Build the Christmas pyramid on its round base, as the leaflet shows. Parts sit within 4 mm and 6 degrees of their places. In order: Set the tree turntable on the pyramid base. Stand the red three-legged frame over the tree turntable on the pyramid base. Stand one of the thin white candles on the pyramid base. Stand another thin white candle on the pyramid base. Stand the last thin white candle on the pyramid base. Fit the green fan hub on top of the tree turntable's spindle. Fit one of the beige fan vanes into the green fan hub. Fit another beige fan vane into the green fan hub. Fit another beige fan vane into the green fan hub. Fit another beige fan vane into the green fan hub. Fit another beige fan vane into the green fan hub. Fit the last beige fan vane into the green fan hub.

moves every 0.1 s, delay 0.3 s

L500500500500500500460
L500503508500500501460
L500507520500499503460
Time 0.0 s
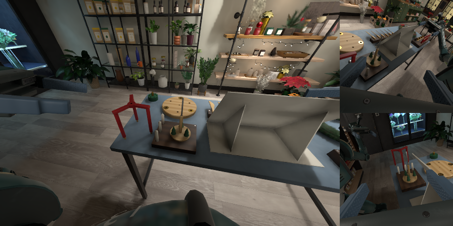C538 R581536299408520533533497594110e628577226 L455531298589533531539482410110e387584273 E511538

L499511534499498506460
L499514546499498508460
L499516552499498508460
L499518555499497509465
L503519554498496510500
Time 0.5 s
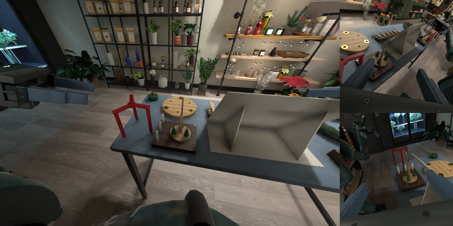C538 R581536299408520533533497594110e628577226 L455534308586539532541483410075e386583273 E511538

L509521551498496511500e496473517
L518524545498495512500e505479525
L528527538497495514500e516487534
L537528527497494514500e526493539
L543527515496494514500
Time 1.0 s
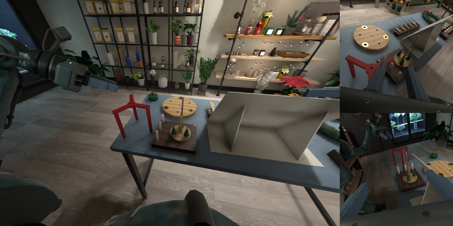C538 R581536299408520533533497594110e628577226 L459546337575557534549489413036e382569281 E511538

L547525502496495512500
L549521490497496511500
L548518481497496509500
L547516478497496508500
L546518478497497508500
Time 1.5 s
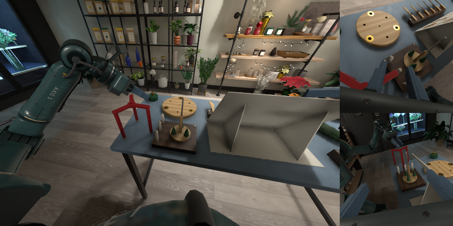C538 R581536299408520533533497594110e628577226 L478559344557574535557495418036e395567297 E511538

L544519480497497508500
L537520487497498506500
L525520497
L512516502
L504508502500500500500
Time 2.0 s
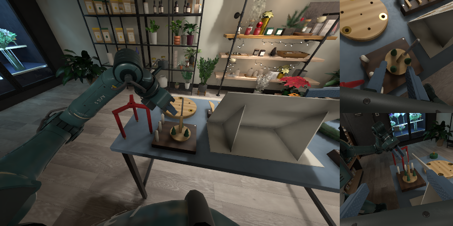C538 R581536299408520533533497594110e628577226 L504570334542584534563500422036e420567313 E511538

hold
hold
L500501500
L504508504499500500500
L508517508499500501500
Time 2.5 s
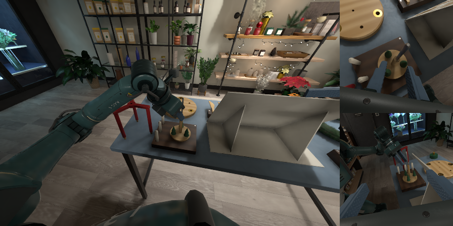C538 R581536299408520533533497594110e628577226 L508574334541585534563500423036e422569313 E511538

L511522510499500501500
L511522508
L509518507
L506513505
L503507503
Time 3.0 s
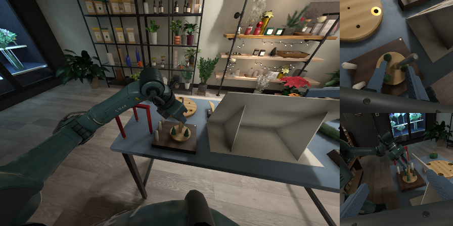C538 R581536299408520533533497594110e628577226 L511581337540586533563500423036e424571312 E511538

hold
hold
L500500500500500500464
hold
hold
hold
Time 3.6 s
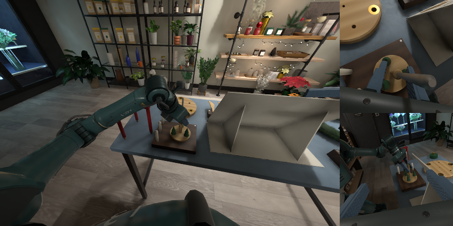C538 R581536299408520533533497594110e628577226 L513586339540586533563500423036e425574312 E511538

hold
hold
L500499500
L500493500
L500486500
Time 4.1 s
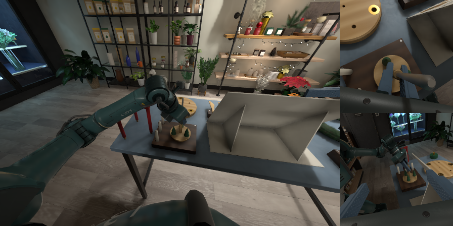C538 R581536299408520533533497594110e628577226 L513586339540586533563500423013e425574312 E511538

L500482500
L500479500
L500478500
L500479500
L500487500
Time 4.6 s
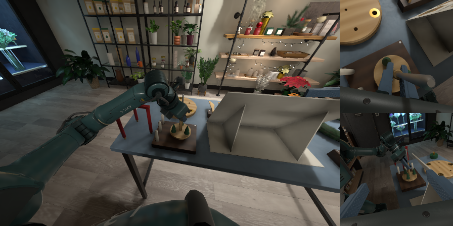C538 R581536299408520533533497594110e628577226 L513580339540586533563500423013e427570313 E511538

L500495500
hold
hold
L500498512
L501497525500501500500
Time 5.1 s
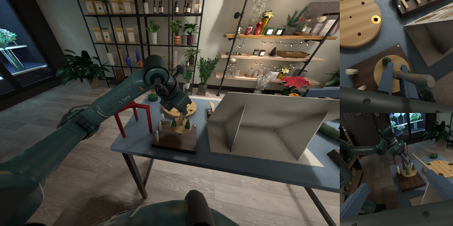C538 R581536299408520533533497594110e628577226 L513573339540586532563500422013e428567315 E511538

L502496538500502500500
L503495546501503500500
L503495551501503500500
L502496552501503500500
L502497552501503500500e520488506
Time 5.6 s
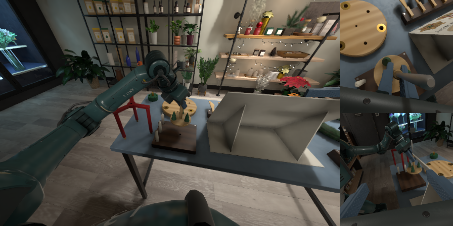C538 R581536299408520533533497594110e628577226 L514572353541586531561500421013e430564316 E511538

L502497553501503500500
L503498553501503500500
L502498551501502500500
L502500545501502500500
L501500538
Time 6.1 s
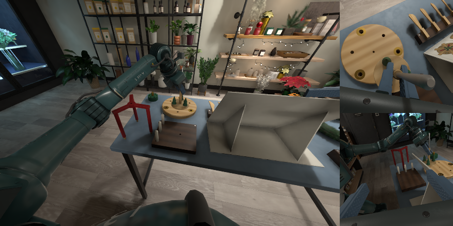C538 R581536299408520533533497594110e628577226 L515570381543586528556499417013e441556319 E511538

L501502532501501500500
L501509520501501500500
L501516509
L500514503
hold
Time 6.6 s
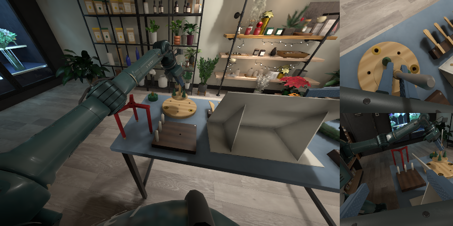C538 R581536299408520533533497594110e628577226 L516572398545585527553499415013e457544320 E511538

hold
hold
L500505499
L500510498500501500500
L501513498
L501511498
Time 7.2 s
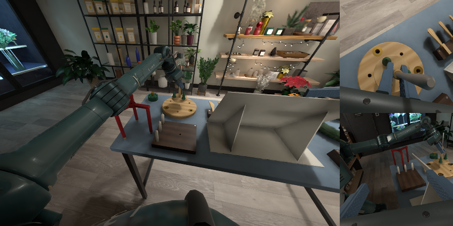C538 R581536299408520533533497594110e628577226 L516576399544585527553499415013e457547320 E511538

L501508498
L500507499
L500507500
L500507500
L500508500
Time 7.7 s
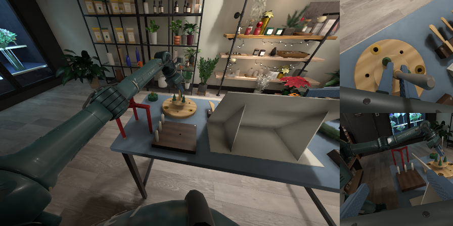C538 R581536299408520533533497594110e628577226 L517582398545585527552500415013e455550320 E511538

L499509500
L499506500
L500502500
hold
hold
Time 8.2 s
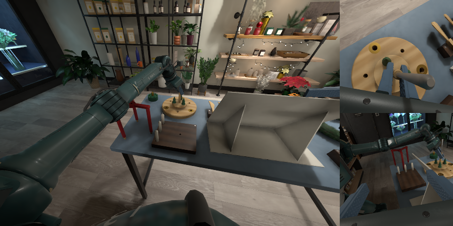C538 R581536299408520533533497594110e628577226 L516586398545585527552499415013e455552319 E511538

L500500500500500500523
hold
hold
hold
hold
hold
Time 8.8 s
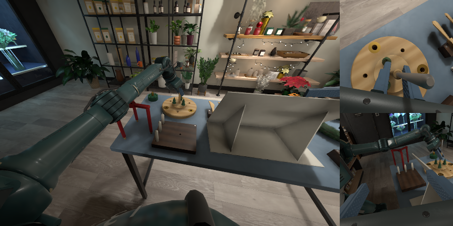C538 R581536299408520533533497594110e628577226 L516586398545585527552499415031e455553319 E511538

L497495498
L492485495
L485477489500500500503
L479472483500500499500
L473472477501499498500e460511499
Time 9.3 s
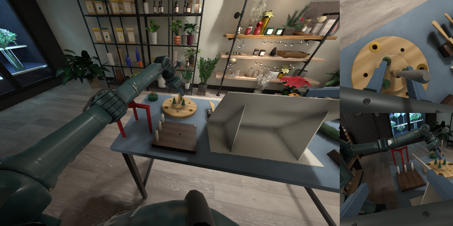C538 R581536299408520533533497594110e628577226 L515583397545585527552499415036e452553320 E511538

L469474472501497497500
L466477468502496496500
L466478467502497496500
L465480466502497496500
L464482466502497496500
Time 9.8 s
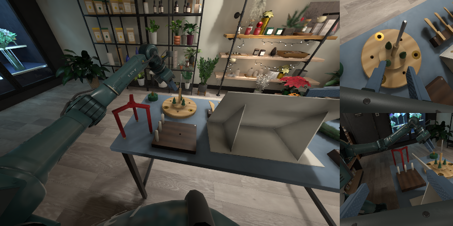C538 R581536299408520533533497594110e628576226 L501569385547583531556500417039e430558318 E511538

L463487465502497496500
L462491464502496496500
L462495464502496496500
L462498464502497496500
L461499464502497496500e456506460
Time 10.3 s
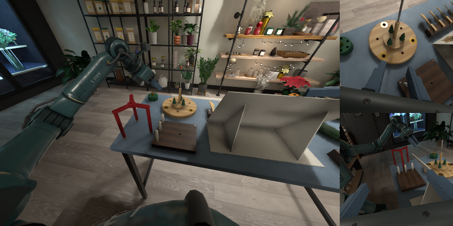C538 R581536299408520533533497594110e628576226 L481561367550578539561501421039e406562307 E511538

L461499465502496496500e455499454
L463499467502496496500e457492450
L467499470502497497500e459482447
L471500473502498497500
L476500478502498498500
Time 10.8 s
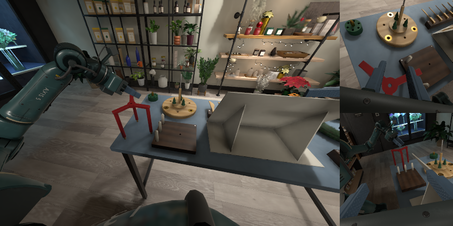C538 R581536299408520533533497594110e628577226 L461560349552572547567500426039e383563285 E511538

L485500483e479424446
L489500487e493413451
L488500490501499499500e503431459
L485499490501498498500e505459465
L486501490501498498500e504477472
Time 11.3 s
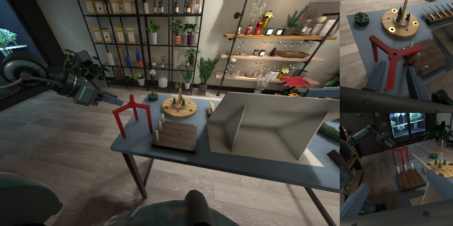C538 R581536299408520533533497594110e628577226 L450560338552569550569500428039e370531256 E511538

L493506496501498499500e502489486
L501512502501499499500
L503512504
L501505502
hold
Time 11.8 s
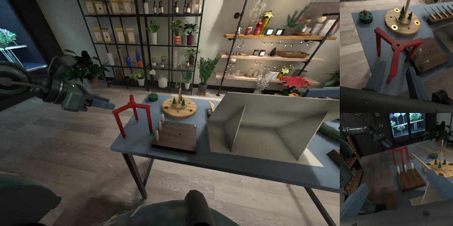C538 R581536299408520533533497594110e628577226 L446562335553566553571500430039e372519246 E511538

hold
L506506506
L512512511501500500500
L515516514
L515516514
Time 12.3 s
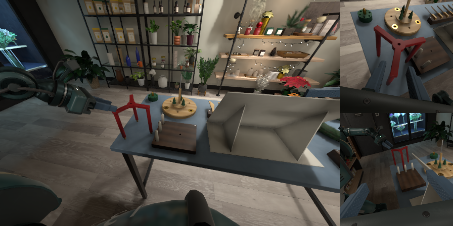C538 R581536299408520533533497594110e628577226 L447564336553566553571500430039e371520248 E511538

L512513511e499525523
L508510508500500500500e501513515
L504505504e501503507
Le500502502
hold
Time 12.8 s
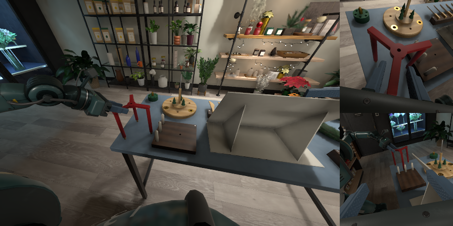C538 R581536299408520533533497594110e628577226 L453572342552566554571501430039e371531260 E511538

L500500500500500500461
hold
hold
hold
hold
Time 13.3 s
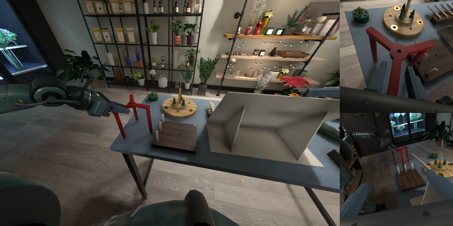C538 R581536299408520533533497594110e628577226 L454572343552566554571501430026e371531261 E511538

hold
L500498500
L500487500
L500475500
L500470500
L500473500
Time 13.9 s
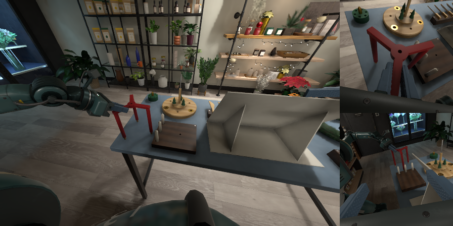C538 R581536299408520533533497594110e628577226 L454571343552566554571500430016e371530261 E511538

L500483500
hold
hold
hold
hold
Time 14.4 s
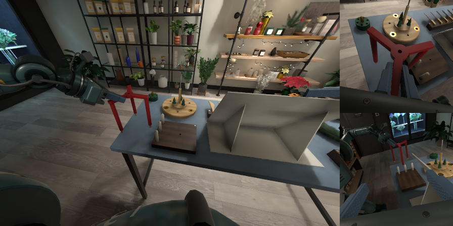C538 R581536299408520533533497594110e628577226 L454559343552566554571501430016e372526260 E511538

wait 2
L499499501
L497498501500499500500
L494498501500497500500
L492497502501496500500
L490496503501495500500e498511498
L491496503500495500500e497521502
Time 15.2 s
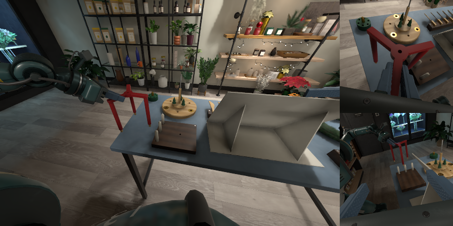C538 R581536299408520533533497594110e628577226 L452559343551566555573500431016e371527259 E511538

L493497503500496500500e497529506
L494497502500497500500e498530507
L496498501500498500500e500528507
Le501528510
L501500501
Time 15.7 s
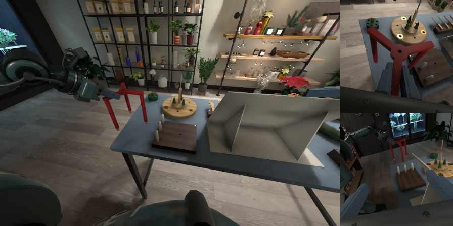C538 R581536299408520533533497594110e628577226 L448557344547566559578501437016e370538261 E511538

L502498501500499500500e501508507
L501497502e500499504
L501496502500498500500e500498504
L502496502e501501506
L505496502e502503509
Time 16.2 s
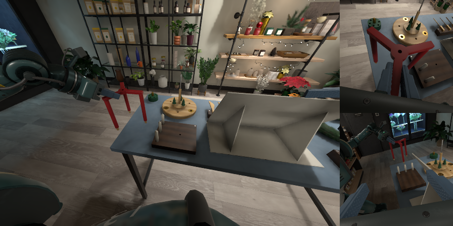C538 R581537299408520533533497594110e628577226 L448557345546566559579501438016e371546264 E511538

L507495503e502503511
L509494503e504501513
L511493503e504500513
L512492502e506499515
L513491501e505498515
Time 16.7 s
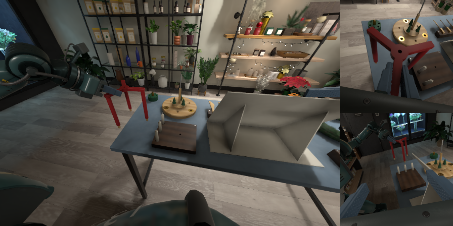C538 R581536299408520533533497594110e628576226 L451555346545566560579500439016e372547268 E511538

L513491501501501500500e505496513
L513490501e506494513
L512491501e505493512
Re500500500 L512491501e505491510
L511491501e506491509
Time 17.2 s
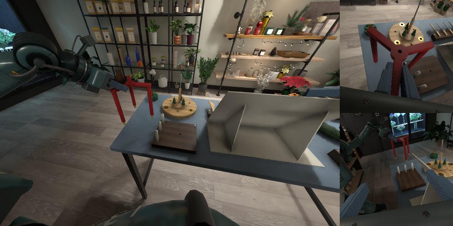C538 R581536299408520533533497594110e628576226 L458550347545566560579501439016e376545277 E511538

L509491500e504493507
L507493500e503493505
L506493500500500499500e503493504
L505494500e502495503
L503496500e503496503
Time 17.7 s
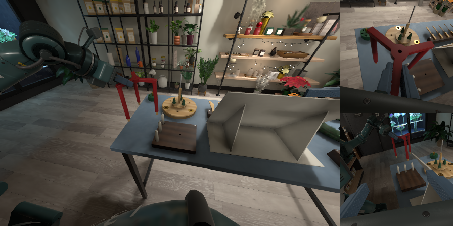C538 R581536299408520533533497594110e628577226 L463546347545566560579501439016e378541282 E511538

L502498500e501497501
hold
hold
hold
L507490503500498500500
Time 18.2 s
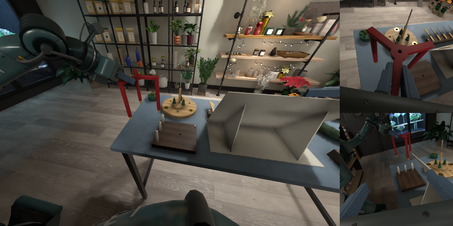C538 R581536299408520533533497594110e628576226 L465544347546566560579501439016e379539283 E511538

L517482507500495500500
L532483512500490500500
L542490516500487500500
L547496519500486500500
L549500520501485500500e552483539
L548505519501485500500e555484533
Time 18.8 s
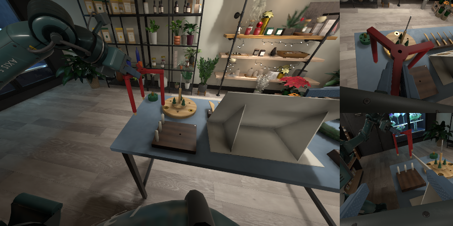C538 R581536299408520533533497594110e628576226 L474538351539566564585501447016e391534297 E511538

L546509519500485500500e556490528
L545513523500486499500e556494523
L540514528501489499500
L529509538501493500500
L518504548
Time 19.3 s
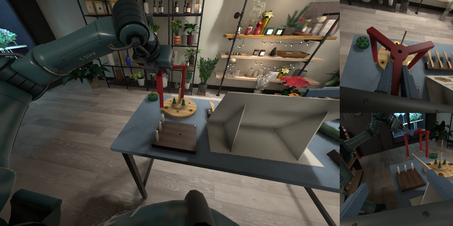C538 R581536299408520533533497594110e628577226 L499541362520566572596501472016e420528315 E511538

L512502552
L509505548
L505513533
L501519517
L499514506
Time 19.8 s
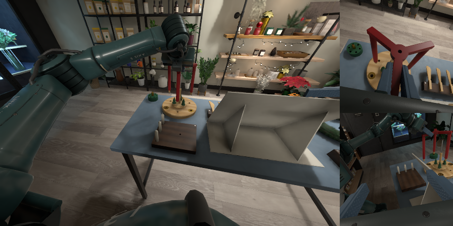C538 R581536299408520533533497594110e628576226 L512544384513566574598501481016e438529319 E511538

hold
hold
hold
L499506500500499500500
L498512500
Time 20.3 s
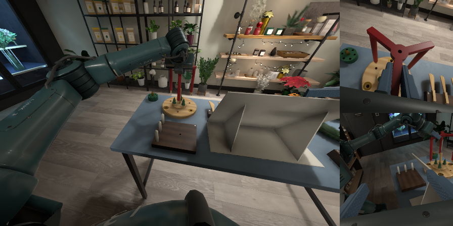C538 R581536299408520533533497594110e628577226 L513550391514566574598501481016e439532319 E511538

L498515501
L499514500
L500514500
L501516500
L501518500
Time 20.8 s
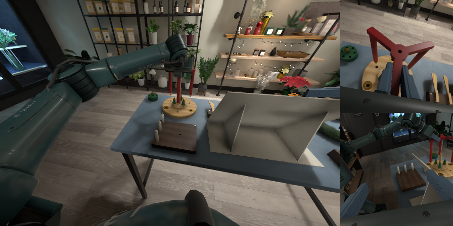C538 R581536299408520533533497594110e628577226 L512556391513566574598501482016e438535320 E511538

L500518500
L500511500
hold
hold
hold
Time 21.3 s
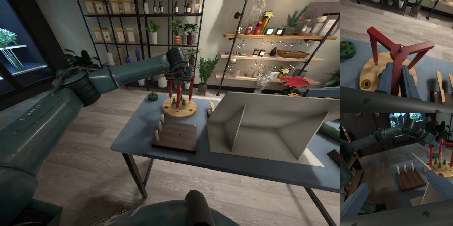C538 R581536299408520533533497594110e628577226 L512564391513566574598501482016e437539320 E511538

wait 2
L500504500
L500508500499500500500
L500509500
L500508500
L500510499
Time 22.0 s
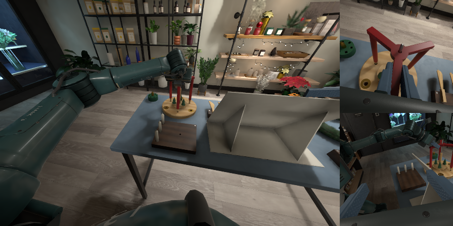C538 R581536299408520533533497594110e628577226 L512566391513566574598501482016e437540320 E511538

L500511499
L500507500
hold
hold
L500501500500500500522
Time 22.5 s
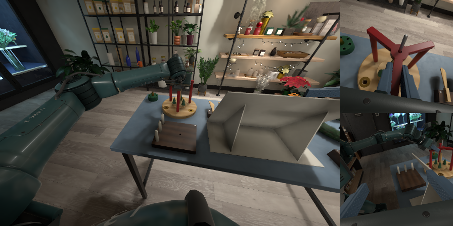C538 R581536299408520533533497594110e628577226 L512570391513566574598501482016e437542320 E511538

hold
hold
hold
L499498498
L498492491
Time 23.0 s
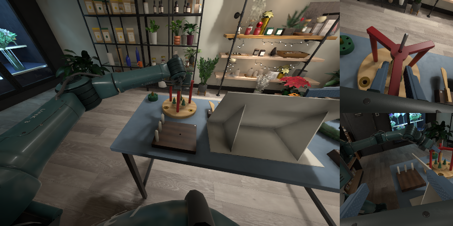C538 R581536299408520533533497594110e628577226 L512570391513566574598501482038e437542320 E511538

L495484482500500500494e489488498
L491479473499504500500
L487479469499509500500
L483483470498514500500
L481488472497517501500
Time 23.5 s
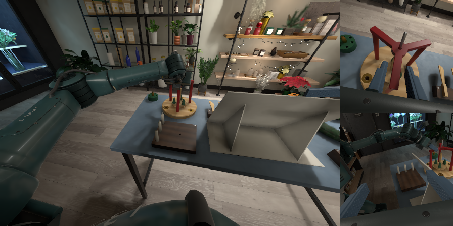C538 R581536299408520533533497594110e628576226 L510564384514567573598501480032e432538319 E511538

L480491473497519501500
L480492473498519501500
L480494473498519501500
L479497472497519501500
L479502473497519501500
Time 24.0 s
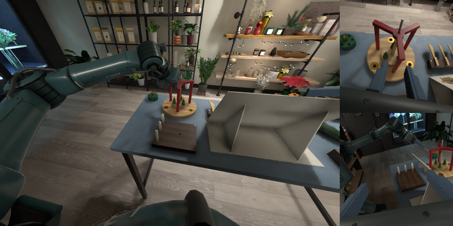C538 R581536299408520533533497594110e628576226 L501558369534569563587501452032e412537313 E511538

L479506473498519502500
L479515472498519502500
L479523472498519502500
L478533472498519502500
L479538473499518502500
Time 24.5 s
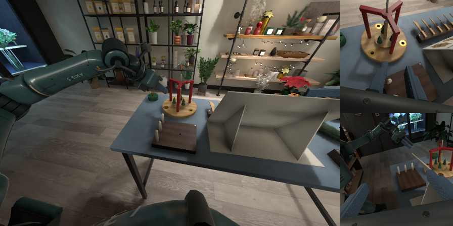C538 R581536299408520533533497594110e628576226 L491558356550572547568500427032e398540304 E511538

L481543474499518502500e479511474
L484543477499516502500e485507479
L495536487499511501500
L506526496499505501500
L507514501
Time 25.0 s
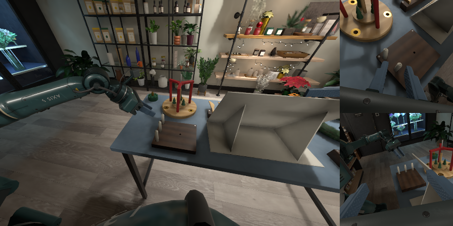C538 R581536299408520533533497594110e628577226 L480580340561575525538500407032e382548288 E511538

L503505501
L500501500500500500500
L500500500
L501501501
L506507503
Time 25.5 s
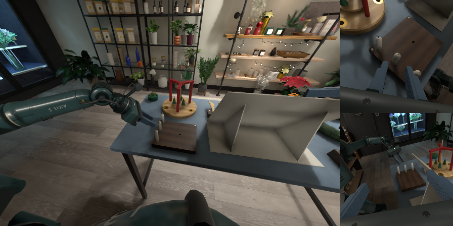C538 R581536299408520533533497594110e628577226 L481587339562576521533499406032e383550289 E511538

L513514505501501500500
L517518506
L517518506
L513516505
L509512503
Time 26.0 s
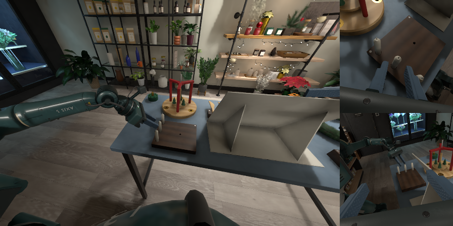C538 R581536299408520533533497594110e628577226 L485591341562576521532500405032e385551291 E511538

L505506501
hold
hold
L500500500500500500468
hold
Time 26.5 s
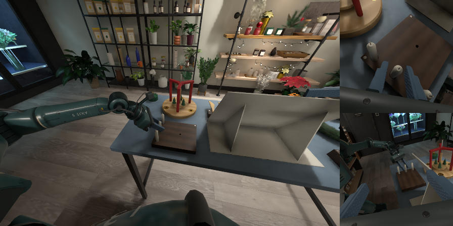C538 R581536299408520533533497594110e628576226 L490597343562576521532500405032e389555296 E511538

hold
hold
hold
hold
L500499500
L500493501
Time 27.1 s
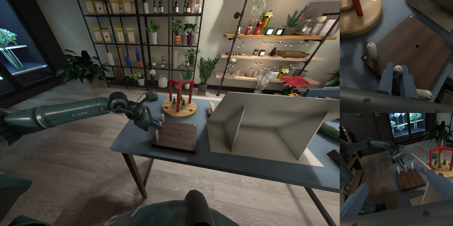C538 R581536299408520533533497594110e628577226 L490597343562576521532500405013e389555296 E511538

L500487501
L500482500
L500479500
L500478500
L500480500
L500488500
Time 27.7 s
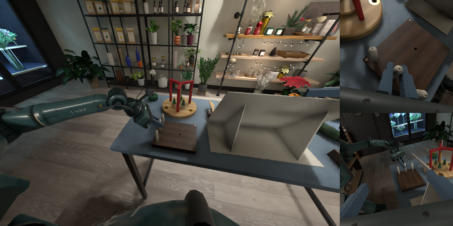C538 R581536299408520533533497594110e628577226 L490592343562576521533500405013e389552296 E511538

hold
L500499500
hold
L502500500500499500500
L511500501500496500500
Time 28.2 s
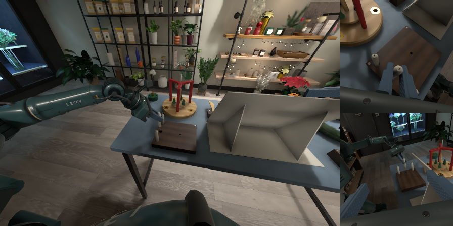C538 R581536299408520533533497594110e628577226 L490585343562576521532500405013e389551296 E511538

L522499503500492500500
L532499504500487500500e524496522
L539499505500483500500e533497527
L541498508500482500500e539500528
L538499512500481500500e543501526
L535499516500481499500e545499523
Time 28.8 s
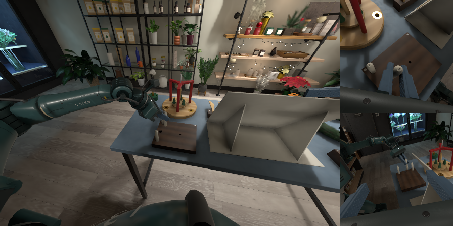C538 R581536299408520533533497594110e628576226 L498585344559576528543500410013e396550302 E511538

L532499519500481499500
L527498523500481500500
L524497527500481500500
L521499531500481500500
L517499534501481500500
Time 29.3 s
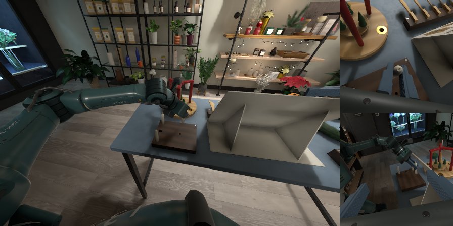C538 R581535299408520533533497594110e628576226 L519583352544576548573500432013e423549317 E511538

L513499539501481500500
L510498542500482500500
L507499544500482500500
L506501543501483500500
L503510531501488500500
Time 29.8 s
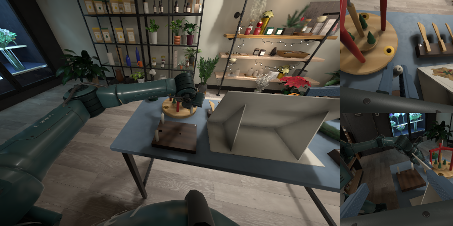C538 R581535299408520533533497594110e628576226 L529583370524576560592501462013e444548320 E511538

L501517516500494500500
L500514506500498500500
L500506502
hold
hold
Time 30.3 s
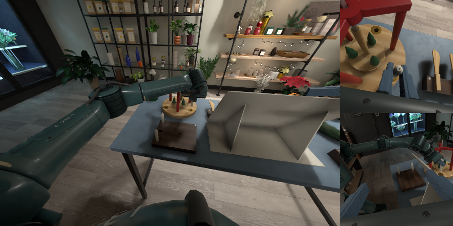C538 R581535299408520533533497594110e628576226 L531587385510576564598501482013e456549320 E511538

L500506500
L500512500
L500514500
L499511499
L500508499
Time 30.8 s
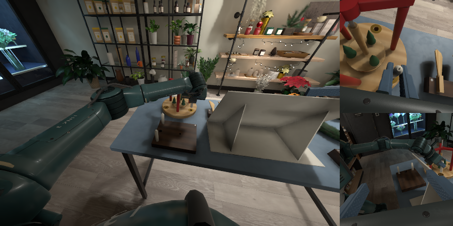C538 R581535299408520533533497594110e628576226 L531589386511576564598501482013e456550319 E511538

L500508500
L500510500
L500511500
L500507500
hold
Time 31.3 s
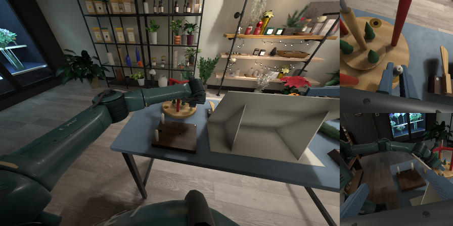C538 R581535299408520533533497594110e628576226 L531595386511576564598501482013e456553319 E511538

L500501500
hold
L500501500500500500519
hold
hold
hold
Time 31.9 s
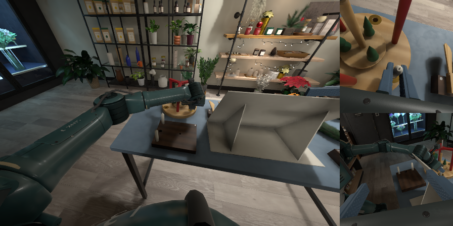C538 R581535299408520533533497594110e628576226 L531597386511576565598501482013e456554319 E511538

L500498499
L498490492
L495481483500501500500
L489473476500505500500
L483471473500509500500e464484503
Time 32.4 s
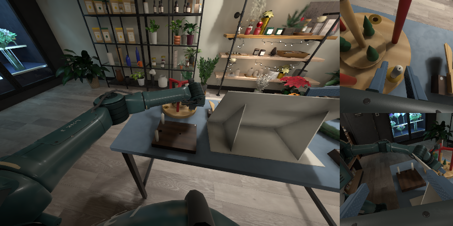C538 R581535299408520533533497594110e628576226 L531597385511576565598501482032e455553319 E511538

L476471472501513500500
L472473472501517500500
L470476472501519499500
L470477473501520499500
L470481472501520499500
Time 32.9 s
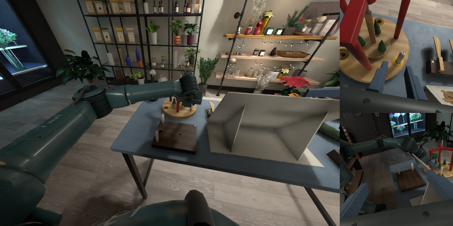C538 R581536299408520533533497594110e628577226 L522583372520575563595501468032e435548320 E511538

L470485472501520499500
L470491472501520499500
L470496472501519499500
L470500472501519498500
L469503472501520498500
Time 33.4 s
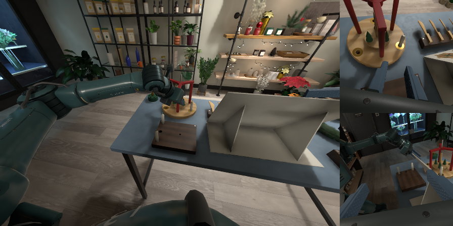C538 R581536299408520533533497594110e628577226 L506573358543572554577501437032e408546311 E511538

L469508472501520498500
L469511472501519498500
L469515472500519498500
L469517472500519499500
L470519473501519499500
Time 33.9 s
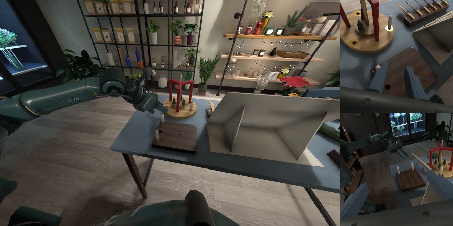C538 R581536299408520533533497594110e628577226 L492574344560570538553500415032e389548297 E511538

L474520474501518499500
L489520483500513499500
L504520492500507499500
L508513498
hold
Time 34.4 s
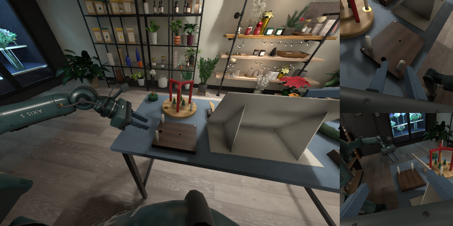C538 R581536299408520533533497594110e628577226 L476584328572567514520500402032e375549276 E511538

hold
hold
L508507501500501500500
L516514502
L519517503
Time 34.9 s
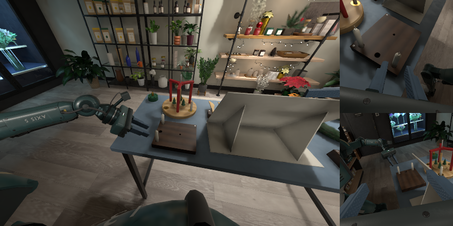C538 R581536299408520533533497594110e628577226 L478588327573567512516500401032e376550277 E511538

L519516503
L516514502
L512511501e507504510
L506506501e504499506
hold
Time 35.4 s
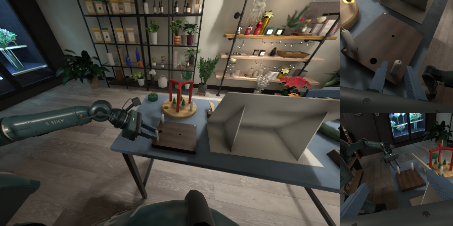C538 R581536299408520533533497594110e628577226 L487596328573567511515500401032e381555285 E511538

hold
L500500500500500500468
hold
hold
hold
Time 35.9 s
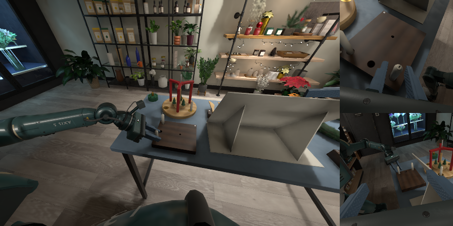C538 R581536299408520533533497594110e628577226 L488598329573567511515500401029e382555286 E511538

hold
hold
L500498500
L499493500
L499487500
L500482500
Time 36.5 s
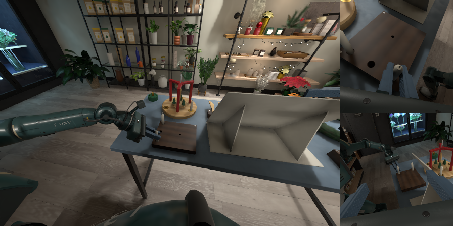C538 R581536299408520533533497594110e628577226 L488597329573567511515500401013e382555286 E511538

L500480500
L500479500
L500480500
L500487500
hold
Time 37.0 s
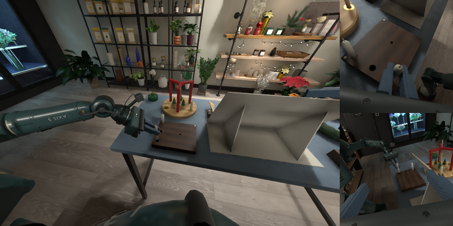C538 R581536299408520533533497594110e628577226 L488588329573567511515500401013e381552286 E511538

hold
hold
L494499513500498500500
L487498527500496501500
L480496540500495501500
L478495548500493500500
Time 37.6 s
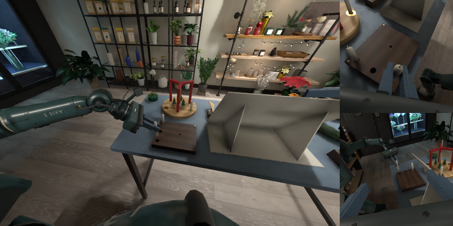C538 R581536299408520533533497594110e628577226 L488585329573567511515500401013e381551286 E511538

L481497553500492500500
L487498557500491500500
L498499558500491501500e521500525
L509500556500490501500
L521500553500490501500
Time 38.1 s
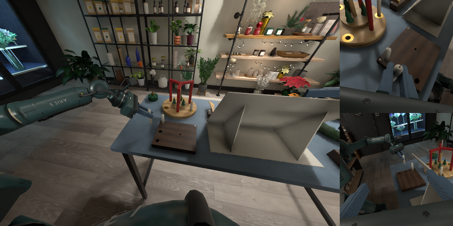C538 R581536299408520533533497594110e628577226 L478583353571567519526499404013e385552291 E511538

L529500549501491501500
L535501546501492500500
L535503541501492500500
L526512529
L515517516500497500500
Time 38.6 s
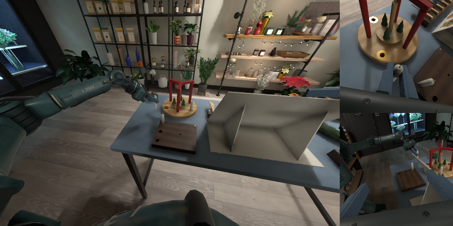C538 R581536299408520533533497594110e628576226 L485583378567568529540499408013e399552305 E511538

L505514506500498500500
hold
hold
hold
L501506501501500500500
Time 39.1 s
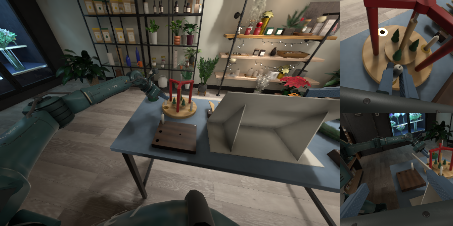C538 R581536299408520533533497594110e628576226 L496589391565568534548499412013e413554313 E511538

L501511502502500499500
L501513502
L500509501
L500508500
L500508500
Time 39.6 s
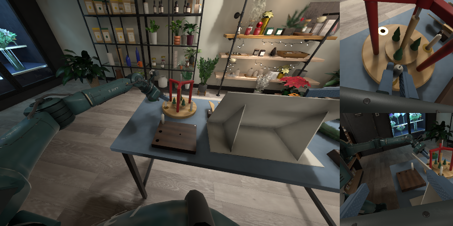C538 R581536299408520533533497594110e628577226 L496592391565567535548500412013e414556313 E511538

L500509500
L500510500500499500500
L500508500
hold
hold
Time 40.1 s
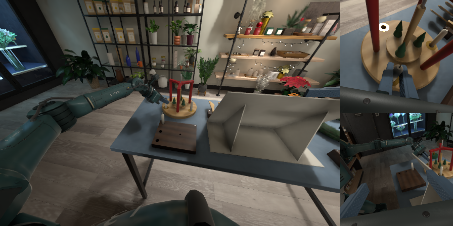C538 R581536299408520533533497594110e628577226 L496596392565567535548500412013e414558312 E511538

L500501500500500500519
hold
L500500500
hold
hold
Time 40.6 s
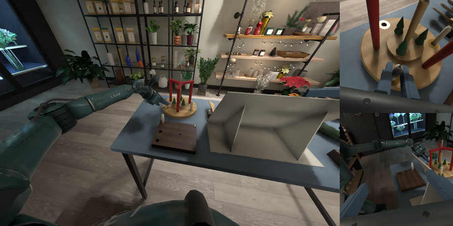C538 R581536299408520533533497594110e628577226 L496598391565567536548500413025e414559312 E511538

hold
L496495498
L489488494
L482479489
L479471486500498500500
L480463485501495499500
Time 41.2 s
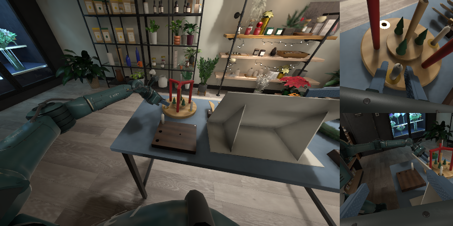C538 R581536299408520533533497594110e628577226 L494595390565567536549500413032e411558311 E511538

L482455485501492498500e474478486
L484452485501491498500e477477486
L485451485501491498500e480477487
L485452485501490498500
L485452485501490498500
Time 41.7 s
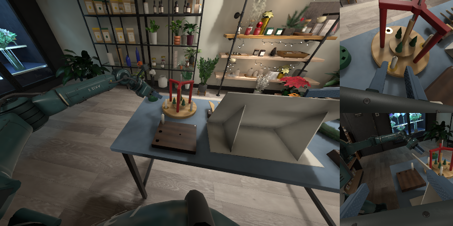C538 R581537299408520533533497594110e628577226 L484576383562565544558501418032e398549304 E511538

L485450485502490497500
L485451485502490498500
L485451485502491498500
L486453486501491498500
L487460488501492499500
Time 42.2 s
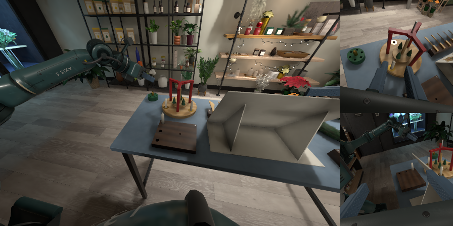C538 R581535299408520533533497594110e628576226 L476551376555562556571501429032e391540299 E511538

L490469490501493499500
L493480494501496499500
L497491498
hold
hold
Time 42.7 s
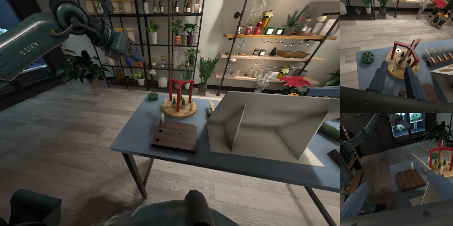C538 R581536299408520533533497594110e628576226 L469529369548559565581501441032e388532295 E511538

hold
E493496
E474486
E454475
E447471
E460478
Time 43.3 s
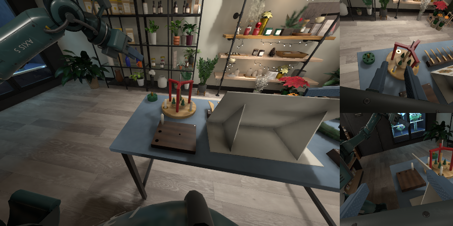C537 R579536301407520530530497595110e628577230 L465529368546559567582500443032e387533291 E509537

hold
hold
hold
hold
hold
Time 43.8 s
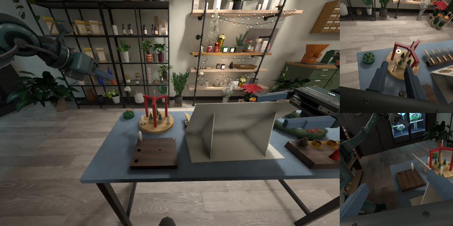C531 R564538314403520512512497599110e625579253 L439531358533559574591500459032e377535268 E499532

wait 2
B500501500
B499503499
B499506499
B498509499
B498512498
B498514497
B497515497
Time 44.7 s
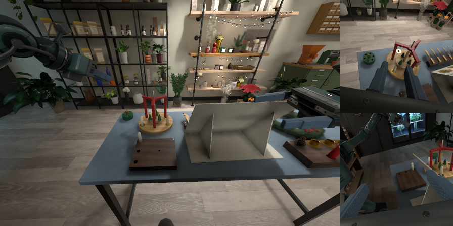C531 R564538314403520512511497599110e625579253 L439531358532559574591501460032e376535268 E498531

B496518497
B496520497
B496523496
B496525496
B495527495
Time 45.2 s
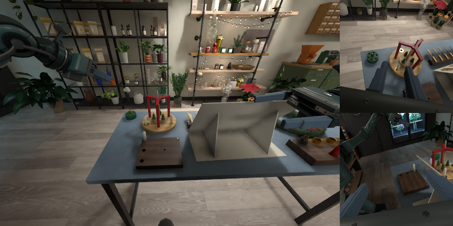C531 R564538314403520512511497599110e624579253 L439531358532559574591501460032e375535268 E498531

B495528495
B494530495
B494532495
B494534494
B494535494
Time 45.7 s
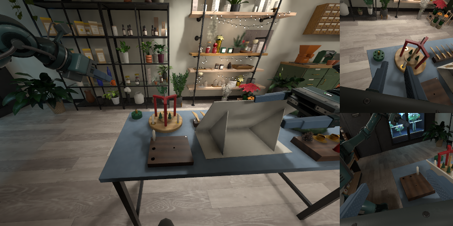C531 R564538314403520512511497599110e624579253 L439531358532559574591501460032e375535268 E498531

B494536494
B493537493
B493539493
B493540493
B493540493
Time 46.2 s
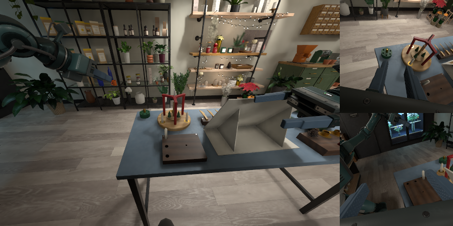C531 R564538314403520512511497599110e623579252 L439531358532559574591501460032e375535268 E498531

B492540493
B492541493
B492542493
B493542493
B493542493
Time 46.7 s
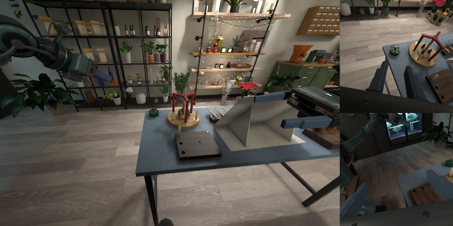C531 R564538314403520512511497599110e623579252 L439531358532559574591500460032e374535268 E498531

B493541493
B492540493
B492540493
B493540493
B493539493
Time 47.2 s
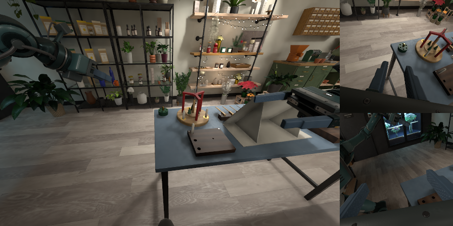C531 R564538314403520512511497599110e623579252 L439531358532559574591500460032e375535268 E498531

B493538494
B493536494
B494535494
B494534494
B494533494
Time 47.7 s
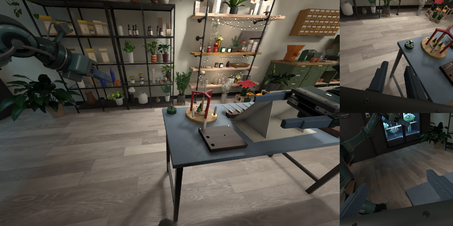C531 R564538314403520512511497599110e625579253 L439532358533559574591500460032e377535268 E498531

B494531494
B495530495
B495527496
B495525496
B496524496
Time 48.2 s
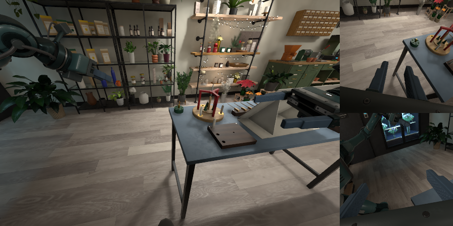C531 R564538314403520512511497599110e624579253 L439531358533558574591500460032e375535268 E498531

B496522496
B497519496
B497517497
B497514498
B497512498
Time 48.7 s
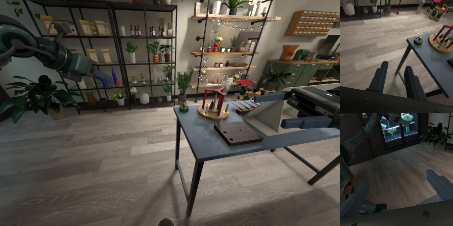C531 R564538314403520512511497599110e625579253 L439532358533559574591500460032e376535268 E498531

B498510498
B499507499
B500504499
B500502499
hold
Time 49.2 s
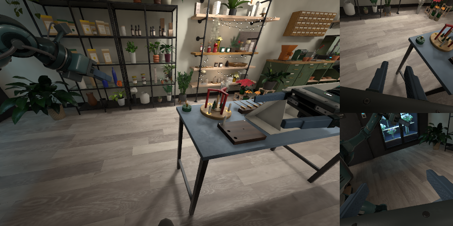C531 R564538314403520512511497599110e625579253 L439531358533558574591500460032e376535268 E498531

hold
hold
B502501500
B507504500
B514508499
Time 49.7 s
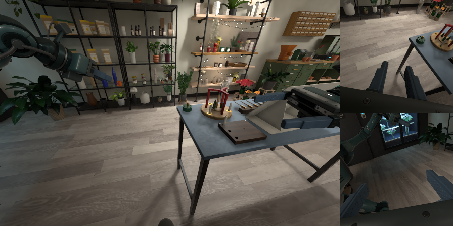C531 R564538314403520512511497599110e625579253 L439531358533559574591500460032e376535268 E498531

B520512499
B526516499
B532519499
B537522499
B542525499
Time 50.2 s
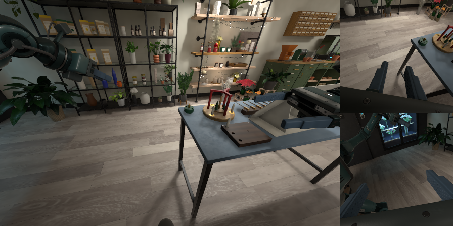C531 R564538314403520512511497599110e625579253 L439531358532558574591501460032e376535268 E498531

B547528499
B551530499
B554531499
B557533498
B560535498
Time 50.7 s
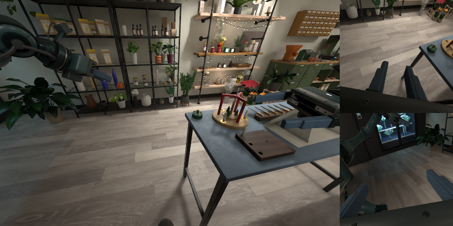C531 R564538314403520512511497599110e625579253 L439531358532559574591501460032e376535268 E498531

B563537498
B564538498
B564537498
B563537498
B564537498
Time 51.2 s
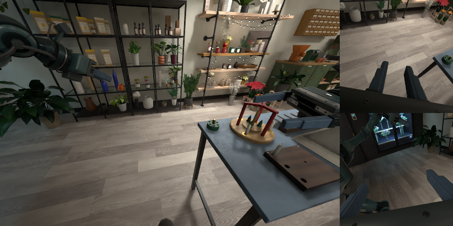C531 R564538314403520512511497599110e625579253 L439532358532559574591500460032e377535268 E498531

B562537498
B561536499
B558534499
B555532498
B552530498
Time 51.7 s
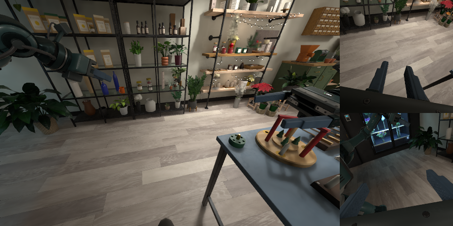C531 R564538314403520512511497599110e627579250 L439532358532559574591500460032e379535265 E498531

B548528499
B543525499
B539523499
B533520499
B528516499
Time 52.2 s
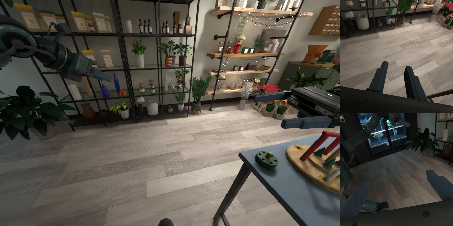C531 R564538314403520512511497599110e627579251 L439532358533559574591500460032e378535265 E498531

B521513499
B516509500
B510506500
hold
hold
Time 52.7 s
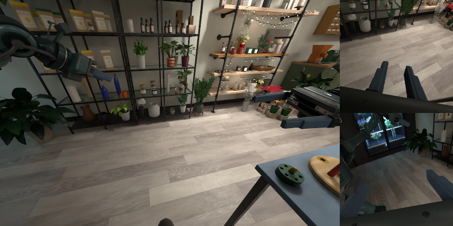C531 R564538314403520512511497599110e625579253 L439532358533559574591500460032e377535268 E498531

hold
hold
hold
hold
hold
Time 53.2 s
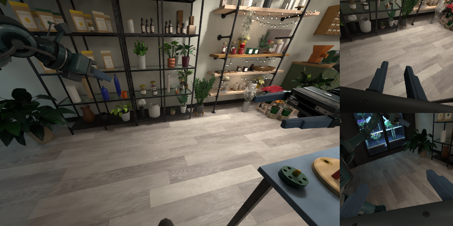C531 R564538314403520512511497599110e625579253 L439531358533558574591500460032e376535268 E498531

B501501498
B505502494
B510505489
B515508482
B520511476
B526513470
B531515465
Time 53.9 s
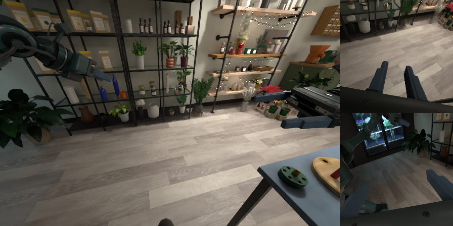C531 R564538314403520512511497599110e625579253 L439531358532558574591501460032e376535270 E498531

B535517459
B539518455
B544521449
B547522445
B551524440
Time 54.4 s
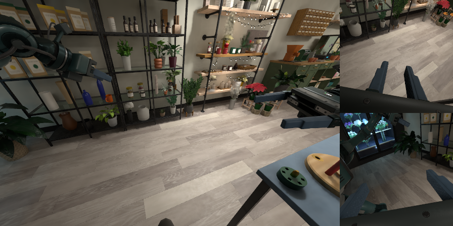C531 R564538314403520512511497599110e625579253 L439531358532558574591501460032e376535273 E498531

B554525437
B557526434
B561527430
B563528428
B566530425
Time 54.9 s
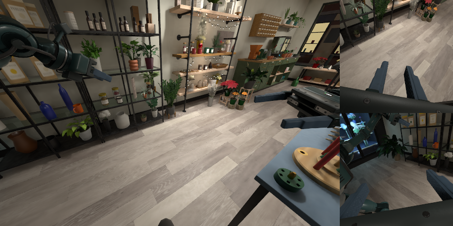C531 R564538314403520512511497599110e625579253 L439531358533559574591501460032e376535274 E498531

B567530423
B567530422
B569530420
B570531420
B570531419
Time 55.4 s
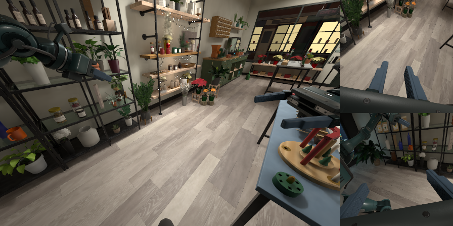C531 R564538314403520512511497599110e626579253 L439532358533559574591500460032e377535268 E498531

B569530421
B568530422
B568530422
B566530423
B564528427
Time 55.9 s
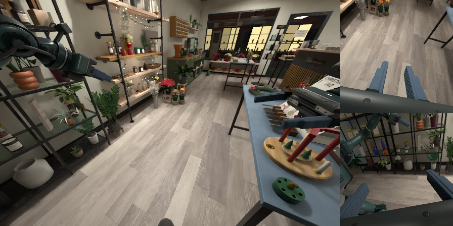C531 R564538314403520512511497599110e624579253 L439531358533559574591500460032e376535275 E498531

B562528429
B559527432
B555525436
B552524439
B548523444
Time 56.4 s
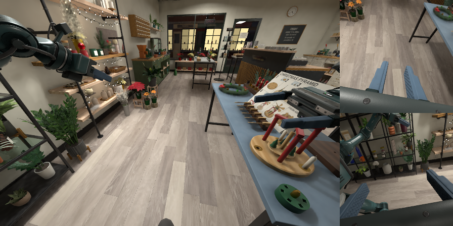C531 R564538314403520512511498599110e625579253 L439532358533559574591500460032e376535273 E498531

B545521447
B540519453
B536517458
B532516463
B527514469
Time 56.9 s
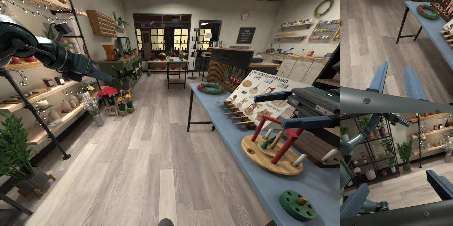C531 R564538314403520512511497599110e626579253 L439532358533559574591500460032e377535268 E498531

B522511474
B517508480
B511506486
B506504492
hold
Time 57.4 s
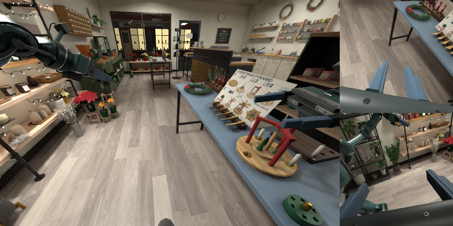C531 R564538314403520512511497599110e625579253 L439532358533559574591500460032e377535269 E498531

hold
hold
hold
hold
B500501499
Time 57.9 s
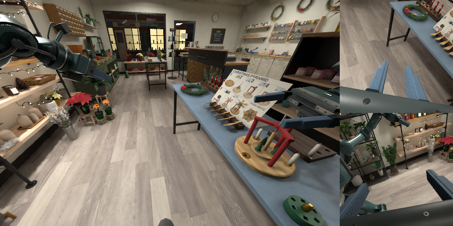C531 R564538314403520512511497599110e625579253 L439531358532559574591501460032e376535268 E498531

B502503493
B504506485
B507510475
B509514466
B511517457
B513520449
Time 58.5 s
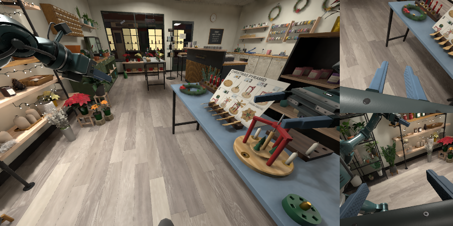C531 R564538314403520512511497599110e625579252 L439531358532559574591501460032e376535270 E498531

B515523442
B517526436
B519528430
B521530425
B522531421
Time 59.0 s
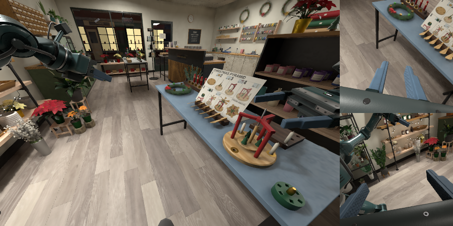C531 R564538314403520512511497599110e625579251 L439531358533559574591501460032e376535272 E498531

B522532418
B523532417
B523532416
B523533416
B522532418
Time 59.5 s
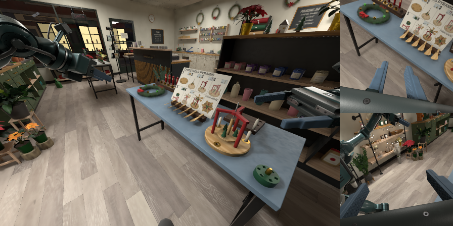C531 R564538314403520512511497599110e625579250 L439532358533559574591500460032e376535273 E498531

B522531421
B521530424
B519528428
B518526434
B516524441
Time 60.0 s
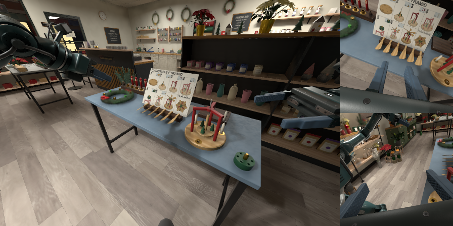C531 R564538314403520512511497599110e625579251 L439531358533559574591500460032e376535272 E498531

B514522446
B512518454
B509514463
B507511472
B505508481
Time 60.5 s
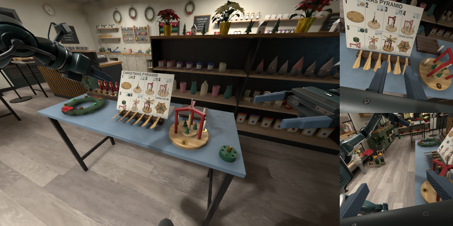C531 R564538314403520512511497599110e625579252 L439532358533559574591500460032e377535270 E498531

B503504490
hold
hold
hold
hold
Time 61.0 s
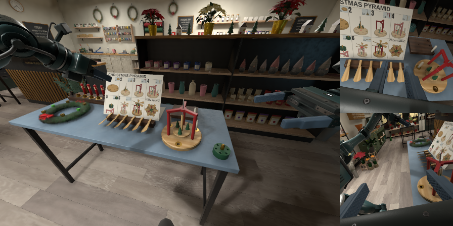C531 R564538314403520512511497599110e626579253 L439532358533559574591500460032e377535268 E498531

hold
R500501502500500500460
R498506511500503498460
R495513522499506497460
R493519534499510495460
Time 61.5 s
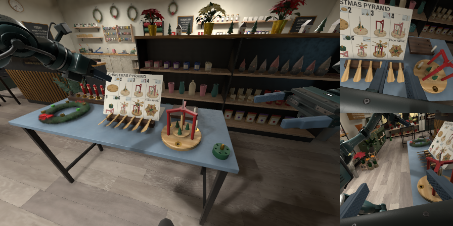C531 R564538314403520512511497599110e625579253 L439531358533558574591501460032e376535268 E498531

R492524542498512494460
R491527547498514493460
R491528548498514493460
R491528548498514493500
R491527548497514493500
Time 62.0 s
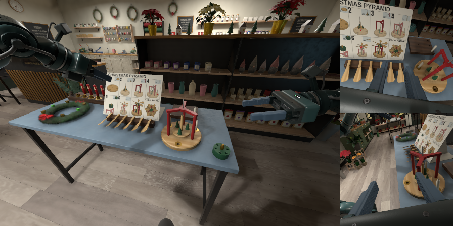C531 R560549332408529527528498596063e625577258 L439532358532559574592501460032e376535268 E498531

R491528548496514493500
R492527548496514494500
R492527548496514494500
R492528548496515494500
R492527547496514494500
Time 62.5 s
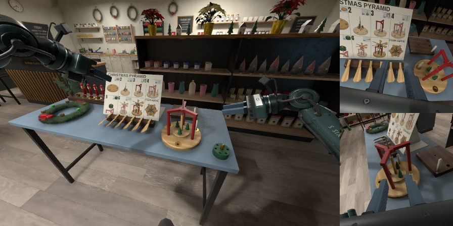C531 R555563357422542546550499586032e619577270 L439531358532559574592501460032e377535268 E498531

R492527547495514495500
R492527547495514495500
R492528546495514495500
R491527544495513495500
R490526541496512496500
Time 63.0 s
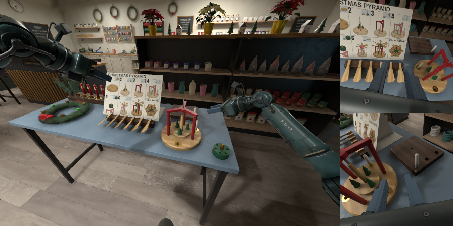C531 R551577380437552558568500573032e610578282 L439531358532559574592501460032e376535268 E498531

R489521532497508498500
R490516521
R494509511
hold
hold
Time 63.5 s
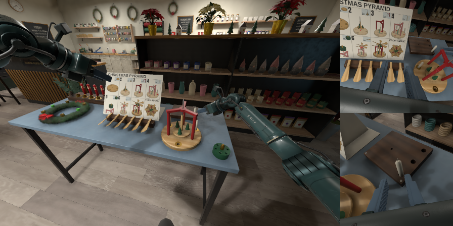C531 R546590401452561564580500560032e593576296 L439532358532559574591501460032e377535268 E498531

hold
R497504509500501500500
R493508517500502501500
R489512520
R490512518
R491511515
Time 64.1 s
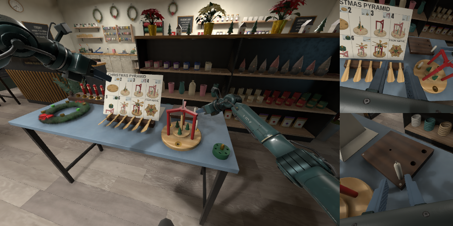C531 R544592404453560564581500559032e588576299 L439531358532558574591501460032e376535268 E498531

R493509510
R496505505
hold
hold
R501500500500500500468
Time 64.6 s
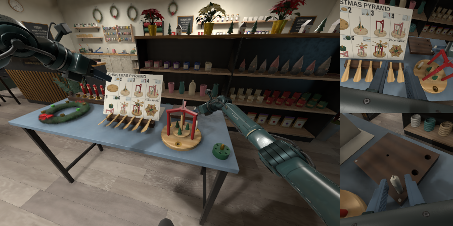C531 R540598412453560565581501558032e580574303 L439532358532559574591500460032e377535268 E498531

hold
hold
hold
R500500500
hold
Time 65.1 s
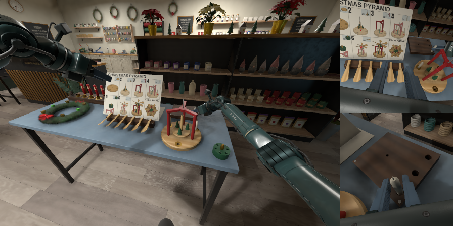C531 R540598412453560565581501558014e580573303 L439531358533559574591500460032e376535268 E498531

R500499500
R500494500
R500487500
R500482500
R500479500
R500479500
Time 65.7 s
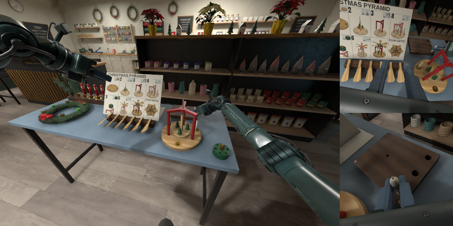C531 R540596412453560565581501558013e580572303 L439532358533559574591500460032e376535268 E498531

R500479500
R500487500
hold
hold
hold
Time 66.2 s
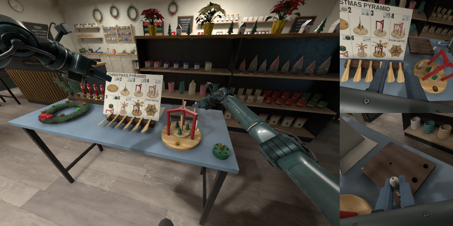C531 R540585412453560565581501558012e581568305 L439531358533559574591500460032e377535268 E498531

R505500488e512511492
R512499475500499500500
R520498462500498500500
R523496454500497500500
R523497449500497500500
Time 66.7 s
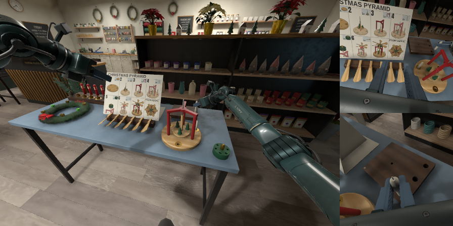C531 R542585407453560565581501558012e586572301 L439532358533559574591500460032e377535268 E498531

R520497447500497501500
R513498444499497500500
R505498443499496500500
R496498443500496500500
R489499444500495500500
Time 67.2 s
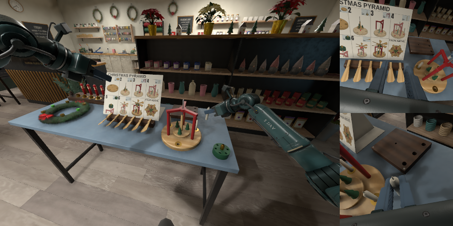C531 R552583381450560563578500562012e609578283 L439531358533558574591500460032e376535268 E498531

R480499447500495500500
R472499451499496501500
R462500459500496500500
R454500470500496500500
R448500487
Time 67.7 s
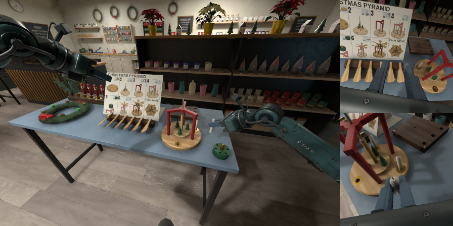C531 R545582352446560559574500568012e621577267 L439531358533558574591500460032e376535268 E498531

R445500499500498500500
R445500509500498500500
R450502513
R465511510
R482518505
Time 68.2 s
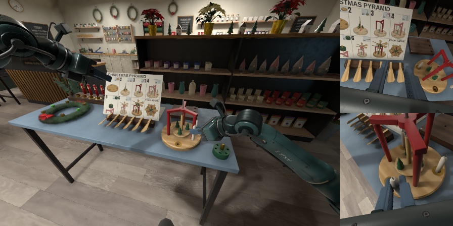C531 R521583345443560556570500571012e611583276 L439531358532559574591501460032e377535268 E498531

R494514502
hold
hold
hold
R501507499500499500500
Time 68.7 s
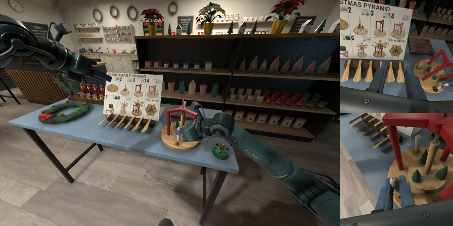C531 R508588349443560556570500571012e598588285 L439531358533559574591501460032e377535268 E498531

R501513499
R500514499
R500511500
R500509500499500500500
R500509500
R500510500
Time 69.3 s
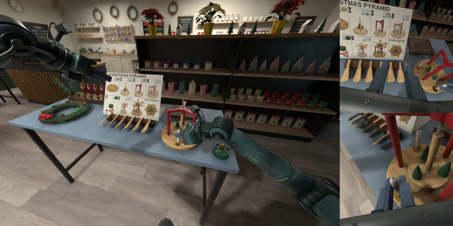C531 R508593349442560555569500572012e599590282 L439531358533559574591500460032e376535268 E498531

R500511500
R500507500
hold
hold
R500500500500500500519
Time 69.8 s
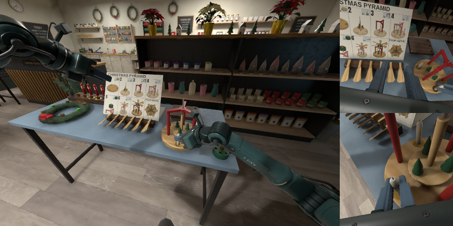C531 R509597349442560555569501572012e599592281 L439531358532559574591500460032e376535268 E498531

hold
hold
hold
hold
hold
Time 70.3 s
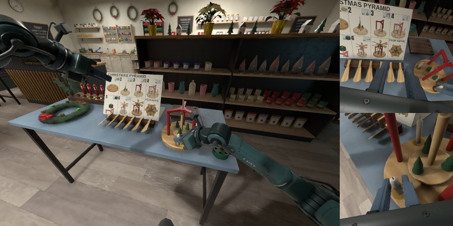C531 R508598349442560555569501572031e599592281 L439531358533559574591500460032e376535268 E498531

R504496496
R511489490
R515479484500500500504
R515469481
R511459481
R506452483
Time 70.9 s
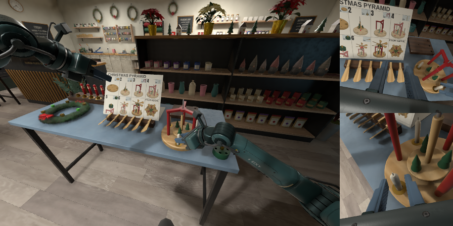C531 R512593345442560555569501572032e603590279 L439531358533558574591500460032e376535268 E498531

R502449485
R500448485
R500447485
R500447485
R504449485
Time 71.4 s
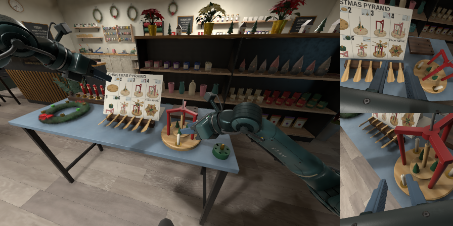C531 R515569336442560555569501572035e605579286 L439531358532559574591500460032e377535268 E498531

R511451484499500499500
R522458483
R536470483498500499500
R546485484498500498500
R552498487498500498500
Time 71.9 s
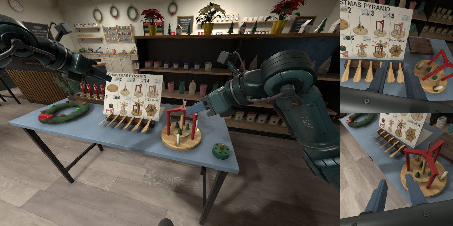C531 R520543327443561555569501572035e604563294 L439531358533558574591500460032e377535268 E498531

R550513491498499498500e534513456
R547525496498499498500e531520450
R540536501498500498500e526522448
R532544506e518523450
R525548508499500499500e509526456
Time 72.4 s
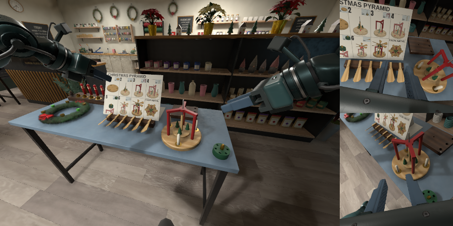C531 R545544321444565552569501573035e621566275 L439532358533558574591500460032e376535268 E498531

R523550509499500499500e502529462
R522551509498500499500e496531468
R522551509
R521550510
R518549510499500499500
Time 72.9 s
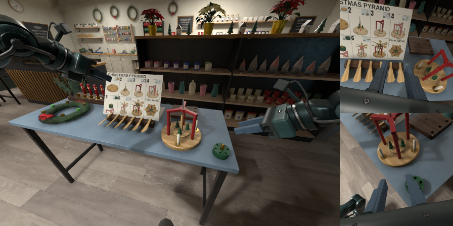C531 R560568325445566551569501573035e625580252 L439531358533559574591500460032e376535268 E498531

R511543511
R500531512
R494519510
hold
R499501501
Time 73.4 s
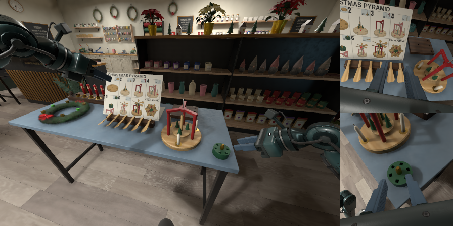C531 R566591331446567550569502573035e620591243 L439531358533559574591500460032e376535268 E498531

hold
hold
R494506506500501499500
R489513511
R486517514
R486517513
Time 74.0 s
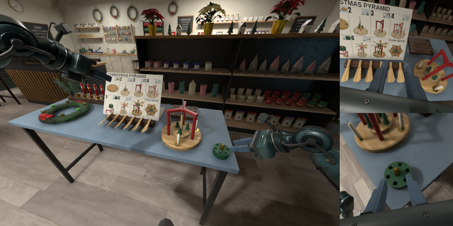C531 R565593333446568550569501572035e619592245 L439531358532559574591500460032e376535268 E498531

R489514511
R492510508
R495506504
hold
hold
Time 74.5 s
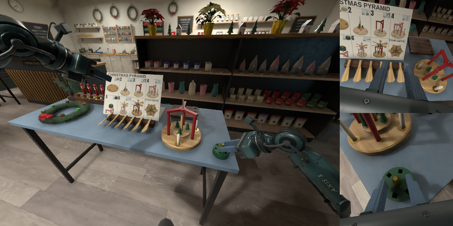C531 R559601339447568550569501572035e615596249 L439531358532559574591501460032e377535268 E498531

R500499499500500500464
hold
R500500500
hold
hold
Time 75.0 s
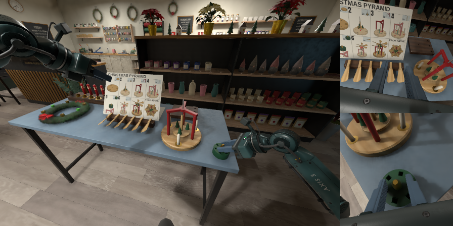C531 R558602340447568551569501572033e615596250 L439531358533559574591500460032e376535268 E498531

hold
R500498500
R501488500
R501475501
R501470501e502491515
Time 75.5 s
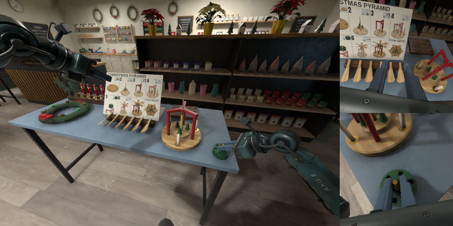C531 R558602340447568550570501572015e615596250 L439531358533559574591500460032e377535268 E498531

R500472500e501492514
R500484500500500500500
R500494500
hold
hold
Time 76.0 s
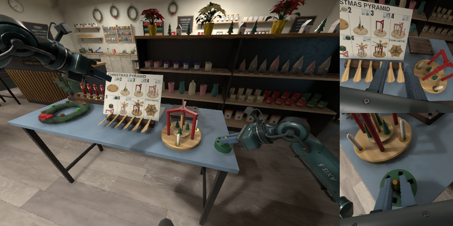C531 R558590340447568550570501572015e616592255 L439531358532558574591500460032e377535268 E498531

R496487502500499500500
R492474505500498500500
R489461508500497500500
R487454509500497500500
R486449510500497500500
R485447510500496500500e486476543
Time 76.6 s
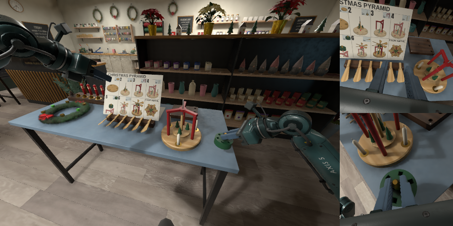C531 R556583341446568549568501573015e616588264 L439532358532559574591501460032e376535268 E498531

R485447510501496500500e482474542
R485447511501496501500e481470540
R485448511500496501500e481466536
R482450512500496500500e485459530
R473461518501494500500e480462528
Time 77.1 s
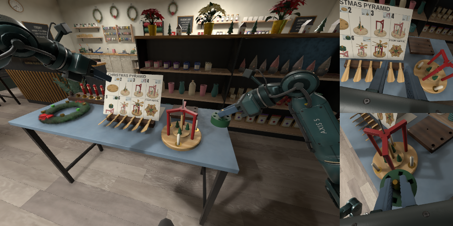C531 R549558346443569546563501577015e610578282 L439532358532559574592501460032e376535268 E498531

R464475524501491501500
R458488529501489501500
R456496530501489500500
R456501529501489501500
R458504528501489501500
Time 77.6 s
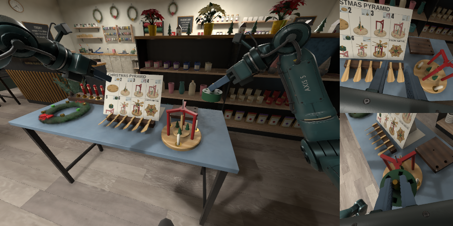C531 R536537354438568539554502584015e599560298 L439532358532558574591501460032e376535268 E498531

R471511520501493501500
R485517510501497500500
R496514504
hold
hold
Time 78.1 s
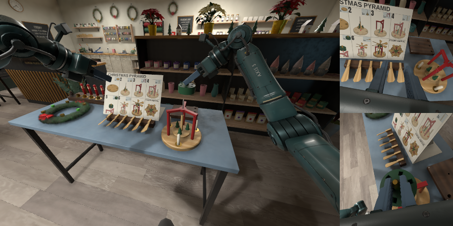C531 R515538368431568527538501593015e580555307 L439532358532559574591500460032e377535268 E498531

hold
R500506499
R499511499499499500500
R499513499
R500510500
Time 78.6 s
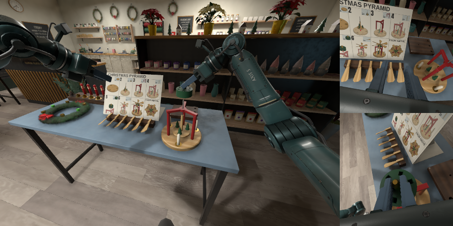C531 R514542369431568527537501593015e581556307 L439532358533558574591500460032e376535268 E498531

R500508500
R500507500
R500508499
R500509499
R500510500
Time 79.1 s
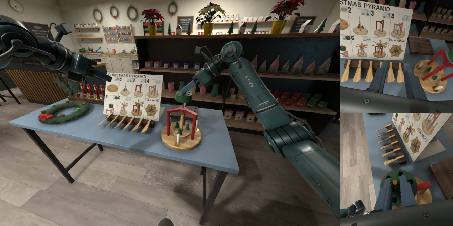C531 R514547369431568526536501593015e581559306 L439532358533559574591500460032e376535268 E498531

R500511500
R501511500
R501510500
R500506500
hold
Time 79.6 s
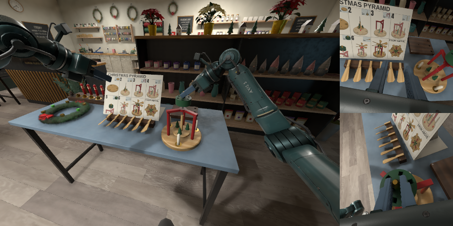C531 R514553369431568526536501593015e583563305 L439532358533559574591500460032e376535268 E498531

hold
R500501500500500500521
hold
hold
hold
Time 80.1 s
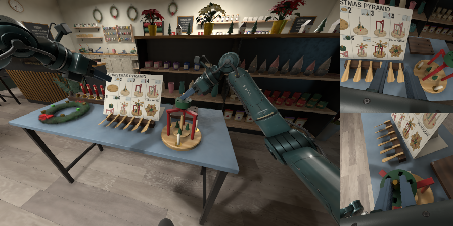C531 R514554369431568526536501593020e583564305 L439532358533558574591500460032e376535268 E498531

R501498500 L501502500
R508492497e502498500 L504510502500499500500
R516484494e507496498 L509520505
R524479489500502501500e514495496 L514531509500498500500
R530476485501505502500 L517540511501497499500
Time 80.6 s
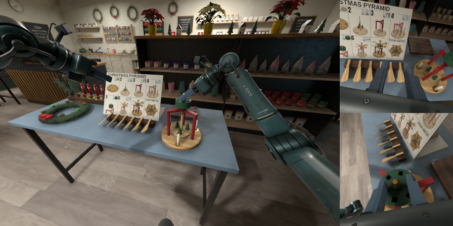C531 R515553368431568526536501593036e583564305 L440533358532558575592500460032e377535268 E498531

R535477479501509503500 L519544511501496499500
R537479475502512503500 L520544511500497500500
R539480473502513504500 L520544511500497500500
R539480474502513504500 L520544511501497499500e510514515
R538481474502513504500e528502478 L519544511501496499500e511514515
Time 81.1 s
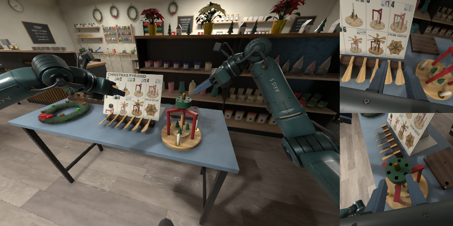C531 R531541359432565536547501588036e596563299 L448553364528558577594500465032e379542273 E498531

R536482475503513503500 L519545512500496500500
R529486480502510503500 L519544512500497500500
R521489486501507502500 L519543512501497500500
R511494493 L518543513501497500500
R503498498500501500500 L517538515500497499500e519518515
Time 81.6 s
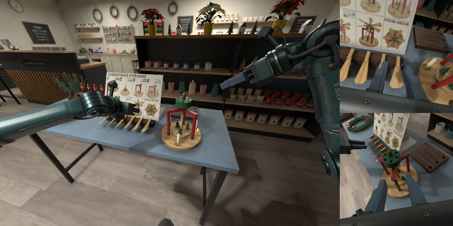C531 R550531346439558554566501575036e611564288 L458576370523557579596500471032e385550282 E498531

L512529517
L507518516
L503508509
L501503503
R500500500
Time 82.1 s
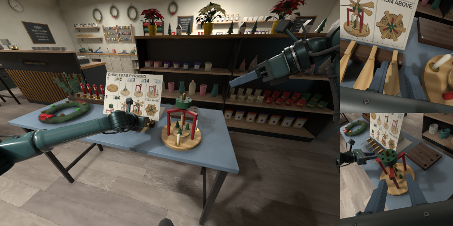C531 R553530344440557556569501573036e613563286 L466594378520556580597500476032e393559288 E498531

hold
L500500502
L501504510501499501500
L503509518
L505514522500499501500
L504515522
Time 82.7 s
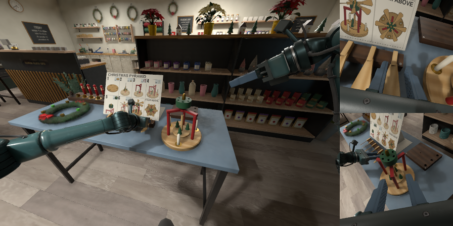C531 R553530344440557556569501573036e613563286 L466595380520556580597500476032e396560290 E498531

L504512519
L503509514
L502505507
hold
hold
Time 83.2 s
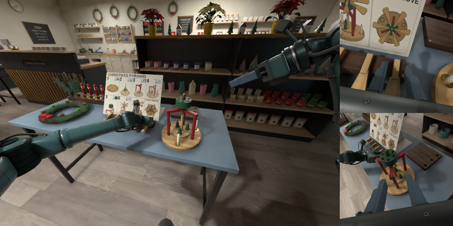C531 R553530344440557556569501573036e613563286 L468602391519556580597501477032e404563295 E498531

L499499500500500500468
hold
hold
L500500500
hold
hold
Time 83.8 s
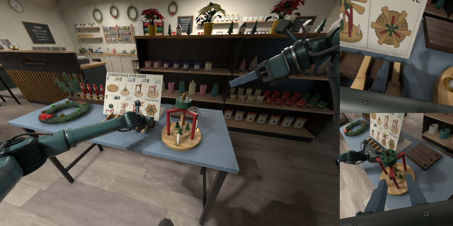C531 R553530344440557556569501573036e613563286 L468603392519556580597501477022e405564295 E498531

L500499500
L500494500
L500488500
L500483500e497487501
L500482500e497486501
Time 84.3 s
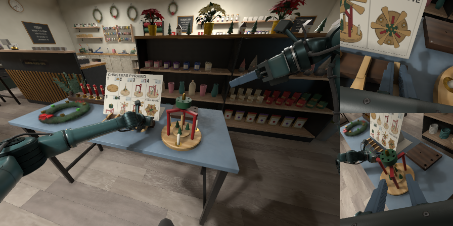C531 R553530344440557556569501573036e613563286 L469602392519556580597501477011e404563295 E498531

L500481500e498489501
L500482500
L500488500
hold
hold
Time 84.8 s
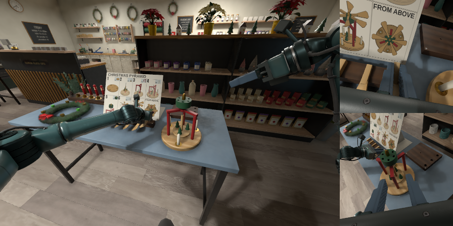C531 R553530344440557556569501573036e613563286 L468592392519556580597501477011e403558296 E498531

L504488498500504500500
L508475496500509500500
L511461494500514500500
L513454492499517500500
L514450491499519501500
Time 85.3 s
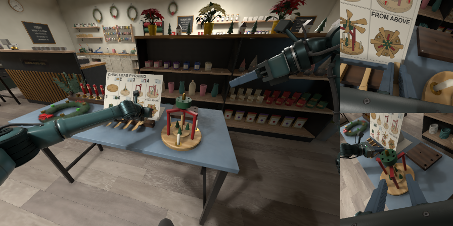C531 R553530344440557556569501573036e613563286 L470586391524556579596501471011e402554295 E498531

L515450490499519501500
L515453490499519501500
L518455488499519500500
L520461487500519500500
L522465485500519501500
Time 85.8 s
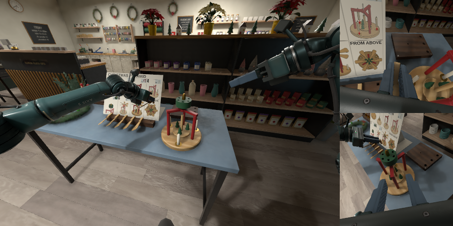C531 R553530344440557556569501573036e613563286 L478561386548558566581501441011e401543295 E498531

L524472483500519501500
L527477481499519501500
L529483480499519501500
L531487478500519501500
L533493476500517501500
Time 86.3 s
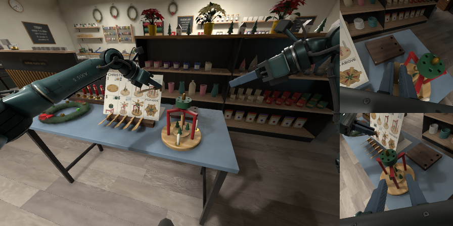C531 R553530344440557556569501573036e613563286 L490544377567559545555500417011e408538299 E498531

L534499476500515501500
L524510484499509500500
L510519493
L502516498
hold
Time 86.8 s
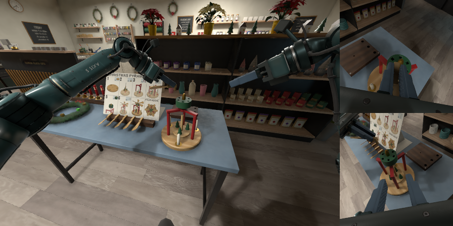C531 R553530344440557556569501573036e613563286 L506542366576560524530500405011e417538302 E498531

hold
hold
L501506500501501500500
L503512500502502500500
L503513500502502499500
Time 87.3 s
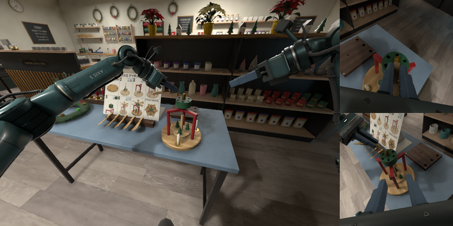C531 R553530344440557556569501573036e613563286 L507546366576560524530500405011e416540302 E498531

L502510500
L500508500
L500507500
L500507499500498500500
L500507498500495500500
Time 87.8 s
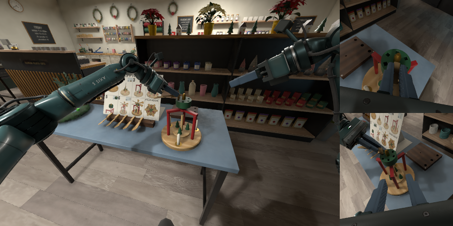C531 R553530344440557556569501573036e613563286 L508551366577559523527502404011e415544302 E498531

L501505497500490500500
L502502495500485500500
L503500494500482500500
L503499494500482500500e494481496
L503500495499483500500e498480497
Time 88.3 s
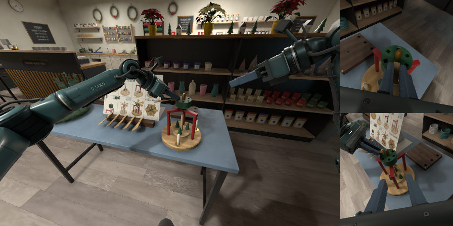C531 R553530344440557556569501573036e613563286 L508554365573559534541502409011e412543301 E498531

L504500495499482500500
L504500495500482500500
L504500495500482500500
L504500496499482499500
L505501497499482499500
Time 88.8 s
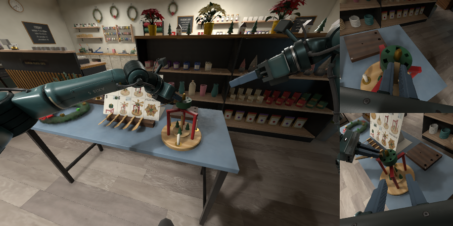C531 R553530344440557556569501573036e613563286 L510554362557559557569503427011e411534299 E498531

L505501497500481500500
L505500497500481500500
L505500498500482500500
L505500499500483499500
L504501499500487499500e520492503
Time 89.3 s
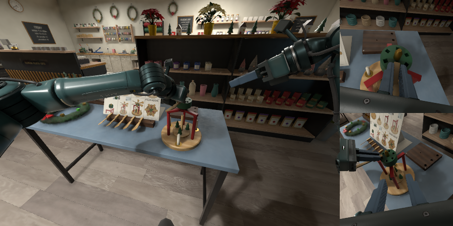C531 R553530344440557556569501573036e613563286 L512554361535559573589503455011e420529302 E498531

L503502499500491500500
L501502500500495500500
L500502500
hold
hold
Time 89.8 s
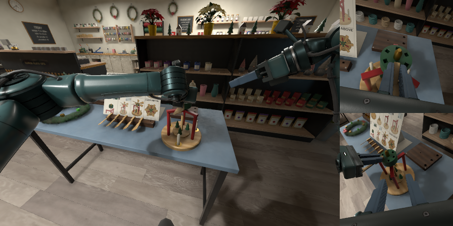C531 R553530344440557556569501573036e613563286 L514554360519558579597503475011e429526303 E498531

hold
hold
L501502500
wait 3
L500501500499500500519
hold
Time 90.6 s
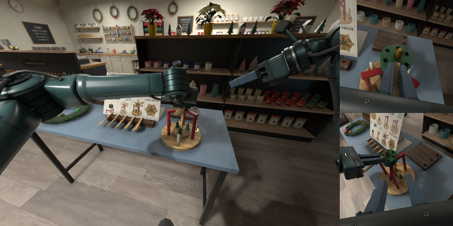C531 R553530344440557556569501573036e613563286 L514555360519558579597503475011e429527304 E498531

hold
hold
hold
hold
L498496495
L496490486
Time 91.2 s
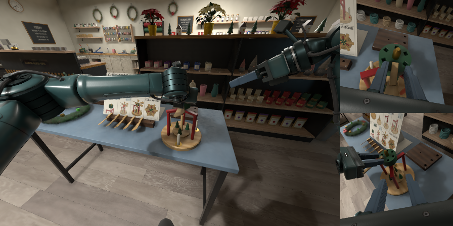C531 R553530344440557556569501573036e613563286 L514555360519558579597502475030e429527304 E498531

L488483483
L477480487
L466480499
L459483512
L455487520501499500500
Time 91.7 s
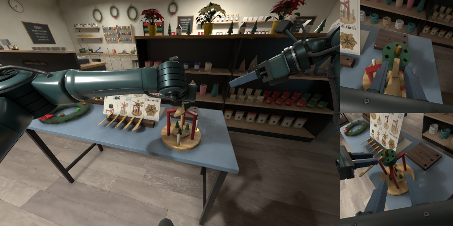C531 R553530344440557556569501573036e613563286 L509549354519558579597502475030e423524301 E498531

L452491523e463503484
L452496522
L452500522500500499500
L456512521
L461525519501499499500
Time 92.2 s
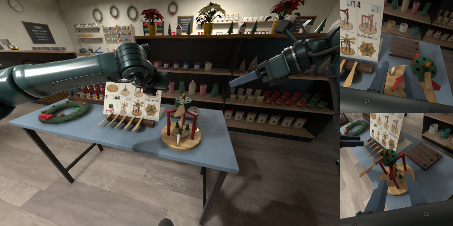C531 R553530344440557556569501573036e613563286 L485542363518558580597502476030e405525294 E498531

L468538515
L475545512
L479547510e485522491
L481548509e488521492
L480548509e489522492
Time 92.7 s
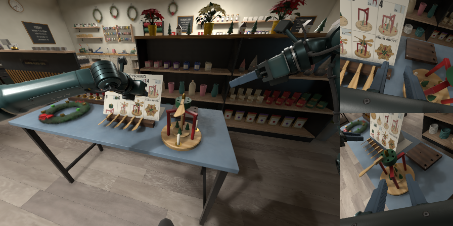C531 R553530344440557556569501573036e613563286 L466557372519557580597501476030e393536288 E498531

L480547509e491522493
L481547510e494521494
L483545513500500499500e498521497
L488538515e502517501
L495527516e507512506
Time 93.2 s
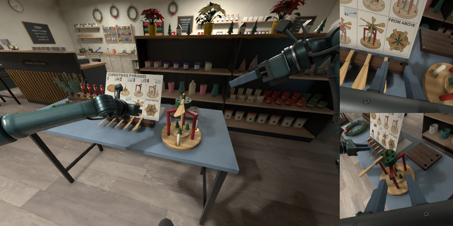C531 R553530344440557556569501573036e613563286 L456580377519557580597501476030e388545285 E498531

L501515513e508507507
L502505507e505501505
hold
L500500500
hold
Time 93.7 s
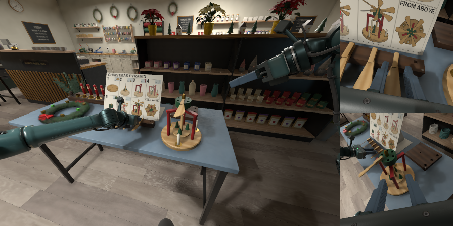C531 R553530344440557556569501573036e613563286 L452595384519557580597501476030e390553285 E498531

hold
hold
L500499500
hold
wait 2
L502506508
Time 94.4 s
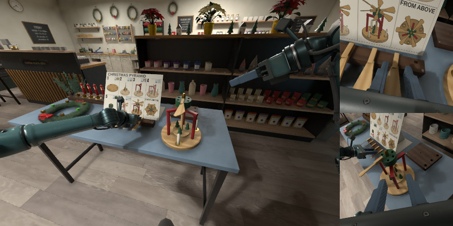C531 R553529344440557556569501573036e613563286 L452594384519557580597501477030e390552286 E498531

L504512516
L506516520500499501500
L506514520
L505512516500500500500
L502508512
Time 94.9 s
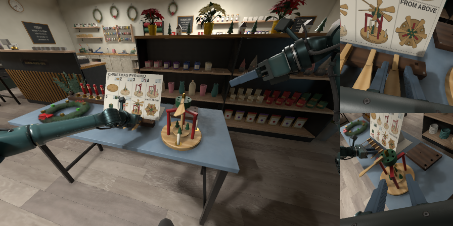C531 R553529344440557556569501573036e613563286 L453597388519557580597501477030e394554289 E498531

L501505507
hold
hold
L500499499500500500470
hold
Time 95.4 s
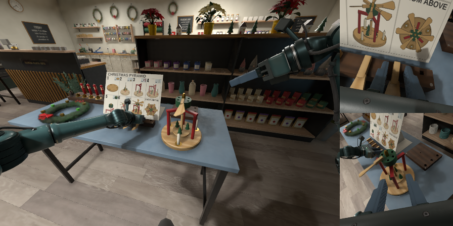C531 R553529344440557556569501573036e613563286 L455602395518557580597501477030e399556293 E498531

hold
hold
hold
hold
hold
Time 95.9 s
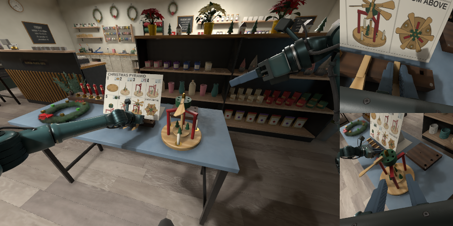C531 R553529344440557556569501573036e613563286 L455602395518557580597501477011e399556293 E498531

L500494500
L500488501
L500483501
L500481500
L500482500e498489499
L500482500e498487499
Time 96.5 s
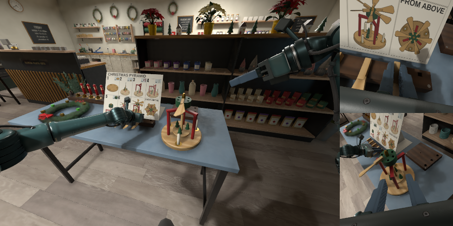C531 R553529344440557556569501573036e613563286 L455598395518557580597501477011e398554293 E498531

L500489500
hold
hold
L500499500
hold
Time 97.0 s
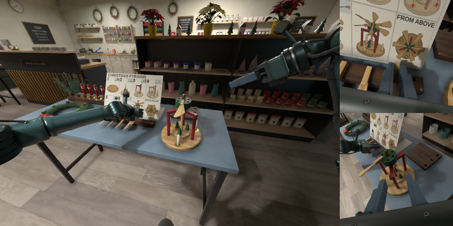C531 R553531344440557556569501573036e613564285 L455592395518557580597501477011e398551293 E498531

hold
L504488498500504500500
L510474495500509500500
L515460492500514501500
L518454490499518501500
L520449490500519501500
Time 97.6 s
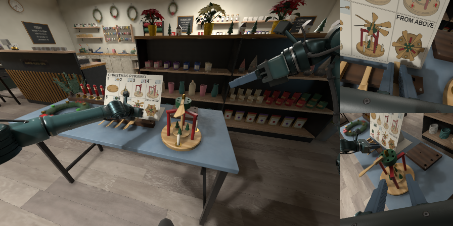C531 R553531344440557556569501573036e613564285 L456589394522557579596501473011e397548292 E498531

L520449489500519501500
L522452488499520501500
L524455487499520501500
L528460484500520501500
L531466482500519501500
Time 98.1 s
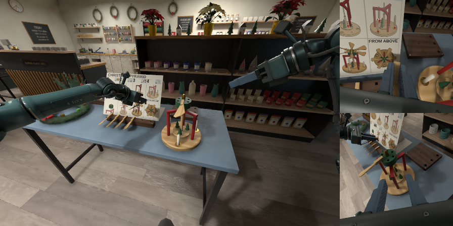C531 R553531344440557556569501573036e613564285 L466564389545558568583502444011e397538292 E498531

L534472480500519501500
L538477478500520501500
L542484476500520501500
L545489474500519501500
L546495473500517501500
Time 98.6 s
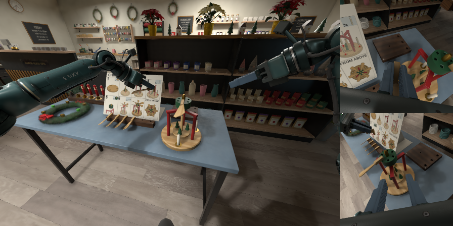C531 R553531344440557556569501573036e613564285 L481546381564559549560502420011e403535295 E498531

L545500474500514501500
L532511482500509500500
L515519491
L503515498
hold
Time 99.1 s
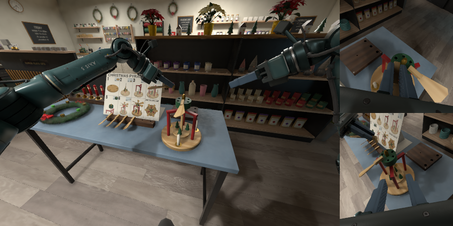C531 R553531344440557556569501573036e613564285 L506541366576561525529503404011e416534301 E498531

hold
hold
hold
L498506500501500499500
L497512500502500498500
L498513500502500498500
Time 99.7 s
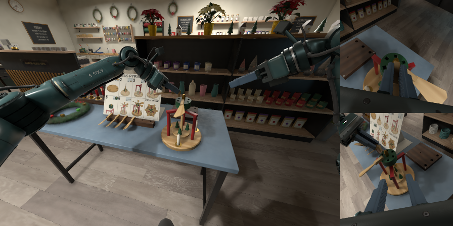C531 R553531344440557556569501573036e613564285 L508546365576560524528503404011e415536301 E498531

L499510500
L500508499
L500508500
L500508499500498500500
L501507498500495500500
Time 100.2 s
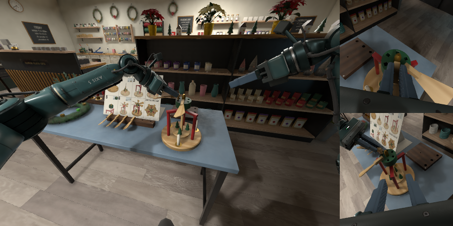C531 R553531344440557556569501573036e613564285 L507551365577558525528505404011e412540301 E498531

L501504497500489500500e492488495
L502501496500485500500
L502500495500483500500
L503500494500482500500
L503500494499482500500
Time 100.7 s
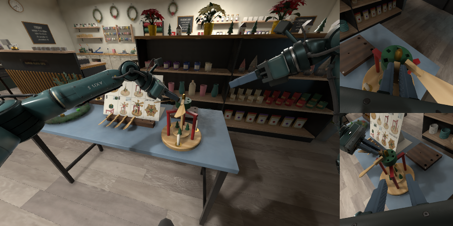C531 R553530344440557556569501573036e613563286 L507554364574558534539505408011e409536299 E498531

L504500495499482500500
L504500496499482500500
L504500496500481500500
L505501496500481500500
L505500497499481500500
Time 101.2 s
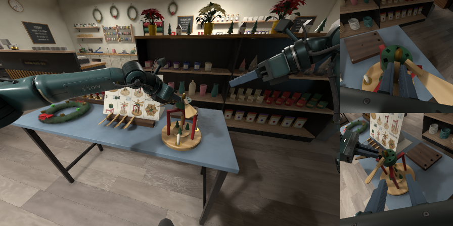C531 R553530344440557556569501573036e613563286 L509554362560558554564505423011e409527297 E498531

L505500498499481500500
L505500498500481500500e524487504
L505500498501482500500
L504499499500483500500
L503502500500486500500
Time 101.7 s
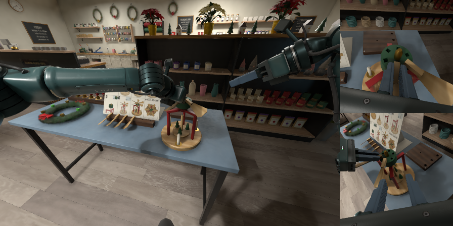C531 R553530344440557556569501573036e613563286 L511554360535558573588506453011e421519299 E498531

L502503499500491500500
L501502499500495500500
hold
hold
L500500500500500500519
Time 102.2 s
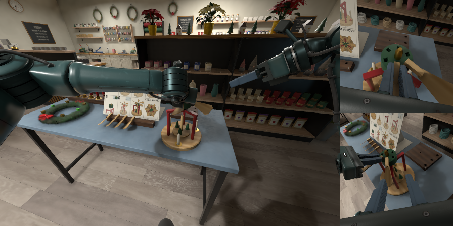C531 R553530344440557556569501573036e613563286 L513554360516558580597506476011e430517301 E498531

hold
hold
hold
L500499499
L498494491
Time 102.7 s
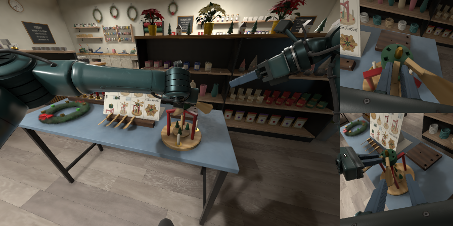C531 R553530344440557556569501573036e613563286 L513554360515558580597506477021e431517301 E498531

L494487483
L483482484
L472481492
L461483505500500499500e464496487
L455487515e460501486
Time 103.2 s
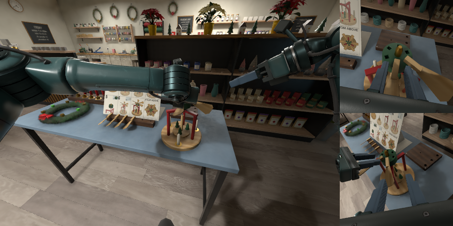C531 R553530344440557556569501573036e613563286 L511551355516558580597506477030e427514299 E498531

L452490520500500499500e460506485
L452492521e463509485
L452494521500500499500e466511485
L452497521e468512485
L452504521500499499500e471514485
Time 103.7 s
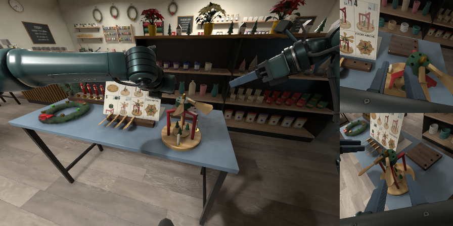C531 R553530344440557556569501573036e613563286 L490543360517557580597505476030e407515291 E498531

L454512520e474516486
L459524518500500499500e477519488
L465533516500500499500
L471541513
L475545511
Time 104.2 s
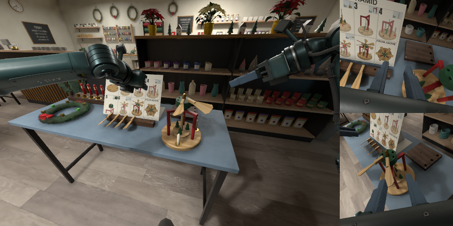C531 R553530344440557556569501573036e613563286 L464545371517557580597503477030e392523283 E498531

L476546510500500499500
L477546510e491520495
L476546510e493520496
L476546510e494518496
L478545512
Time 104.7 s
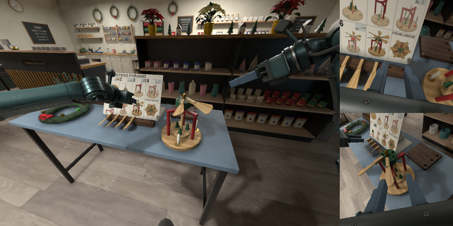C531 R553530344440557556569501573036e613563286 L450568377518557580597502477030e385536280 E498531

L482541514500500499500
L490532516
L498521516
L502509511
hold
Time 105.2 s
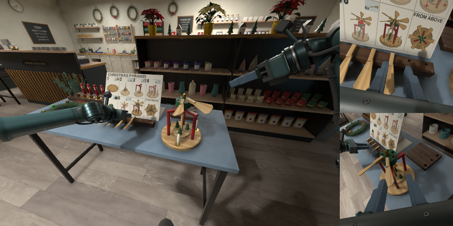C531 R553530344440557556569501573036e613563286 L438591384518557580597501477030e385545281 E498531

hold
hold
L502505508
L505510516
L506514521
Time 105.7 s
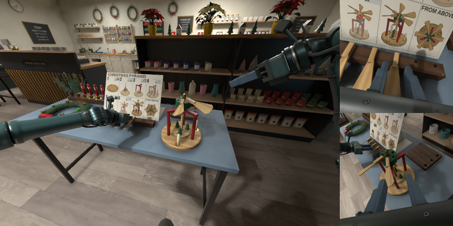C531 R553530344440557556569501573036e613563286 L439595387518557580597501477030e386547283 E498531

L505514520
L504511516e515502513
L503509512
L502504507
L500502502500500501500
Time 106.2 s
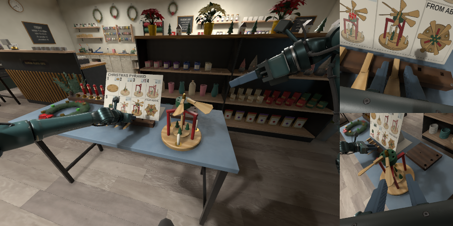C531 R553530344440557556569501573036e613563286 L441601396519557580597501477030e392549288 E498531

hold
L499500500500500500470
hold
hold
hold
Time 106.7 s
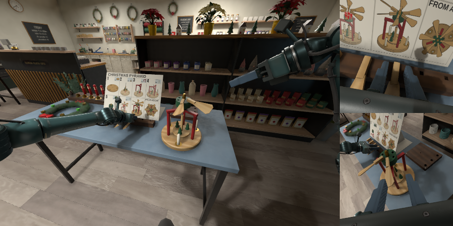C531 R553530344440557556569501573036e613563286 L442602398518557580597502477027e396549291 E498531

L500500500
hold
L500499500
L500494500
L500488500
L500483500
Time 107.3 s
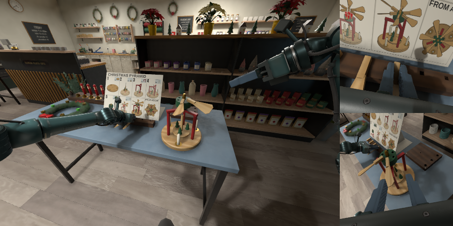C531 R553530344440557556569501573036e613563286 L441602398518557580597501477011e396549291 E498531

L500481500
L501481500
L500482500
L500489500
L500495500
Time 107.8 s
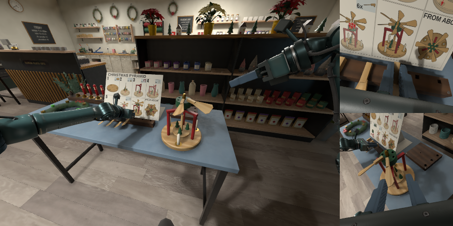C531 R553530344440557556569501573036e613563286 L442594398519557580597501477011e395545290 E498531

hold
hold
L506493490500504500500
L514485479500509501500
L521477468499513501500
L526473462499516500500e484481483
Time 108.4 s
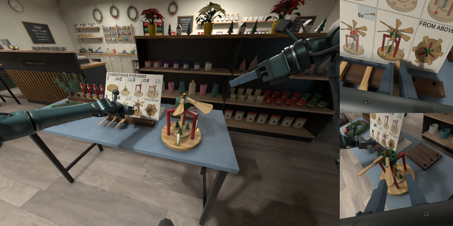C531 R553530344440557556569501573036e613563286 L442591398519557580597501476011e394543289 E498531

L530470460499519500500
L532469461499520501500
L535470466499519501500
L537469470499520501500
L540468475499520501500
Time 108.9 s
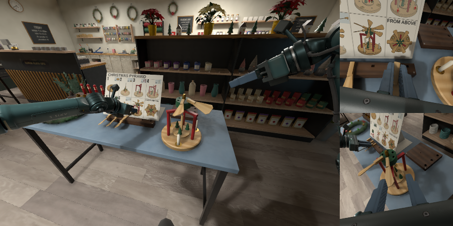C531 R553530344440557556569501573036e613564286 L455578380539559571587502450011e386535282 E498531

L542468479499520501500
L543469485500519501500
L545468490500520501500
L547469495500519502500
L548470499500519502500
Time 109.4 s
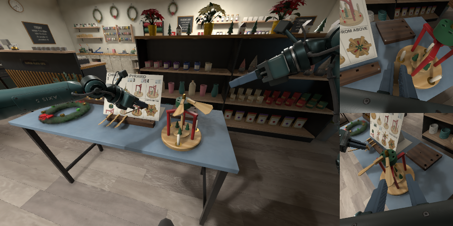C531 R553530344440557556569501573036e613563286 L475561366560561552564502423011e390531285 E498531

L548471502500518501500
L544475503500517501500
L533490503501512501500
L520506502501507500500
L508509501
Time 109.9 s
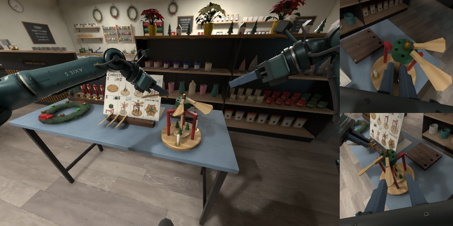C531 R553530344440557556569501573036e613563286 L500545364573562527533502406011e411529298 E498531

L501504501500501500500
hold
L500500500
L500501500
L500506500501500499500
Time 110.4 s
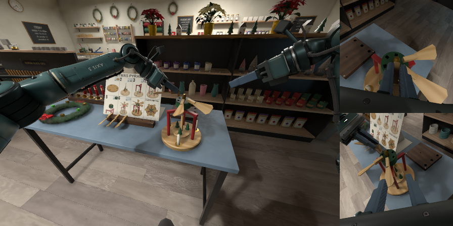C531 R553530344440557556569501573036e613563286 L508546365575563520523503403011e416530301 E498531

L500512500502500498500
L500513500e495504499
L500510500
L501508500
L500508500
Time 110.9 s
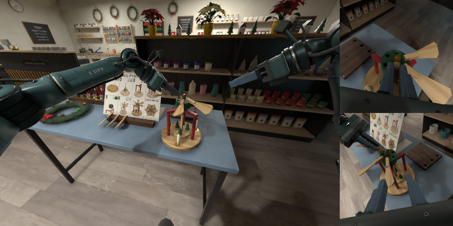C531 R553530344440557556569501573036e613563286 L508549365576561521524504403011e415532301 E498531

L500507500500497500500
L501505498500492500500
L501503496500487500500
L502500495500484500500
L503499494500482500500
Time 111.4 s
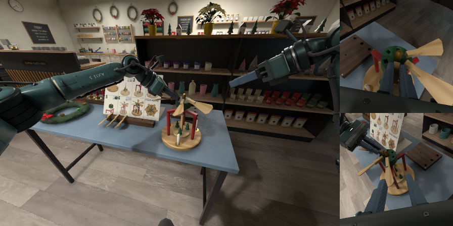C531 R553530344440557556569501573036e613563286 L508553365575561525529504404011e413532300 E498531

L503499495500482500500
L503500495499482500500
L503501495499481500500
L504501495499481500500
L504500495499481500500
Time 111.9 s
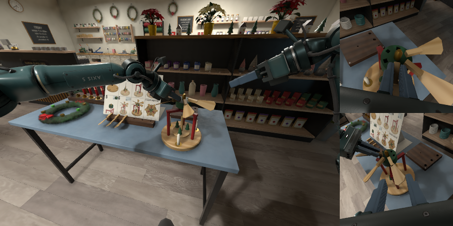C531 R553530344440557556569501573036e613563286 L509553363563561548557506418011e411519295 E498531

L504500497499481500500
L505500497499481499500
L505501497499481500500
L504501498500481500500e527486499
L504500499500481500500e529487498
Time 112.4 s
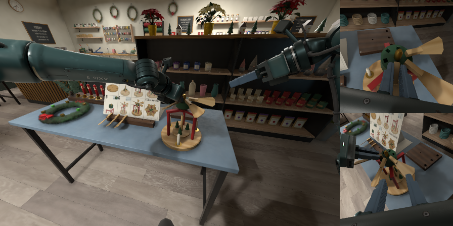C531 R553530344440557556569501573036e613563286 L511553361544561565580506440011e419508292 E498531

L505500499500482500500
L504501499499486500500
L503502499500491500500
L501502500500495500500
hold
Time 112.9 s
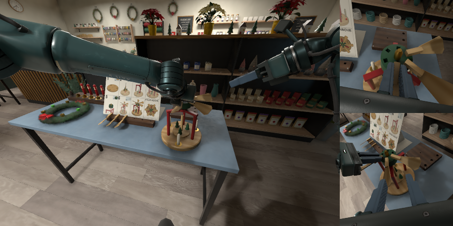C531 R553530344440557556569501573036e613563286 L513553360520561577595506470011e433501292 E498531

hold
L500501500499500500519
hold
hold
L500500500
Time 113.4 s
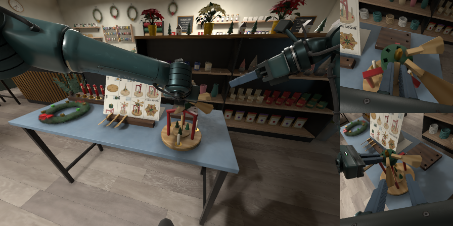C531 R553530344440557556569501573036e613563286 L514554360515561578597506477011e437501292 E498531

hold
hold
L499499499
L497493491
L494486483
L483481484
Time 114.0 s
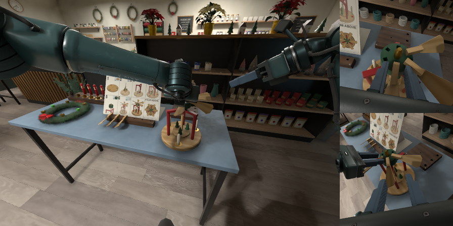C531 R553530344440557556569501573036e613563286 L514554360515561577597506476030e437501292 E498531

L471481492500500499500
L460484504e462496487
L454488514501500499500e460501488
L452491519e461506489
L450492520e461510489
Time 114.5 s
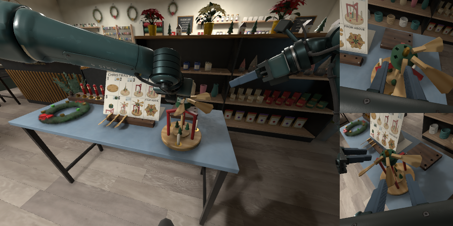C531 R553530344440557556569501573036e613563286 L502545355516561578597505476030e424497286 E498531

L450493520500500499500e463512488
L451495520501500499500e466513488
L451497520501499499500e469514489
L450501520501499499500e471516489
L452509519e473518490
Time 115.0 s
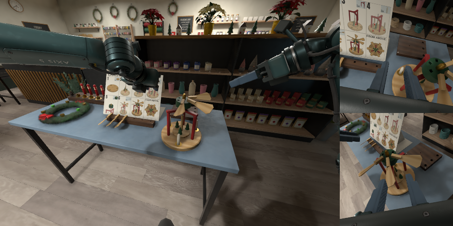C531 R553530344440557556569501573036e613563286 L476541365517560578597504476030e405502280 E498531

L454517518501500499500e476520492
L460528516
L465536514
L469542513
L472542511501500499500
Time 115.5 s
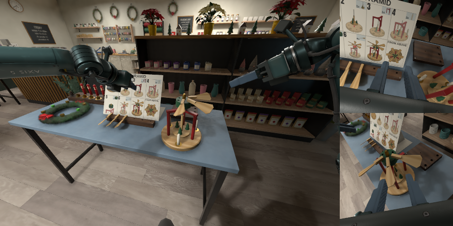C531 R553530344440557556569501573036e613563286 L452548375517559579597503477030e391512276 E498531

L473545510e490521500
L473545510e493519501
L474544511e493525503
L473544511e492531503
L475543513501500499500e496528505
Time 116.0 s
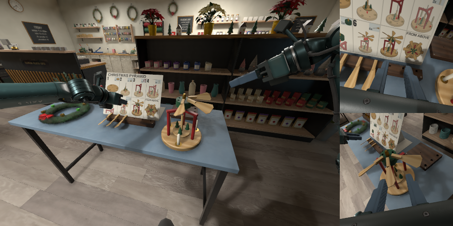C531 R553530344440557556569501573036e613563286 L436571381518558580597502477030e385523276 E498531

L478540514e501520507
L489531516
L497520517
L501510511
L501503504500499500500
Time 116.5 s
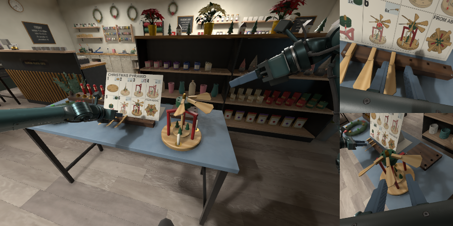C531 R553530344440557556569501573036e613563286 L425592388518557580597501477030e384536279 E498531

hold
hold
L502505508
L504510516
L505514521
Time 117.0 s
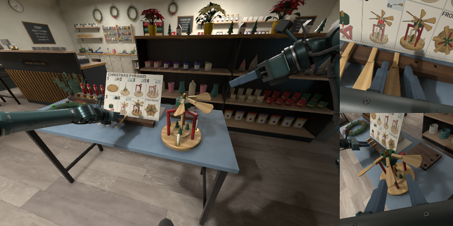C531 R553530344440557556569501573036e613563286 L425595391518557580597501477030e386537282 E498531

L505513520
L504511517e515508513
L503509513e510510508
hold
L500501502
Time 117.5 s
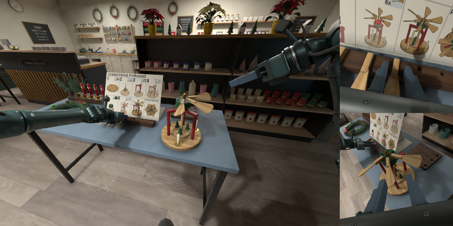C531 R553530344440557556569501573036e613563286 L428601400518557580597501477030e394540290 E498531

hold
L500500500500500500470
hold
hold
hold
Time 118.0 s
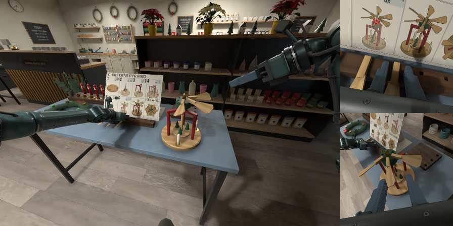C531 R553530344440557556569501573036e613563286 L428602401518557580597501477026e396542291 E498531

hold
hold
L499499500
L499494500
L500488500
L500483500
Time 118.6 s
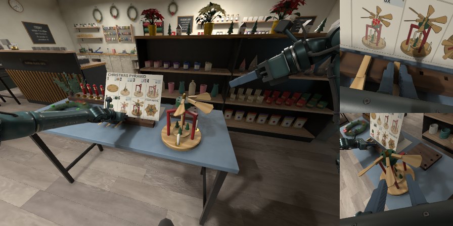C531 R553530344440557556569501573036e613563286 L428602401518557580597501477011e396542291 E498531

L500481500
L500481500
L500481500
L500489500
hold
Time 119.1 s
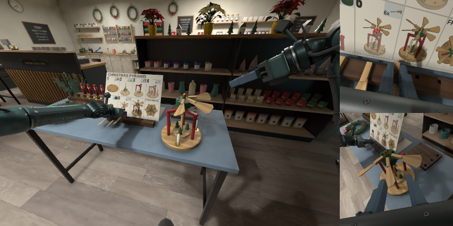C531 R553530344440557556569501573036e613563286 L428594401518557580597501477011e395538290 E498531

hold
hold
hold
L508494491500504501500
L516487481500508501500
L524479471500512500500
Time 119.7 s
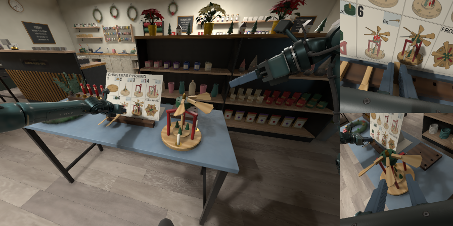C531 R553530344440557556569501573036e613563286 L428591401518557580597501477011e394537289 E498531

L529476464499514500500
L533474462499516500500
L536473462499517501500e488487483
L538472465499517501500
L541471468499517501500
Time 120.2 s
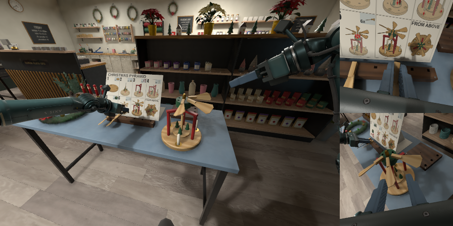C531 R553530344440557556569501573036e613563286 L439582388532558575592502460011e388533283 E498531

L543471472499518501500
L545471475499518501500
L546472479499518501500
L547472483500517500500
L548472488500517500500
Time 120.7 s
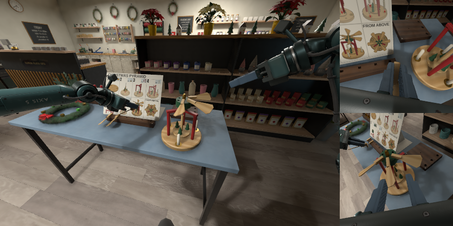C531 R553530344440557556569501573036e613563286 L462566370554560559572503431011e386528279 E498531

L548472492500517501500
L549473496500517501500
L549474500500516501500e538492525
L548475502500515501500
L545477502500514501500
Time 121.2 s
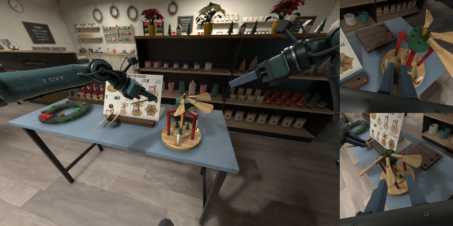C531 R553530344440557556569501573036e613563286 L488551364569561538547503412011e398526289 E498531

L533494501500510501500
L519508501501506500500
L507510501
L501504501
hold
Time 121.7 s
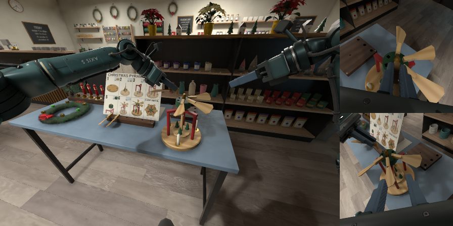C531 R553530344440557556569501573036e613563286 L507545365575562522526503404011e415525299 E498531

hold
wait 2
L500506500
L500512500
L500513500500500499500
L500509500
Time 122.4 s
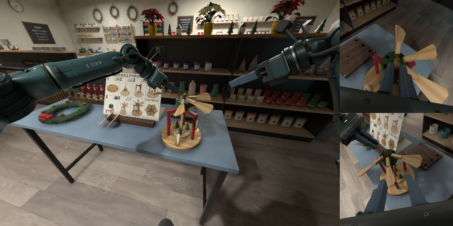C531 R553530344440557556569501573036e613563286 L508547365575562522526503403011e415526299 E498531

L500508500
L500508500
L500507499500497501500
L501505498500493500500
L502502496500488500500
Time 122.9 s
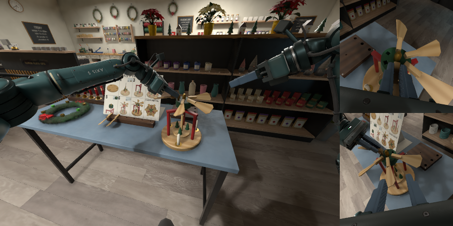C531 R553530344440557556569501573036e613563286 L508552365576561522526503403011e414529299 E498531

L502501495500484500500
L503499495500482500500
L503499495499482500500
L503500495499482500500e514458485
L504501495499481500500e521454483
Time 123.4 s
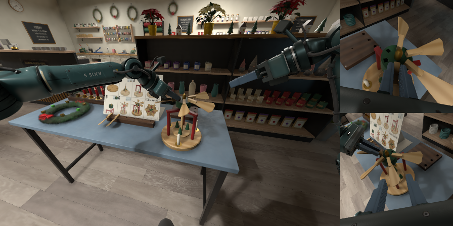C531 R553530344440557556569501573036e613563286 L509553364568562540548504412011e412520296 E498531

L504501495499481500500
L504501495499482500500e527466485
L503501496499482500500e525477490
L504500497499481500500e525483493
L504500498499480500500e528486494
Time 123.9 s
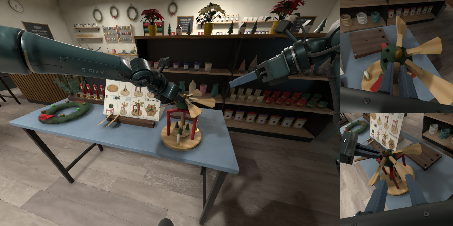C531 R553530344440557556569501573036e613563286 L510553362551562560574505433011e423499288 E498531

L505500498500481500500e529488494
L504500499500482500500e529491495
L504500499500482500500
L503501499500486500500
L503502499500491500500
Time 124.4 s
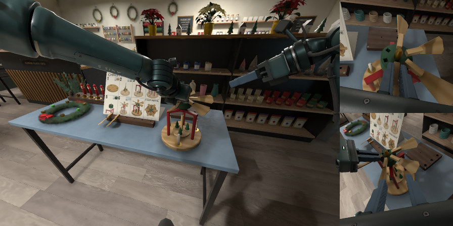C531 R553530344440557556569501573036e613563286 L513553361527562574592505462011e437491284 E498531

L501502500
L500502500500498500500
hold
L500502500499500500500
hold
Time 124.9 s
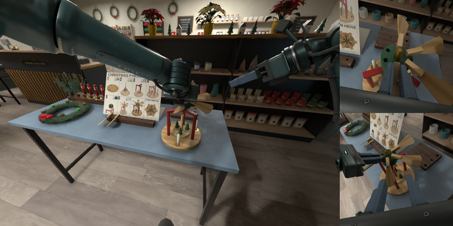C531 R553530344440557556569501573036e613563286 L514553360516561577597505476011e444490284 E498531

hold
L500502500499500500519
hold
hold
hold
L500498498
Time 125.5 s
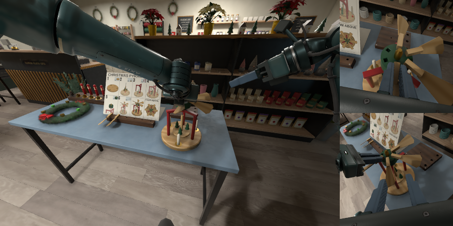C531 R553530344440557556569501573036e613563286 L514554360515561577597505477018e444491284 E498531

L498492491
L494485484
L483481490
L472481503
L464485520e470501497
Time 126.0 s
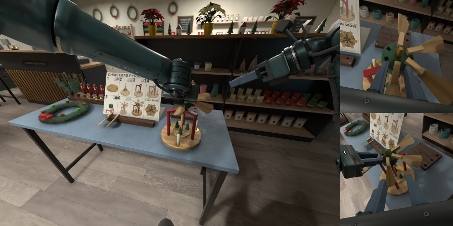C531 R553530344440557556569501573036e613563286 L513553359516562577597505477030e443490283 E498531

L462489531501500499500e472506502
L460492536e473510505
L459492536e469517509
L457493534501500500500e466522510
L455494532502500499500
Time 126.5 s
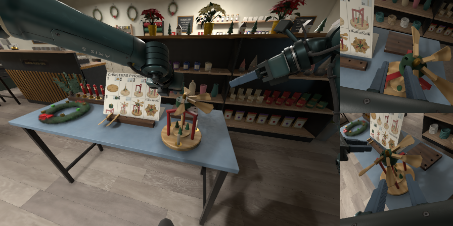C531 R553530344440557556569501573036e613563286 L497544365516561578597504477030e428489280 E498531

L453496528
L452497524
L451500521501500499500
L450504518
L451512514e471523497
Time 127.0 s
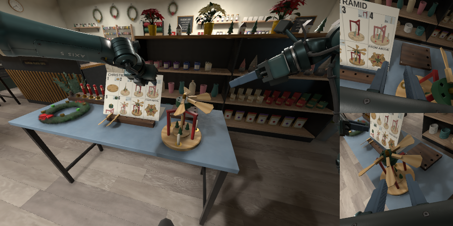C531 R553530344440557556569501573036e613563286 L473541381517560578597503476030e411500283 E498531

L453521511501500500500e472525497
L457530507
L461536503501499499500
L465540500e476529494
L466542500
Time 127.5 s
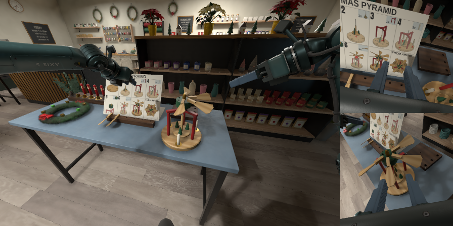C531 R553530344440557556569501573036e613563286 L447548389518559579597503476030e397511281 E498531

L466542500
L466542499501500500500
L466543499
L466542500e486528493
L468541502500500499500
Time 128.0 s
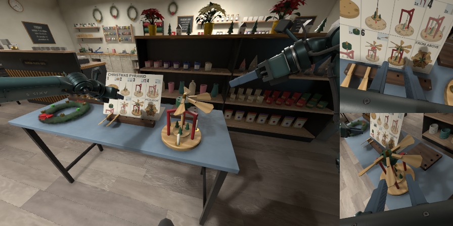C531 R553530344440557556569501573036e613563286 L428569389517559579597502477030e386525278 E498531

L471539504
L483530510501500500500
L494521515
L501510511
L501503504
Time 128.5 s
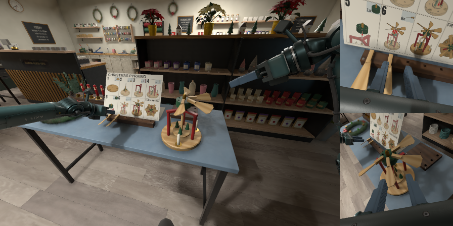C531 R553530344440557556569501573036e613563286 L412591390518558579597501477030e383538277 E498531

hold
hold
L503506508
L505512516
L506516521
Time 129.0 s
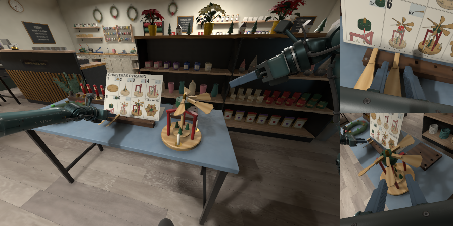C531 R553530344440557556569501573036e613563286 L412595394518557580597502477030e384540280 E498531

L505514521
L504512517
L502509513
L501505507
hold
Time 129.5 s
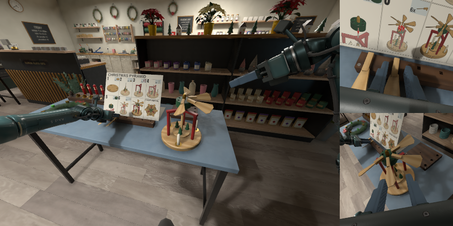C531 R553530344440557556569501573036e613563286 L414601402519558580597501476030e392547288 E498531

hold
L500499500500500500470
hold
hold
hold
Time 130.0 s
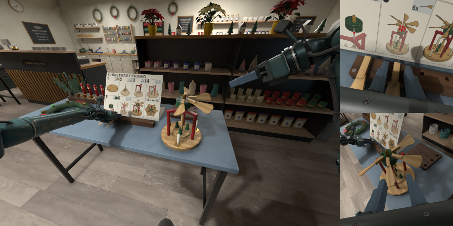C531 R553530344440557556569501573036e613563286 L415603405519558580597501476030e394549289 E498531

hold
hold
hold
L500494500
L500488500
L500483500
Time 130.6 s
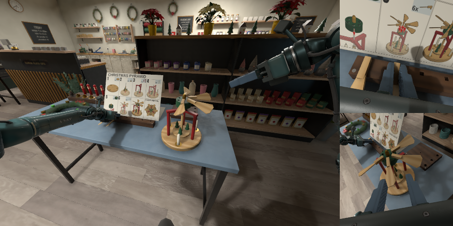C531 R553530344440557556569501573036e613563286 L415602405519558580597501476011e394549289 E498531

L500482500
L500481500
L500482500
L500489499
L500496500
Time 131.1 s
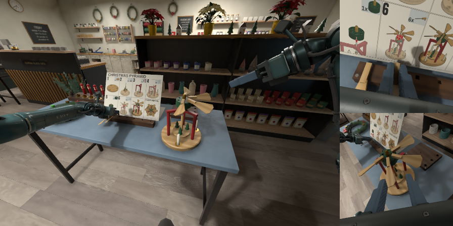C531 R553530344440557556569501573036e613563286 L415594405519558580597501476011e392545289 E498531

hold
hold
L511495495500503500500
L522488491500507500500
L533481487500511501500
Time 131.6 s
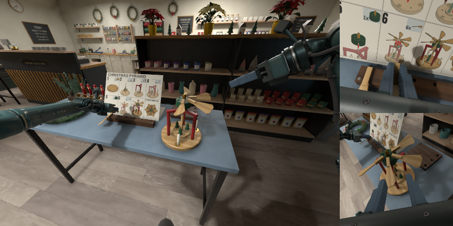C531 R553530344440557556569501573036e613563286 L415591405519558580597501476011e392543288 E498531

L541478484499513501500e497487495
L545476482499514501500e499488498
L546475481499515500500e500490499
L546476481499515500500
L546474481499516500500
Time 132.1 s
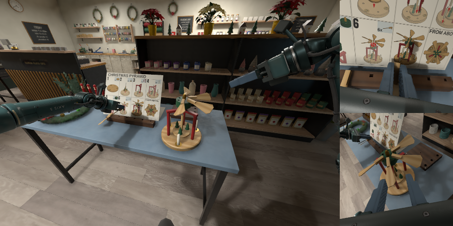C531 R553530344440557556569501573036e613563286 L432582398533558574591502458011e391538286 E498531

L546475481499515501500
L545476481499515501500
L545476481500515501500
L545475480500515500500
L546475480499515500500
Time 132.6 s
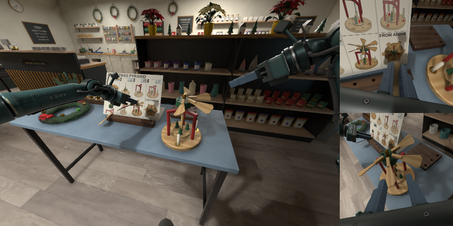C531 R553530344440557556569501573036e613563286 L454570389550560563578502437011e392535287 E498531

L545475481499515501500
L545475481500515501500
L545475480500515501500e521489511
L544475480500515501500e523488511
L544475481500515500500e526489512
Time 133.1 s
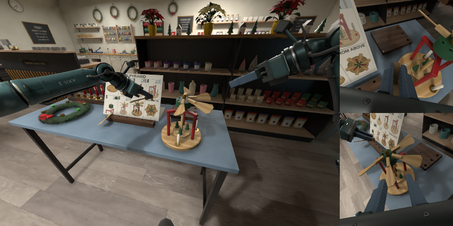C531 R553530344440557556569501573036e613563286 L481555377565561545555502416011e400530292 E498531

L543477481500514500500e527491512
L540481482500513501500
L529495487500510501500
L516509493500506500500
L506510498
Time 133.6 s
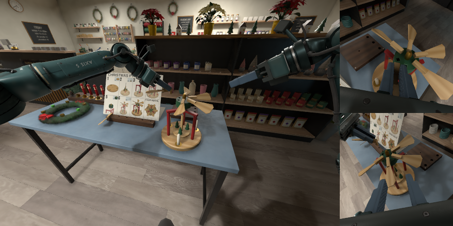C531 R553530344440557556569501573036e613563286 L504543367574562526531503405011e414525298 E498531

L501504499
hold
hold
L500506501
L501512501501499501500
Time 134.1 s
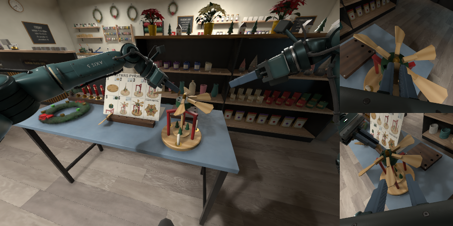C531 R553530344440557556569501573036e613563286 L508545365575562522526503403011e416527300 E498531

L501513500
L500510500
L499509500
L500508500
L500507499501497500500
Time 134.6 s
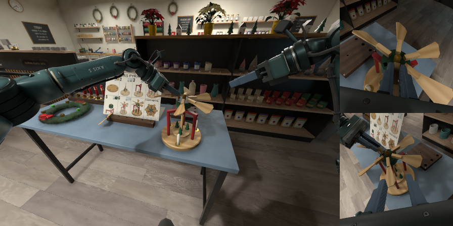C531 R553530344440557556569501573036e613563286 L508550365575562523526504404011e415528300 E498531

L501505498501493500500
L501502497500488500500
L502501496500484500500
L503500495500483500500
L503500495499482500500
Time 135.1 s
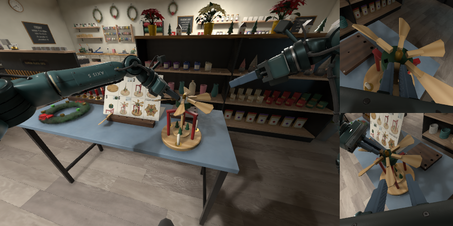C531 R553530344440557556569501573036e613563286 L509553365572562531536505407011e413527298 E498531

L503500495499482500500
L504500495499482500500e517461486
L504500495499482500500e522461486
L504500496499481500500
L503501497499481500500
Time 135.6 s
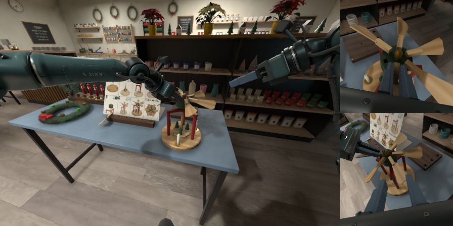C531 R553530344440557556569501573036e613563286 L510553363558563553564505424011e416509292 E498531

L503501497499481500500
L504501497500481500500
L505500498500481500500
L505500499500481500500e530489495
L504500499500483500500e529491495
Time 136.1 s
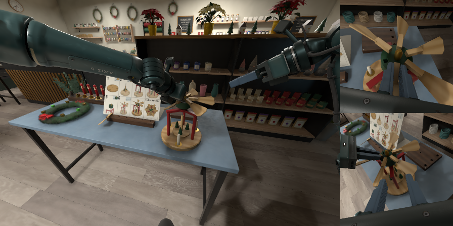C531 R553530344440557556569501573036e613563286 L512553361536562569586506450011e430496287 E498531

L503501499500486500500
L502503499500491500500
L501502500500495500500
hold
hold
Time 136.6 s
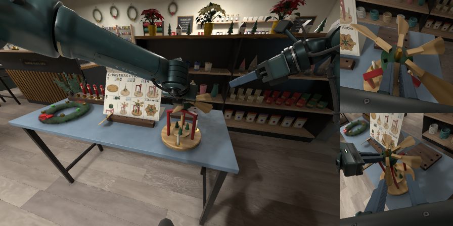C531 R553530344440557556569501573036e613563286 L514554361516562577597506475011e443492286 E498531

L500501500499500500519
hold
hold
hold
L500498498
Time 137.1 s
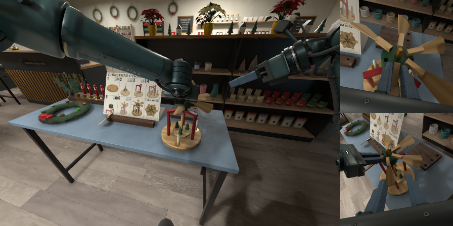C531 R553530344440557556569501573036e613563286 L514554361514562577597506477020e443492286 E498531

L498493491
L494486484
L482481484
L470481491
L459485503501500499500e462495487
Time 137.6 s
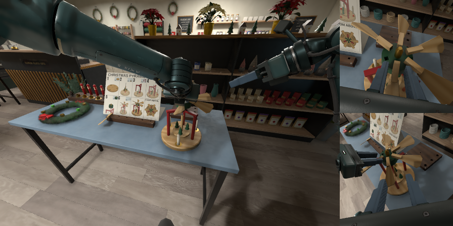C531 R553530344440557556569501573036e613563286 L513551357514562577597506477030e441490283 E498531

L453490513e460501490
L450492517e459506492
L449493518500500499500e459509492
L451494518501500499500e458515495
L451494518501500499500e458521497
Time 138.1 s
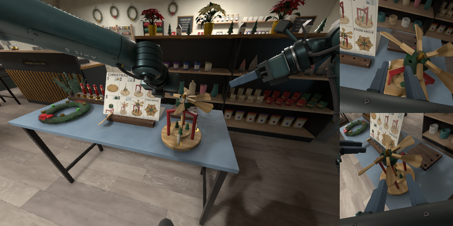C531 R553530344440557556569501573036e613563286 L491543359515562577597506477030e422489277 E498531

L450495518
L450496518501500499500
L451498518e466525495
L450500518
L449505518501500500500
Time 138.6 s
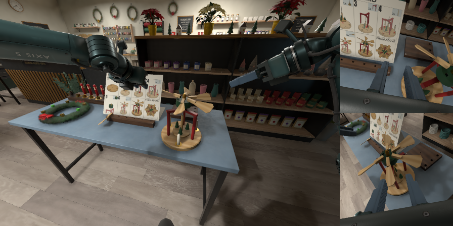C531 R553530344440557556569501573036e613563286 L465541368517560578597504476030e401498274 E498531

L451509518502500499500
L453517517
L456523516
L460531514e485527499
L463536513501499499500e486529500
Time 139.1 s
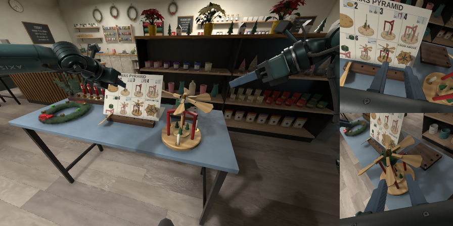C531 R553530344440557556569501573036e613563286 L441544377517559579597503476030e389509272 E498531

L466539512e489525500
L467540512e493521502
L468541512e495521503
L468540512501500500500e496521504
L467540511e497521504
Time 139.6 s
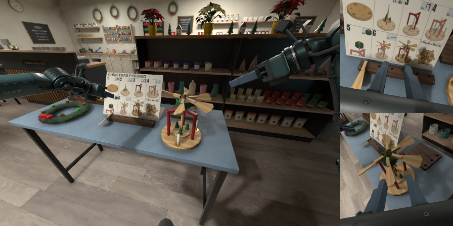C531 R553530344440557556569501573036e613563286 L419564384518559579597502477030e381525271 E498531

L467540511
L470540514
L473537516501499499500
L484529517
L495520517
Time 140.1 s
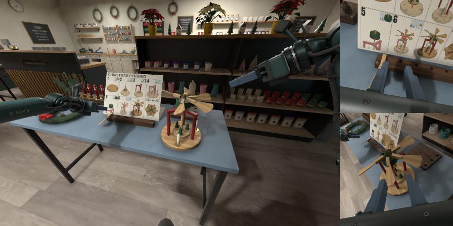C531 R553530344440557556569501573036e613563286 L402585391518558579597502476030e380537274 E498531

L502509512
L501503504500500501500
L499499500
hold
hold
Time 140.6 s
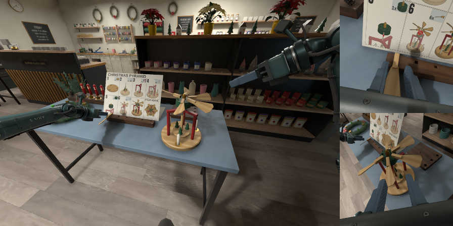C531 R553530344440557556569501573036e613563286 L399595397518558580597501477030e384545280 E498531

hold
L502506508
L505511516500501500500
L507515520
L505514519
L504512516
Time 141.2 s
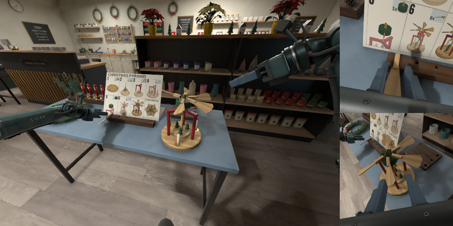C531 R553530344440557556569501573036e613563286 L399596399518558580597501477030e387548283 E498531

L503509512
L501504507
hold
L500500500
L500500499500500500470
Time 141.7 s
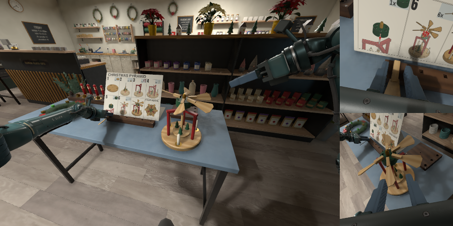C531 R553530344440557556569501573036e613563286 L402602407520558579597501475030e395555290 E498531

L500500500
hold
hold
hold
hold
hold
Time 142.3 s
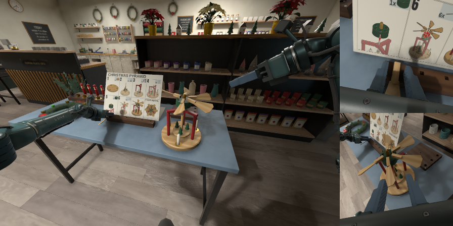C531 R553530344440557556569501573036e613563286 L402602407520558579597501476030e395555290 E498531

hold
hold
hold
L500499500
L500494500
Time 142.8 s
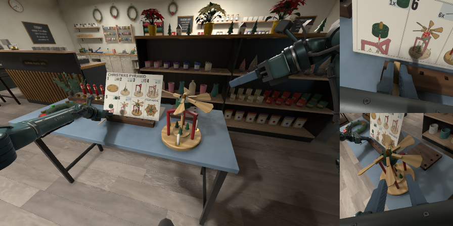C531 R553530344440557556569501573036e613563286 L402602407520558579597501475011e395555290 E498531

L500488500
L500483500
L500482500
L500481499
L500481500
L500488500
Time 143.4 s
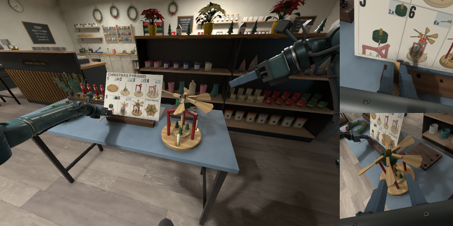C531 R553530344440557556569501573036e613563286 L402597407519558579597501476011e394552290 E498531

hold
hold
hold
L509495492500503500500
L520489482500506500500
L529483473500510500500
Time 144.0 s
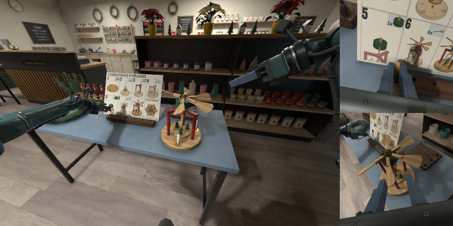C531 R553530344440557556569501573036e613563286 L401591407519558579597501476011e393548289 E498531

L536481468499512500500
L539479465499513500500e483481480
L542478464499514500500
L542478466498514500500
L544477469498514500500
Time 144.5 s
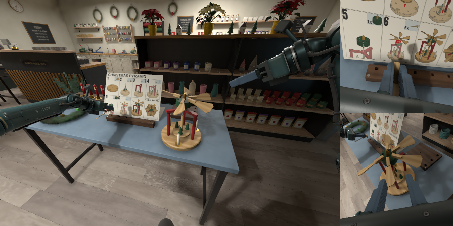C531 R553530344440557556569501573036e613563286 L415584396530558576592501462011e384540279 E498531

L545476471499514500500
L546477473499514500500
L547477475499514500500
L549476478499514500500
L549477481499514500500e511488511
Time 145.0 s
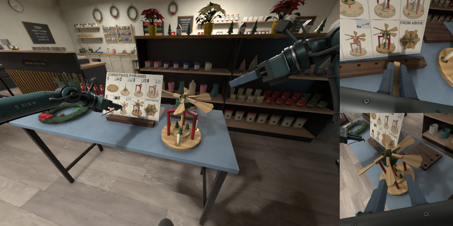C531 R553530344440557556569501573036e613563286 L437572379547559565580501440011e381535274 E498531

L550477484499514500500
L550477487499514500500
L550477489500513500500
L551477492500513501500
L551478495499513501500
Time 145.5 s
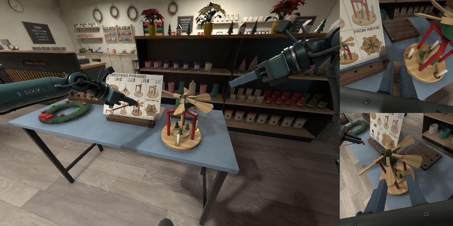C531 R553530344440557556569501573036e613563286 L463560369562561550563500422011e387529281 E498531

L550478497499513500500
L550479499500513500500e537491522
L550479500500512500500
L547482500500511501500
L534496500500508500500
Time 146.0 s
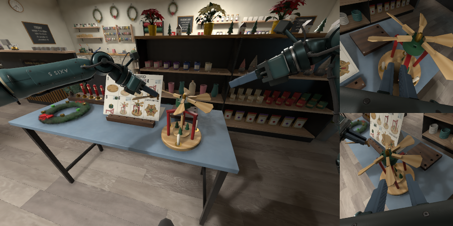C531 R553530344440557556569501573036e613563286 L490548366572562533542499409011e403525293 E498531

L520510500500505500500
L507511500
hold
hold
hold
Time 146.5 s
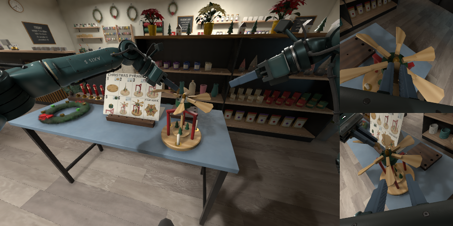C531 R553530344440557556569501573036e613563286 L508544365575562521528499404011e416524299 E498531

L499507501501501500500
L499512501502502500500
L499513501
L499510500
L500509500
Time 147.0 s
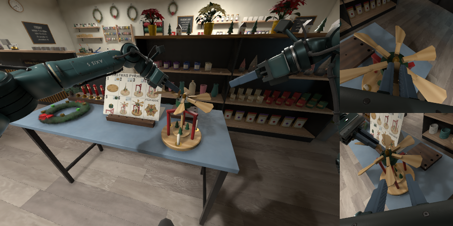C531 R553530344440557556569501573036e613563286 L508546366576562521527500404011e416525299 E498531

L500508500500499501500
L500507499501497500500
L500505498501493499500
L501503496501488499500
L501501496501484499500
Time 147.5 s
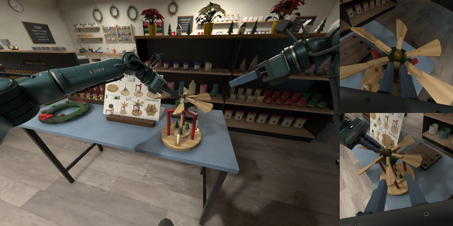C531 R553530344440557556569501573036e613563286 L508552366575562522527501404011e414528299 E498531

L502500495501483498500
L502499495501483497500
L502500495501482497500e510457484
L503500494500483498500e519450481
L502500495499485498500e523457482
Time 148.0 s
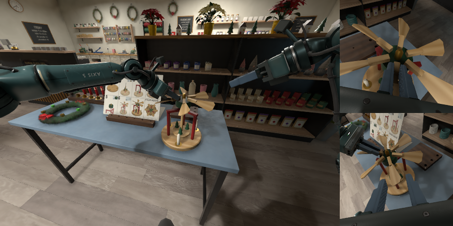C531 R553530344440557556569501573036e613563286 L508553364569560542550503414011e411517294 E498531

L501500497500488498500e519471487
L500502498
L500503499501498498500e501498499
Le498502501
hold
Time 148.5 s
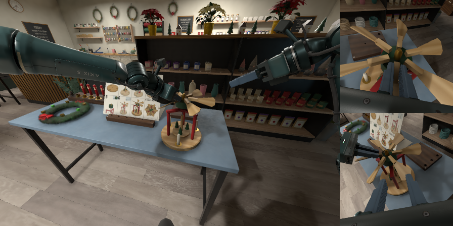C531 R553530344440557556569501573036e613563286 L509553362557556560571502430011e420499287 E498531

hold
hold
L500499500499500501500
hold
L501499500499500501500
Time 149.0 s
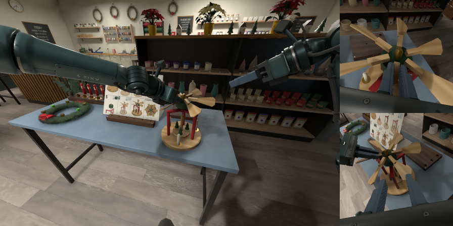C531 R553530344440557556569501573036e613563286 L509554362558555561572502430011e419500287 E498531

hold
hold
hold
L499499501501499498500
L499499502502499498500e497502500
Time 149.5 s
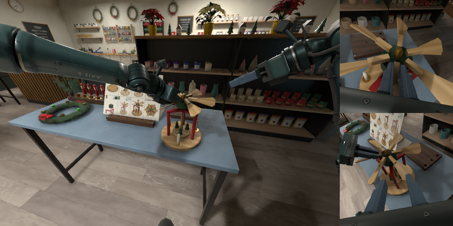C531 R553530344440557556569501573036e613563286 L509554362557557560572502430011e420500287 E498531

hold
L500500500501500499500
L500499500
L500498500e496504502
L500498500499500501500e498504502
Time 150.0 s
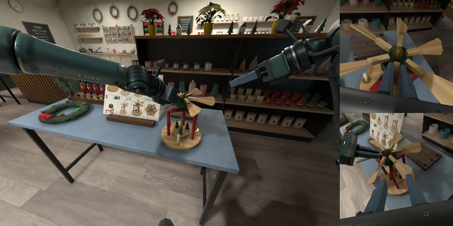C531 R553530344440557556569501573036e613563286 L509554363557555561572502431011e419500287 E498531

L500499500e501501501
L501499500499500501500
hold
hold
hold
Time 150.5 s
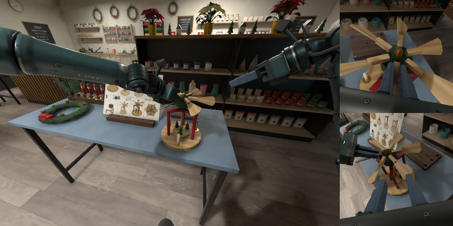C531 R553530344440557556569501573036e613563286 L509553363556556561572501431011e419501288 E498531

L500499500500500500519
hold
hold
hold
hold
hold
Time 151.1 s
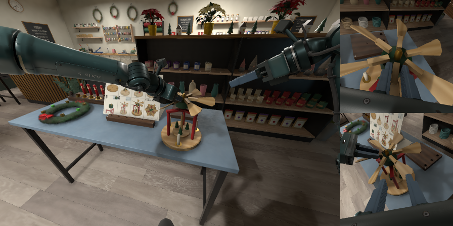C531 R553530344440557556569501573036e613563286 L509553363556557560572501431022e419501288 E498531

L496497496
L489491490
L481485484
L472482482
L463484483
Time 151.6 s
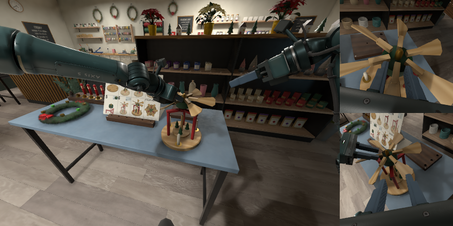C531 R553530344440557556569501573036e613563286 L509553362556557560572502431030e418501287 E498531

L455488487501500500500
L451491489e457513474
L450491490e459517473
L458493491
L467494493
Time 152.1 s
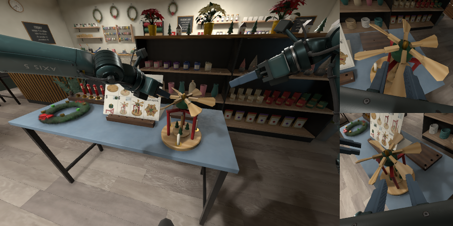C531 R553530344440557556569501573036e613563286 L492545354556556561573502431030e401501277 E498531

L479497496
hold
L498500500
hold
hold
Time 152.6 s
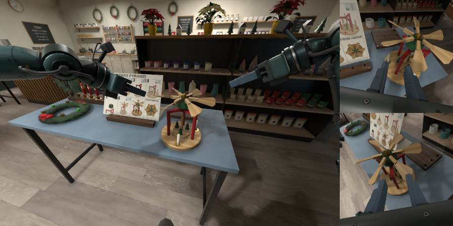C531 R553530344440557556569501573036e613563286 L472542349557556560572502431030e385510265 E498531

hold
hold
hold
hold
hold
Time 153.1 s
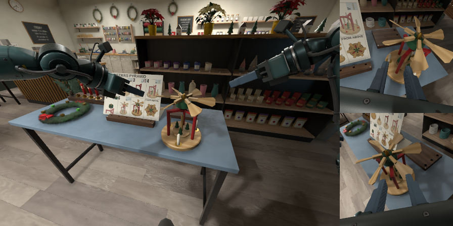C531 R553530344440557556569501573036e613563286 L472542349556556560572502431030e385510265 E498531

hold
hold
hold
hold
hold
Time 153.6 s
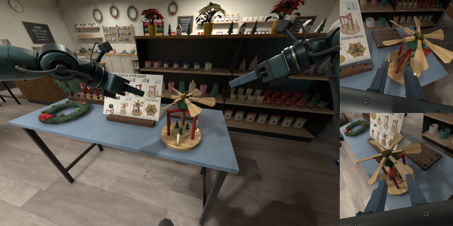C531 R553530344440557556569501573036e613563286 L472541349556556560572502431030e385510265 E498531

done
